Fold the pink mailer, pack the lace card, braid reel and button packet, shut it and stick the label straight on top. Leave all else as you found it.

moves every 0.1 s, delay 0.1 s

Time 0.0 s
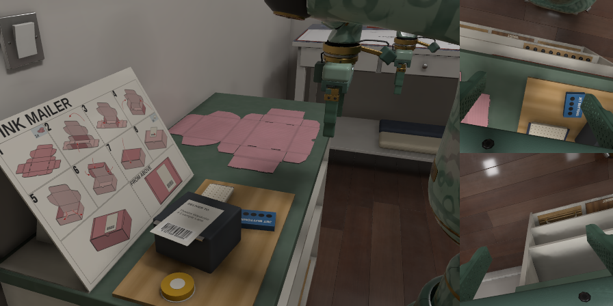C525 R638596573500600500465500406110e683535517 L553576439500600499467500406110e522505376

hold
B500498500
B501494500
B502489500
L500500501 B503483501
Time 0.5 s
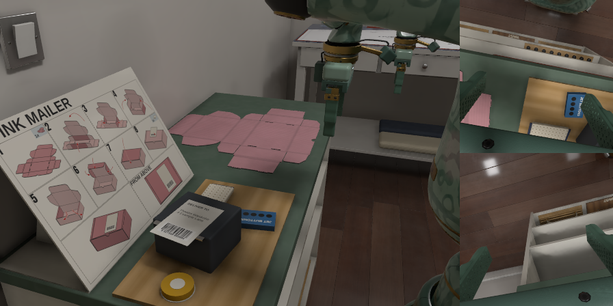C525 R638596575500600500465500406110e683535518 L554576440500600500467500406110e523505377

B504477501
B505472501
B505467501
B506463501
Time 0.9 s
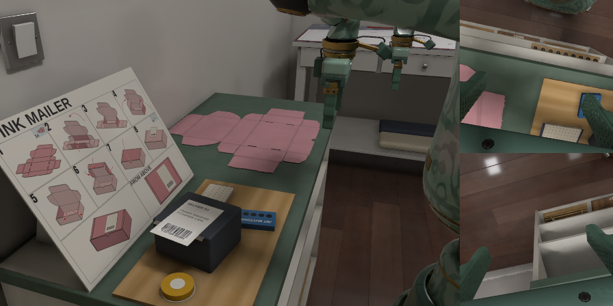C525 R639596584500600500466500406110e684535528 L555576449501600500467500406110e524505387

B507459501
B507455501
B508452501
B509450502
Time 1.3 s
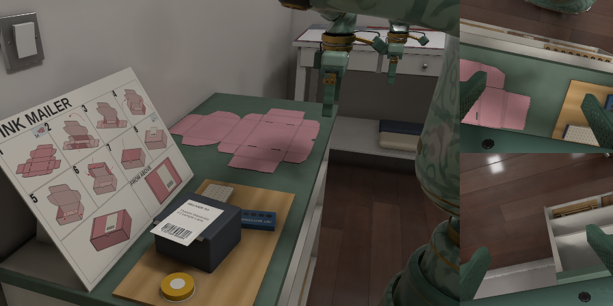C525 R642596601500600500466500406110e687535545 L558576466501600500467500406110e528505404

B508449502
B508447502
B509448501
B509449501
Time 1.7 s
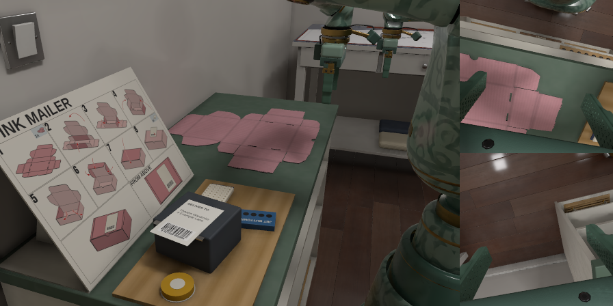C525 R646596627500600500467500406110e690535568 L563576491500600499468500405110e532505426

R500499499 B508450502
B508451502
L501499499 B508453501
B507457501
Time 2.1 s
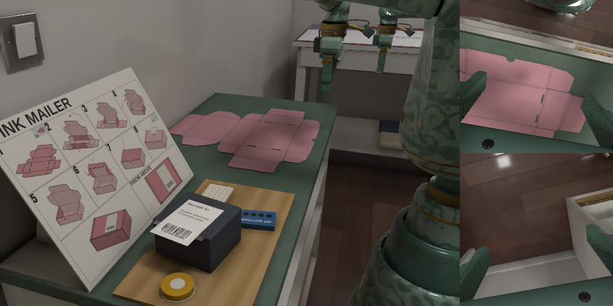C525 R648596646500600500467500406110e694535590 L565576510500600499468500405110e536505447

B506460501
B506465501
B505469501
B504474501
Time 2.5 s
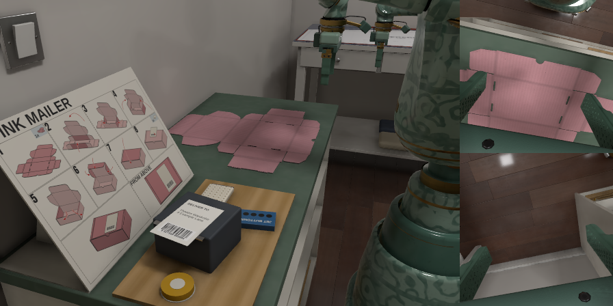C525 R651596664500600500467500406110e696535608 L569576528500600499468500405110e539505465

B504479501
B503485500
B501491500
hold
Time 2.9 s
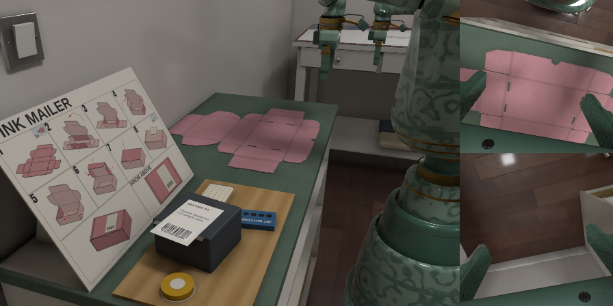C525 R652596674500600500467500405110e697535618 L570576538501600499469499405110e540505474

hold
hold
hold
hold
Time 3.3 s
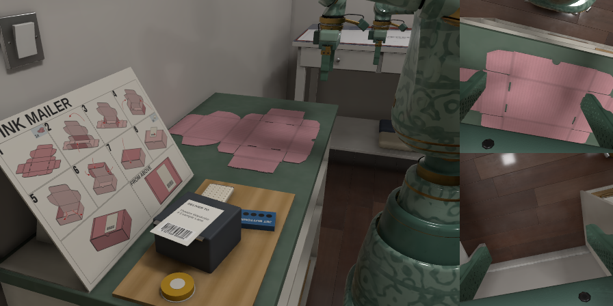C525 R652596674500600500467500405110e698535619 L570576538501600499469500405110e541505475

hold
hold
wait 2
L500500500
R500505500e499506500 L500505500e500499502
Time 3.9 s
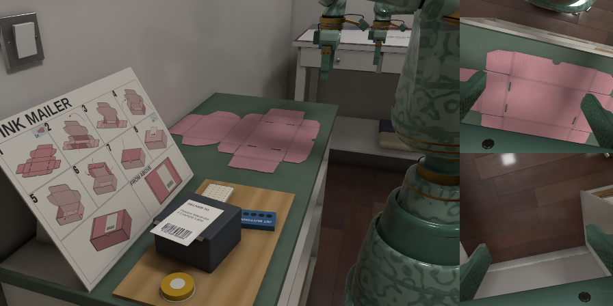C525 R652596674500600500467500405110e698535619 L570576538501600499469500405110e541505475

R500513500e498514500 L500514499e499502504
R500521500e498521499 L500521499e497509505
R500524500e497524499 L500524500500500499500e497513505
R500524500e497522499 L500525500e497513506
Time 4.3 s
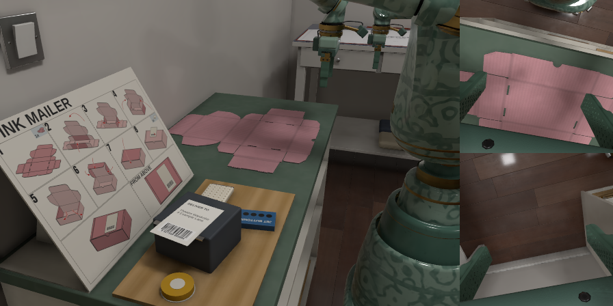C525 R652602674500600500467500405110e697540618 L570582538500600499469500405110e540507476

R500521499500500500500e498519499 L500520500500500500500e497512505
R501514499e499517498 L500513499e497509504
L501505499e499501502
hold
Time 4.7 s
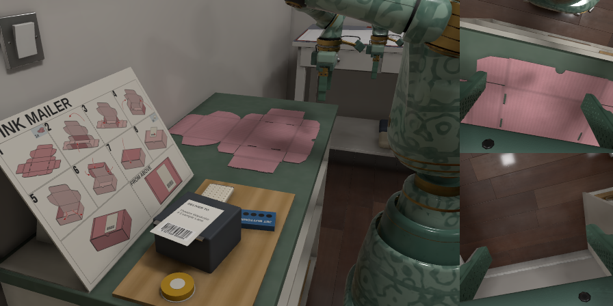C525 R652611674500600500467500405110e696549618 L570591538501600499469500405110e539512478

hold
hold
hold
hold
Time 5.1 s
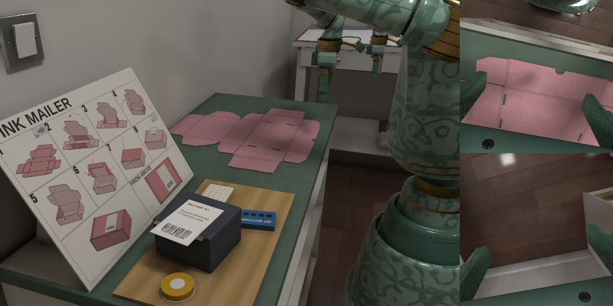C525 R652611674500600500467500405110e696550618 L570591538501600499469500405110e539511478

R500500500 L502500500
L505500500501498498500
L511500501502496494500e499503499
L516500502502494491500e498502497
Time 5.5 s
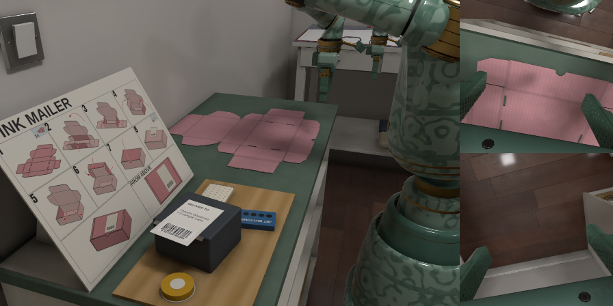C525 R652611674500600500467500405110e696550618 L571591538502600500470501405110e538512478

L522499503503492488500e498503497
L527497505503489484500e497505496
L531494507503486481500e496507495
L534490509503483478500e495508493
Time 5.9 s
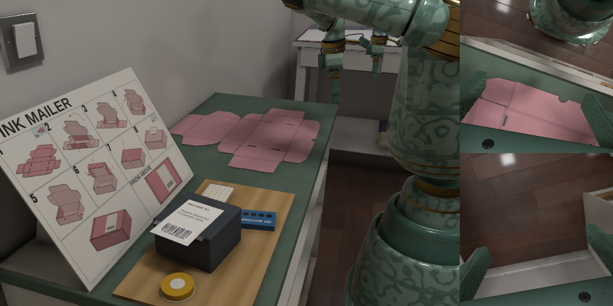C525 R652611674500600500467500405110e696550618 L580591540520598505483509402110e538513477

L537485511503480474500e494510491
L538480514502477471500e494512491
L536473517500474468500e494513490
L532467521498471465500e493514488
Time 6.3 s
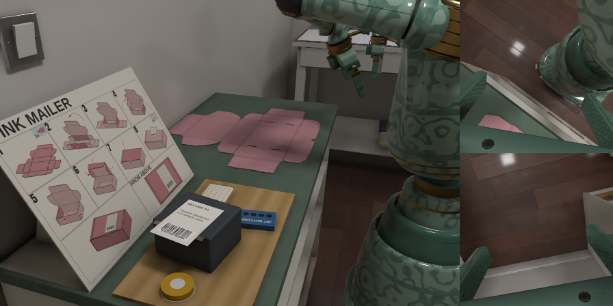C525 R652611674500600500467500405110e696550618 L596585545550584519516513402110e536517474

L525462524496468463500e494515489
L516459528494466461500e494516488
L503457530491464459500e494517487
L491458531488462456500e494518486
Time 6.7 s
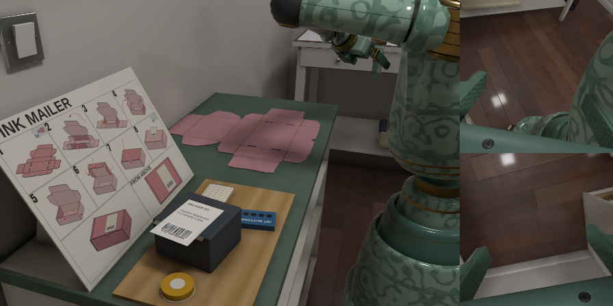C525 R652611674500600500467500405110e696550618 L606571554571557542556492417110e533522470

L477464531486460454500e495519486
L464473529484460454500
L453485524483460454500
L445498518481459454500
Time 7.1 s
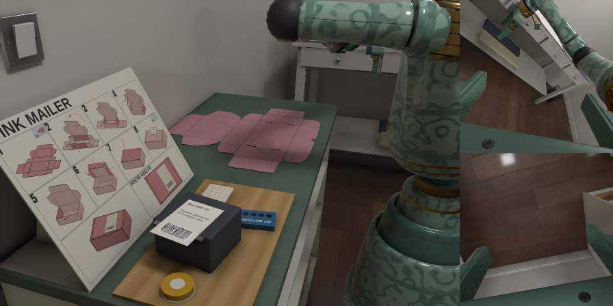C525 R652611674500600500467500405110e696550618 L598554569558520579564429470110e531528464

L441512509479459454500e498519485
L441525499478460456500e498520484
L443538488477460458500
L450547477476460461500
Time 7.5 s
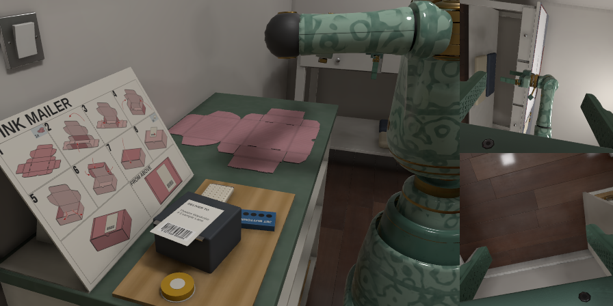C525 R652611674500600500467500405110e696550618 L573558573516521596504402521110e530536458

L459552466475461464500
L468555457474463468500e501514486
L478554450474466472500e501514487
L487550445474468475500e501513488
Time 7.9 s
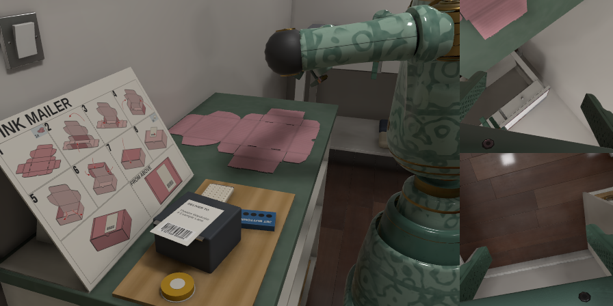C525 R652611674500600500467500405110e696550618 L555580560485555582437430535110e531543451

L495544442474471479500e502511489
L501537442475474483500e502509490
L505531442475477485500e502509491
L508524445477481488500e502508491
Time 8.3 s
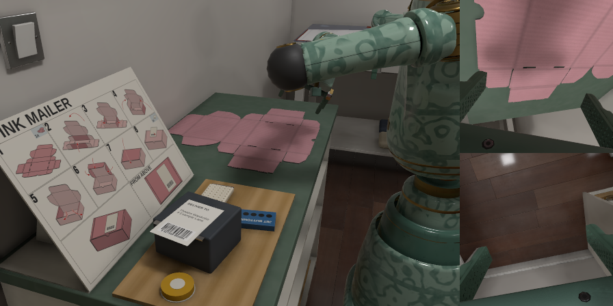C525 R652611674500600500467500405110e696550618 L552597538479583552409464522110e531548445

L509518450479484491500e502507492
L509513454480487493500e502507494
L508509460483490494500e502506494
L508506467486492495500e502504495
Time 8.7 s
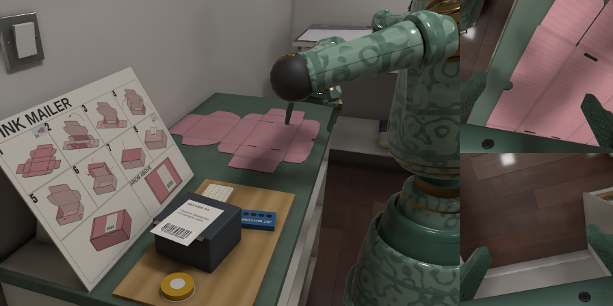C525 R652611674500600500467500405110e696550618 L556608513487598514401486502110e533552441

L507503472487494496500e501503496
L505502477490495498500e501503498
L504501483493497499500e501502498
L503500489495498499500e501501499
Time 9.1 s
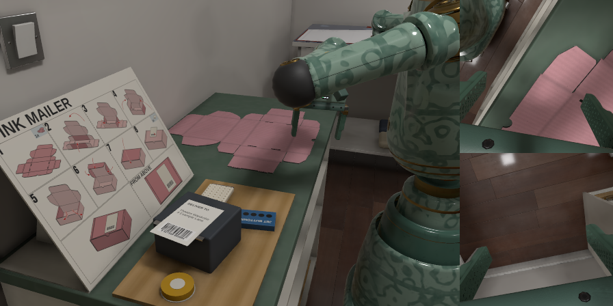C525 R652611674500600500467500405110e696550618 L559609501492600495401492494110e533554438

L502500494497499499500e500501500
Le500500501
L500500499
hold
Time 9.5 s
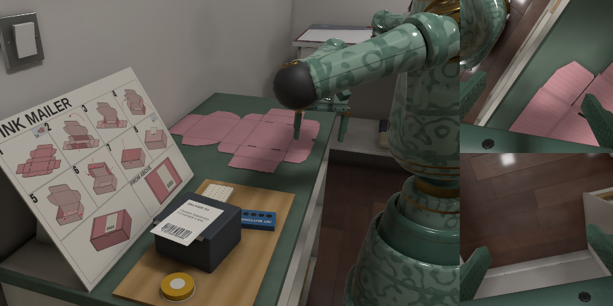C525 R652611674500600500467500405110e696550618 L560610498493599491401493493110e534555438

hold
hold
R498500500501499501500
R495502501502498501500
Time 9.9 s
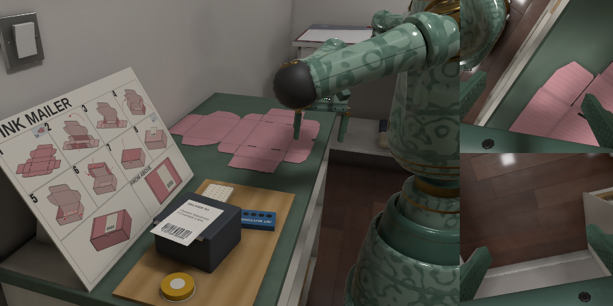C525 R652611674500600500468500405110e696550618 L560610497493599490401493493110e534555437

R490505503503497502500
R483506504505496503500
R477507506507494504500
R471508507508491505500
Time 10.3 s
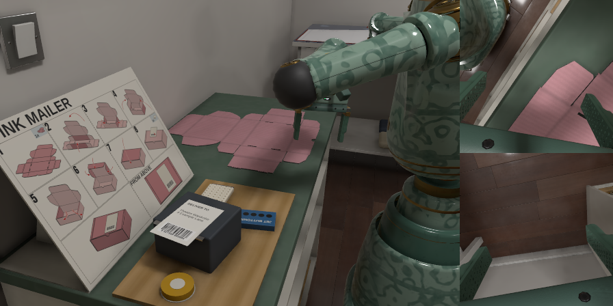C525 R646613676496600506473505404110e695552618 L560610497493599490401493493110e534555437

R465508508510489506500e492507504
R457507509513487508500e491508504
R450505509515484510500e490509504
R443500508517482511500e488511504
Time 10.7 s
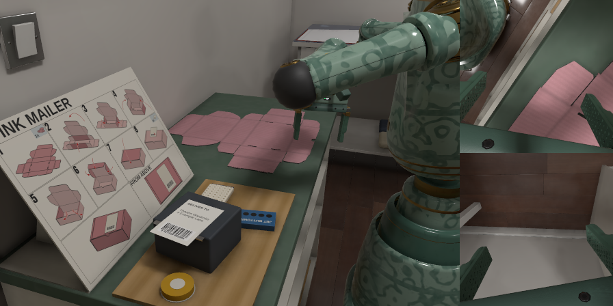C525 R629617679484597520489519402110e691555620 L560610497493599490401493493110e534555437

R435495505520479512500
R427488501522476513500
R421480494525474515500
R416471486527471517500
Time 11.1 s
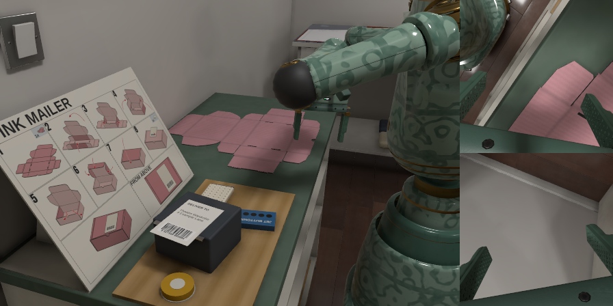C525 R604615681463585536511543410110e685559622 L560610497493599490401493493110e534555438

R414463476529468518500e481509506
R415454465532466519500e480506507
R419448454535465520500e478507507
R430447448536466520500e478506506
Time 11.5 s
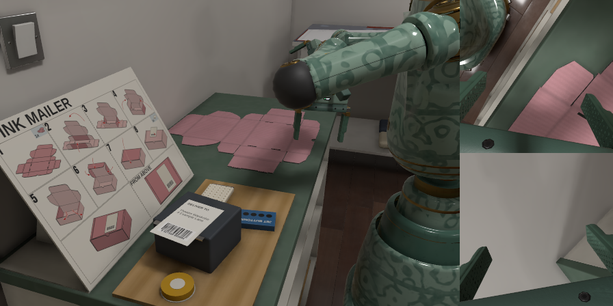C525 R563598669422548539529584455110e676563625 L560610497493599490401493493110e534555437

R442451446536469518500e478504506
R455459448535472515500e478502506
R465469451534474512500
R472478454534475510500
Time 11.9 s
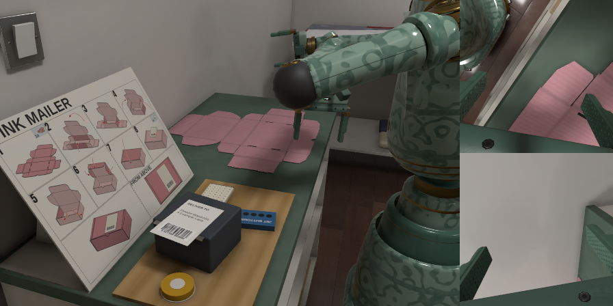C525 R539578647402511514514598516110e665565628 L560610497493599490401493493110e534555438

R477487456533476507500e479498506
R482495458532478504500
R487504461532478502500
R490511464532478500500e481495504
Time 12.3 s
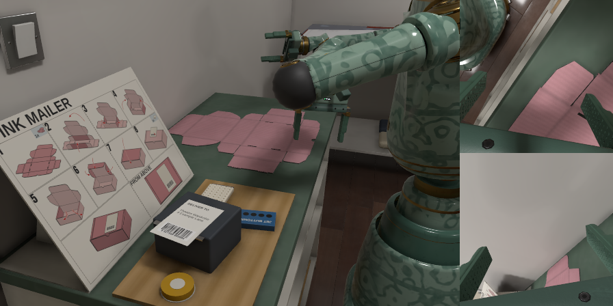C525 R529574628401503483492578562110e656564631 L560610497493599490400493493110e534555438

R494518468531479498500e482496503
R497523474530480496500e483493504
R500525481530482494500e484491505
R502527489528484493500
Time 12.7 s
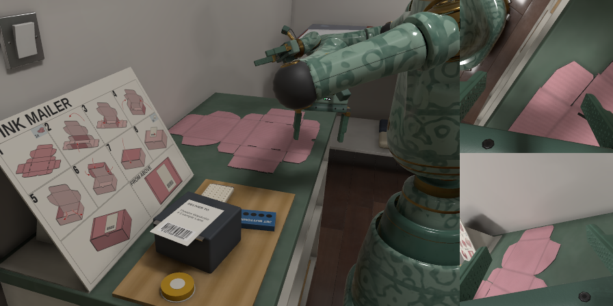C525 R526582615411519459470542585110e648562632 L560610497493599490401493493110e534555437

R505528495527485492500
R506527501525487492500
R507525507523489492500
R507522511521491491500
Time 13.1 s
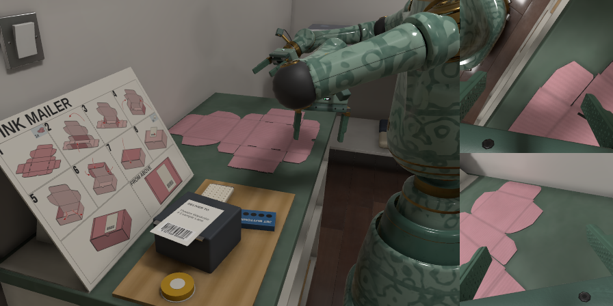C525 R528593613422543454456514588110e642558634 L560610497493599490401493493110e534555438

R507519513520492491500
R507516514517494492500
R506513514514495494500
R505509513512496495500
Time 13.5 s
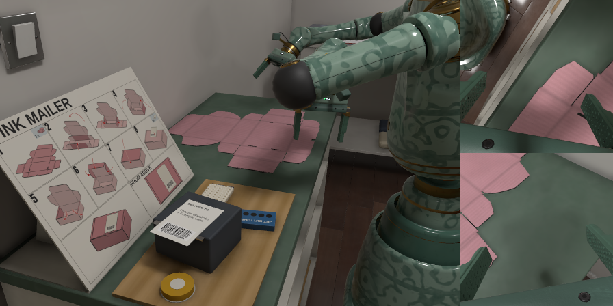C525 R530602618434565461445494584110e638554635 L560610497493599490401493493110e534555438

R504507511510498496500
R503504508507499497500
R502502505504499498500
hold
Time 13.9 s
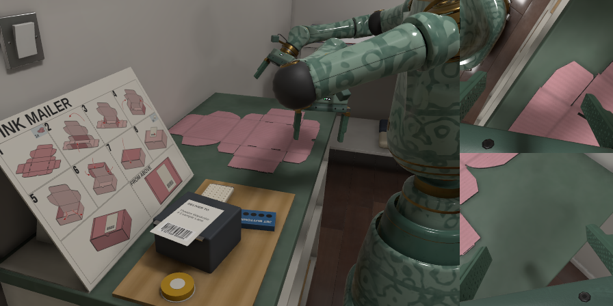C525 R532605623440574469441485580110e637552635 L560610497493599490400493493110e534555437

R501500500
hold
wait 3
R500497475499494498460 L503494507503511505500
R499494450498489497460 L507488515506522511500
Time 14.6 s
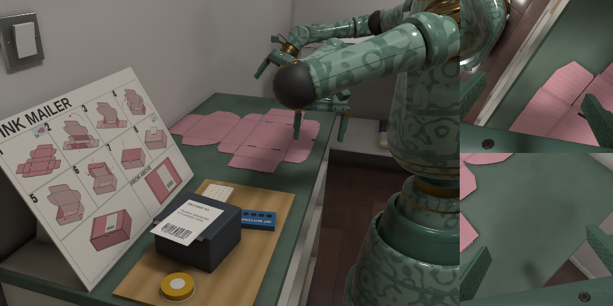C525 R532605622441575469440485579109e637552635 L560610498492599491400492495110e534555437

R498493440498487497460 L508486518508526513500e500503516
R499494441498487497460 L506488517507525512500e502507511
R499495442498487497460 L504493510504515507500
R498495442498486497470 L502497503
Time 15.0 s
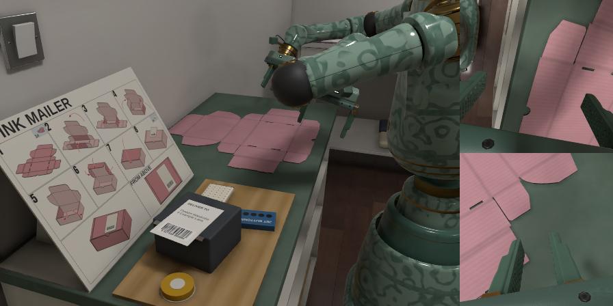C525 R532603597452576457425490566017e631553634 L563604505475596507408474529110e534556443

R497496441498486497500
R497498441498487497500 L500499499500500500500
R497500443498487497500
R496503443498487497500 L500500500
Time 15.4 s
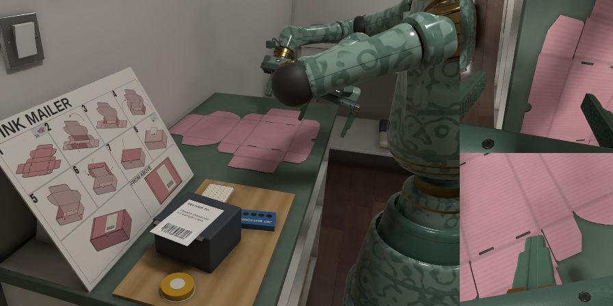C525 R531602571465577446413495549000e619556629 L563604505474596508409473530110e534556444

R493509445498487497500
R491515451499488497500
R494510470499492498500
R499503490
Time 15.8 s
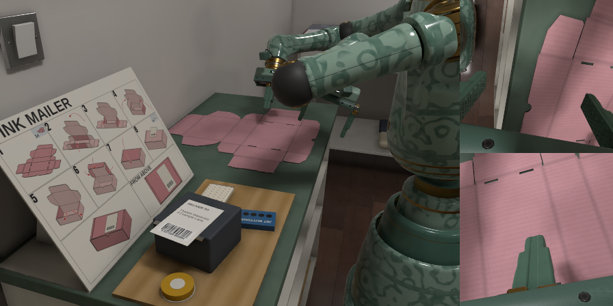C525 R528606550479577440406500534000e604561619 L563604505474596508409473530110e534556444

hold
R501499501
hold
hold
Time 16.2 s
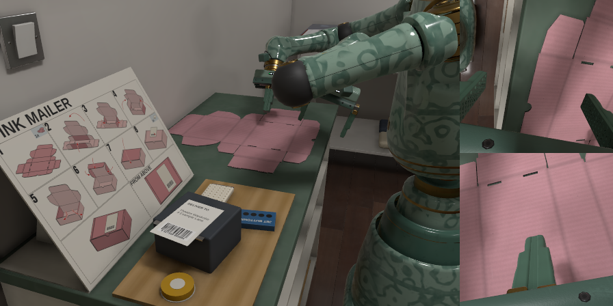C525 R528607548481577439405501531000e602561617 L563604505474596508409473530110e534556444

R498514491
R496527483
R496529484
R498523491
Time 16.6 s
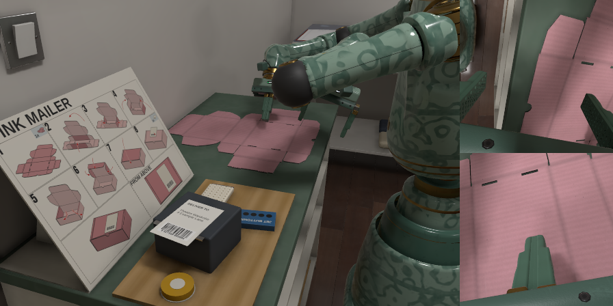C525 R527613544481577439405501531000e600564614 L563604505474596508409473530110e534556444

R500518497
R500514500
R500509500
hold
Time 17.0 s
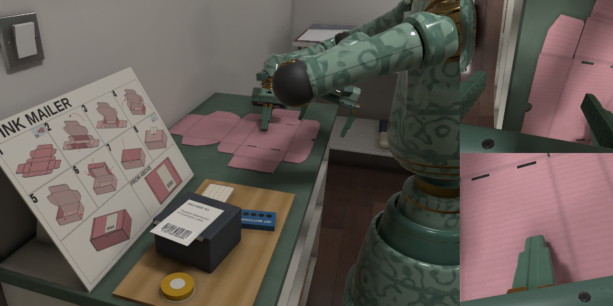C525 R526620542480576438405500531000e600568611 L563604505474596508409473530110e534556444

hold
R501508500
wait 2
R510505497
R520503494
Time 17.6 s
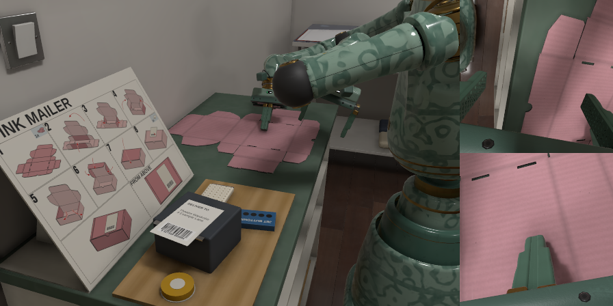C525 R526620542480576438405500531000e600568611 L563604505474596508409473530110e534556444

R526503491
R526503491
R525503491
R523503491
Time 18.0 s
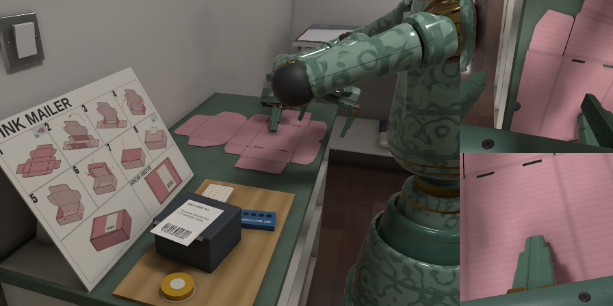C525 R534620539479576439405500532000e605569615 L563604505474596508409473530110e534556444

R516503494
hold
hold
hold
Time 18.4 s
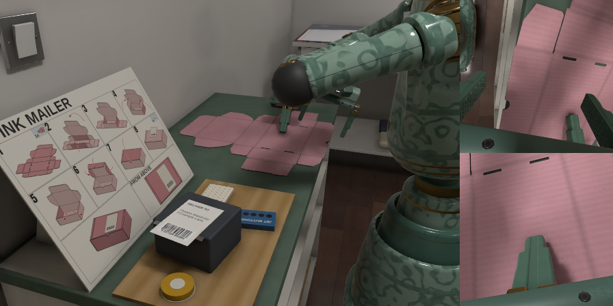C525 R540620537479576439405500532000e608569617 L563604505474596508409473530110e534556444

R507503497
R511503496
R513504495
R512504496
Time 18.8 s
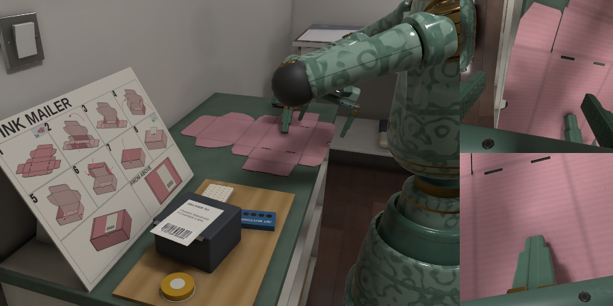C525 R541620537479576439405500532000e609570617 L563604505474596508409473530110e534556444

R510504497
hold
hold
hold
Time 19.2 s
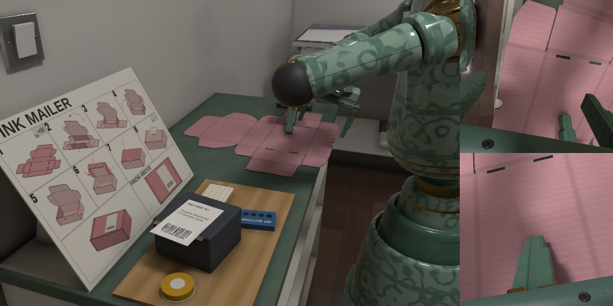C525 R545620536479576439405500532000e610570618 L563604505474596508409473530110e534556444

R503505498 L505508514
R503506499 L509518528
R502506499 L509527528
L505531519e515531510
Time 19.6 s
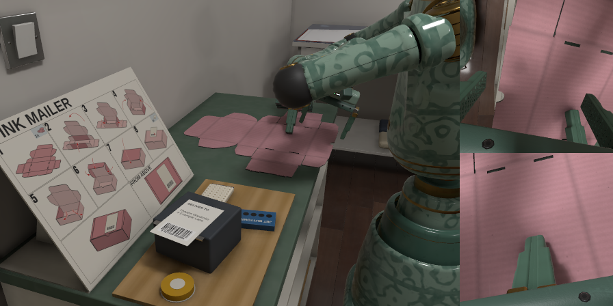C525 R545620536479576438405500532000e610570618 L565609513474596507409473530110e535559451

R502506499501500499500 L499530510501502500500
L495525505501503500500
L492517504
L491508503
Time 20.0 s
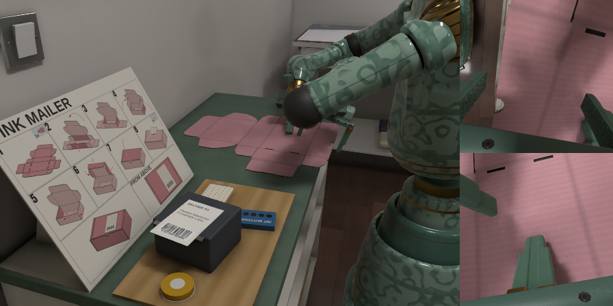C525 R545620536479576439405500532000e610570618 L564622517474596508409473532110e541570452

L492500503
L494495502
L496490502501500502500
L497486501502500504500
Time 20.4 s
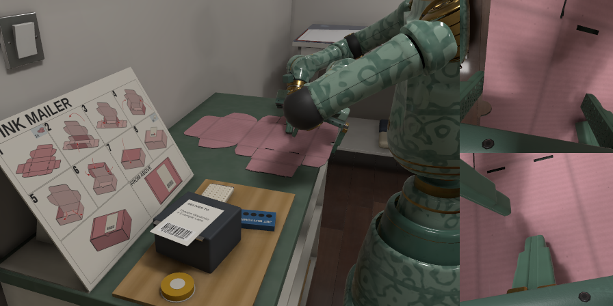C525 R545620536479576439405500532000e610570618 L561621518474596509409473532110e541571451

L496484501502500506500
L495483502503500507500
L493482503503500507500
L491482504503500507500
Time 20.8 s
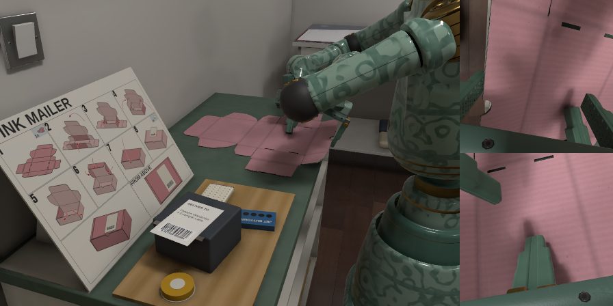C525 R545620536479576439405499532000e610570618 L560615518466593512412464532110e539567452

L489482505502499506500
L486483506502499505500
L483485507
L481488508e498496497
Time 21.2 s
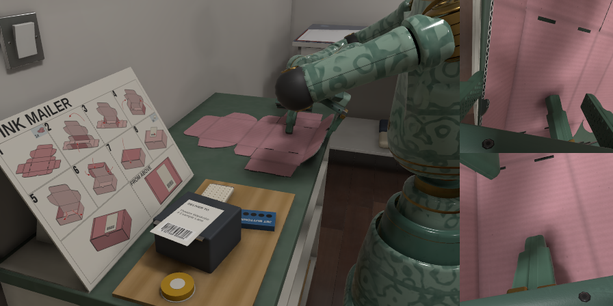C525 R545620536479576439405499532000e610570618 L557608520461591514415458531110e536561454

L478492508e499500496
L476496509
L475502509
L476508508
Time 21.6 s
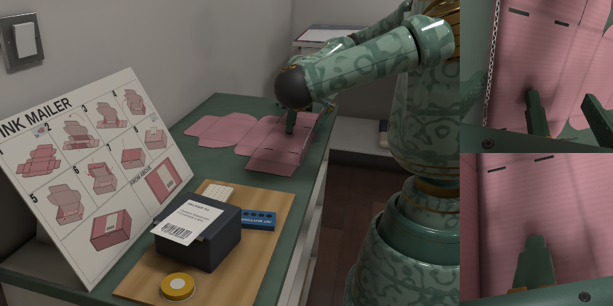C525 R545620536479576439405499532000e610570618 L549605523460591514415458531110e536560453

L480512506
L483513505
L485512504
L487511503
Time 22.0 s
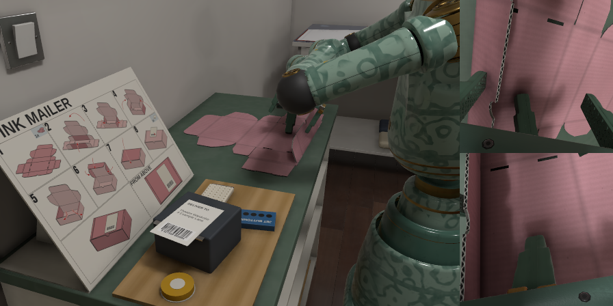C525 R545620536479576439405499531000e610570618 L543607525463592514414461532110e536562451

hold
hold
R504506497497501493500 L494504502502502505500
R504506497494501487500 L495504503501505505500
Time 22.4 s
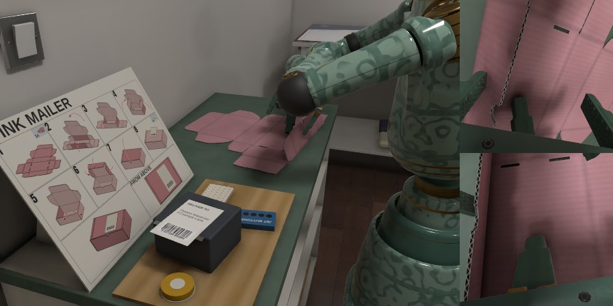C525 R544620536481576438405501531000e610570618 L542609526463592514414460532110e537563451

R504505497494501484500 L496504503501507504500
R504505497494501484500 L498502503501507503500
R503505497493500485500 L496501503
R503504497494500487500 L493502503
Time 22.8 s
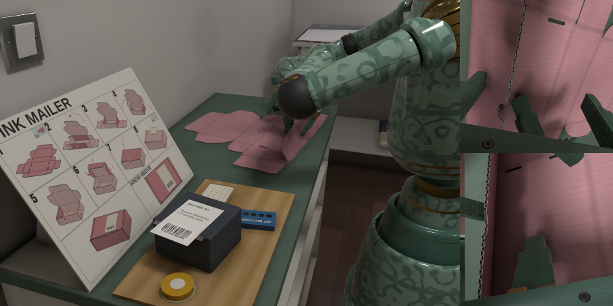C525 R545620536496572431408524530000e607570615 L541610527462591519419458540110e537564450

R503504497497500492500 L492502503
L492501503
L494501502
hold
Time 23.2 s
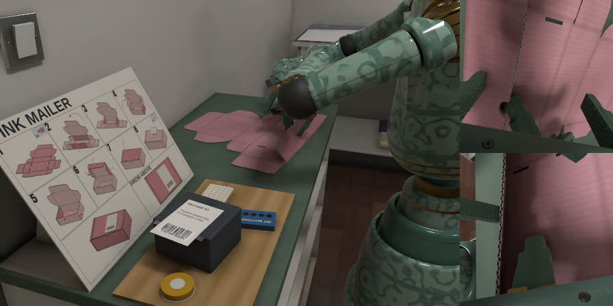C525 R545620535503569427410534528000e605571613 L539610528462590519419457540110e537565450

hold
hold
R496497506
R491487512500501498500 L498501501500500501500
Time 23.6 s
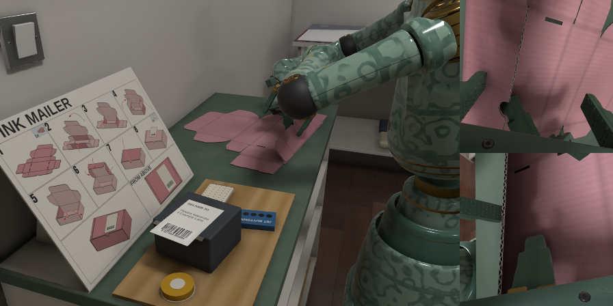C525 R545620535503569427410534528000e605571613 L538610528461590519419457540110e537565450

R491472521495508491500
R495460528490514483500
R496458534488516480500
R493461537488517479540
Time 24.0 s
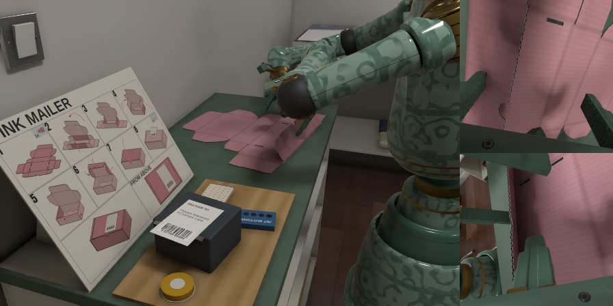C525 R542607545503561421422551536000e606566617 L538610529461590519419457540110e537564450

R491464540488517479540
R489467542488517479540
R487471544488517479536
R485474546487518479500
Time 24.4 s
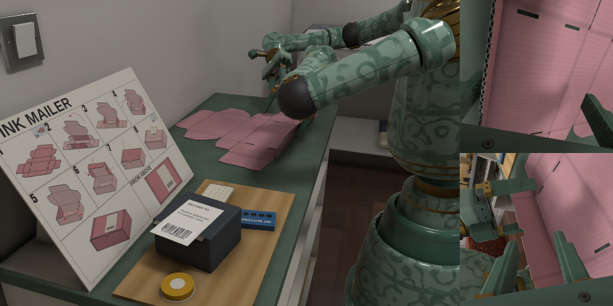C525 R537592564499546411454579541055e610561623 L538610529461590519419457540110e537565450

R485479546488517480500
R484481547488517480500 L501499499
R482483548488517480500 L505493496499501498500
R482486544489516482500 L511489493497502494474
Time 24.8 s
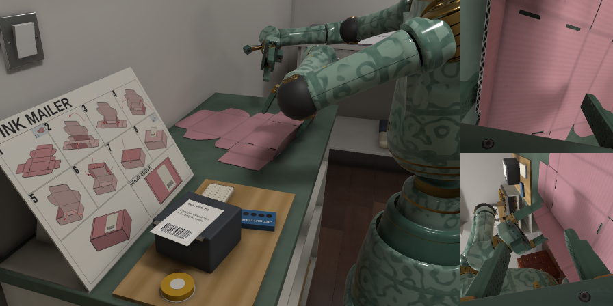C525 R530583585486531406491594532064e609557624 L538610528461590519419457540110e537565450

R489491527493510489500 L521498488494501489500
R497497508498503496500 L530511484491500484460
L531519483490500481466
R500500499 L528521485490500480462
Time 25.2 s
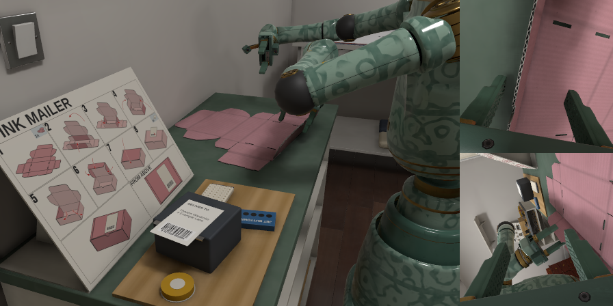C525 R526580594479525405508597524064e605555623 L548611523479597510414477544054e536562450

L519515489491500484500
L511507494494500490488
L505503498497500495500
L503502499499500498490
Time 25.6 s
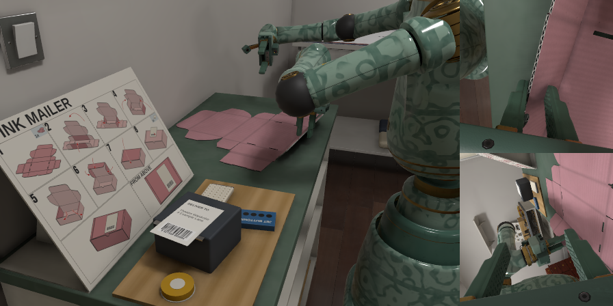C525 R526580594479525405508597524064e605555623 L555616519498600500411498546021e537563450

L501502499500500499490e503505499
L501505499499500498491
L502505499499500498491
L502505499499500499491
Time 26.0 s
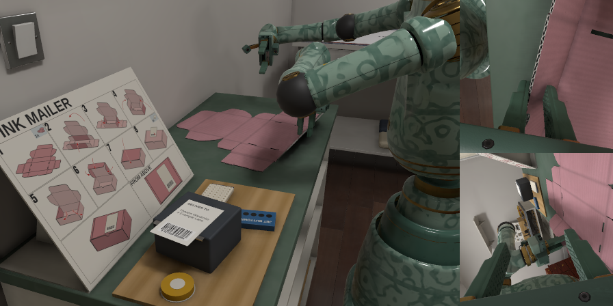C525 R526580594479525405508597524064e605555623 L555615519499600500411499546018e537563450

hold
hold
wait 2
L500503500502500504511
L498501501505500510500
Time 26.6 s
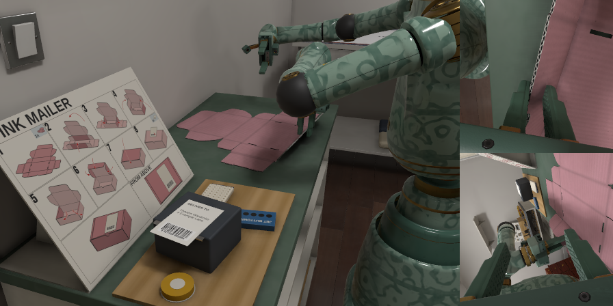C525 R526580594479525405508597524064e605555623 L555615519498600501411498546017e537563450

L496503502507500513500
L494502504508500514500
L494503504508500515500
L493502504508500514500
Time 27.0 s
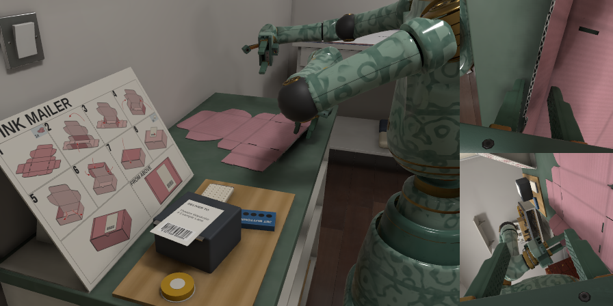C525 R526580594479525405508597524064e605555623 L553616520482598509413480545028e538566448

L496501502505500508500
L499500500502500503503
hold
hold
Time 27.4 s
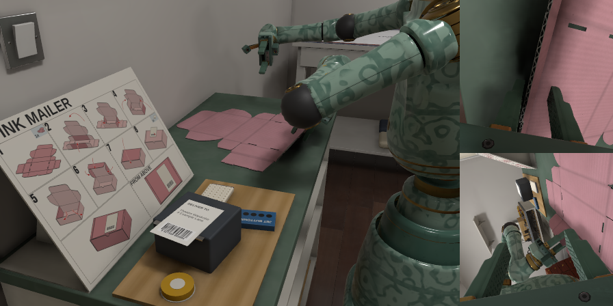C525 R526580594479525406508597524064e605555623 L551617521467593517417462542031e539568447

hold
L500500500
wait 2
L502500499503500506481
L503501499506500511469
L502500499505500509500
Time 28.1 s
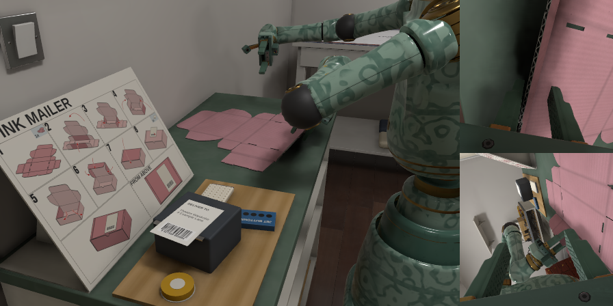C525 R526580594479525405508597524064e605555623 L551617521463591519419459542014e540569447

L502502499502500504500
hold
L500501500499500498500
L500500500495499492500
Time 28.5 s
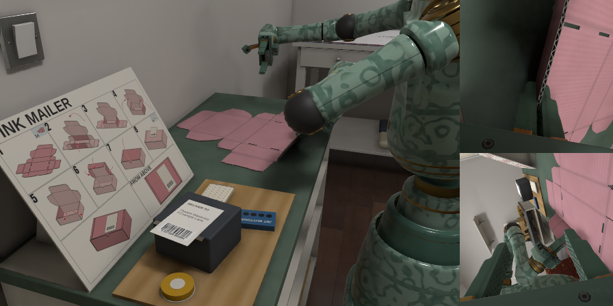C525 R526580594479525405508597524064e605555623 L551617521455586523423449539003e541571446

L499500500491499484500
L498500500488498478500
L499501500486497474500
L500502500485496471500e495490514
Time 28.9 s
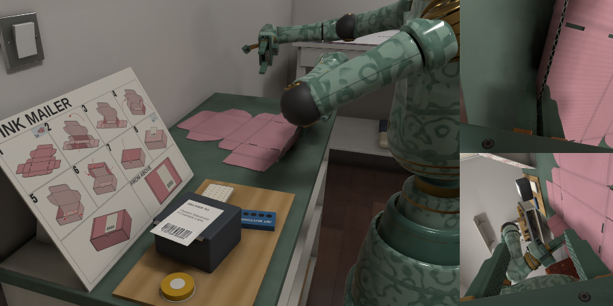C525 R526580594479525406508597524064e605555623 L551616522470594515416467543003e538567448

L501503500485495471500
L501504500486495471500
L502504500486494471500
L502505499488495472500
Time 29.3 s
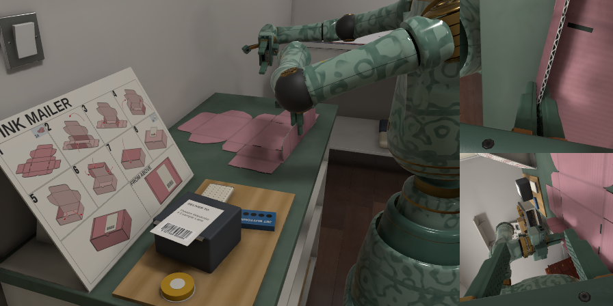C525 R526580594479525406508597524064e605555623 L550616522518598492410520539003e536562455

L502505499489495474500
L502505499491496478500
L502505499492496481500
L501504499494497484500
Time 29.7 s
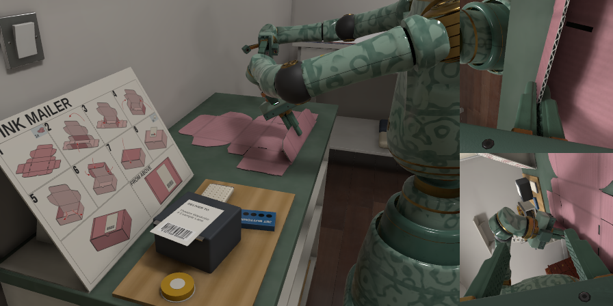C525 R526580594479525406508597524064e605555623 L551617522555581480424559528003e538561464

L501503500495498487500
L501502500497499493500
hold
hold
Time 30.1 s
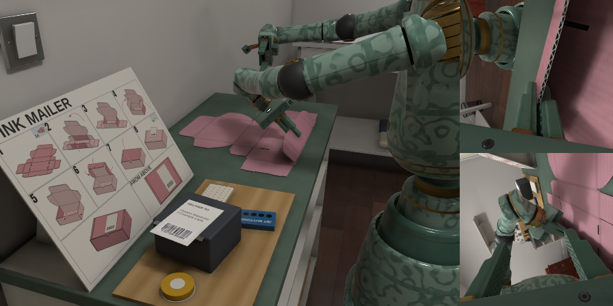C525 R526580594479525406508597524064e605555623 L551618522570567476436574522003e540561472

hold
hold
hold
hold
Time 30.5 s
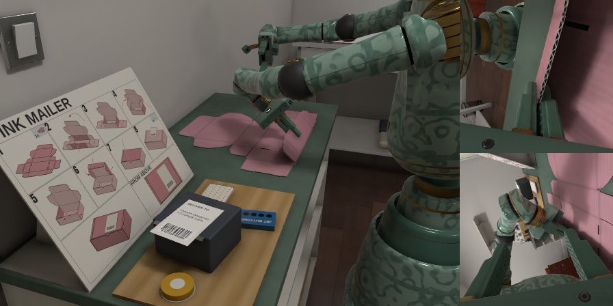C525 R526580594479525406508597524064e605555623 L551618522570567476436574521003e540561472

hold
hold
hold
hold
hold
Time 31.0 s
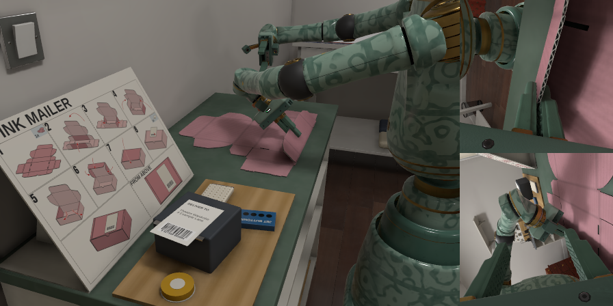C525 R526580594479525405508597524064e605555623 L551618522570567476436574521003e540561472

hold
L501501499500500501500
L502501499501500506500
L503500499504500513500
L505499498507500521500e492503470
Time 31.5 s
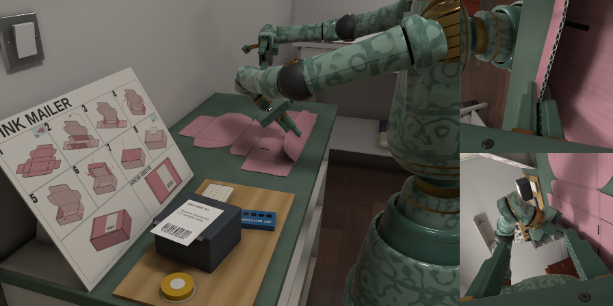C525 R526580594479525405508597524064e605555623 L551618522566572478432570523003e540561470

L505499497508500526500e493503467
L506500497509500529500e495502471
L506500497510500531500e497501476
L506501498511500531500
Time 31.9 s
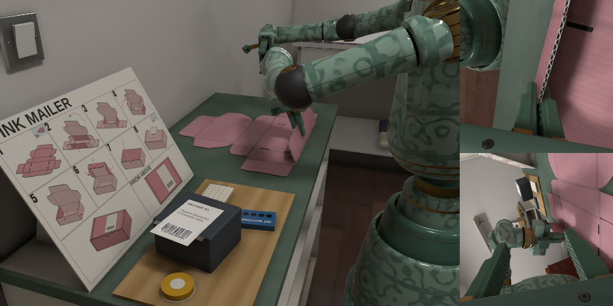C525 R526580594479525405508597524064e605555623 L553616521532594489411534530003e536561457

L505502498509500527500
L503502499505500516500
L501503500502500505500
hold
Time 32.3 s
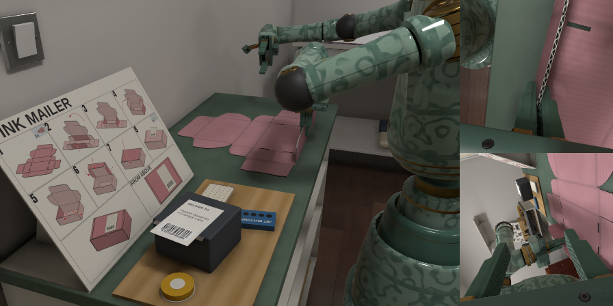C525 R526580594479525405508597524064e605555623 L555615521501600500405501531003e536561452

hold
L499499500501500500500
L498494500503500499500
L498491500505500499500
L499490499506500498500
L498490499507500498500
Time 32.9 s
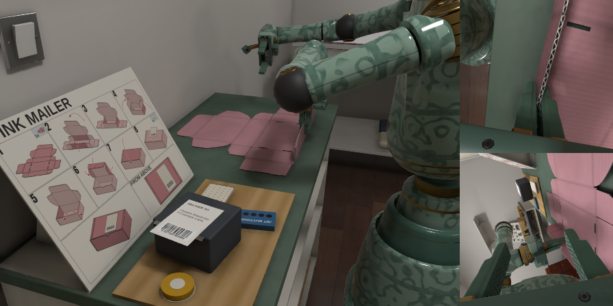C525 R526580594479525405508597524064e605555623 L554614521501600504405500531003e535561449

L498490500507500498500
L498490499507500498500
R500503499 L498489499507500497500
R499517495 L498490499506500497500
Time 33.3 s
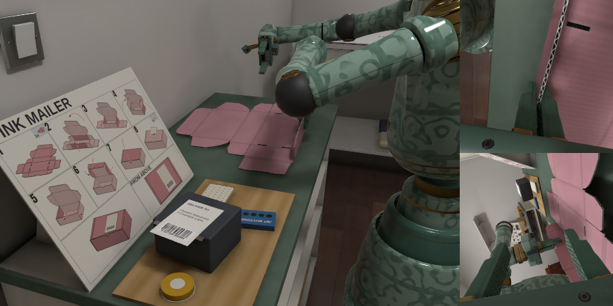C525 R526580594479525405508597524064e605555623 L554610520504599512405500531003e536561443

R497532489 L498492499506500498500
R495536481500499499500 L498493499505500498500
R493531474500497499500 L499494498504500498500
R492524467500495499500 L499496499503500499500
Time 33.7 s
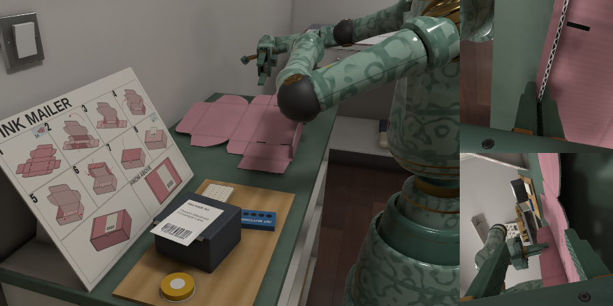C525 R525591590480525405509597524064e602559618 L552606520507597522405500531003e536561438

R491517462500494499500
R491514460500494498500
R491511462500494498500
R493509466500495499500
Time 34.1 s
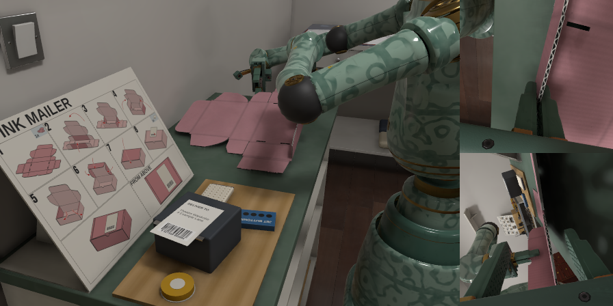C525 R521600574489525404509597524064e594563608 L552605520508597524405500531003e537562436

R495507474500496499500
R497504486
hold
hold
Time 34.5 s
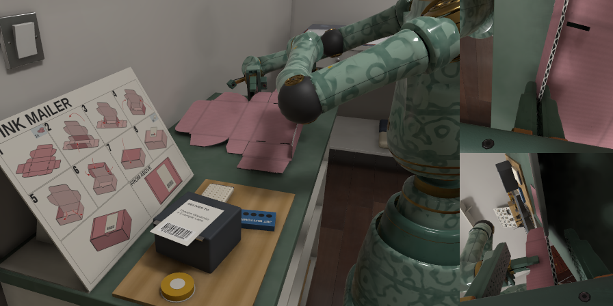C525 R519603563495525403509597524064e587564600 L552605520508597524405500531003e537562436

R501499500500500500460
R501499500500500500460
R500500500500500500460
R500500500
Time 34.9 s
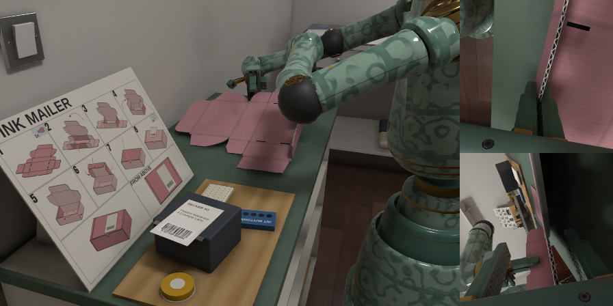C525 R519603562495525403509597524064e588564600 L552605520508597524405500531003e537562436

R501499499500500500460
R501499499500500500474
hold
hold
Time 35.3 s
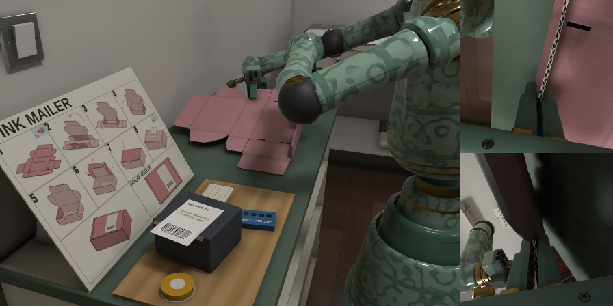C525 R519603562495525403509597524003e588564600 L552605520508597524405500531003e537562436

hold
hold
R500498500502498508500 L501501500
R500496499504496515500 L501501500499500500500
R502495499505495519500 L501501500498500500500
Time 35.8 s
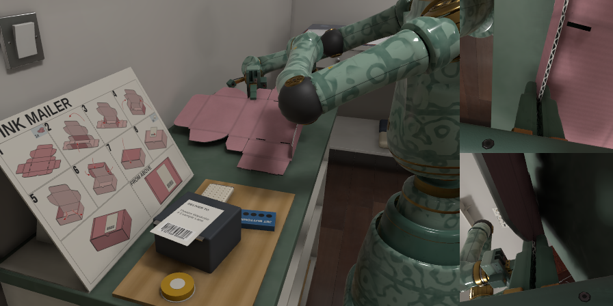C525 R519603562495525403507597525002e588564600 L552605520508597524405500531003e537562436

R503496499505494521500 L502502501498500501500
R503497499505494522500 L502503502498500501500
R504498499505494522500 L501502501498500501500
R505499499505494523500 L501502501498500501500
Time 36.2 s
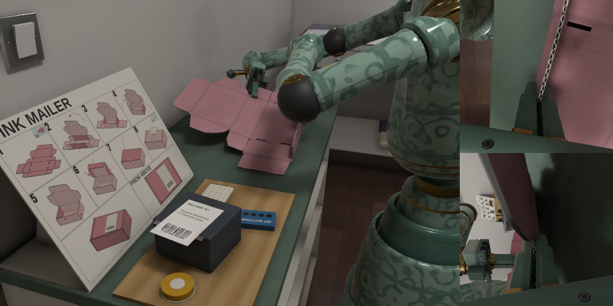C525 R519601562494531405473591531002e592564605 L552606520507597521405500531003e536562438

R506501499505495523500 L501503501497500501500
R506502499505495523500 L501504502497500501500
R507503499505495523500 L501504502497500501500e501503508
R508504499504495523500 L501504502497500501500
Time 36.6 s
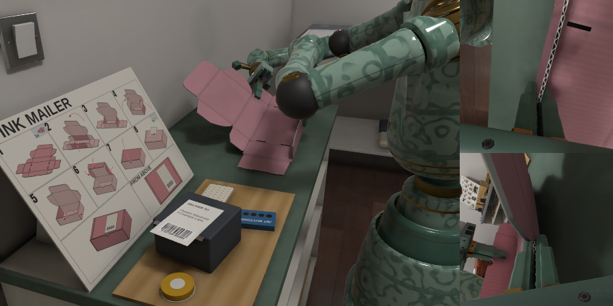C525 R521601561489534407442575534002e598566610 L553608521506598517405500531002e536561442

R509505500504496523500 L501505502496501502500
R509507500503496523500 L501505502496501502500
R509510499503496523500 L501506502496500502500
R509511499503497523500 L501506502495500502500
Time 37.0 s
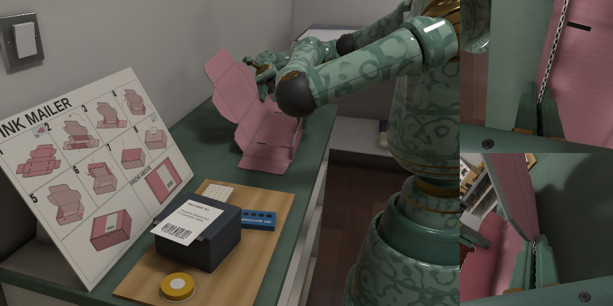C525 R524604562482533407419549533002e605570614 L553611522504599511405501531002e536562446

R509511499503498523500 L501506502495500502500
R509512499504498523500 L501507502495500503500
R509512498504498522500 L501508502495501503500
R506508498503499514500 L500505501496501502500
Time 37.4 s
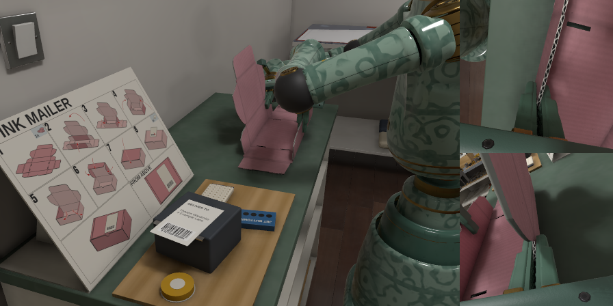C525 R527608561475530408407520532002e613576615 L553613522502600504405501531002e536561451

hold
hold
hold
L500500500499501501540
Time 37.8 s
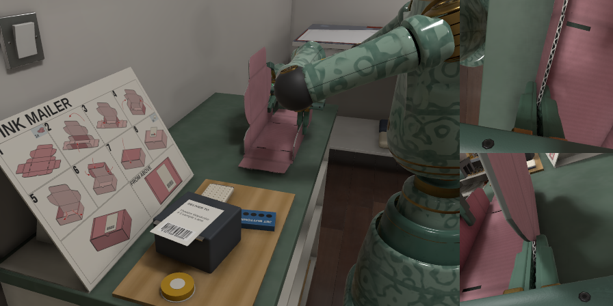C525 R529610561470526408405504532002e616578614 L553615523501600500405500531002e536561453

L500499500499501501540
L500500500499501501540
L500500500500500500511
hold
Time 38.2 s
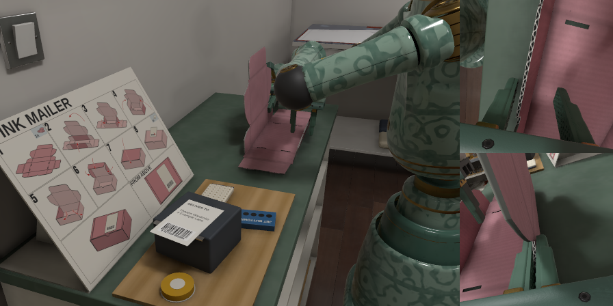C525 R529610561471526408405504531002e616578614 L553615523500600499405500531047e536561454

hold
L501496499
L501491500
L499477498
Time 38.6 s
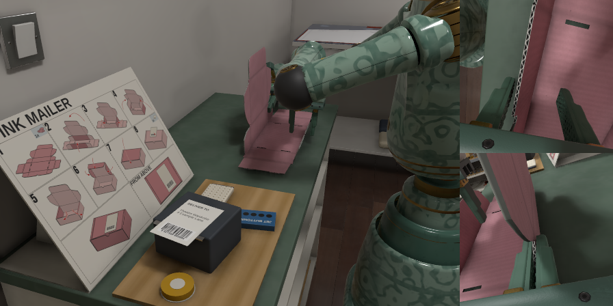C525 R529610561471526408405504531002e616578614 L553615523500600500405500531050e536560454

L497458493500499500500
L495453488502489496500
L494462486504473490500e492477473
L491472483506462486500e497488462
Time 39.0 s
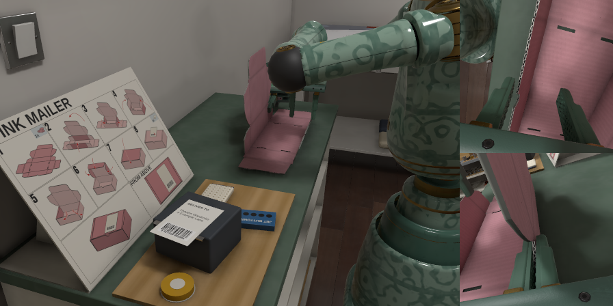C525 R529610561471526408405504531002e616578614 L552600520502600501403501524050e532549451

L488477481507458485500e501492454
L487482479507458485500e505496450
L485487477507458485500e510499448
L482491476507459486500e515502448
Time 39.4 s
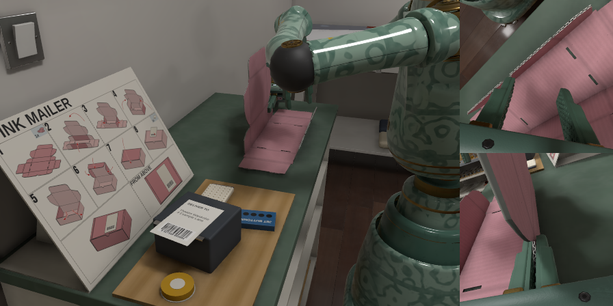C525 R529610561471526408405504531002e616578614 L548590514516598515406519474050e532545431

L480495475507458486500
L480500476506459484500
L479503478506461482500
L479507479504465478500
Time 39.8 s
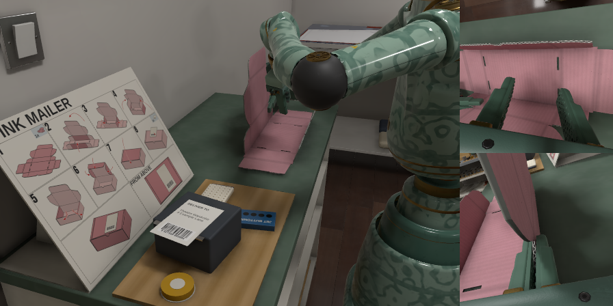C525 R529610561471526408405504531002e616578614 L539587502520589540453545424050e540546409

L478510480503469471500
L478513482503472466500
L478516485503473465500
L479518488503473465500
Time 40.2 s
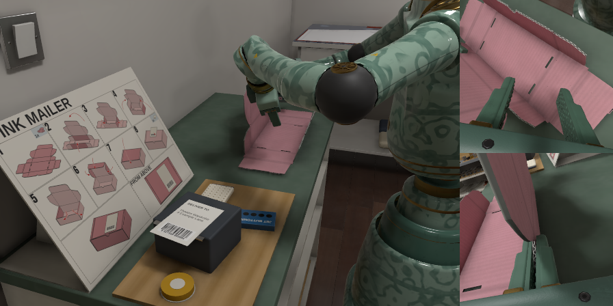C525 R529610561471526408405504531002e616578614 L529591493531576557516555418050e548548399

L479520490503473465500
L480522494503473465500
L481524499503473465500e505526507
L484527506503475468500e508535511
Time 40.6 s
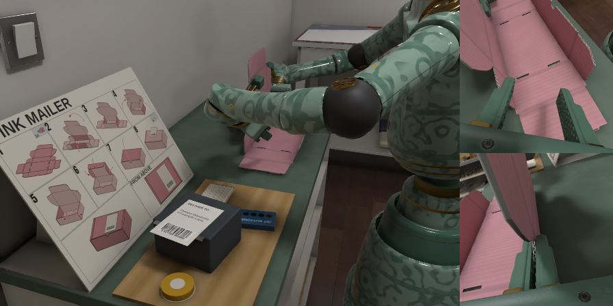C525 R529610561471526408405504531002e616578614 L520600488539553576571535439050e550554399

L488529516503478472500e510539517
L496525529502484480500e509538521
L508515542e508533523
L517506536500498499500e510525515
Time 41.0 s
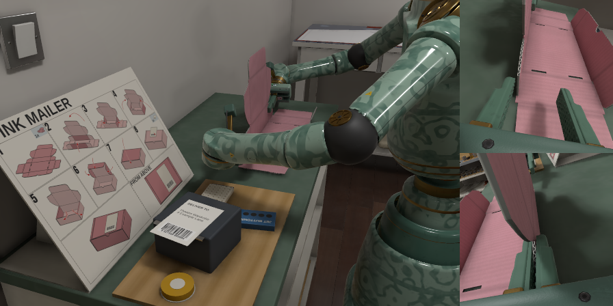C525 R529610561471527408405504531002e616578614 L514612495531534589594501467050e553570407

L520501514e513513498
L522499498e513504487
L523499498
L523499504
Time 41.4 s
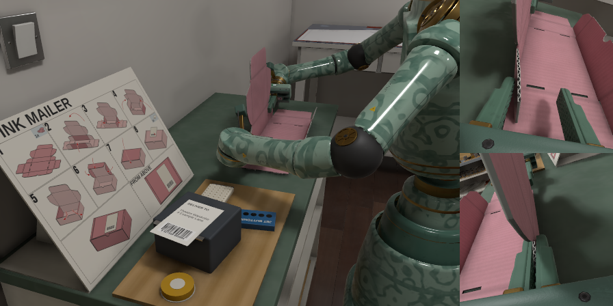C525 R530610561472527408405504531002e616578614 L522614503529534590595499469050e558577408

L522499510
L519500515
L514499519
L509499522
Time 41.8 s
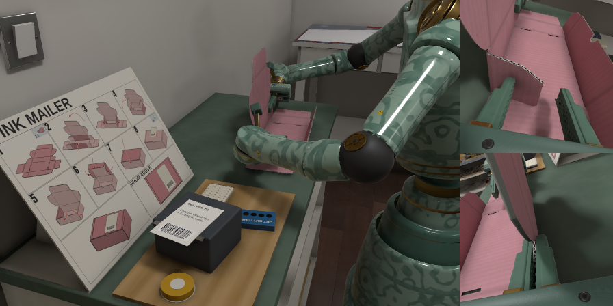C525 R530610561472527408405505530003e616578614 L531614507529534590595500469050e561578405

L503499524
L497500523
L492500520
L493499513
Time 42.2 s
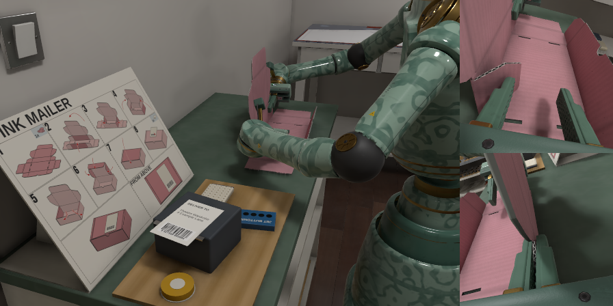C525 R530610561472527408405505531002e616578614 L532614517529533589595500469049e558580412

L496499506
hold
hold
L497500475499500500495
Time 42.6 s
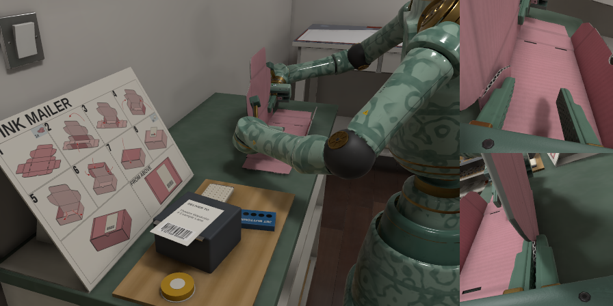C525 R529610561471527408405505531002e616578614 L530614520530534589595500469049e556581415

L494499450498500501500
R500500500 L496499439
L502500441499500500500
L512501443498500500500
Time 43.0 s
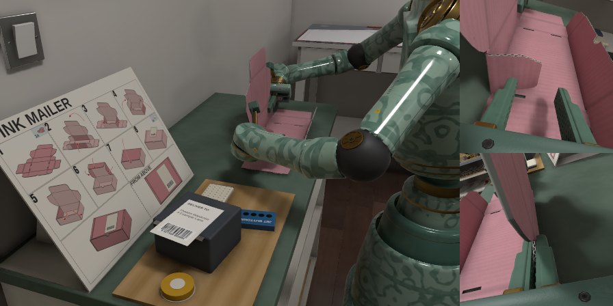C525 R529610561471527408405504531002e616578614 L528613503529536589595500469044e560576404

L523501447
L536502455499501501500
L546503467498501501500
L551504489
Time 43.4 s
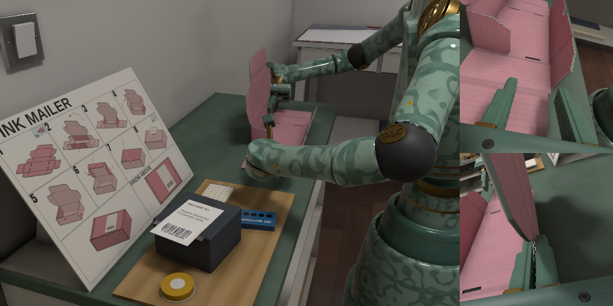C525 R529610561471527408405505531002e616578614 L535614483528538588595500470044e571566387

L549505509499501500500
L532504526
L512503534
L492502528
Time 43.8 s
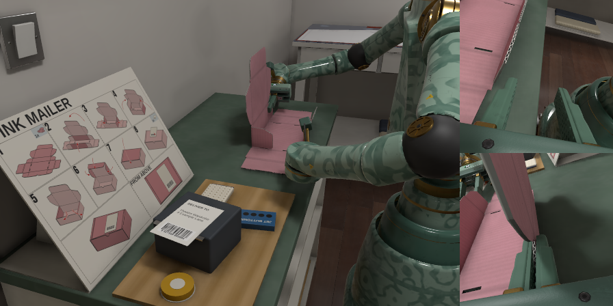C525 R530610561471527408405504531002e616578614 L557616484528540587595500469044e577563382

L478501519
L474500515
L476500516499500500503
R500501499501500500500 L482500520
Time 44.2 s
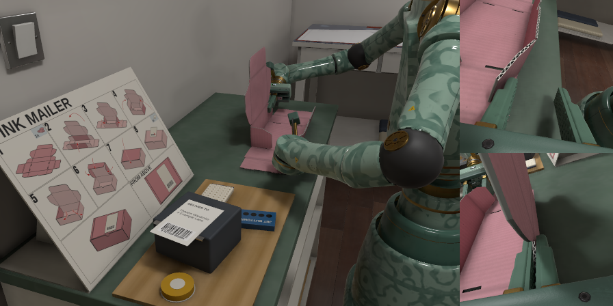C525 R529610561471527408405504531002e616578614 L550617494529540587595500468044e571571390

L488499524
L496499524
R501500500 L503499523500499501495
L507499520
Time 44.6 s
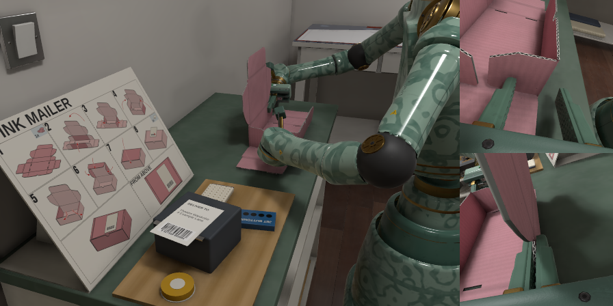C525 R529610561470526408405504532002e616578614 L544617503529540587595499468047e566575398

L510499517
L511500513
L512500510500500500488
L511499507
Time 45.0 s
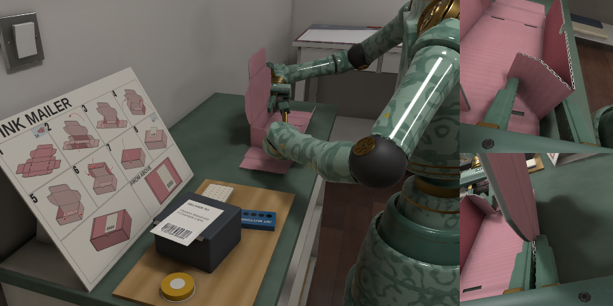C525 R529610561471527408405505531002e616578614 L547617511528541587595500469042e565578401

L508499505500500500470
L503500505
L501500505
hold
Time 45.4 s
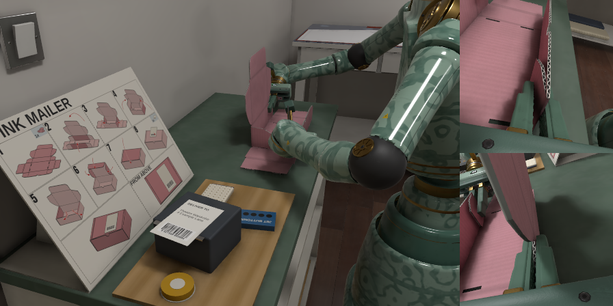C525 R530610562471527408405505531002e616578615 L550617513527541587596500470008e565578402

L501500502
hold
hold
L501500502500503500522
hold
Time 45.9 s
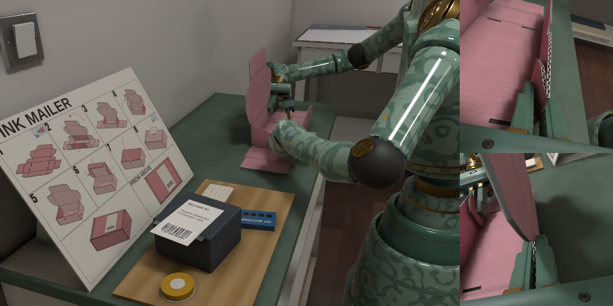C525 R530610562471527408405504531002e616578615 L550617514527541587596500471008e565579402

hold
hold
L499498496
L497497490
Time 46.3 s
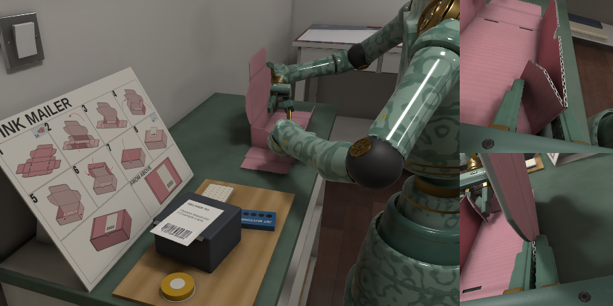C525 R529610561471527408405505531002e616578614 L550617514529541587595500469030e564579403

L493493481502503506500
L489487472505509517500
L487483469508516529500
L488485474510522540500
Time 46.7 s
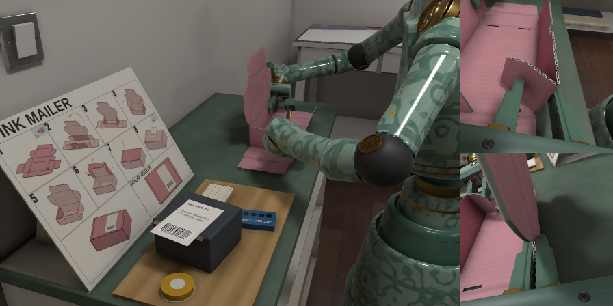C525 R529610561471527408405504531002e616578614 L547614506529541586592512463030e566575398

L489487478512526546500
L488487480513527547500
L487486480513526547500
L487487480512526547500
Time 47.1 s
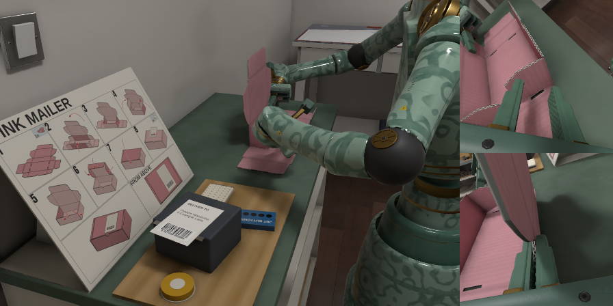C525 R529610561471527408405504532002e616578614 L542607496530548583546568444030e567571393

L487488480512528547500
L486489480512530545500
L485489481512531544470
L484490481512532543500
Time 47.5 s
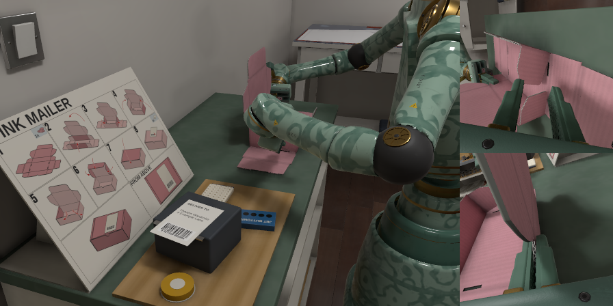C525 R529610561471527408405504532002e616578614 L536602487528554579466583455030e569569390

L484491481511533544500
R501499501499500501500 L483493481511532544500
R501498501497500502500 L482496481511533543500
R501497501496500502500 L482501481511533542500
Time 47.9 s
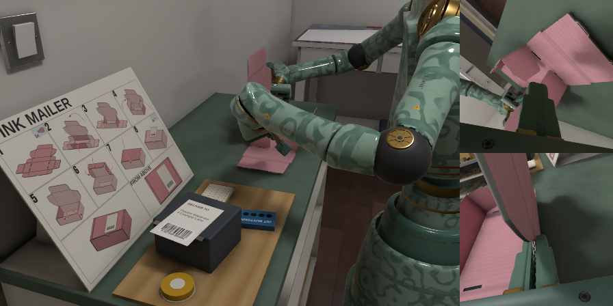C525 R529610562470525408405504532002e616578614 L528598477527561574406534505000e569570391

R501497501496500502500 L483506483512533542500
R501497502496500502500 L484512485512535541500
R501498501496500502500 L487518488512537541500e502523519
L491522493512536540500e505527522
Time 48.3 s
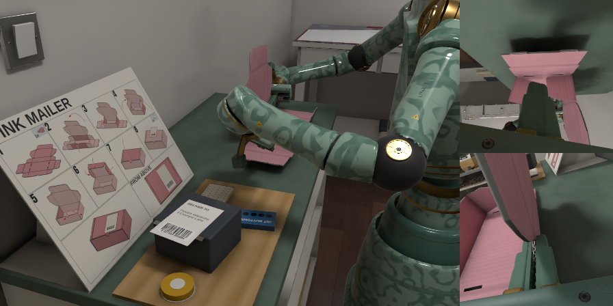C525 R530609562470520407405504531002e616579614 L520601470525565571421471554000e569575395

R500499500 L495526498512536540500
L498527503512537540500
L500526506511534536500
L503525509509527529500
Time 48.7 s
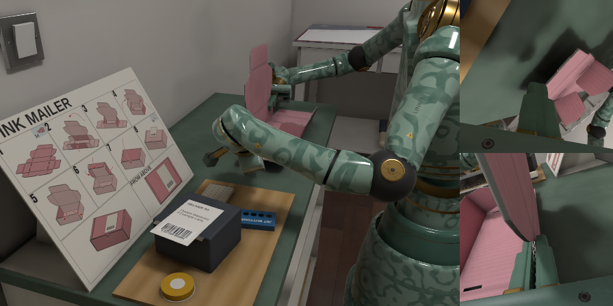C525 R530609562470519406405504531002e616580613 L518612469524568570490430571000e571586405

L506520517510516518500
L510511529513507505500e512520527
L510497528515501497500
L507482517516500495500
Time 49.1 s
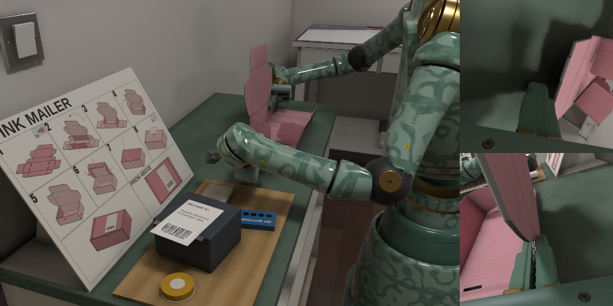C525 R530609562470519406405504531002e616580613 L521619478525560576519420556000e576595416

L503478506512500496500
L501488501506500498500
hold
L500499500
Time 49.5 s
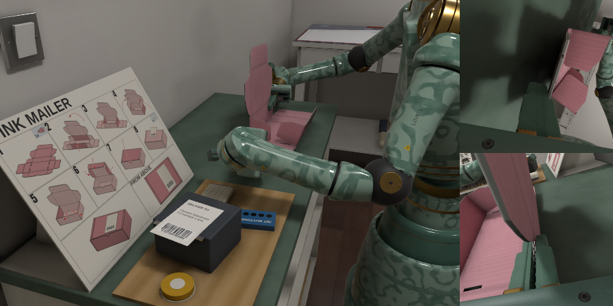C525 R530609562470518406405504531002e616580613 L522613481527547584515412545000e576596418

hold
hold
R500501499502500500500 L503491507505500498500
R500502498504500499500 L505483514510500496500
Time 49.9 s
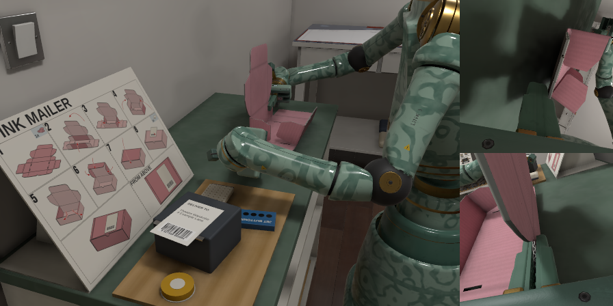C525 R530609562470518406405504531002e616580613 L522613481528547584515412545000e576596418

R500501498505500499500 L507489520506500498500
R500502498505499499500 L508499524499500501500
R500502498504499499500 L509507524492500502500
R500501498503500499500 L509511523489499503500
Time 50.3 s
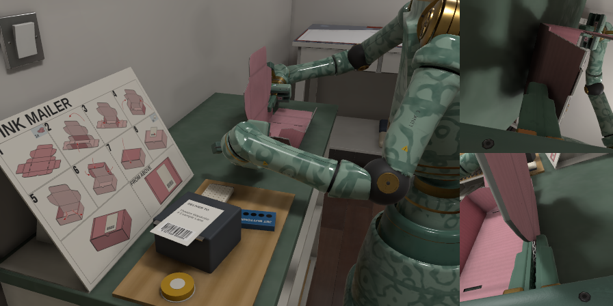C525 R530610562471525408405504531002e616579614 L524609489529541587513409539000e577598421

R500500498 L508512521488499505500
L507509520490499505532e504506515
L504500517495494506500
L502491514500489508500
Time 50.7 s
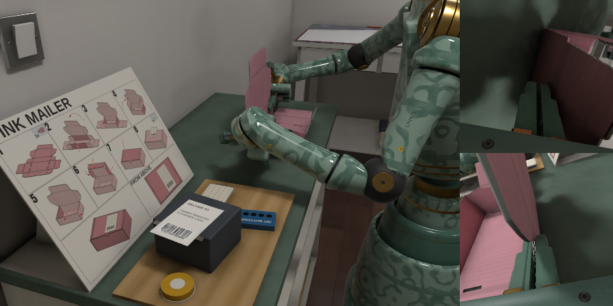C525 R529610561471527408405505531002e616578615 L527614499523557579518418554018e578600426

L501490507502492506500e511502492
L500495502e495490473
L499500500501499500500e487484466
L500500499e485482468
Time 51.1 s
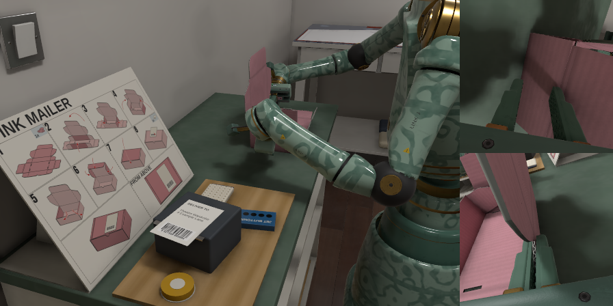C525 R529610561471527408405505531002e616578614 L528611502512557581518418555032e582600424

Le484479470
R500500500 L501499500500498502530e489481473
L500494503503484510500e520498481
L501487506507470519500e559520496
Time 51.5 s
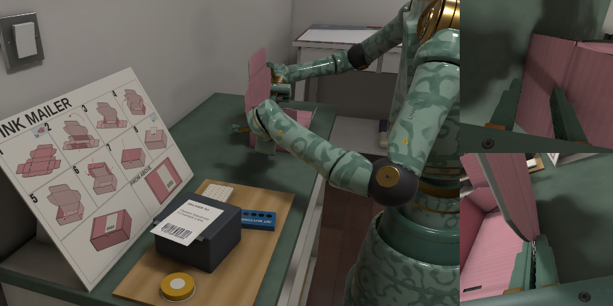C525 R529610561471526408405505531002e616578615 L527612502506557582518419556049e576592410

L503486503509463524500e589532518
L504491499510461526500e609532544
L504496496510461526500e617518566
L504498494508462524500e605499572
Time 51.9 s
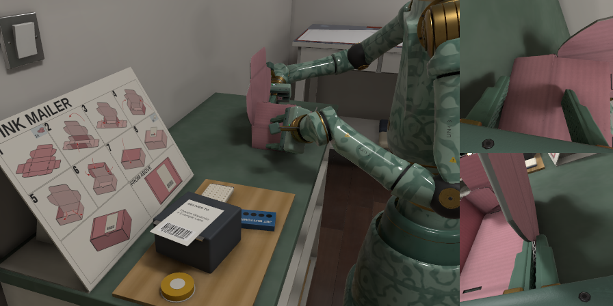C525 R530610561472527408405505531002e616578615 L529607503446537576518417553062e609603417

R500500500501501501500 L504499494504474516500e560491541
L503500497e514495502
Le491500481
Le484501477
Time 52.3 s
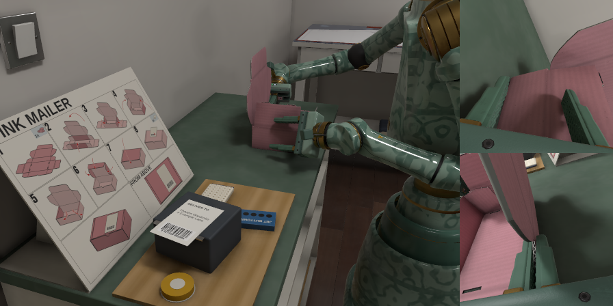C525 R530610561471527408405504531002e616578615 L530606502421520557518418554062e635602433

L500501499500499500500e483500477
L500500499e481499477
Le479498477
Le477497477
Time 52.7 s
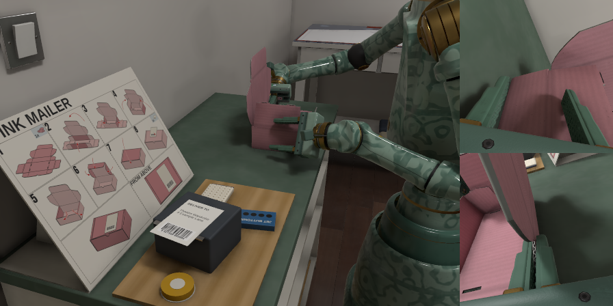C525 R530610561471527408405504531002e616578615 L530607502420520557518418554062e628602423

L500500500500500500504e476496478
L495497503501494504500e498503507
L488493508503485510500e530510553
L488492511503484511500e538509569
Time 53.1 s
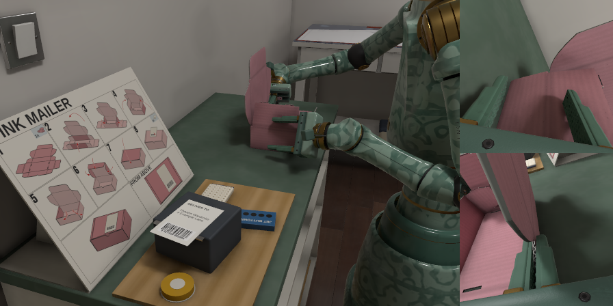C525 R529610561471527408405504532002e616578615 L528606502416516552518418554066e622602418

L491496511501489508500e528502559
L494499507500494504500e514500534
Le501501509
L500500501500499500503e494502495
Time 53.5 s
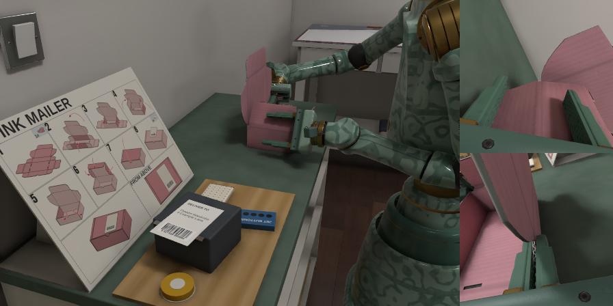C525 R529610562470527409405504532002e616578615 L525604506408506539519419556066e633604441

L500499504499499501500e496501500
L501499509497498502500e501500511
L503501513494499502500e502500512
L505503515492501502496
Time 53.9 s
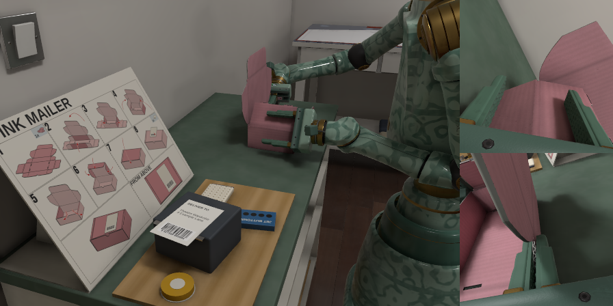C525 R529610562470527409405504532002e616578615 L525604508408505538519421559068e632604441

L505505515490503500500
L504507514488505499489
L503509512484505499500
L501510509481505499495
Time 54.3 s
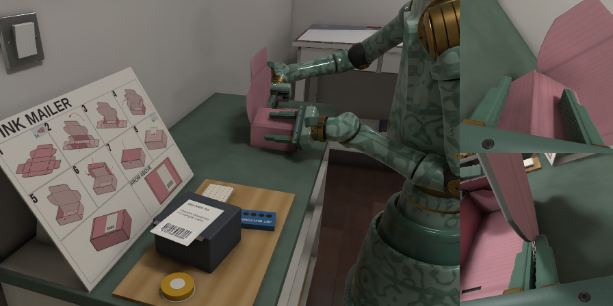C525 R529610563470527409405503532002e616578615 L527605512411513543524432569057e627605437

L501510506480504500500
L499509503482502502492
L499508502481501502500
L498510501479501501492
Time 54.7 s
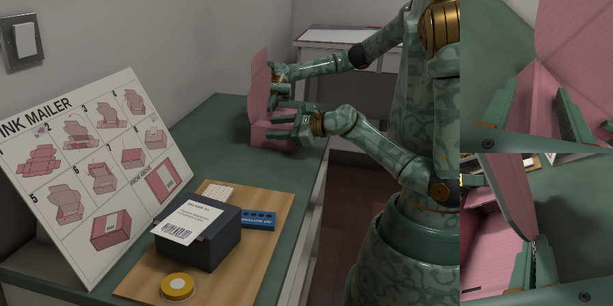C525 R529610563470527409405503532002e616578615 L528608514414526544529454584045e617606432

L499515502473502496500
L500521500465503492493
L502522499466503489500
L503519498472501488500
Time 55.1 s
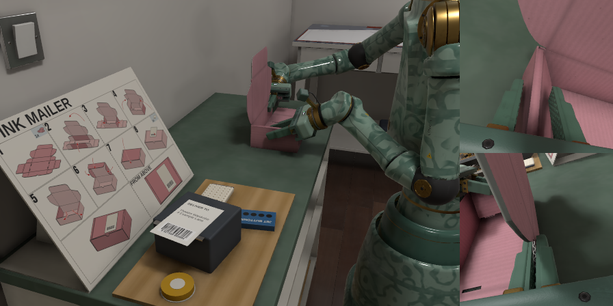C525 R529610563470527409405503532002e616578615 L529612513419549532532490594031e610608436

L502515499482499491500
L501510500492499496489
L499507498501499498500
L498507495506499497490
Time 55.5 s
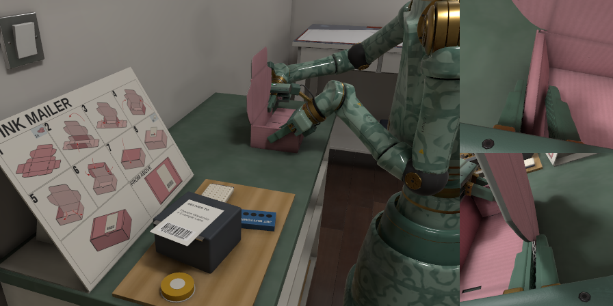C525 R529611562470527408405503532002e616578615 L529615513425563522532505595023e610608447

L497506494507500497490
L498505495506500497490
L498505497504500498491
L499505498501500499492
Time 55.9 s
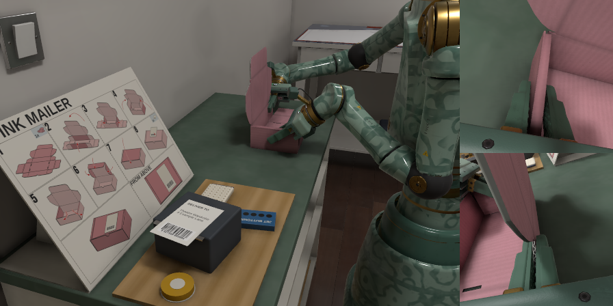C525 R530610562471527408405504532002e616578615 L529615511428562529531492595014e610608443

L499505499496500500493
L499506500491500502493
L500506500492500502494
L500506501497501500495
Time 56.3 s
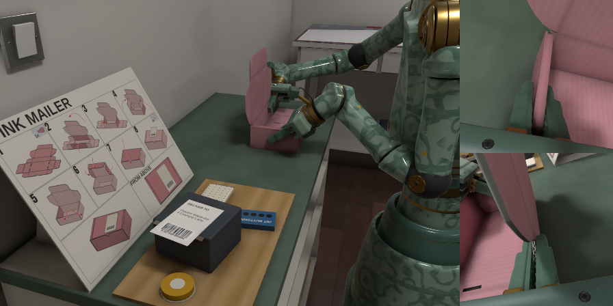C525 R530610562471527408405504532002e616578615 L529615510426562525531499595009e610608444

L500505501499501499495
L500505501500501499495
hold
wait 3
L500506501500501499507
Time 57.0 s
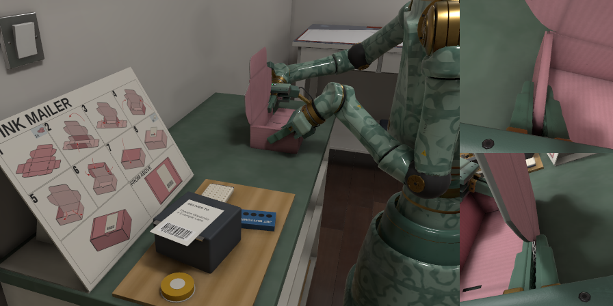C525 R530610562471527408405504531002e616578615 L529615510426562524531500595009e610608444

L500506501499501498500
L500507501498500493500
L501508501496500488500
L501508501495501485500
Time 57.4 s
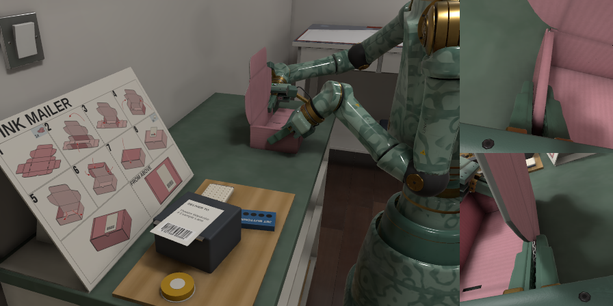C525 R530610562471527408405504532002e616578615 L529616510429567523531500595009e610608446

L500507501496501486500
L499508502497500490500e494499517
L498509503499500495500e494500505
L497511503
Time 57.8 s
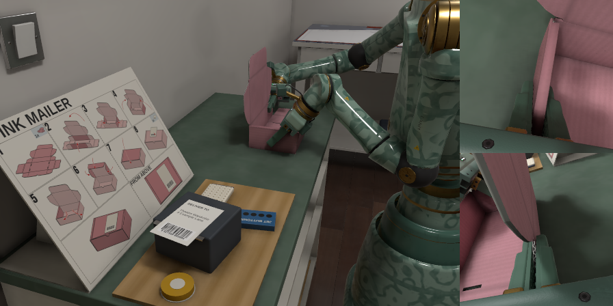C525 R529610562470527409405504532002e616578615 L529618510440578519531501595010e608608455

L496513503
L497511503
hold
hold
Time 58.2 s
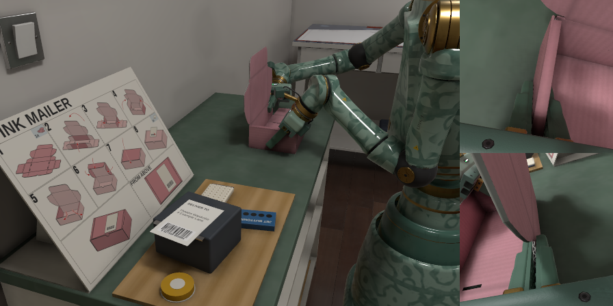C525 R530610562470528409405503532002e616578615 L528619510441579519531500595010e607608455

R500501498500499499540 L500504502500500500490
R500500499500499499540 L503500501
R503499504500500499536 L506499500
R509497510500500500500 L507498500
R514499515502500501500 L505499500
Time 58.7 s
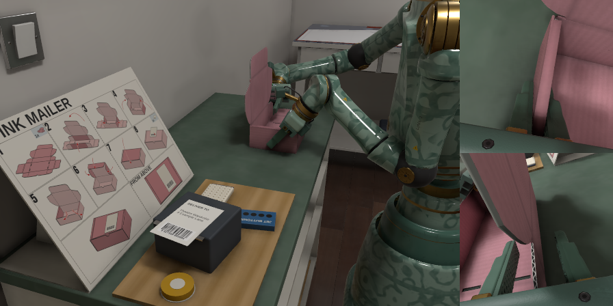C525 R530611562471528408405504532047e617578615 L529619510441579519531500595009e608608455

R515503518504500501500
R517505521505499500500
R518504519505499500500
R520502509
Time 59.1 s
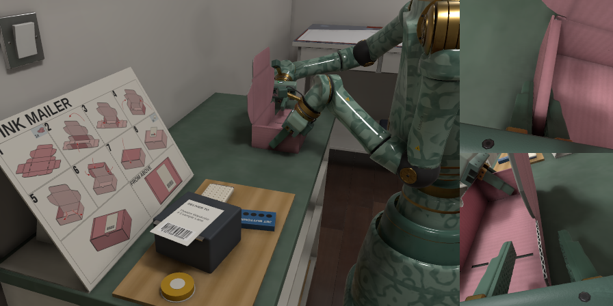C525 R536611570471532410405501531050e623576620 L530619510441579519531500595009e609608455

R521500498
R520500490
R517500484
R513500479
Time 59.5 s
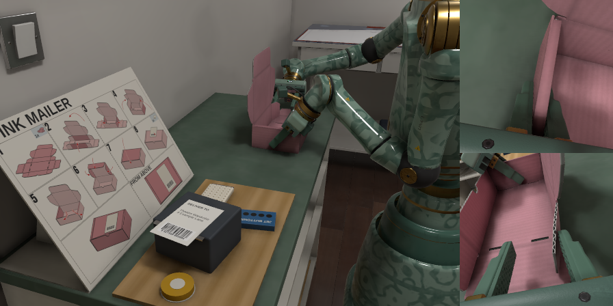C525 R544612571470534411405500532050e631574623 L531619510442579520532500595009e609608455

R508500478
R502500477
R497500476
R491500478
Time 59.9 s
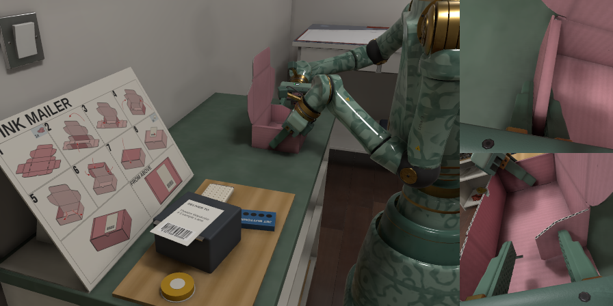C525 R548612562471534411405500531050e634576623 L530619510441579519532500595009e609608455

R485500482
R482500487
R483499492
R489499496
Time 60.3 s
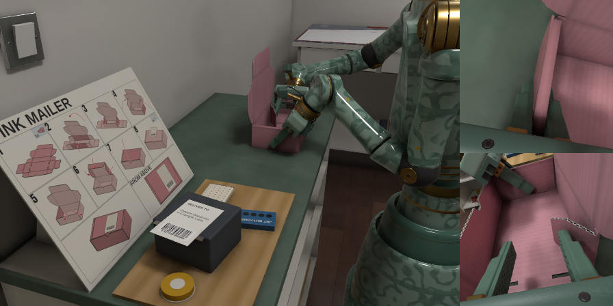C525 R542612554471534411405501531050e628579619 L530619510441579519531500595009e609608455

hold
hold
hold
hold
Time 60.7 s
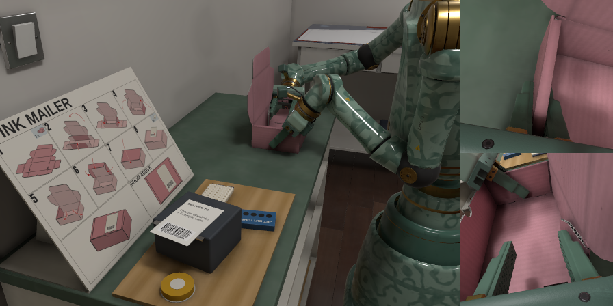C525 R540612553471534411405501531050e625579618 L530619510441579519531500595009e609608455

R513499522501500500494
R526499543502500500500
R535499549502500500500
R539499544501500499500
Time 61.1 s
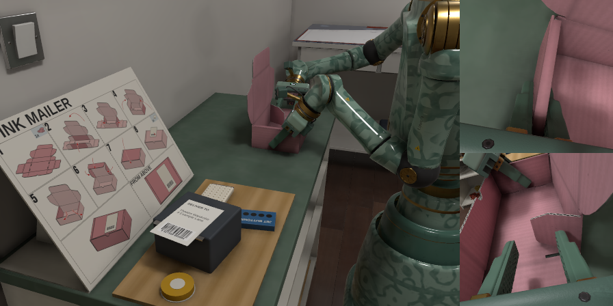C525 R547612565471536411405500531044e631576622 L530619510442579519531500595009e609608455

R544500536501500499500
R550501527501499499500
R555502512501499499500
R555503496502499499500
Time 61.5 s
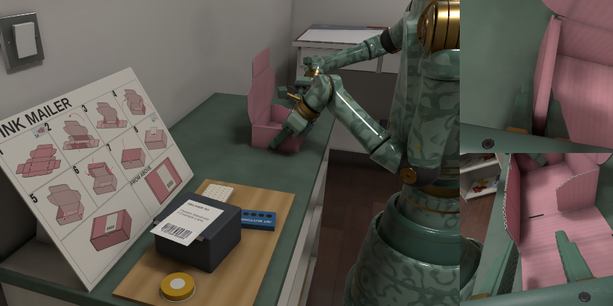C525 R564612578471538412405500532044e648567630 L530619510442579519531500595009e609608455

R546504477
R532505463501500499500 L500499500
R509505460
R489503466500499500500
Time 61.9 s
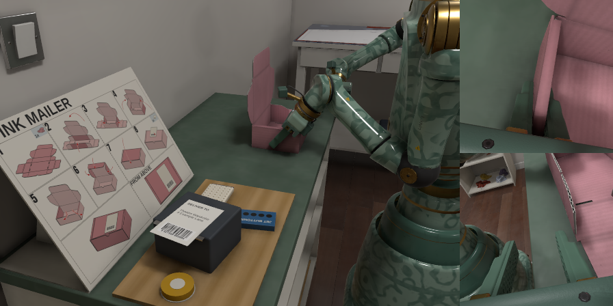C525 R583615568471541414405501532044e661558632 L530619510441579519531500595009e609608455

R476502482
R471501498
R470501504
R471500502501501500503
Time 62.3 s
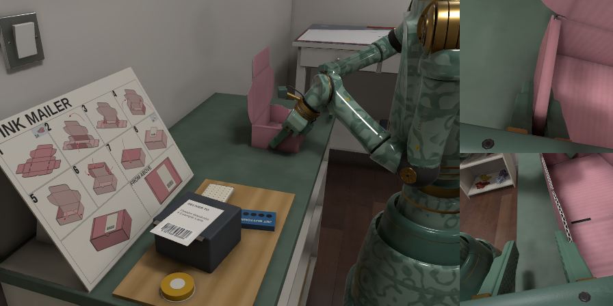C525 R573615562472540413405500531044e655566630 L530619510441579518531500595009e609608455

R474500495
R477500490
R482500484
R487499480500500500496
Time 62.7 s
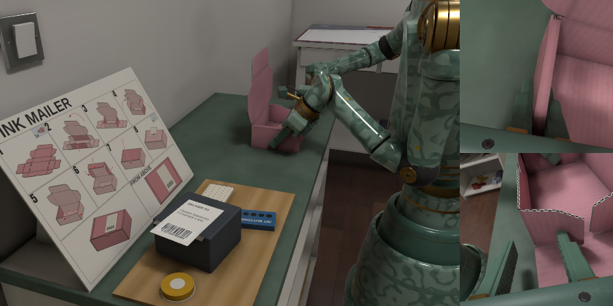C525 R563616560472541413405501531046e646572627 L530619510441579518530500595009e609608456

R492499480
R497500481
R502500483
R504499485500500501488
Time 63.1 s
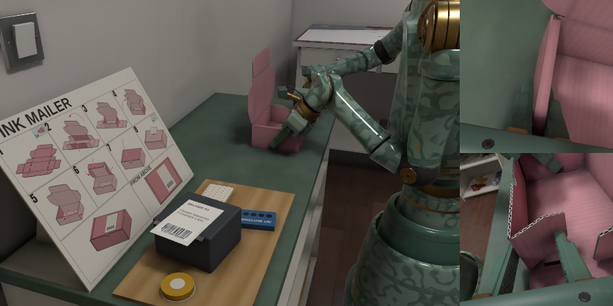C525 R559615550472541413405501531042e641576624 L530619510442579519532500595009e609608455

R504500488
R502500491500500500469
R499500494
R497499496
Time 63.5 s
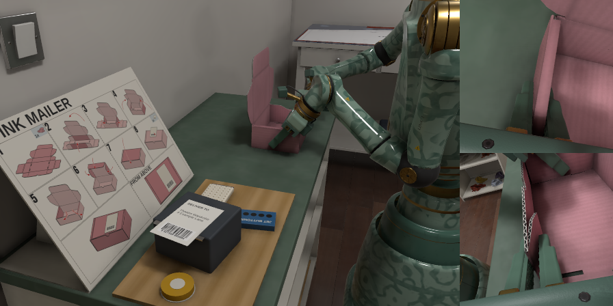C525 R560616546471541413405500532007e641577623 L530619510441579519531501595009e609608455

hold
hold
hold
R499499497500499500523
hold
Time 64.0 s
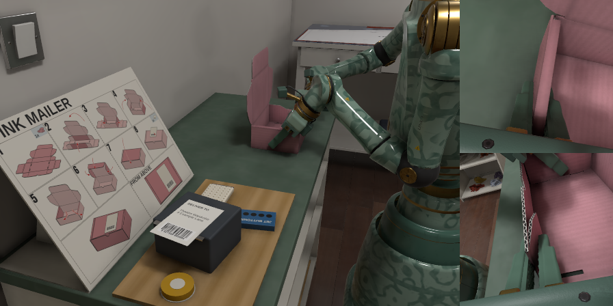C525 R560615546471541414405500532007e640577623 L530619510441579518531501595009e609608455

hold
R500500500
R502499504
R504497510
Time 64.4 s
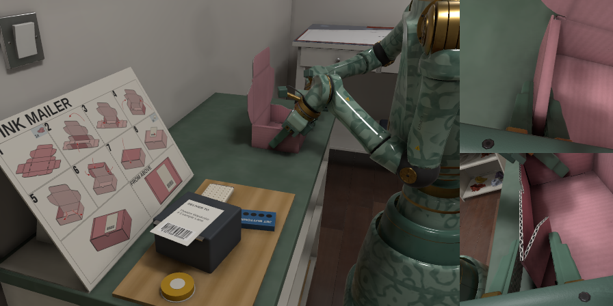C525 R559615545472541413405500531030e640577623 L530619510441579519532500595009e609608455

R507493522499502497500 L500499500501499500500
R512486538498504492500 L500499499503499500500
R513482547496510483500 L500500499504500499500
R511482547494517472500 L501500499504500498500
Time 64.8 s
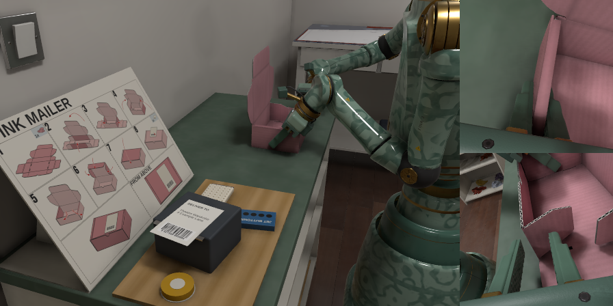C525 R563611558471542414407509536030e645572627 L530619510441578521531498595009e609608455

R510483545492521463470 L500499499505500498500
R509485545491522461500 L500499499505500499500
R508489545491523461500 L500500499503500499500
R508494545492523461500
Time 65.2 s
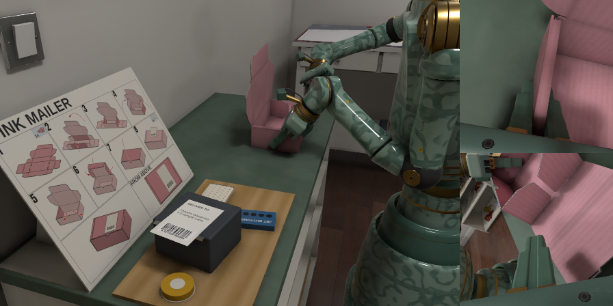C525 R567605579469549418442558557000e652558634 L530619510443578526531491595009e610608453

R508504543492522461500
R507518538492522461500
R504528524493519468500
R500534505496511481500
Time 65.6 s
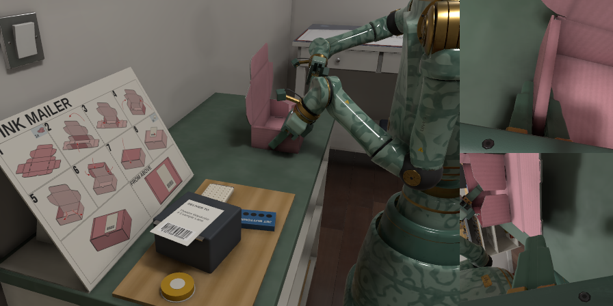C525 R570609596473556422505582557000e653552636 L530619510444578526531491595009e610608453

R495529486499504492500
R490514471
R491496471497501501500
R495480483491500503500
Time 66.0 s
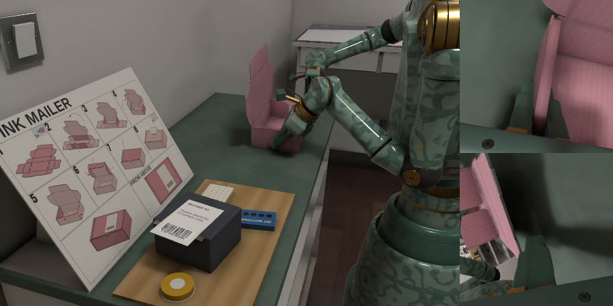C525 R567618589474556421518583553000e649559634 L530619510444578526531491595009e610608453

R498479494490500504500 L501499500
R499489498
hold
R500499500
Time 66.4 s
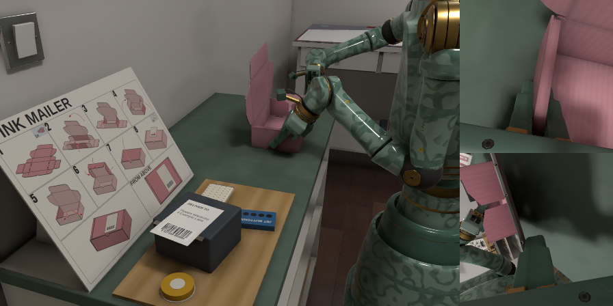C525 R566612586472547416515588545000e649559633 L530619510444578527531490595009e610608453

hold
R499494496497500501500 L500499500499500501500
R497485489491500503500 L500499500497500501500
R495486483492500503500 L501500500496500502500
R492495478498500501500e494503499 L501500501496500502500
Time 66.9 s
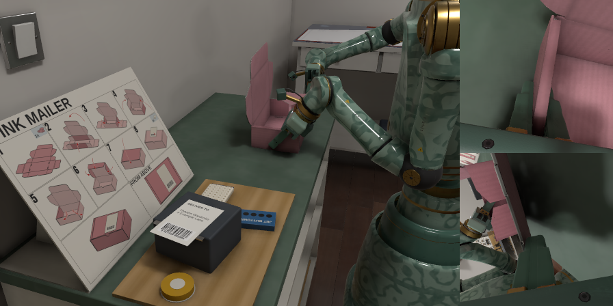C525 R566610585472544415514590541000e649560633 L530619510443578526531491595009e609608453

R492504475504500498500 L501499501496500502500
R493510476510500497500 L500499501496500501500
R493512478512500496500
R493512479512500496500 L501499501
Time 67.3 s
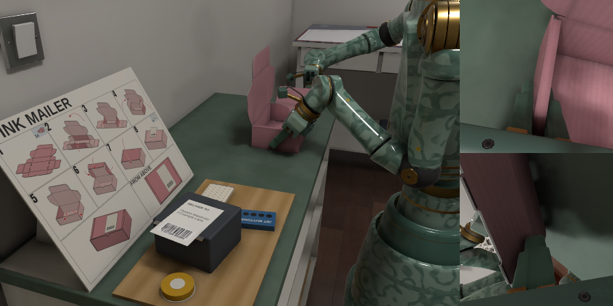C525 R563610574472546416515589543000e646561633 L530619510442579520531499595009e609608454

R494505482509500497532
R495494485
R496487487501500500540 L500499501500500500500
R496485489500500500530
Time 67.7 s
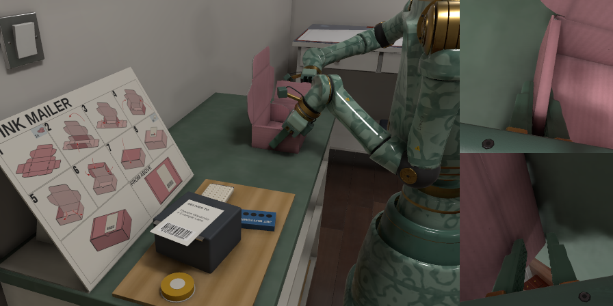C525 R560611566474557422518582554031e641562632 L531619510442579520531499595009e609608455

R496485486502500499500 L500500499
R494488482507500498500
R493491480510500497500
R494493481511500497500
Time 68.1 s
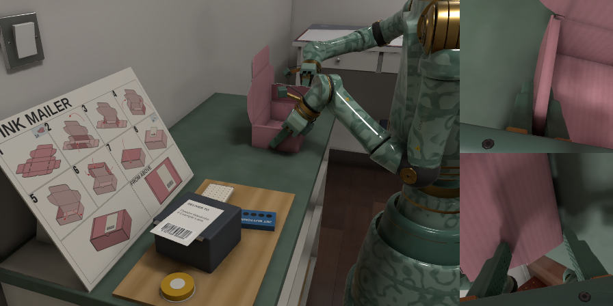C525 R558606561475561425520579558060e637561632 L530619510442579521532498595009e609608455

R495497484511500496497
R496500488511500496500
R498503492513500496497
R499504496517499494500
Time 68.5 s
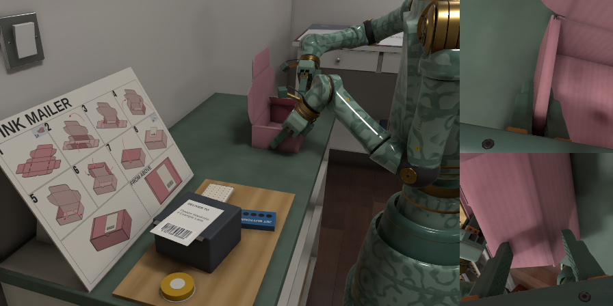C525 R556604554478572435523569569057e627560631 L530619510442579519531500595009e609608455

R499505499519500493497
R499505500520500493500
R500505501520500493494
R501505501520500493500
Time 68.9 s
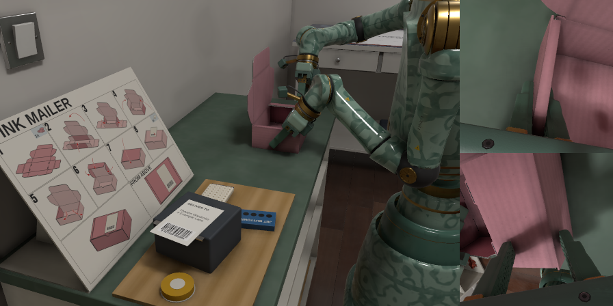C525 R555606553486590458529544585052e614556627 L531619510442579519531500595009e609608455

R501507501520500493495
R501508502519500493500
R501510503517500494493
R501513504515500495500
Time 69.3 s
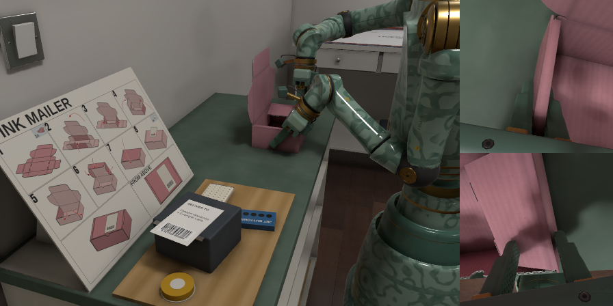C525 R555608553494598482531518593042e600551620 L531619510442579519531500595009e609608455

R502516504512500496495
R502517504509500497500
R502514504505500498500
R502508502502500499500
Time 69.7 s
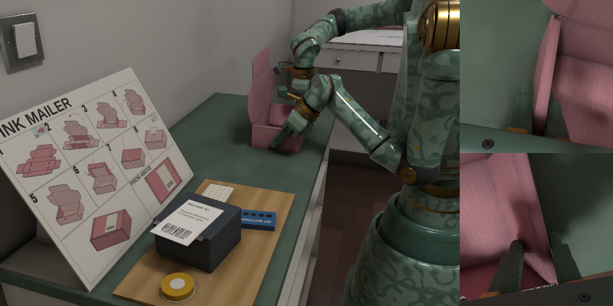C525 R556615555501600504532496595031e592549614 L531619510442579519531500595009e609608455

R502504502498500500489
R502501504494500502500
R503501505491500502490
R503500505491500502490
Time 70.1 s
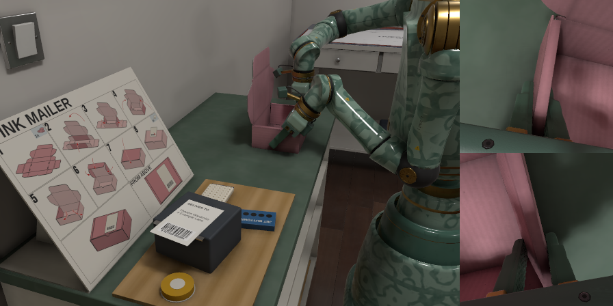C525 R556616555500600501532499595022e595551616 L531619510442579519531500595009e609608455

R503500504494500502491
R502500503498500501492
R501501502503500499493
R500501502507500497494
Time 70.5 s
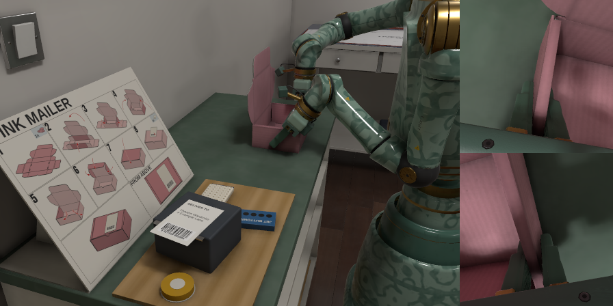C525 R557616557497600491531509595012e601553620 L531619511442579519532500595009e609608455

R501501502508501497494
R501502502505501498495
hold
hold
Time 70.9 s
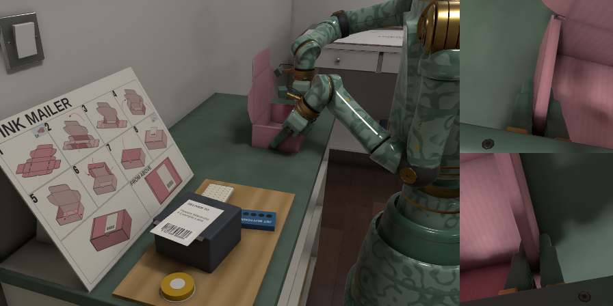C525 R557616557500600499531501595009e596551617 L531619511442579519532500595009e609608455

R500501501
R500502500500500500507
R500503499
R501505500
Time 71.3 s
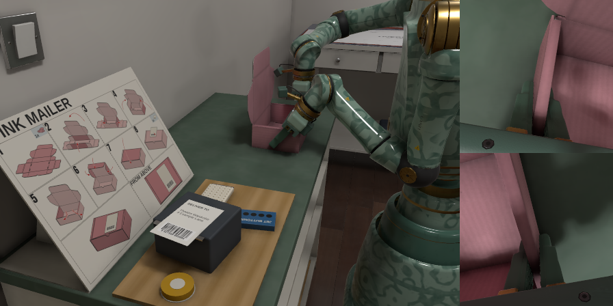C525 R556616557500600499531501595009e596551617 L531619511442579519531500595009e609608455

R501506500
R501507500
R501508500
R501509500
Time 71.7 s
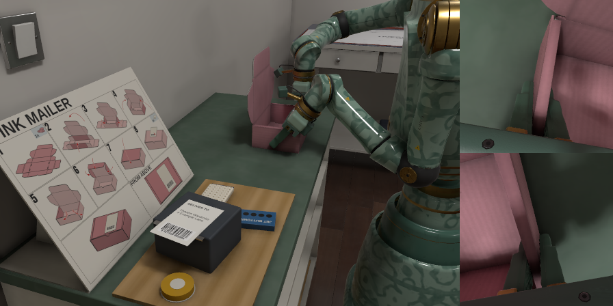C525 R556617557499600499531501595009e596551617 L531619510442579519531500595009e609608455

hold
hold
hold
R500500500500500500500 L500500500500500500500
hold
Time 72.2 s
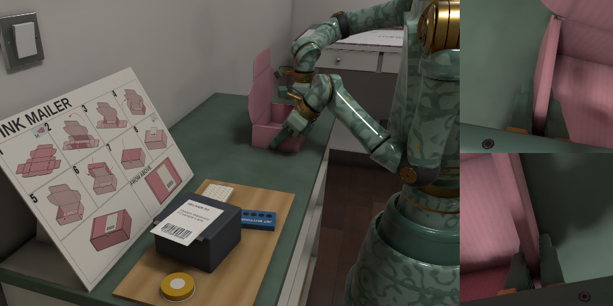C525 R556618557499600499531501595009e596552617 L531619510442579519531500595009e609608455

hold
hold
R500500500500500500517 L500499500500500500517
hold
hold
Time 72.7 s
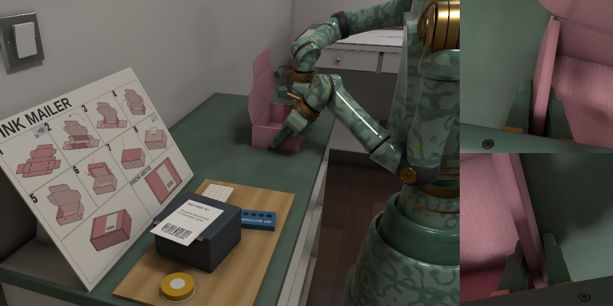C525 R556618557499600499531501595026e596552617 L530619510442579519531500595026e609608455

hold
hold
Le490501489
L500500500500500501500e474501476
Le465499471
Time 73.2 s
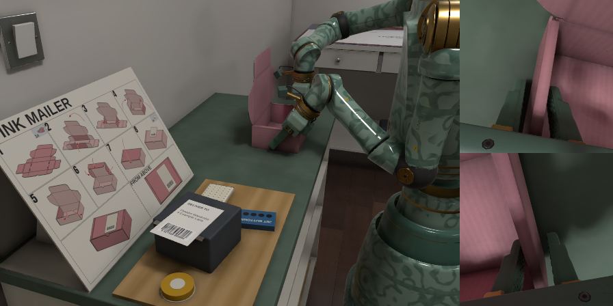C525 R556618557499600499531501595026e596552617 L531619511441579519531500595026e607608454

Le463496472
Le461493474
L500500500e460490476
Le459487478
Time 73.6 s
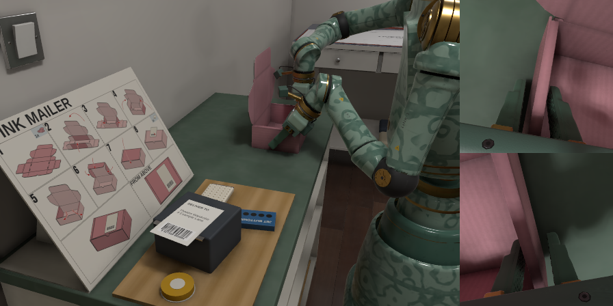C525 R556618557499600499531501595026e596552617 L531619511441579519531500595026e591606442

Le459483480
Le459480482
Le460478485
Le460475488
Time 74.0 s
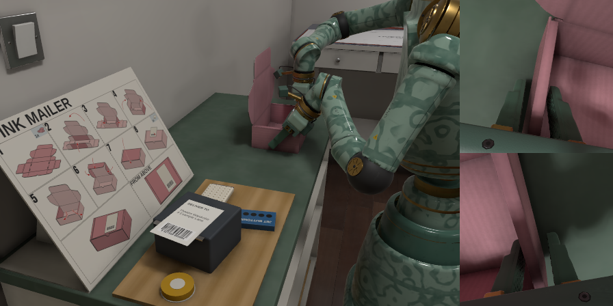C525 R556618557499600499531501595026e596552617 L531619511441579519531500595026e574600433

Le462473491
L500500501501501500500e463470494
Le465468497
R501499500 L500499500500500500500e469469501
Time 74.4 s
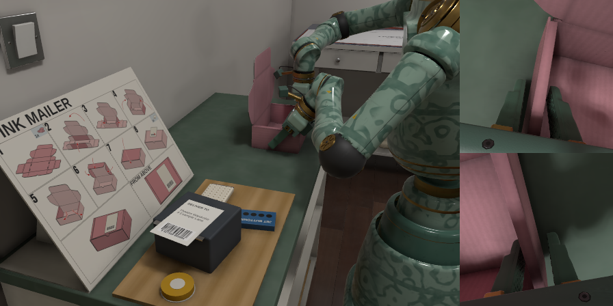C525 R556618557499600499531501595026e596552617 L531619511441578520531500595026e558588429

R501497500 L500495499e480479502
R501492500500501499500 L500487499
R503472503 L501467498
R505455506499499501500 L500449495
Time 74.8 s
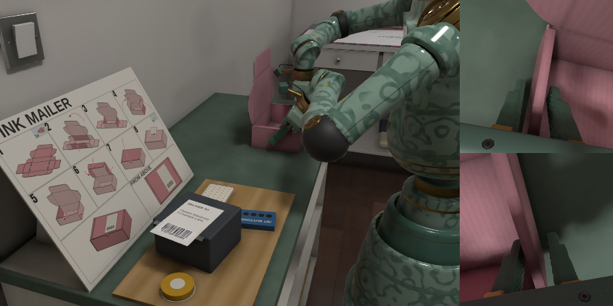C525 R557615557500600499532500595026e596551617 L530615510441579519531500595026e549579429

R506457509492489507500 L498446483
R505468512485479513500 L495454468499499498500
R504475514482475515500 L489470455499493491500
R504477515481473516500 L483485446498486482540
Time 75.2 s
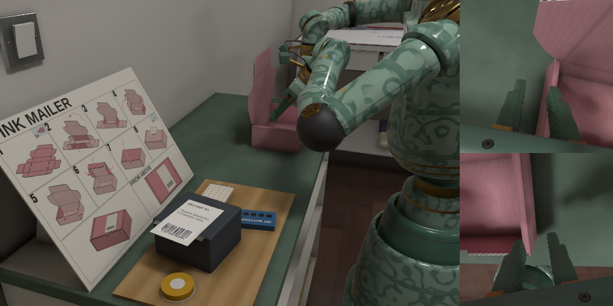C525 R558599561491599487516514598026e606543627 L530595502442579519531499595026e545572425

R503480518480472516500 L478494441497480473540
R501482520480473517524 L476498442497475468540
R498484522481475518500 L475499444498473467522
R497485524482476520500 L472499444499470469500
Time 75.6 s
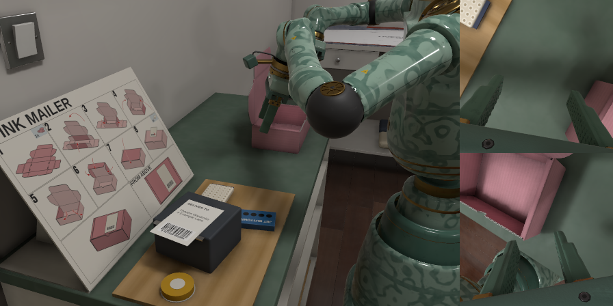C525 R559589570479584450465541584050e629543636 L520591475477597503497496600086e545557407

R495487524483480525500 L470501445501464481500
R492490525484484529500 L469503446501459493500
R489493525485486531500 L469505448500457499500
R486495524485486531500 L467508450499456501500
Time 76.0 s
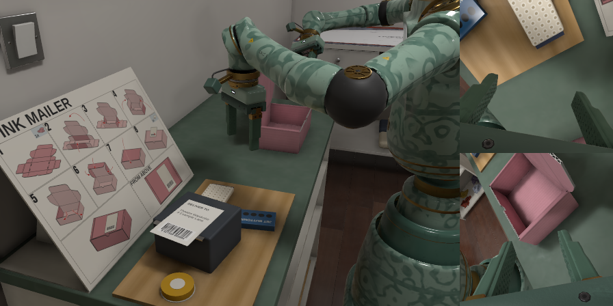C525 R556584580470559425428537558050e643544638 L507592451501600501443500582086e550548396

R481498521485486531500 L466514453499456501500
R478500517486487530500 L469518459499460500500
R471503506488490524500 L481513475499475501500
R467505497491493517500 L494505492499491501500
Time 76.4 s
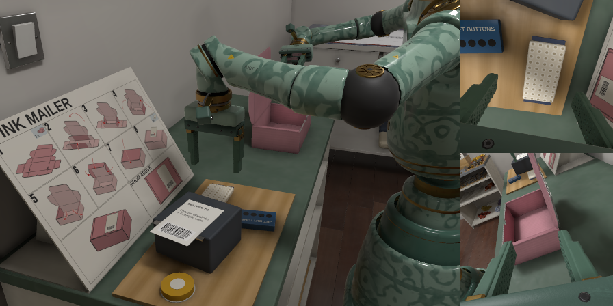C525 R549583589467530411409513538050e639553635 L495597434501600500408501539086e553546393

R478504495495496510500 L499500499
hold
R500500499
hold
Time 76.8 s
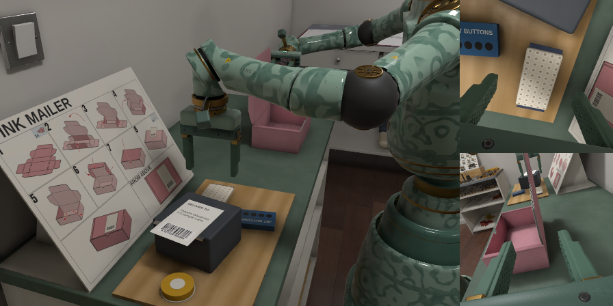C525 R540585588469517406405500531050e627560630 L493599431500600500405501531086e553547393

L501502502
L501513512
L502525520
L501532515
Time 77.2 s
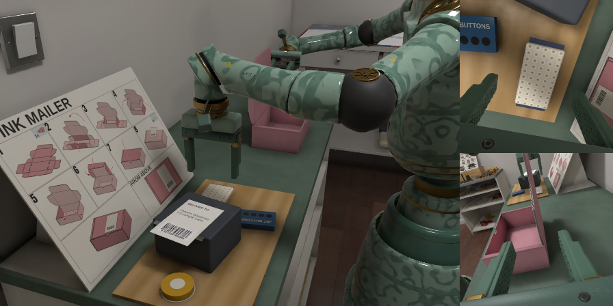C525 R540585587469517406405500531050e627560630 L493603435500600500405500531086e552548394

L501535506
L501530501
L501522500
L500514500
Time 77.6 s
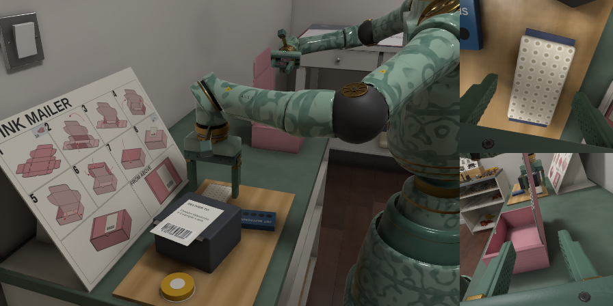C525 R540585587469517406405500531050e627560631 L493616438501600499405501531086e552555397

L501509500
hold
hold
hold
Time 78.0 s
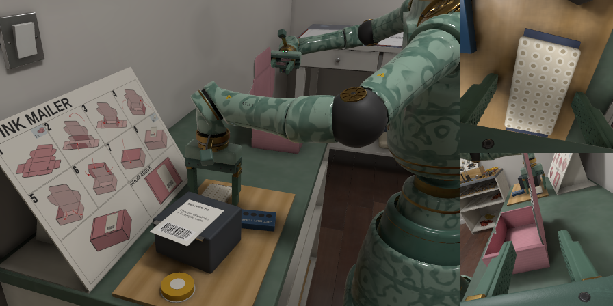C525 R540585588469517406405500531050e628560631 L493620438500600499405500531086e552556398

L500500500500500500460
L500500500500500500460
L500499500500500500460
L501499499500500500490
L501499500500500500490
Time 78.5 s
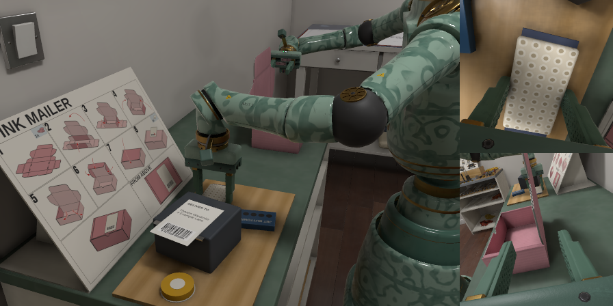C525 R540585588469517406405500531050e628560631 L493620438500600499405500531059e552556398

L500500500500500500490
L500500500
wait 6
L501499500
hold
hold
hold
L501474500
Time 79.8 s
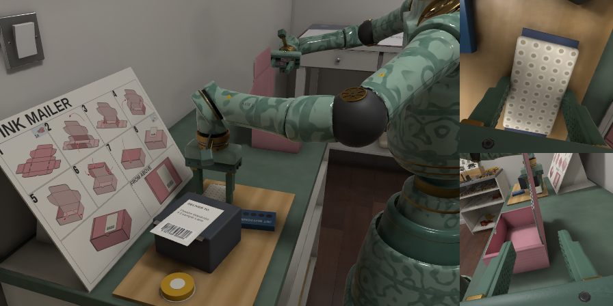C525 R540585588469517406405500531050e628560631 L493620438500600499405500531059e552556398

L503449503
L511443511
L519450521
L527463532500500500500
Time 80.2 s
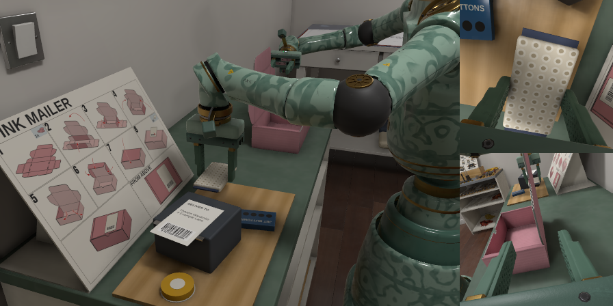C525 R540585588469517406405500531050e627560630 L494606439500600500405500531059e551550395

L532476541
L535485546
L535490548
L534493549
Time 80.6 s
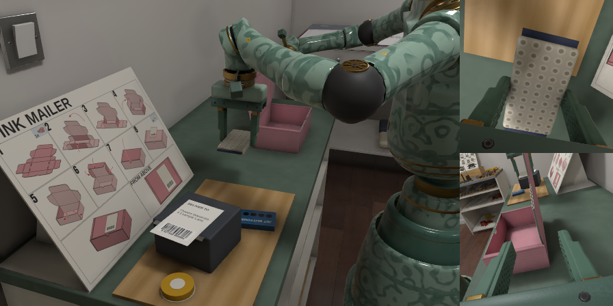C525 R540585588469517406405500531050e627560630 L508592457499600499405499531059e548546398

L533495550
L532497552
L530498553
L529498554e481502546
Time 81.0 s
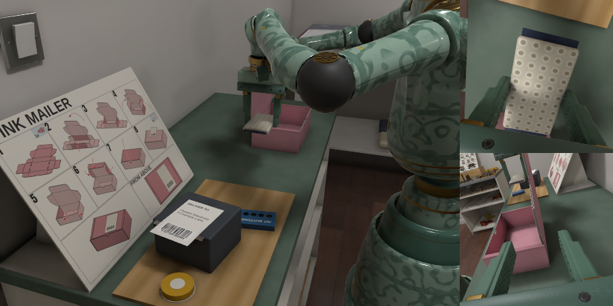C525 R540585587469517406405500531050e627560630 L522590479500600499405500531059e540545410

L527499554e484503549
L525500554e487501552
L523501554e492501553
L521504556e496502556
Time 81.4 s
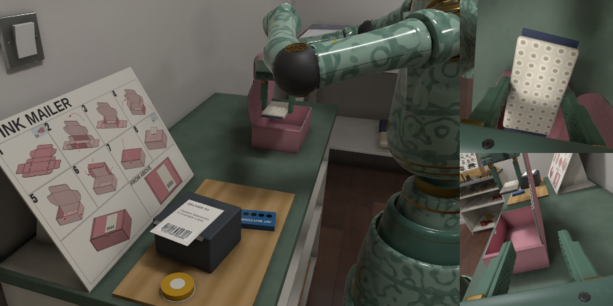C525 R540585588469517406405500531050e628560631 L533590502501600499405501531059e532545432

L518507555e501505555
L515514554e506512553
L511519549e511516546
L506513530
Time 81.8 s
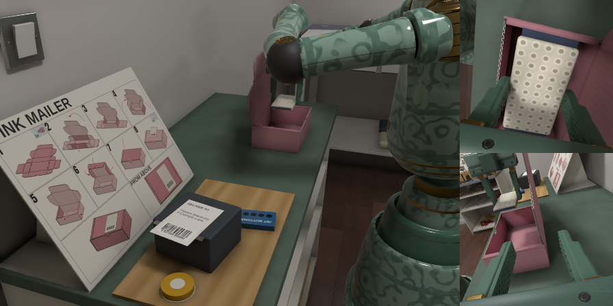C525 R540585588469517406405500531050e627560630 L541594526501600498405501531059e532547457

L502504510
hold
hold
hold
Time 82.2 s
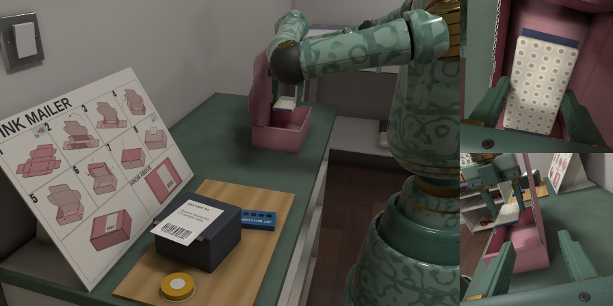C525 R540585587469517406405500531050e627560630 L542597534500600499405501531059e534550464

hold
L500517500
L500535500
L500541499
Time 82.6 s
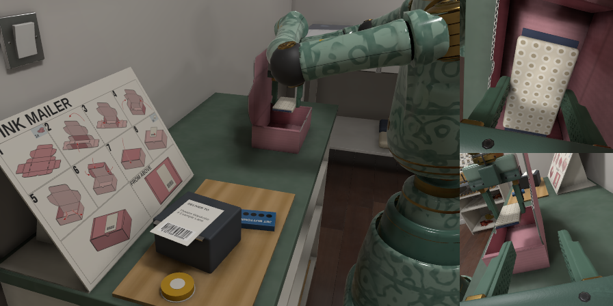C525 R540585588469517406405500531050e627560630 L542598534500600500405500531059e535552464

L500538499
L501530499
L501522500e508518499
L501514500
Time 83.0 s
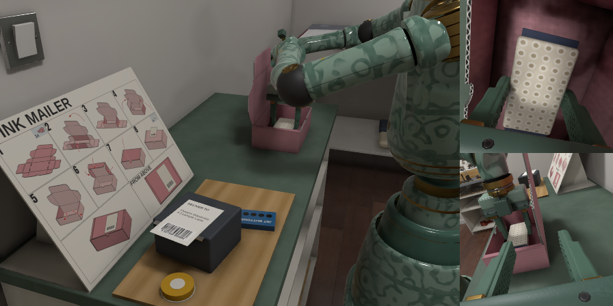C525 R540585588469517406405500531050e627560630 L542616534501600499405501531059e539563463

L500509500
hold
hold
hold
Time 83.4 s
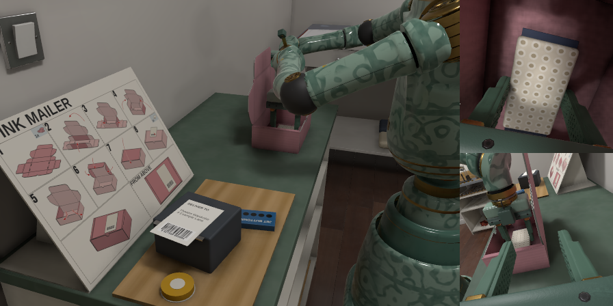C525 R540585588469517406405500531050e628560631 L542621534501600499405501531059e540567463

L501500499500500501510
hold
hold
L500499500
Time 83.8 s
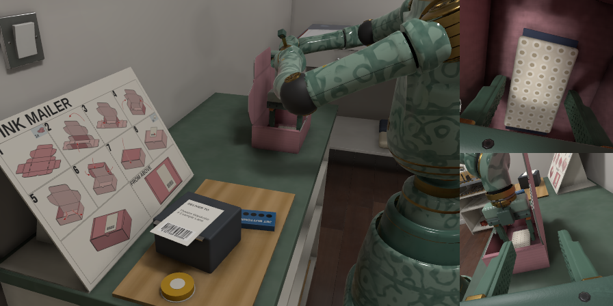C525 R540585588469517406405500531050e628560631 L542621534500600499405500531069e540567463

L500498500
L500497500
L500483499
L500459498
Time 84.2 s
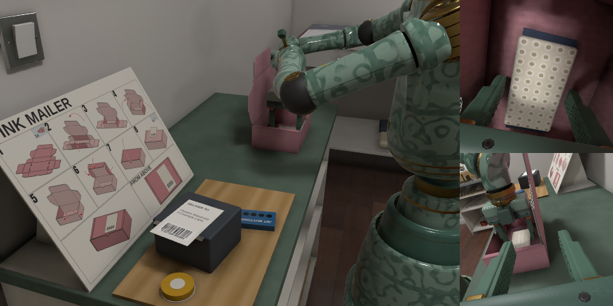C525 R540585588469517406405500531050e628560631 L542620534500600499405500531069e540566463

L498446489
L495447476
L491459462
L487472451e491482453
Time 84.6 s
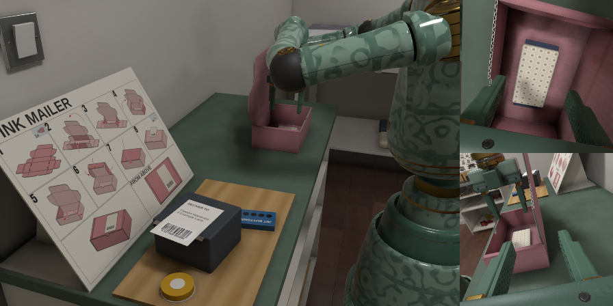C525 R540585588469517406405500531050e628560630 L540598527499600500405499531069e534553458

L484482444e497491445
L483489440e502493441
L482493441499500499500e507495442
L482494441e512496443
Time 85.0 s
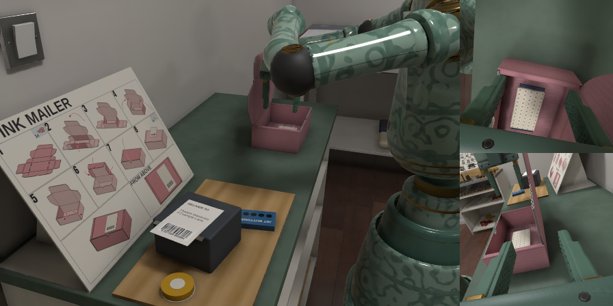C525 R540585588469517406405500531050e627560630 L534591503499600500405499531069e532547435

L481495441499500499511
L480497441
L480498441
L479497441
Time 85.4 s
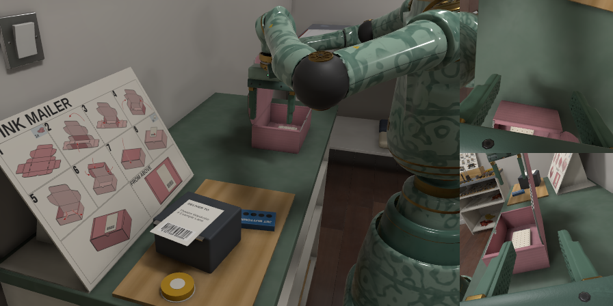C525 R540585588469517406405500531050e628560631 L525589477500600500405500531080e539545411

L479498442
L479498442
L478498442
L478499442
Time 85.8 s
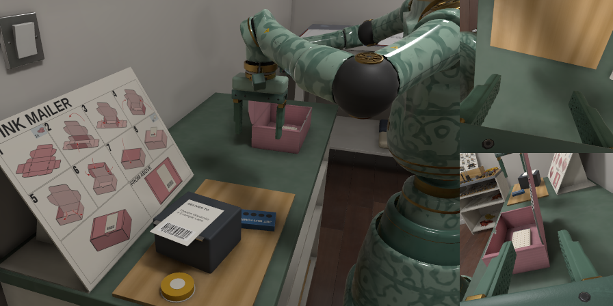C525 R540585588469517406405500531050e628560631 L516588452500600500405500531080e552542393

L478499443
L477499444
L476499444
L476500444
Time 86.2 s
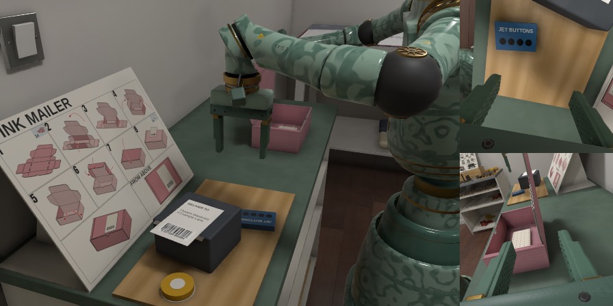C525 R540585588469517406405500531050e628560631 L506588427500600500405500531080e562538383

L476500444499500500500
L476501444
L475502445500500500500
L474503444
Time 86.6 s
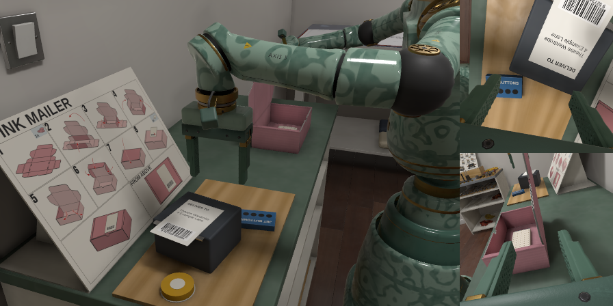C525 R540585588469517406405500531050e628560631 L496588402500600500405500531080e565537381

L474505446
L474510448
L480511461
L491506483
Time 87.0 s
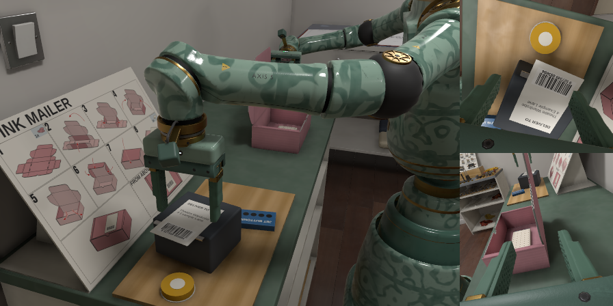C525 R540585587469517406405500531050e628560631 L485591378501600501405501531080e557540387

hold
L500499501
hold
hold
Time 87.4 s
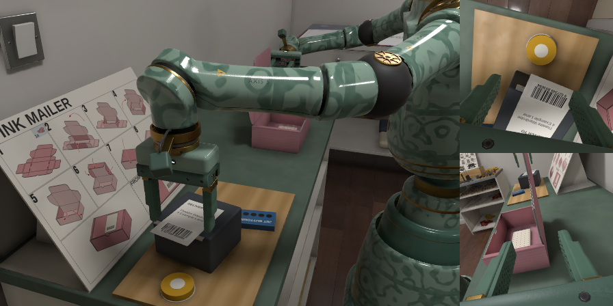C525 R540585588469517406405500531050e628560631 L484592376500600500405500531080e555541389

hold
L500499501
hold
hold
L500500500
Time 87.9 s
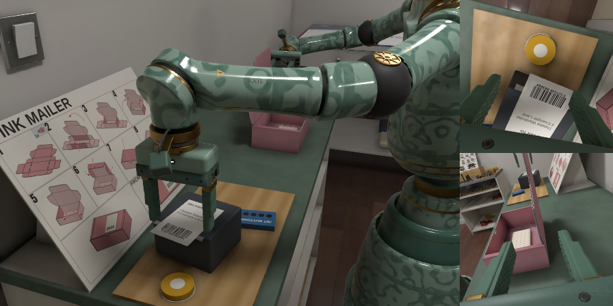C525 R540585588469517406405500531050e628560631 L484592376500600500405500531080e555541389

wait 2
R501499502 B500501500
R502499504 B500504500
R503499506 B500507500
R504499508 B500510500
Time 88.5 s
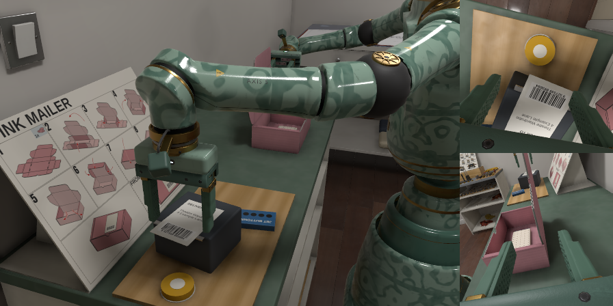C525 R540585588469517406405500531050e627560630 L484592376500600500405500531080e554541389

R504500511 B500512500
R504500512 B500513500
R505499512 B500514500
R505499514 B500514500
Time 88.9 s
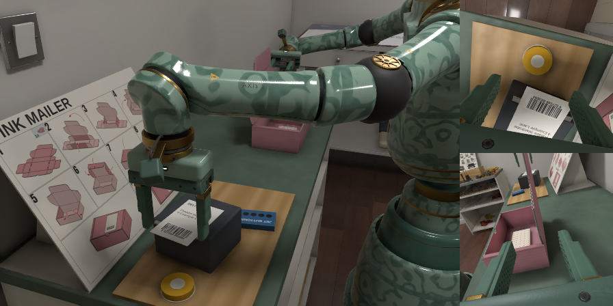C525 R540585588469517406405500531050e627559626 L482592371500600500405500531080e553541384

R505499513 B500514500
R505500512 B500514500
R504500510 B500512500
R503500509 B500509500
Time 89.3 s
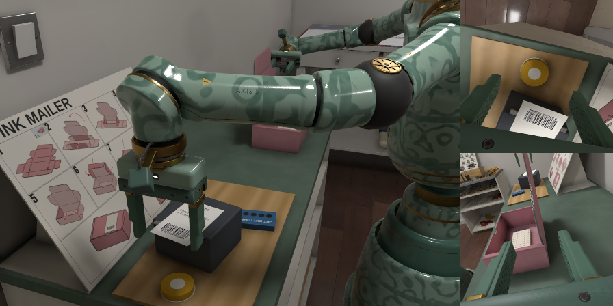C525 R540585588469517406405500531050e625558620 L480592365500600500405500531080e551541378

R503499506 B500507500
R502499504
hold
hold
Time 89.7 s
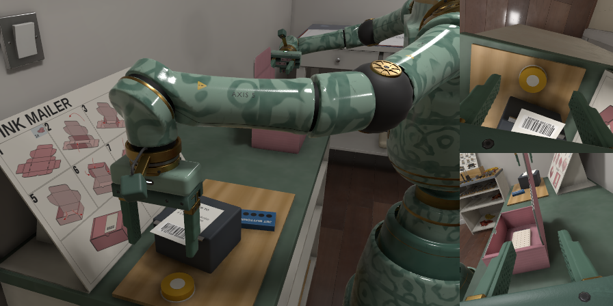C525 R540585587469517406405500531050e624558618 L479592362500600500405500531080e550541375

hold
hold
L505510512
L509521524
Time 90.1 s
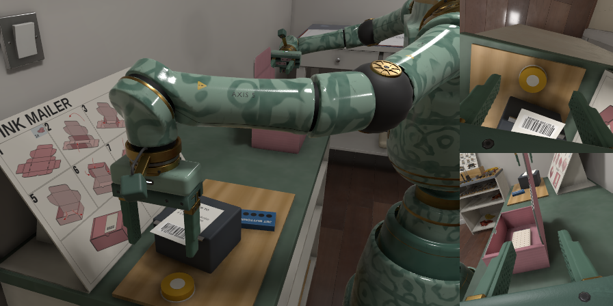C525 R540585588469517406405500531050e624558618 L479592362500600500405500531080e550541375

L508531520
L505537512501500500500
L502538506
L501534502
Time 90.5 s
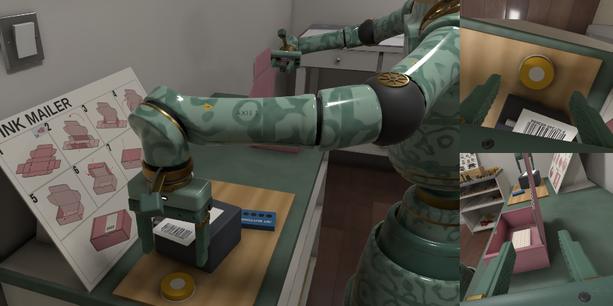C525 R540585588469517406405500531050e624558618 L482605370500600499405500531080e553545373

L501526500
L501520501
L501514500
L500509500
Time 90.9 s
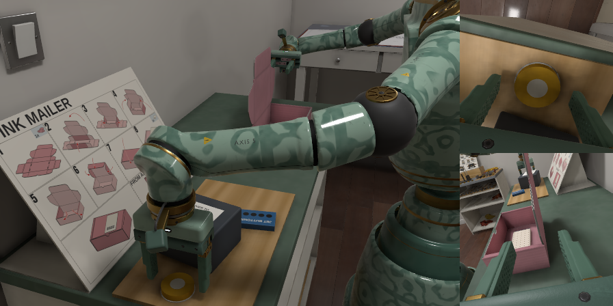C525 R540585588469517406405500531050e624558618 L482617371500600500405500532080e553550375

hold
hold
hold
L501500500500500500460
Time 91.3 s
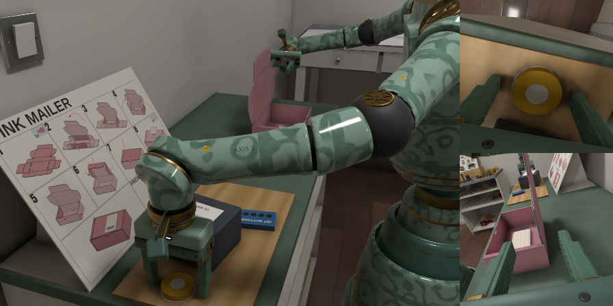C525 R540585588469517406405500531050e624558618 L482620371500600500405500531080e552551376

L501500500500500500460
L500499500500500500460
L500499499500500500490
L500499500500500500490
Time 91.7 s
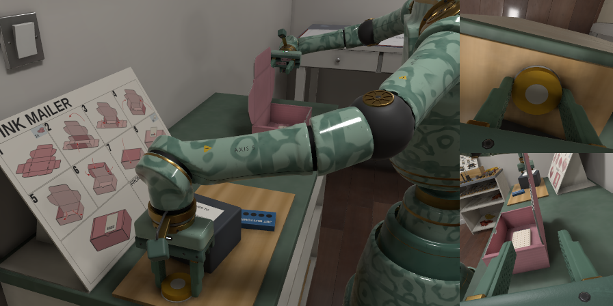C525 R540585588469517406405500531050e624558618 L482620371500600500405500531052e552551376

L501499500500500500490
hold
hold
L500500500
hold
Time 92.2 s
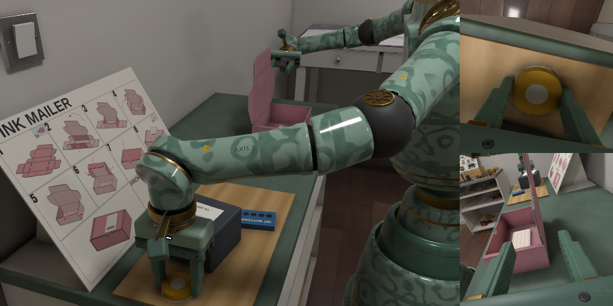C525 R540585588469517406405500531050e624558618 L482620371500600500405500531052e553551376

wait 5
L501499499
hold
hold
hold
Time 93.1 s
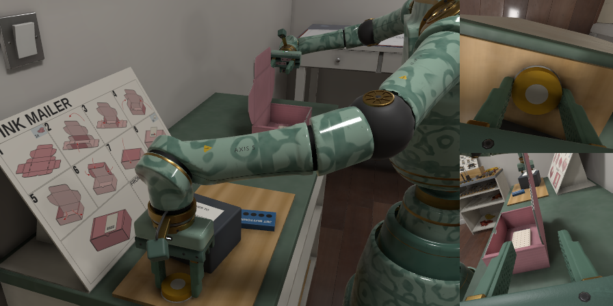C525 R540585588469517406405500531050e624558618 L482620371500600500405500531052e553551376

L499493497
L498483493
L496466487
L495451484
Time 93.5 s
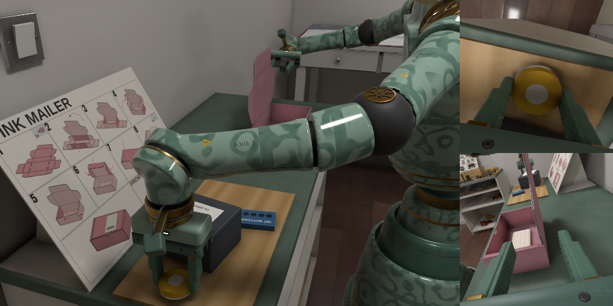C525 R540585588469517406405500531050e624558618 L481615369500600500405500532052e552550376

L498444490
L503445502
L511454519
L519467536
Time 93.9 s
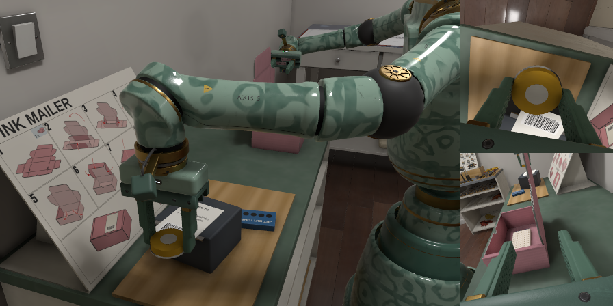C525 R540585588469517406405500531050e624558618 L481592367499600500405499531052e553542373

L525479546
L527488552
L527494553501500499500
L527498554
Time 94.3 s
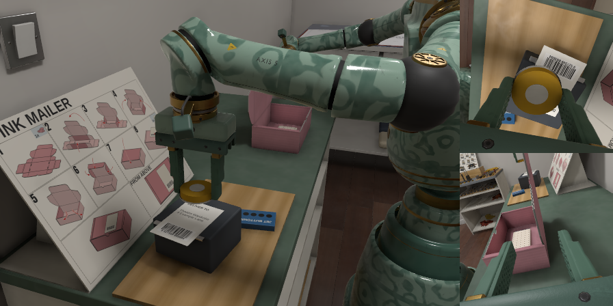C525 R540585588469517406405500531050e624558618 L491583387499600499405499531052e560537367

L527500554
L527501555
L526502556
L526502555e486505511
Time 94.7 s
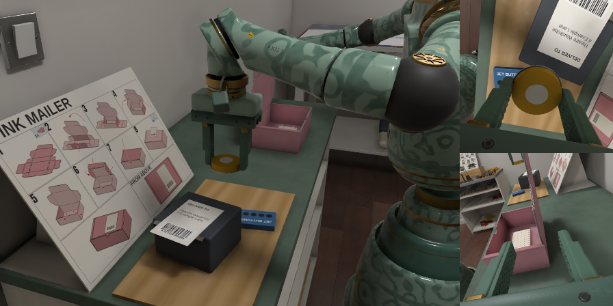C525 R540585588469517406405500531050e624558618 L502583410499600499405500531052e560537367

L525502555e482504514
L525503556e478507519
L525504556
L525503555501501500500
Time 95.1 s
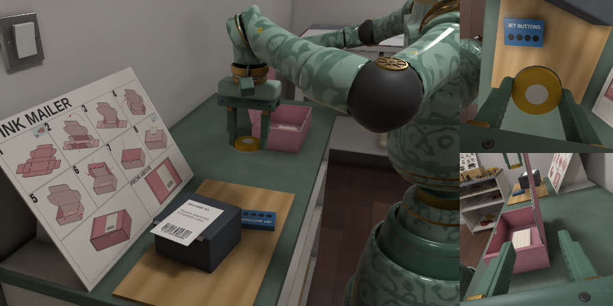C525 R540585588469517406405500531050e624558618 L512584434500600500405500531052e552540373

L525503556
L523503555
L522504555
L522504556
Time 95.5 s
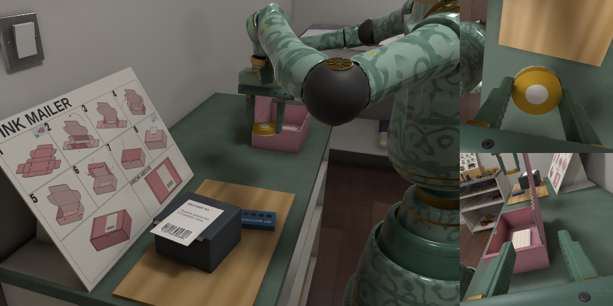C525 R540585588469517406405500531050e624558618 L522586458500600500405500532052e540543387

L521503555e477505550
L521503556e481505554
L520503555e485503555
L520503556e489502557
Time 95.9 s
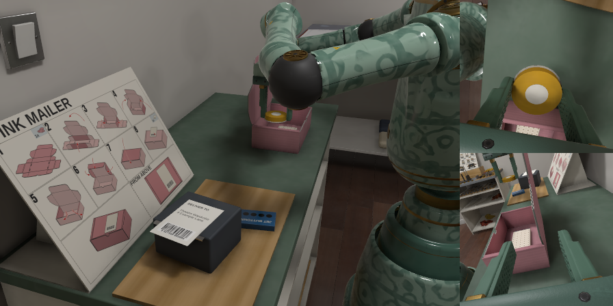C525 R540585588469517406405500531050e624558618 L529587480500600499405501532052e529545409

L519503556e494503558
L518504557501500501500e499503558
L517504557e504503558
L516504556e508504555
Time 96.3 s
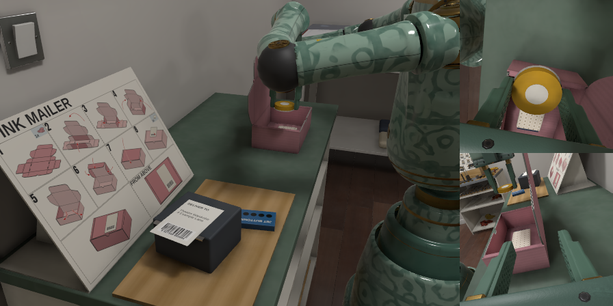C525 R540585588469517406405500531050e624558618 L537589504500600499405501532052e526545435

L515506556e513506555
L513508557e518507554
L511514555e523511550
L510519549e526514544
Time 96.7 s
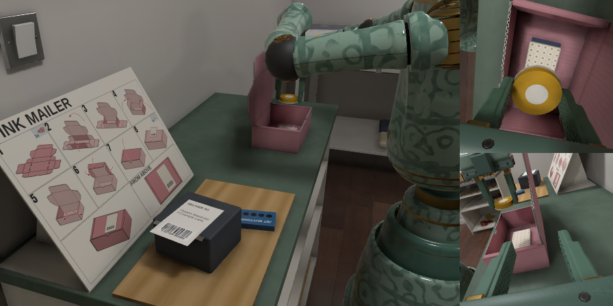C525 R540585588469517406405500531050e624558618 L544593532500600499405500532052e531547460

L506513529
L502504510
hold
hold
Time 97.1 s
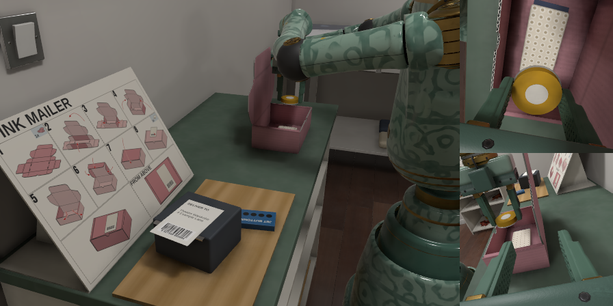C525 R540585588469517406405500531050e624558618 L546597543500600500405500532052e538550472

hold
hold
L500523499
L500545500
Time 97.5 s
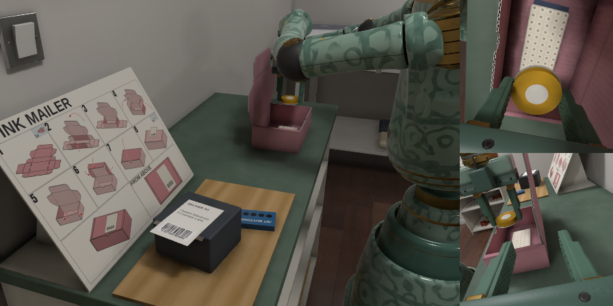C525 R540585588469517406405500531050e624558618 L545597543500600500405500532052e538550472

L500545500
L500534500
L501521499
L501511499
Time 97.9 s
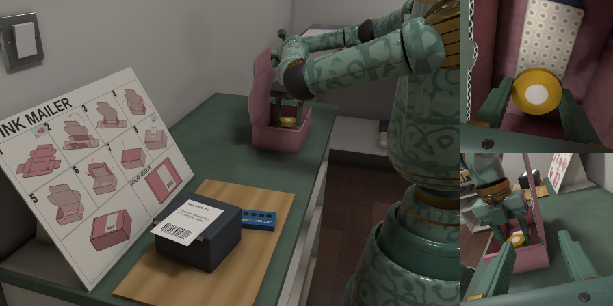C525 R540585588469517406405500531050e624558618 L545615543500600500405500532052e542561471

hold
hold
hold
L500500500500500500511
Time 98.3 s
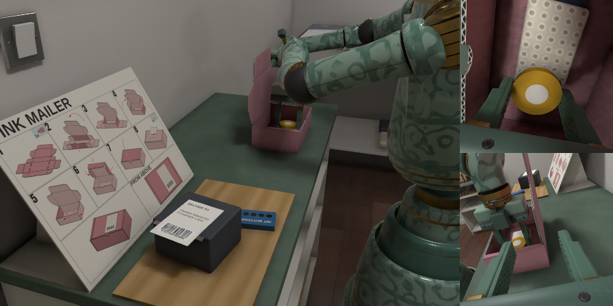C525 R540585588469517406405500531050e624558618 L545618543500600500405500532052e543563471

hold
hold
hold
L500498499
L500496499
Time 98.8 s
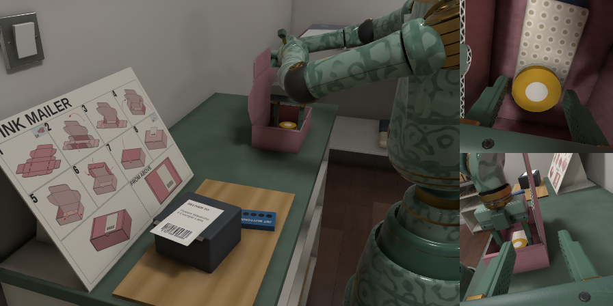C525 R540585588469517406405500531050e624558618 L545618543500600500405500532063e543563471

L500483499
L500460497
L498448487
L495453471
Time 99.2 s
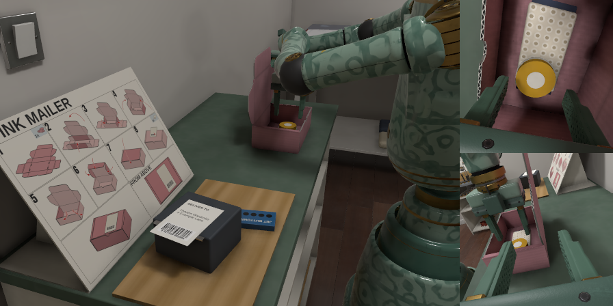C525 R540585588469517406405500531050e624558618 L545606542500600501405499532063e540558470

L492465456e475480462
L490477446e477488452
L489487441499495499500e480490446
L489492440499487499500e485489443
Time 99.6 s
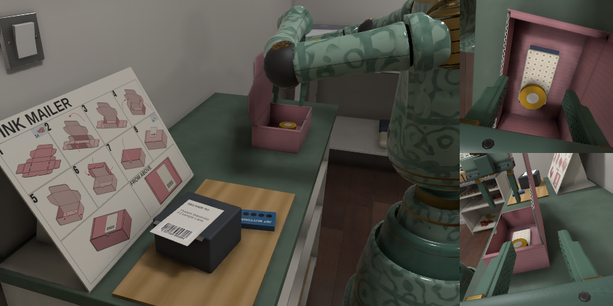C525 R540585588469517406405500531050e624558618 L542593522499600501405499531063e530549455

L489495440499479499507e491489442
L489497439499474499500e496489440
L488499439499471499500e501490438
L488500439499470499500e507490438
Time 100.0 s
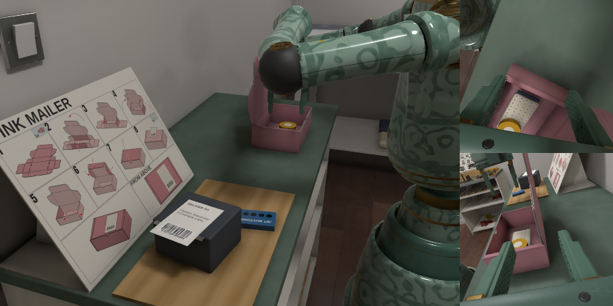C525 R540585588469517406405500531050e624558618 L537591496499600501400499499070e526545428

L489500439499470499500e513491438
L488501438499469500500e519492438
L488502439499470500500
L488502439499470499500
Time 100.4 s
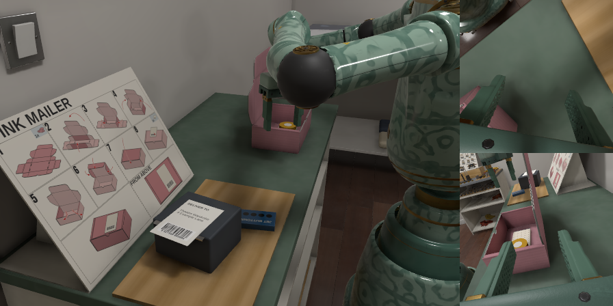C525 R540585588469517406405500531050e624558618 L532591470499600501411500455070e532541401

L488502440499470499500
L488503439499470500500
L488505439500470500500
L488506439500470500500
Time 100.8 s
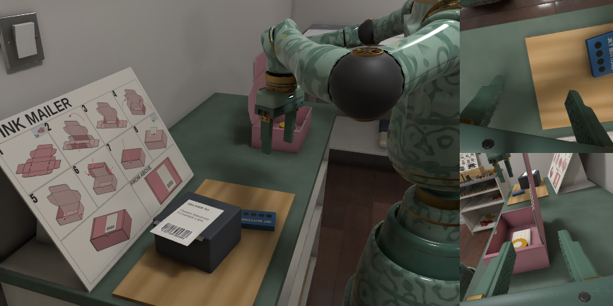C525 R540585588469517406405500531050e624558618 L528592447500600500435500424070e547537378

L488509443499471500500
L488516446499471500500
L491516458499477500500
L496507480500489500500
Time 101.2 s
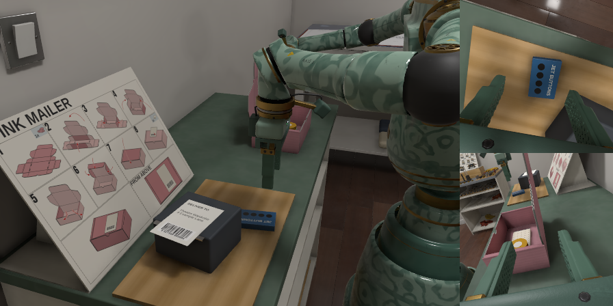C525 R540585588469517406405500531050e624558618 L522598419500600500479500402070e565534364

hold
hold
hold
L501500500
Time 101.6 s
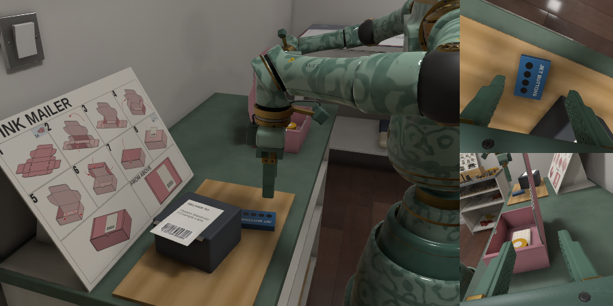C525 R540585588469517406405500531050e624558618 L521599417500600500485500401070e567533362

L499502501
L491513503
L483525506
L486533504
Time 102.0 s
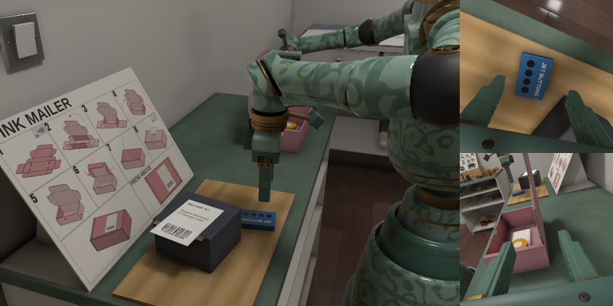C525 R540585588469517406405500531050e624558618 L519603417500600500485500401070e566534363

L495535501
L500529500
L501522500
L500515500
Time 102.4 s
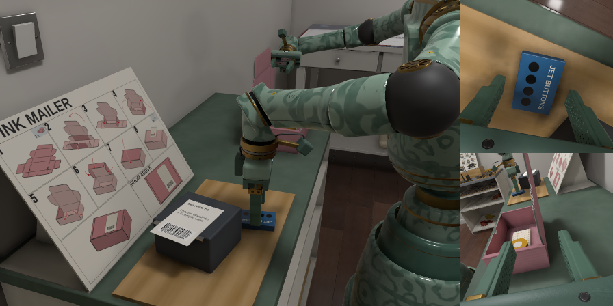C525 R540585588469517406405500531050e624558618 L516615418500600500485500401070e561539366

L500510500
hold
hold
hold
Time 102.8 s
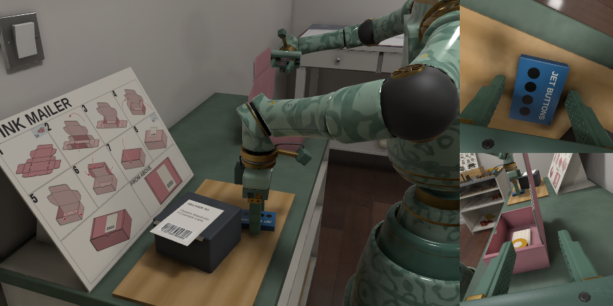C525 R540585588469517406405500531050e624558618 L516620418500600500485500401070e560540367

L500500500500500500460
L501500500500500500460
L501500500500500500460
L500499500500500500490
L500499500500500500490
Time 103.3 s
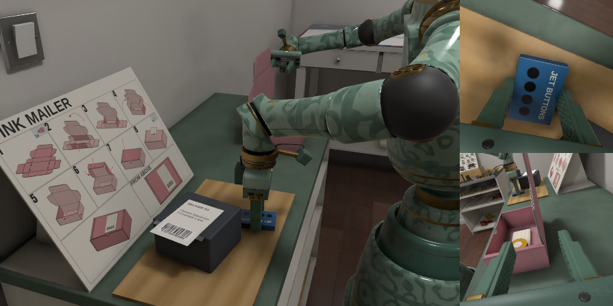C525 R540585588469517406405500531050e624558618 L516620418500600500485500401049e560540367

L500499500500500500490
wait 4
L501475501
L502450504
L506444515500501500500
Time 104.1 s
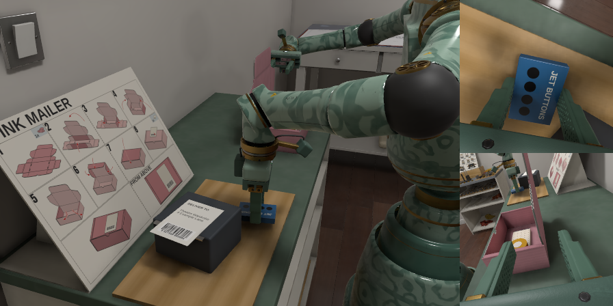C525 R540585588469517406405500531050e624558618 L516613419500600500485500401049e561539367

L509452527500502500500
L512465541499503500500
L515476551499503499500e468500524
L517485556500503499500
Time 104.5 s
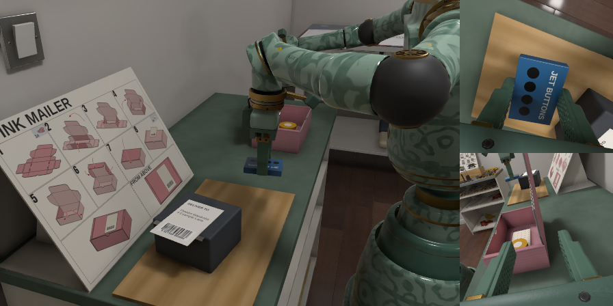C525 R540585588469517406405500531050e624558618 L520594433499600500482500402049e557536369

L516490556501503500500
L516493557501504500500
L516495557500504500500
L516497558500503500500
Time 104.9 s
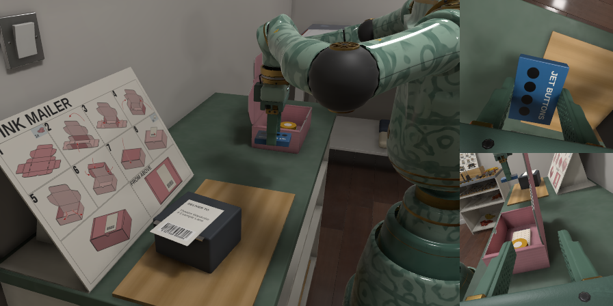C525 R540585588469517406405500531050e624558618 L526591454500600500477500403049e541537384

L515497558501503500500
L514498557501504500500
L513499558501504500500
L512501559501503500500e489505560
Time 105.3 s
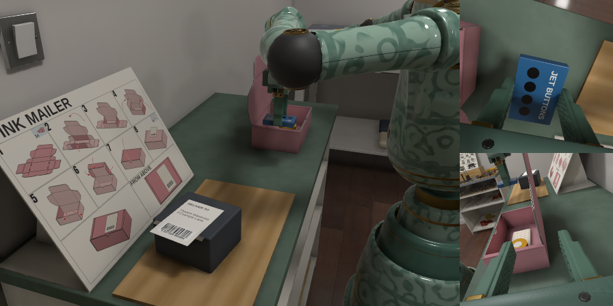C525 R540585588469517406405500531050e624558618 L533590483500600499471499404049e528536409

L512502558501503500500
L511503558
L510506558
L508514556
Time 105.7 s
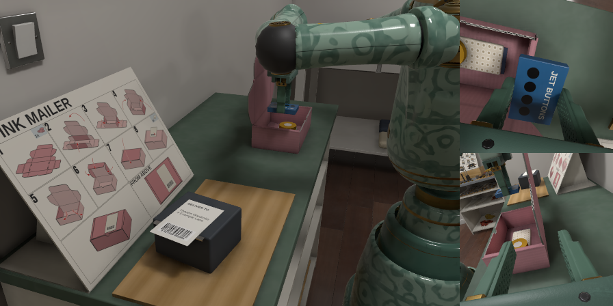C525 R540585588469517406405500531050e624558618 L537591509501600498468499405049e525537435

L506520549502500501500e512520545
L503514528
L501505509
L499500500
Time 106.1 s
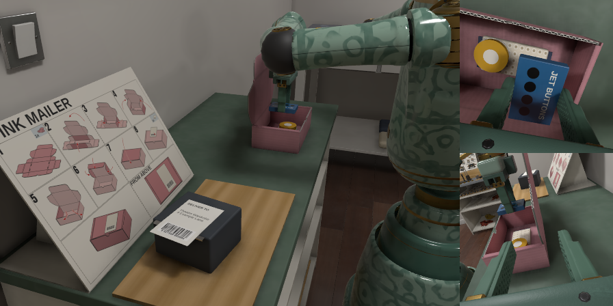C525 R540585588469517406405500531050e624558618 L539597525500600499468499405049e529542454

hold
hold
hold
L500523500
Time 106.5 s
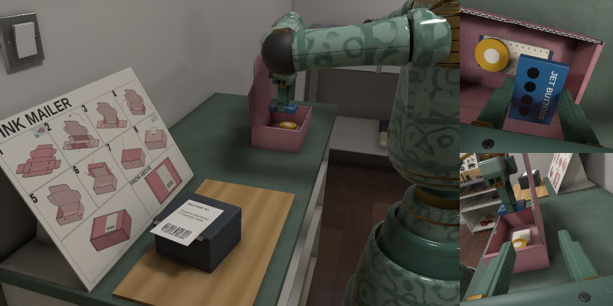C525 R540585588469517406405500531050e624558618 L539597525500600500468500405049e529542454

L500545500
L500545500
L500533499
L501521499
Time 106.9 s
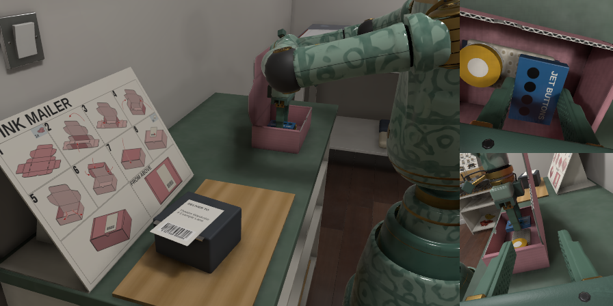C525 R540585588469517406405500531050e624558618 L539613526500600500469500405049e531552454

L501512499
hold
hold
hold
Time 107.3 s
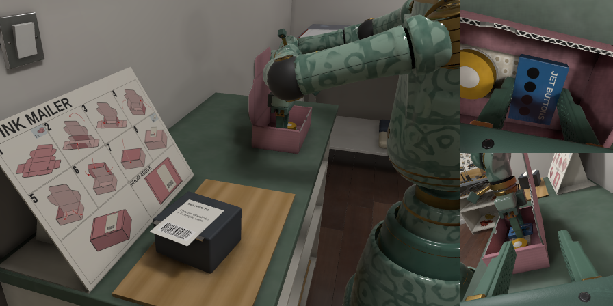C525 R540585588469517406405500531050e624558618 L539618525500600500469500405049e532556454

L500500500500500500510
hold
L501499500
hold
hold
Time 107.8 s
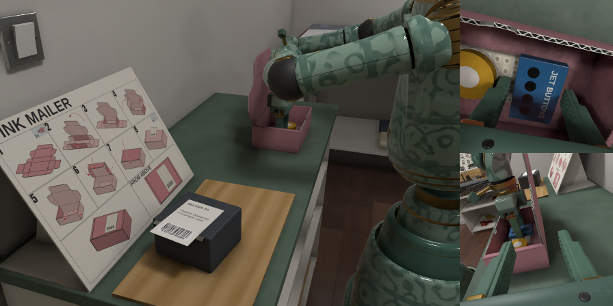C525 R540585588469517406405500531050e624558618 L539618525500600500469500405059e532556454

L500497500
L501482499
L502459498
L503446493502497496500e488469490
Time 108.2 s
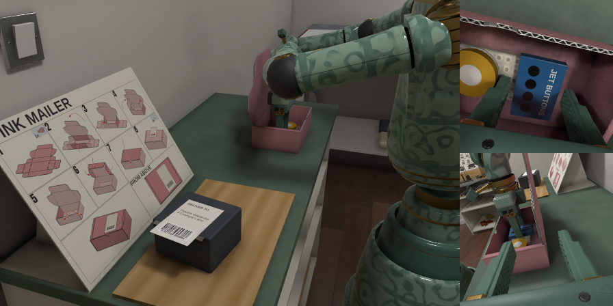C525 R540585588469517406405500531050e624558618 L539615525500600500468500405059e532554454

L504444485505490489500e487473475
R497501491 L501453474508483481500
R493503476 L498464463512476474500
R490505466 L493473454514472469500
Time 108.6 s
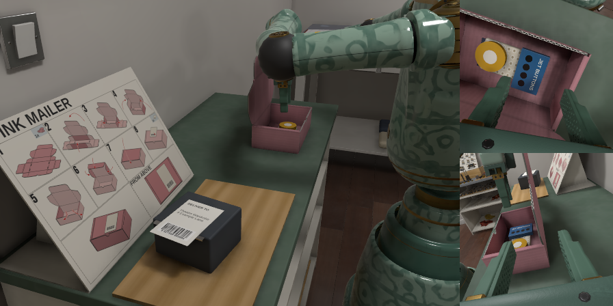C525 R540585588469517406405500531050e624558618 L540594521510599506478508403059e526543443

R489506463 L487481451515471467500
R488506464 L480486453515471467500
R489506464 L472490456515471467500
R490506467 L464492463515470467500
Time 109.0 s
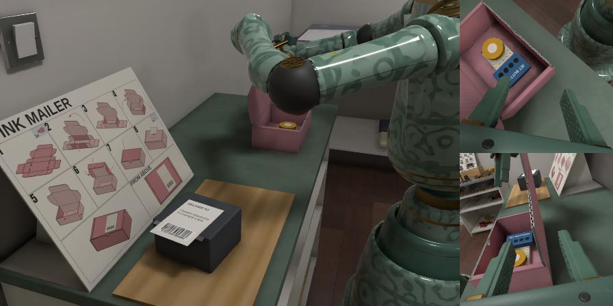C525 R535588571469517406405500531050e622562615 L534583499544579543534529411059e531549408

R491505472 L456495473515470467500
R494503480500500500460 L450497488516470468500e517526488
R498501491500500500460 L448499503516470468500e514540506
R500500499500500500471 L455502520513475473500e508543524
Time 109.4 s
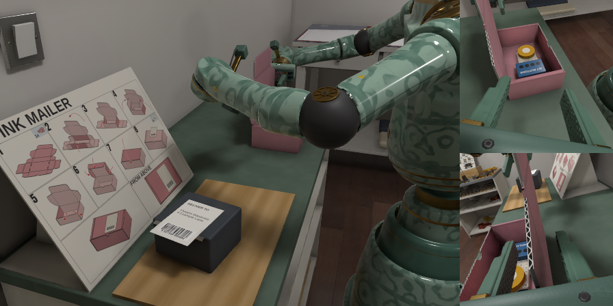C525 R531590559469517406405500531029e619566613 L516580488546541579580519443059e541557393

L465504536508484483500e501537540
L478504536504491491500e498525539
L491503519
L498501504500498499500
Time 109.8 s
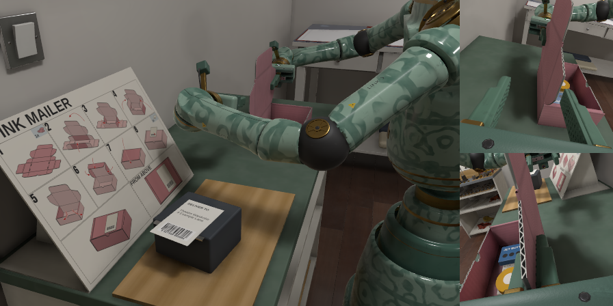C525 R531590558469517406405501531002e619566613 L500581499533518593594501467059e541572407

hold
hold
L506502522e502511515
L513502539e502515525
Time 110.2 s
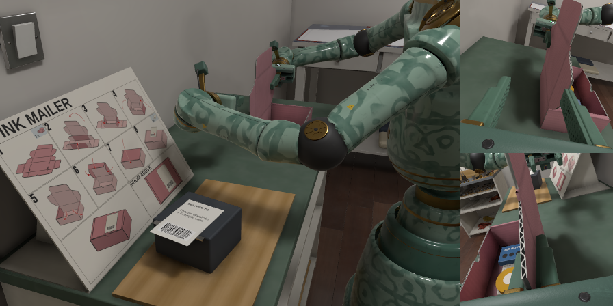C525 R531590558469517406405501531002e619566612 L500581500531518593595500468059e541572408

L518501527
L520500503
L521500495
L521499499
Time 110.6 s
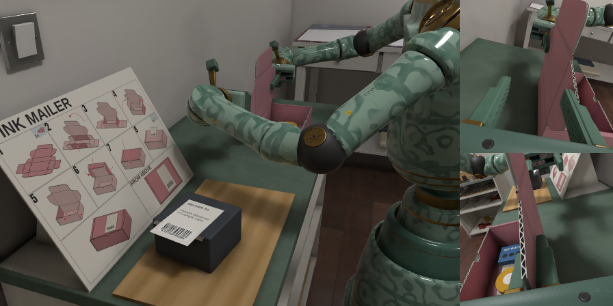C525 R531590558470517406405500531002e619566613 L506582510531518593595500468059e543577412

L520499505
L519499510
L517500513
L514500516
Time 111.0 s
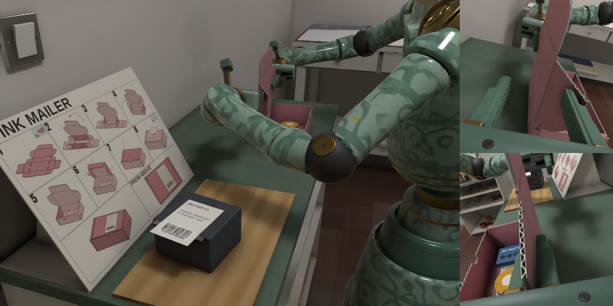C525 R531590559471517406405500530002e619566612 L514582511531518593595500468059e546579408

L510499519
L506499520
L501500520
L499500520500499500471
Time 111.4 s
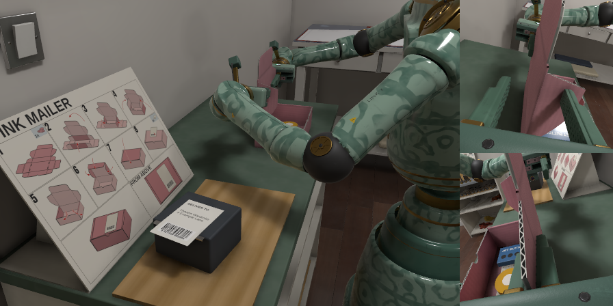C525 R531590559470517406405500530002e619566613 L518582519532518593595500468059e546580412

L501499514
L504499507500500500460
L505499502500500500470
L505500501
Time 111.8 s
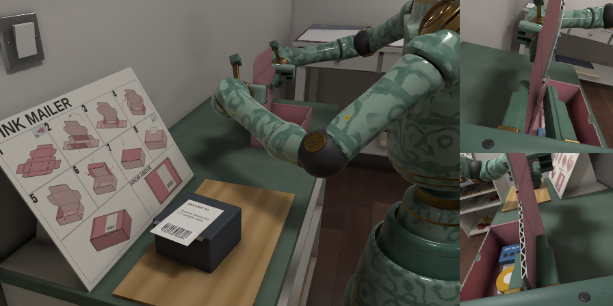C525 R530590559469517407405501532002e619566613 L519582525532518593595500468017e545581417

hold
hold
hold
R500500498500500500540
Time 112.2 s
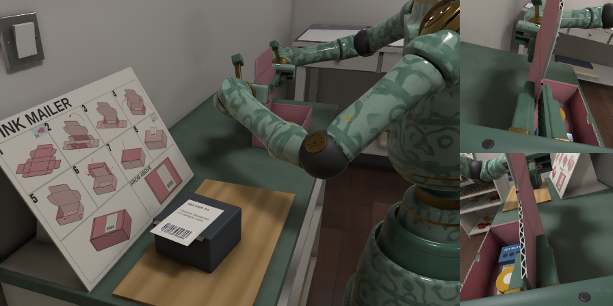C525 R531590559469517406405500531002e619566613 L520582525532518593595500468006e545581416

R500500498500500500540
R501500498500500500540
R501499500500500500524
hold
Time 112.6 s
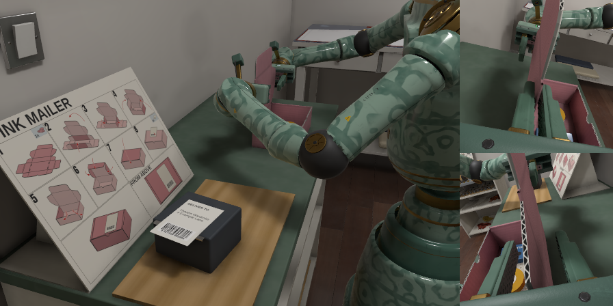C525 R531590558469517406405501531057e619566613 L520582525532518593595500468006e545581416

hold
R504498511
R510496531
R513492545
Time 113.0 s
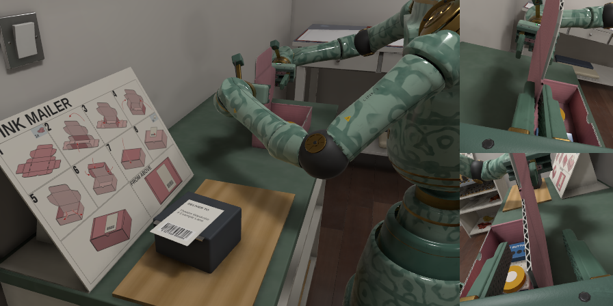C525 R532590562469517406405501531059e620566613 L520582525532518593595500468006e545581416

R511489549
R501485544
R486482533
R475484509
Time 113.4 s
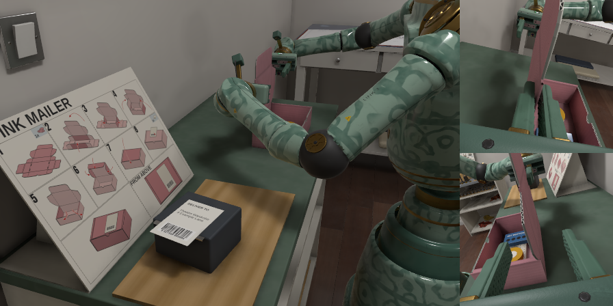C525 R535585580469517407405501532059e621560616 L520582525531518593595500468006e545581416

R472490481
R484495470e491501496
R504497479
R516499489
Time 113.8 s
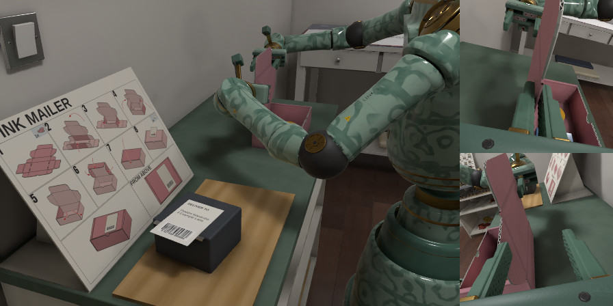C525 R526581576470517406405501531059e612559613 L520582525532517593595500468006e545581416

R518500489
R515500485
R512500481
R508500480
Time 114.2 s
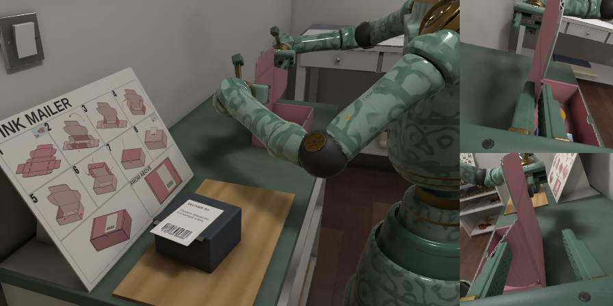C525 R532581571469517407405500532059e621560616 L521582525533518593594500466006e545581417

R503500480
R499500480
R495500479
R491500481
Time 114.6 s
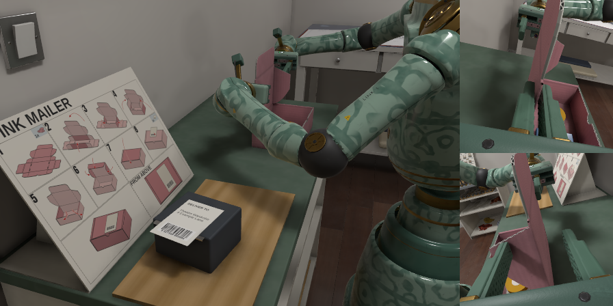C525 R533581563469517407405501532059e623561616 L520582525533518593594500467006e545581417

R487500484
R488500488501500500471
R495500490
R501499493500501501460
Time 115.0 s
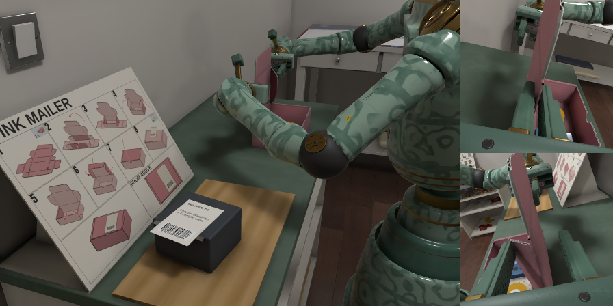C525 R529581556470518406405501531036e618563614 L520582525531517593595500469006e545581416

R503499495500501501469
R503499497
hold
hold
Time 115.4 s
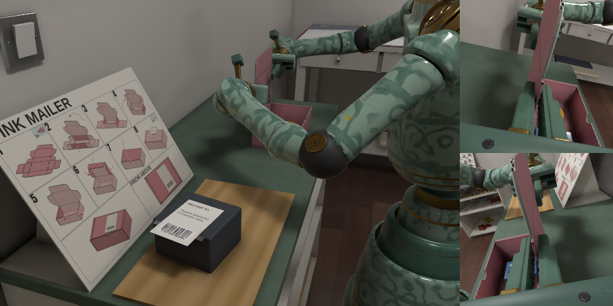C525 R530581555469517406405500531007e619563614 L520582525532517593595500467006e545581416

hold
R499500499500501500537
hold
hold
R500499499
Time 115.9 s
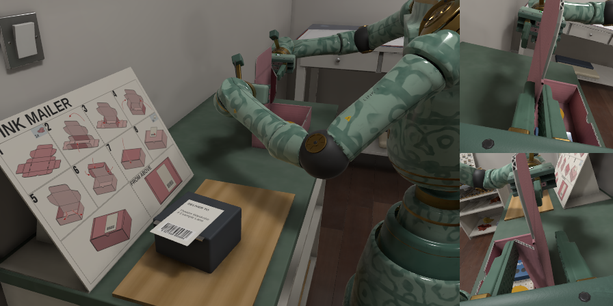C525 R530581555469517406405500531044e619563614 L520582525531517593595500468006e545581416

R502499503
R507499510
R512498521
R516497532
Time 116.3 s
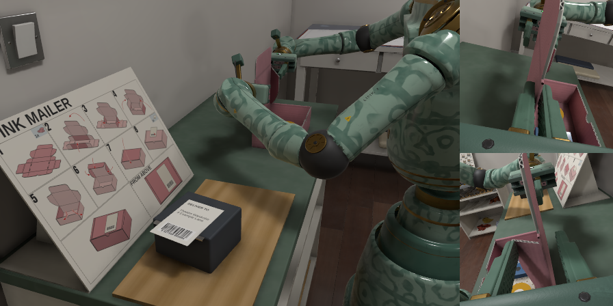C525 R531581556469517407405500532044e620563615 L520582525531517593595500468006e545581416

R525492538504498500500 L504500499501500504500
R536485536510496501500 L509500497504500510500
R543479518520492503460 L512501496505500514500
R546474493532488504460 L514502495506500516500
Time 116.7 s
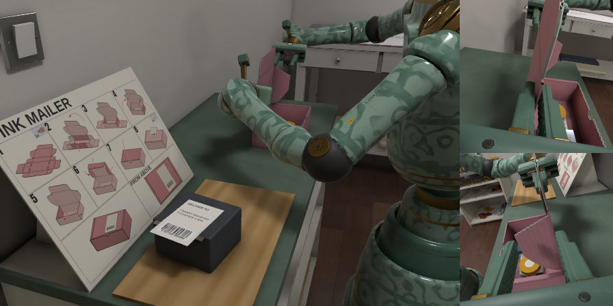C525 R544576573472527408404495528044e630556620 L522582524529518594594511469006e547582415

R539475470540485504460 L514503494506500517500
R526480454542484504486 L514504494507500517500
R511485446543484505500e450480497 L513505495507500517500
R498490443543484506500e419476485 L512506496506501517500
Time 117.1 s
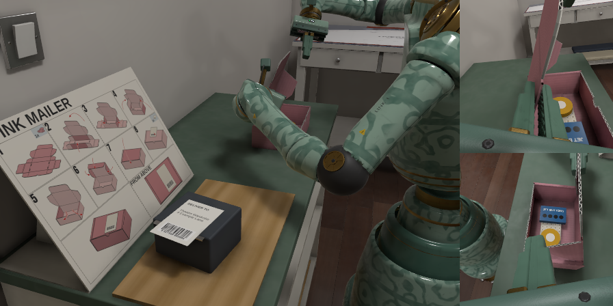C525 R558567558486574434402480498000e634542624 L529584522524516596588537471006e553587411

R488495442542485506500e401466467 L512507495506501516500
R481500443542486506500 L511508495506500515500
R476505445537487506500 L511508496506500515500
R472509447527491504500 L510508496506501515500
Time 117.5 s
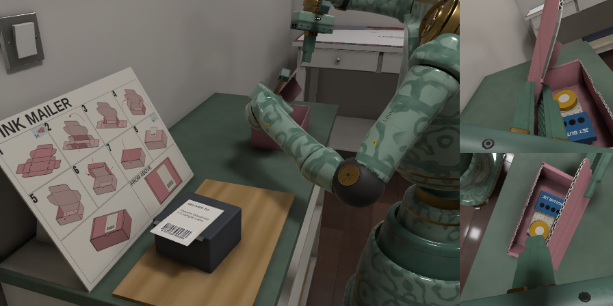C525 R553566533487598487408483464000e595527609 L533587520521514597576560475006e560591408

R477509461515495503500 L509508497505501514500e518512500
R489505482505497502500 L508508498504500512500
L506505499503500508500
R500500500499500500500 L503502500
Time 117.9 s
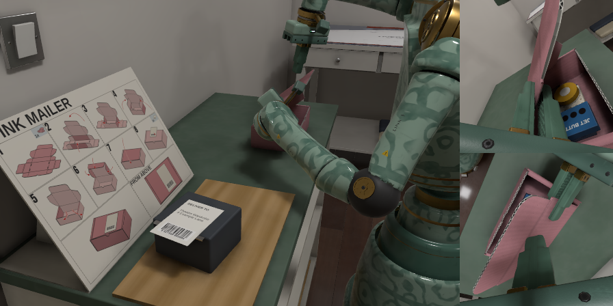C525 R546569519483598506412488455000e575517586 L537591519518512598562576479006e568596408

hold
L501500500501500500500
hold
hold
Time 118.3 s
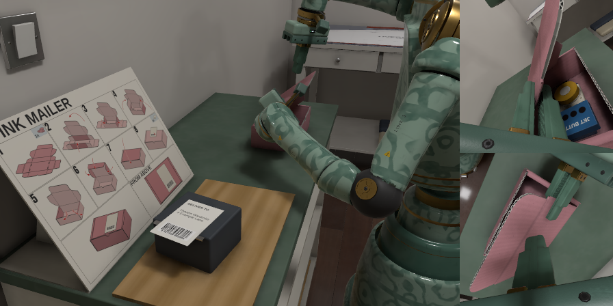C525 R545569519483598506412488455000e575517586 L537591519518511598561577480006e569597408

R501509500
R502518500
R508519498
R514515495
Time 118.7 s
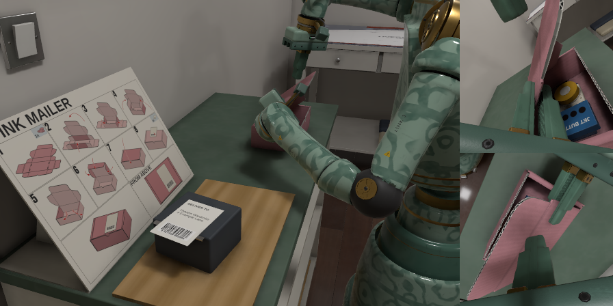C525 R546574519483598506411488455000e575519586 L537591519518512598561577479006e569597408

R515515494
R515518495
R515520495
R515521495500499501500
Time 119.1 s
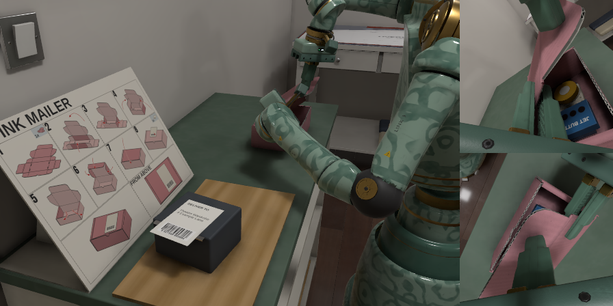C525 R552581517483598506411487455000e574524586 L538591519519512597560577479006e569597408

R510522497501499503500
R502520500502500503500
R495517502502500504500 L498497500
R491515503502500506500e499509499
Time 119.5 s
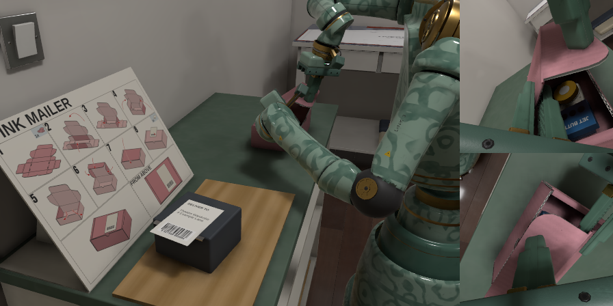C525 R554589516478597508412483455000e573528585 L538592519519512597560577479006e569597408

R488514504503500509500 L500497500501500499500
R487513505504500510500e498499496 L502499499502500501500
R490511504503500507500e498496496 L504502499503500505500
R496511502501500502500e499498498 L506504498504500508500
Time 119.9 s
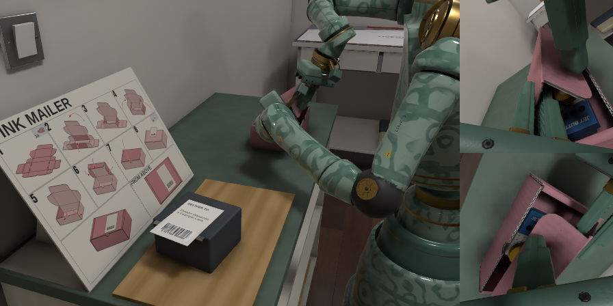C525 R549594518465593511415474454000e572529583 L537592519517512598558579480006e569597408

R499512501 L507507498505501510500
R500512501 L508508498506502512500
R502511500 L508509498506501513500
R504509500e498500496 L508510498505501513500
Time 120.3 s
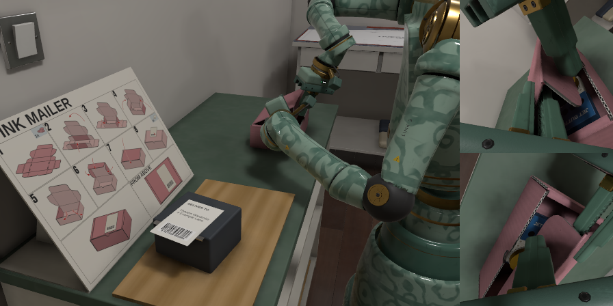C525 R550598518465593511416474453000e572530582 L539595519516509598546587485006e575599409

R506506499e497495494 L507510498504501512500
R506503498e497495495 L506510498504501510500
L504508499502501506500
hold
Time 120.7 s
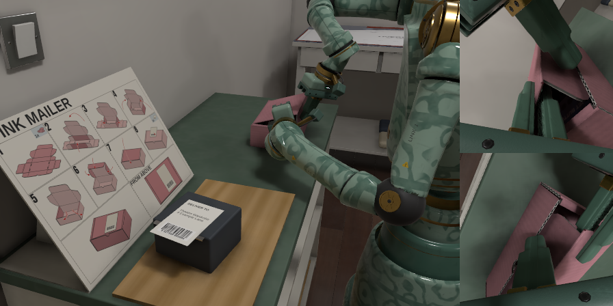C525 R552602517465593512415474454000e571530580 L541598518514505599530595491006e581602410

hold
hold
hold
R503490501498500496500
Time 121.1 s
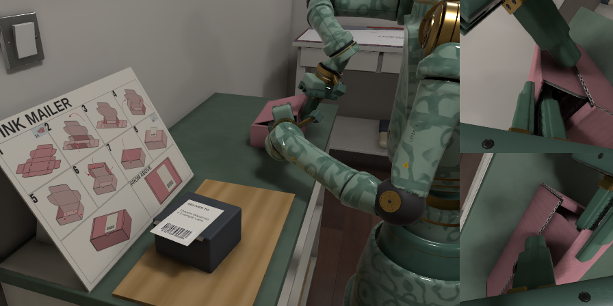C525 R553602517466593512415474454000e571530580 L541599518514505599529595491006e581603411

R508482503496500490500
R508474507496500488500 L502502499500501501500
R503470512496500488500 L501501499
R491477520
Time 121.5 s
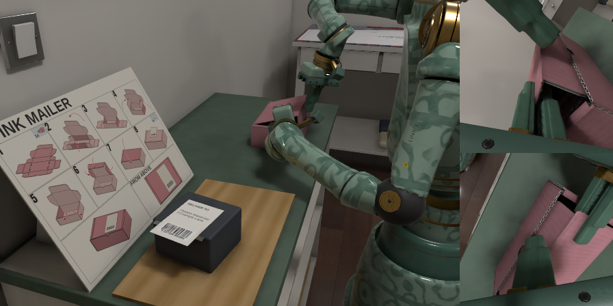C525 R555594519479597507412484455000e573527585 L541599518515505599528595491006e581603411

R481489526499500497500
R481501526
R487508520 L500500500500500501516
R494511512 L500498500
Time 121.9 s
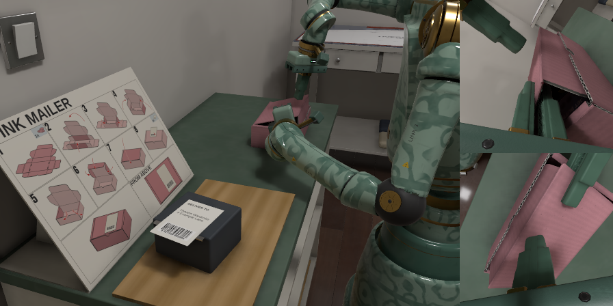C525 R549591529484599505412488455000e579524594 L541599518515506599528596490011e581603410

R499510505 L501496499
R500505502 L500495498
R500502501 L499495496
L496495487
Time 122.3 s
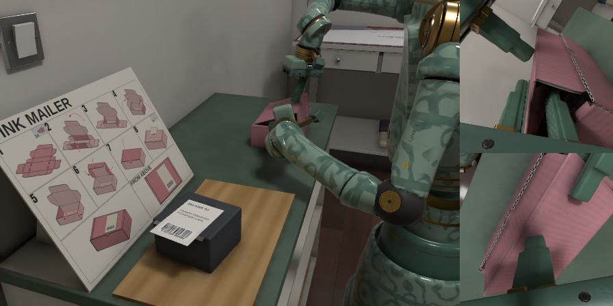C525 R548594532484599505412488455000e581526596 L541598517515506599527596490022e581602410

L492495478
L490494473
L491495473
L491496473
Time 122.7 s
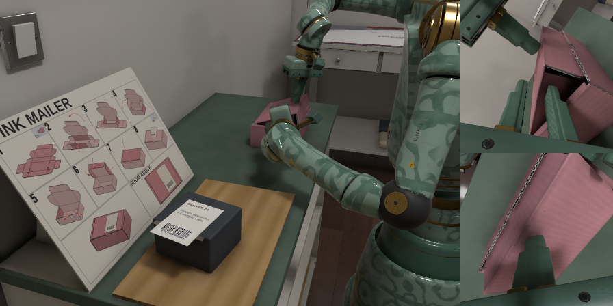C525 R548594532484599505412488455000e581526596 L538596508515506599527596490022e580600404

R500501500 L490495471500500499511e502492484
R502507500 L488490461498499499500
R503514501 L485485449494497500500
R503517501 L483484443490495500500
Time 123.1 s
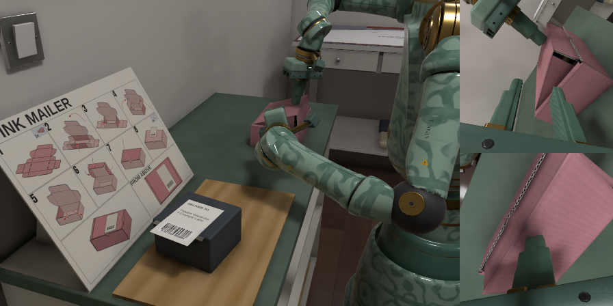C525 R548596532484599505412488455000e581526596 L533592492513508599528595488033e581595394

R502516500 L484486442487493499500
R502515500 L485487442487491499500e509457456
R502514500 L485488442487490499500e513457462
R501512500 L484489441487490499500e516459467
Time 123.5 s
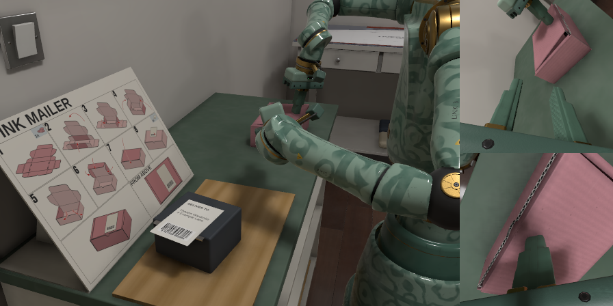C525 R549603532483598505412488455000e581531596 L526586466502527596531591474033e583578373

R501510500 L484491441487490500500e518465475
L484492441488489500500e521474482
L484493440488488500500e522483488
L483495440488488501500e520491493
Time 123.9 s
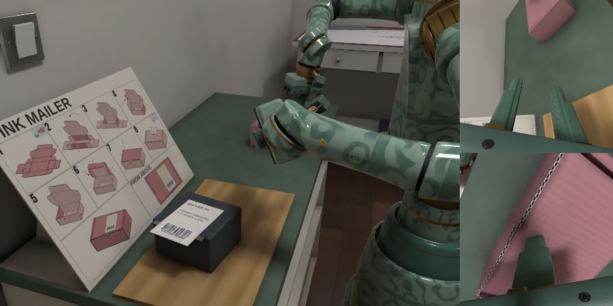C525 R549606532483598505412487455000e581533596 L521582444489542590536586464033e591563362

L483496441489487501500
L483497441490487502500
L482498440490487502500
L482499439490486502500
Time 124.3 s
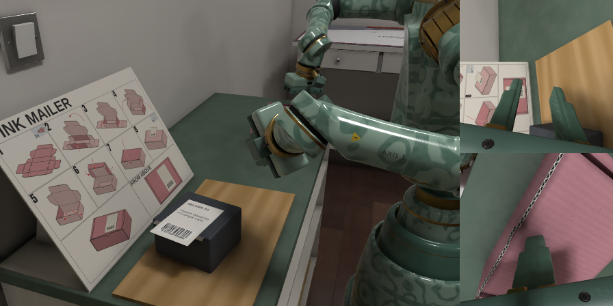C525 R549606532483598505412487455000e581533596 L513580415470556577542580458033e599560360

L483501441491485503500
L482502440492485504500
L482504440492485504500
L482509441493485504500
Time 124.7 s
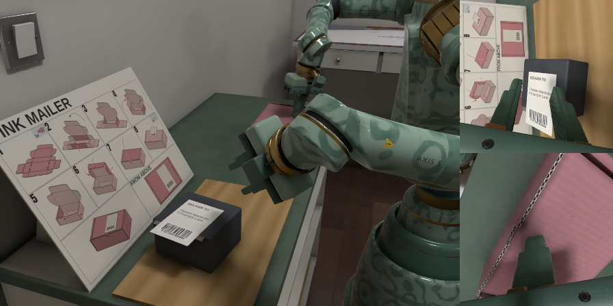C525 R549606532483598505412487455000e580533596 L506580392455563564547577457033e602559359

L483512447494486505500
L490509467496491503500
L497504488498496501500
L500501498
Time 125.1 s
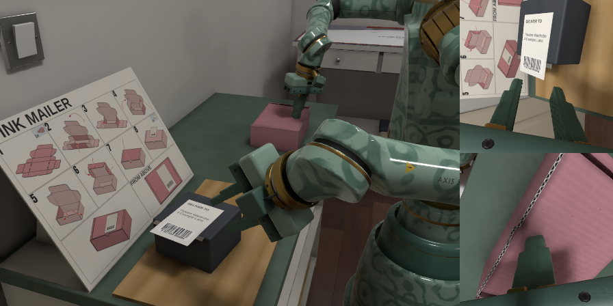C525 R549606532483598505412488455000e581533596 L499583371441564549550577460033e602560360

hold
hold
R500503500
R500504500
hold
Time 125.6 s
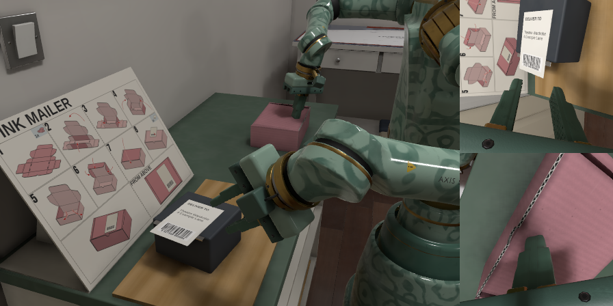C525 R549606532483598505412488455000e580533596 L499583371441564548550577460033e602561360

hold
hold
R503480502492514497500 L496514497509500511500
R506456504483528494500 L491529495519500523500
R510444508479533494500 L487533499523500528500
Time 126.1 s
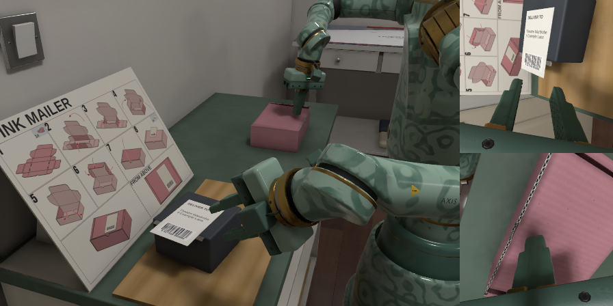C525 R549600532487599499406487469000e582533598 L498588370434553554541585467033e603565362

R514445512479533494500 L483530507521500526500
R517447517479533493500 L476523517513500517500
R519452518480531493500 L473514523505500506500
R513470512487519496500 L477507520
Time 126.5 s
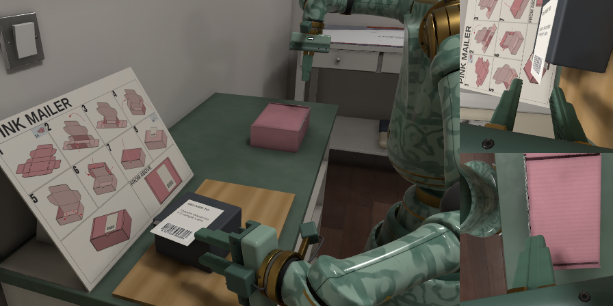C525 R555577539490596474402495520000e598531612 L489599373424516563512599490033e594585377

R506489504495507498500 L483504515500499500467
L490503507
hold
hold
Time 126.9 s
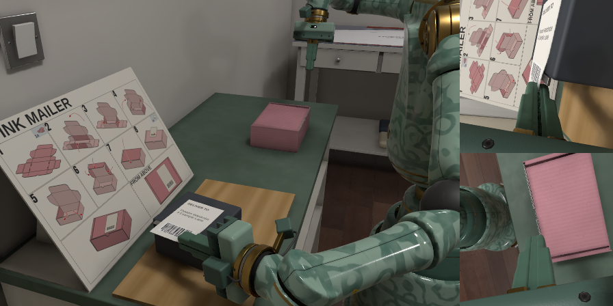C525 R558572541489594467405500532000e606531617 L483600379423515563512599490000e588587380

hold
hold
L501497500
L500492500
L500483500
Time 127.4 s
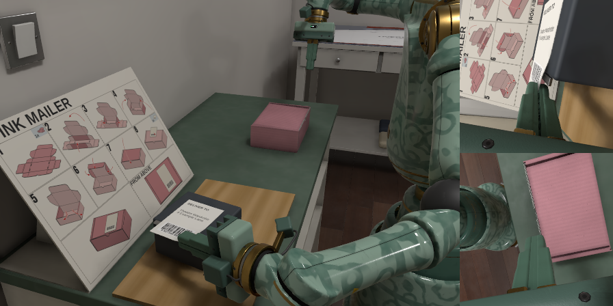C525 R558572541490594467405500532000e606531617 L483600379423515562512599490000e589587380

L502475501
L507467512
L514461525499501500500
L520466538496506497500e521493490
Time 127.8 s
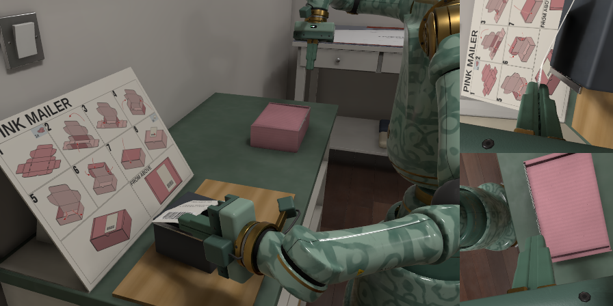C525 R558572541490594467405500531000e606531617 L484590381423516562512599490000e592585377

L523476545493512495500
L523484550492515494500
L523488552492516494500
L523489554493518495500
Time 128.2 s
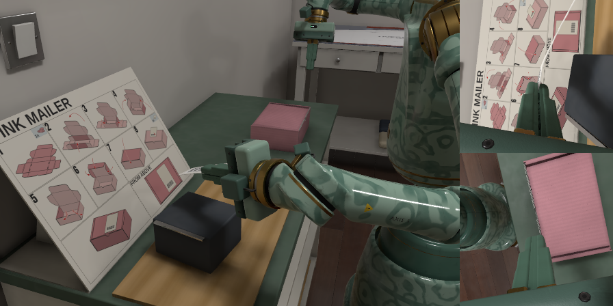C525 R558572541490594467405500531000e606531617 L492579397432525569516597481000e600580372

L522492554495519495500
L520494554496519495500
L520495555497519496500
L519496556498519497500
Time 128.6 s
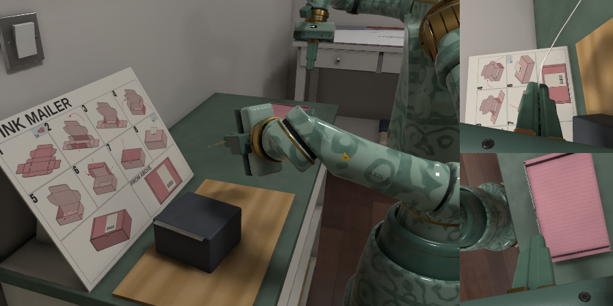C525 R558572541490594467405500531000e606531617 L502576424457538582517593466000e595572366

L518497556500519497500
L518498556501520497500e464493506
L517498556503520498500
L515499556505519498500
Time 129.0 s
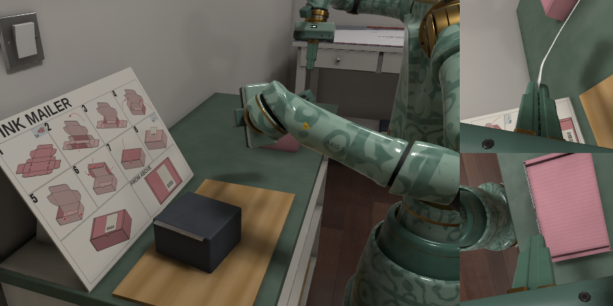C525 R558572541489594468405500532000e606531617 L510575449483540590511591461000e582567366

L515501556506518498500
L515502557507518499500
L514502558508517499500e470531547
L513503558510517499500
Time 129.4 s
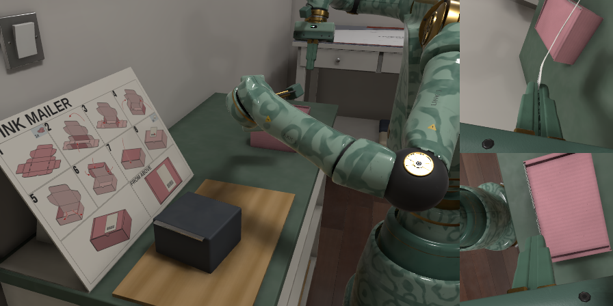C525 R558572541490594468405500531000e606531617 L515575470507534594505594466000e566573378

L512504558511516499500
L512506559512515499500
L512507558513513499500
L511509557514512499500
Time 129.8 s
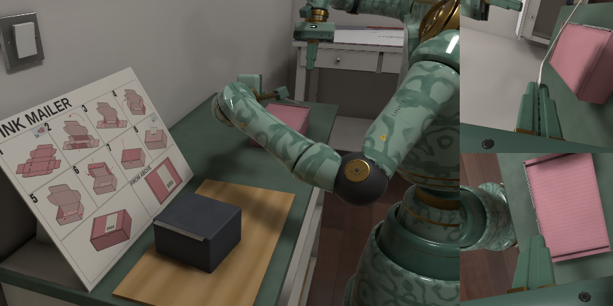C525 R558572541490594468405500531000e606531617 L520577495531519593500598480000e556585401

L511511556513511499500
L512516555508507499500
L512518551
L509512532
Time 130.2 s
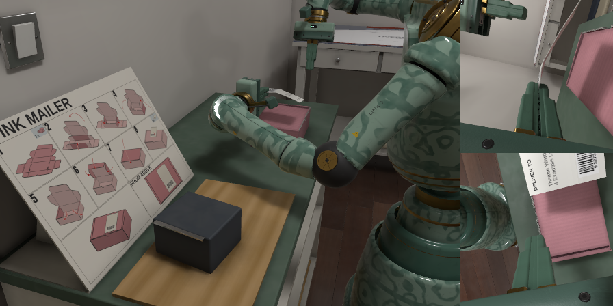C525 R558572541490594468405500532000e606531617 L525583523547500588501600500000e553591427

hold
L500502500
hold
R499502499 L500502500
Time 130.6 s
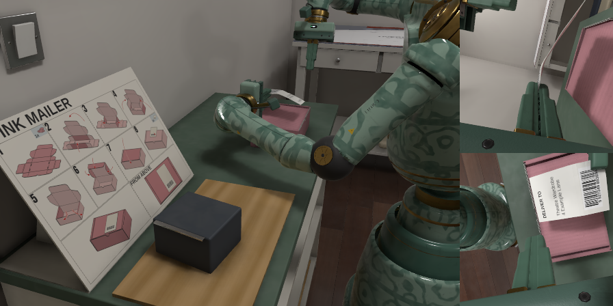C525 R558572541490594467405500531000e606531617 L527586531548500588500600500000e554591433

R492511490 L498510501
R485521481 L497520501
R482529479 L498523500
R484532482 L500522500
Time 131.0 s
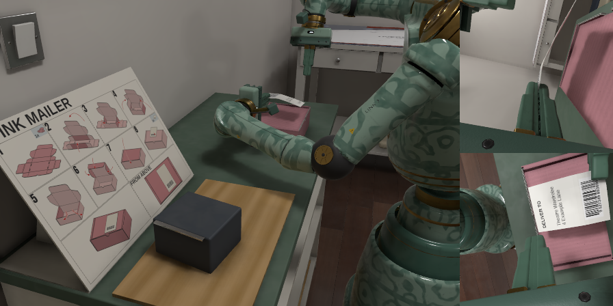C525 R555577536490594467405501531000e601534614 L527591531547500588500600500000e554592435

R489534486500500501500 L500518500
R492537490 L500514500
R495539494 L501508500
R498538497
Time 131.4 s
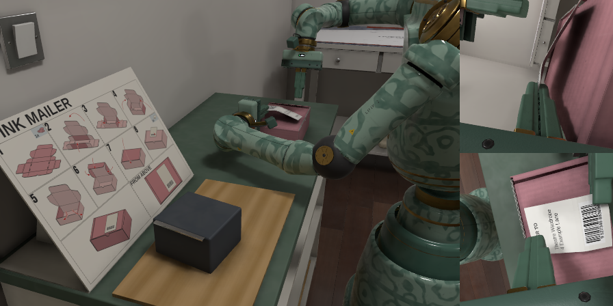C525 R549592530490594467405501531000e595542608 L526600531547500588500600500000e556593437

R500528500
R501515500
R501508500
R500505500
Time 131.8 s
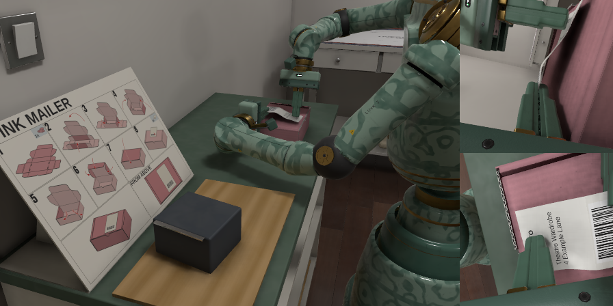C525 R548604529490594467405501531000e595549607 L526600531547500588500600500000e556593437

L500500499
L500500499
hold
hold
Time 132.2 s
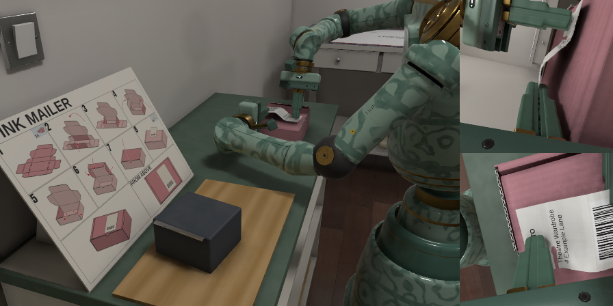C525 R548605529489594467405500531000e595549607 L526600531547500588500600500000e556593437

L500497500500500500516
L500495500
L500494500
L500494500
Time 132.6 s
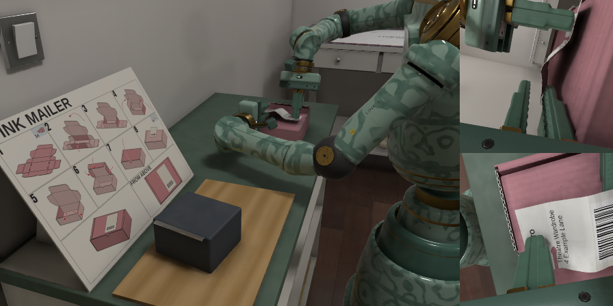C525 R548605529489594467405500531000e595549607 L526599531547500588500600500016e556593436

L498495497
L496498493
L493499487
L490498482
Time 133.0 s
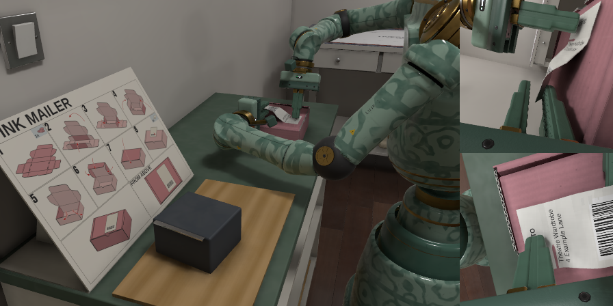C525 R548605529489594467405500531000e595549607 L526598529547500588500600500016e555592435

L489494478
R501501500 L487490473
R501494500 L488486472497500502500
R498486501 L490485472494500504540
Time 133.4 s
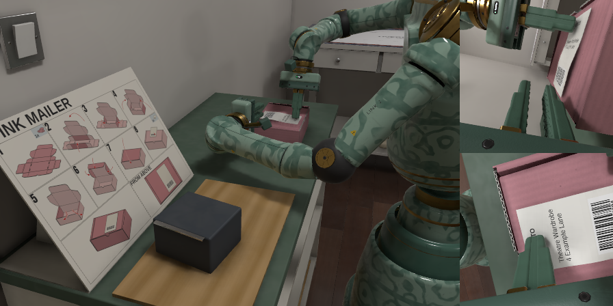C525 R548605529489594467405500531000e595549607 L521595519547500588500600500016e553591429

R481487507 L491483472490500506540
R467495511 L491484472487500507540e489483474
R475504508 L491484472486501508514e488481475
R492511503 L492482472486501508500
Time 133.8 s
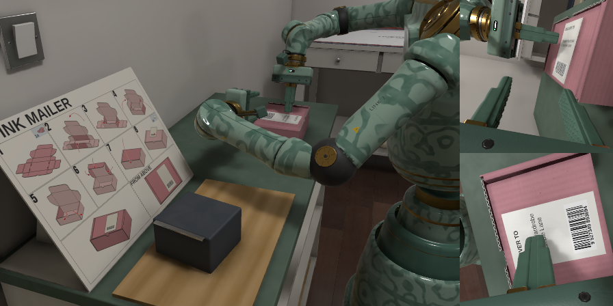C525 R541601532489594467405500531000e593546606 L517588507546517587492599485056e549585417

R500511501 L493481472486500508500
R501507500 L494482474487500507500
L496490484492500504500
R501502499 L498497495
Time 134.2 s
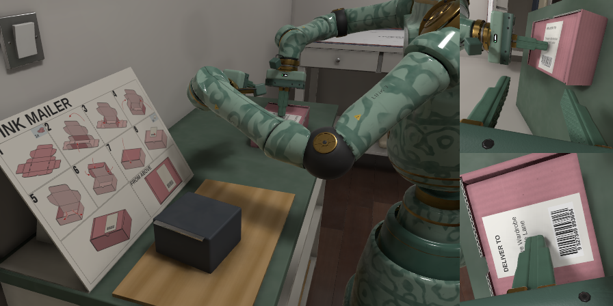C525 R538605533489594467405500531000e592548605 L514580495543540581481592465060e544575406

R501495499
R498487500 L501500500500501500500
R483487506 L501499500
R470494510
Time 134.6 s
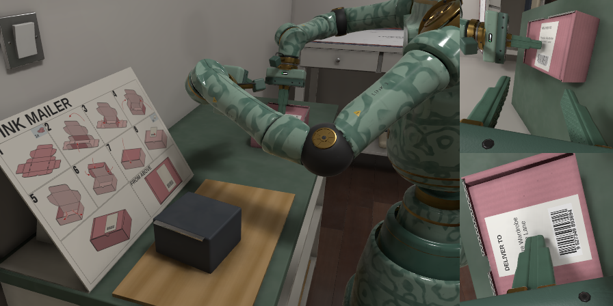C525 R538602532489594467405500532000e592547605 L513580494543542580480591463060e543574405

R478504508
R492511503
R500511500
R501507499
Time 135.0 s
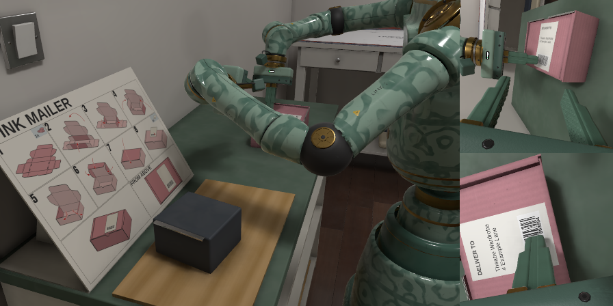C525 R529604535490594467405501531000e589546602 L513580494543542580480591463060e543573405

R501504500
hold
hold
hold
R505483504499499500500
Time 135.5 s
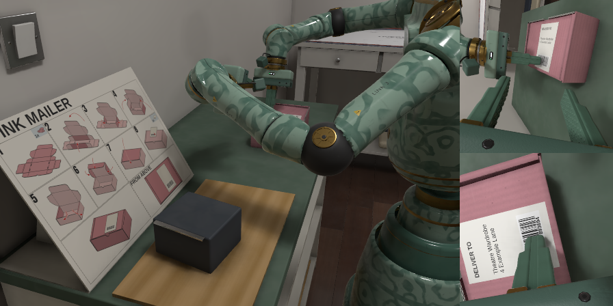C525 R529605535489594467405500531000e589547602 L513580494543542580480591463060e543573405

R510462508496500501540
R516454514489500504540 L501499500
R522458520483500506540
R527463525480500506532
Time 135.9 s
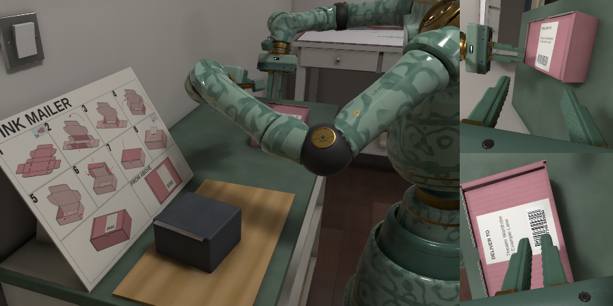C525 R533592539487591460405500531028e595543609 L513580494543542580480591463060e543573405

R529467527479500506500
R532470529478500507500
R531474528480499507500
R520483518487499504500
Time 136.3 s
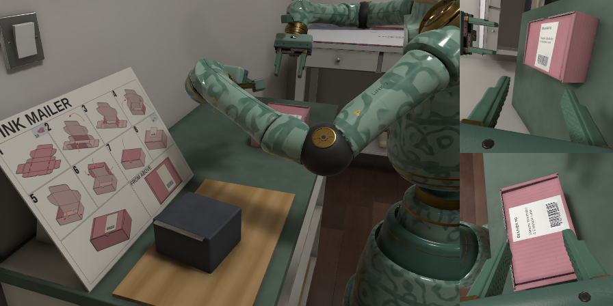C525 R543579549479576438405500532060e621544621 L513580494543542580480591463060e543573405

R507494506495500501500
hold
hold
hold
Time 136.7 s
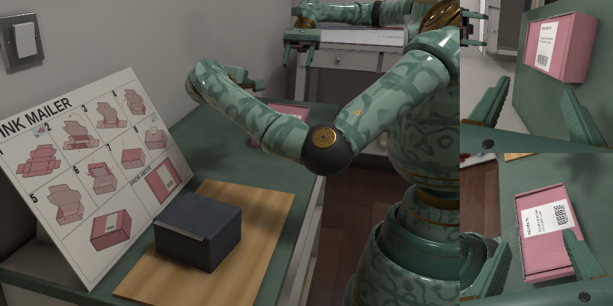C525 R550573556476564427405500532060e631543623 L513580494543542580480591463060e543573405

hold
hold
R501499499
hold
hold
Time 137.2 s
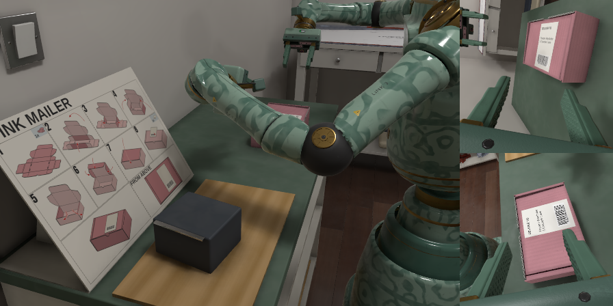C525 R550573556476564427405500531060e630543623 L513580494543542580480591463060e543573405

hold
hold
hold
hold
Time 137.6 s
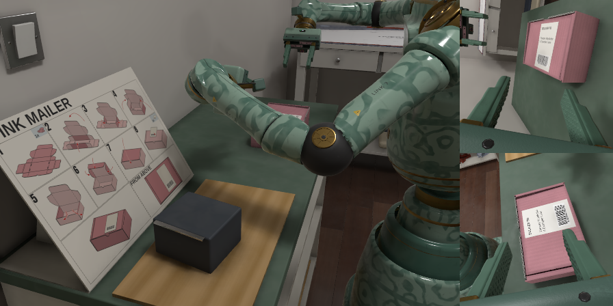C525 R550573556476564427405500531060e631543623 L513580494543542580480591463060e543573405

hold
hold
hold
hold
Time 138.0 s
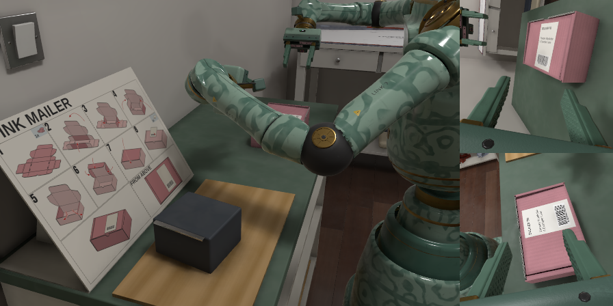C525 R550573556476564427405500531060e631543623 L513580494543542580480591463060e543573405

done
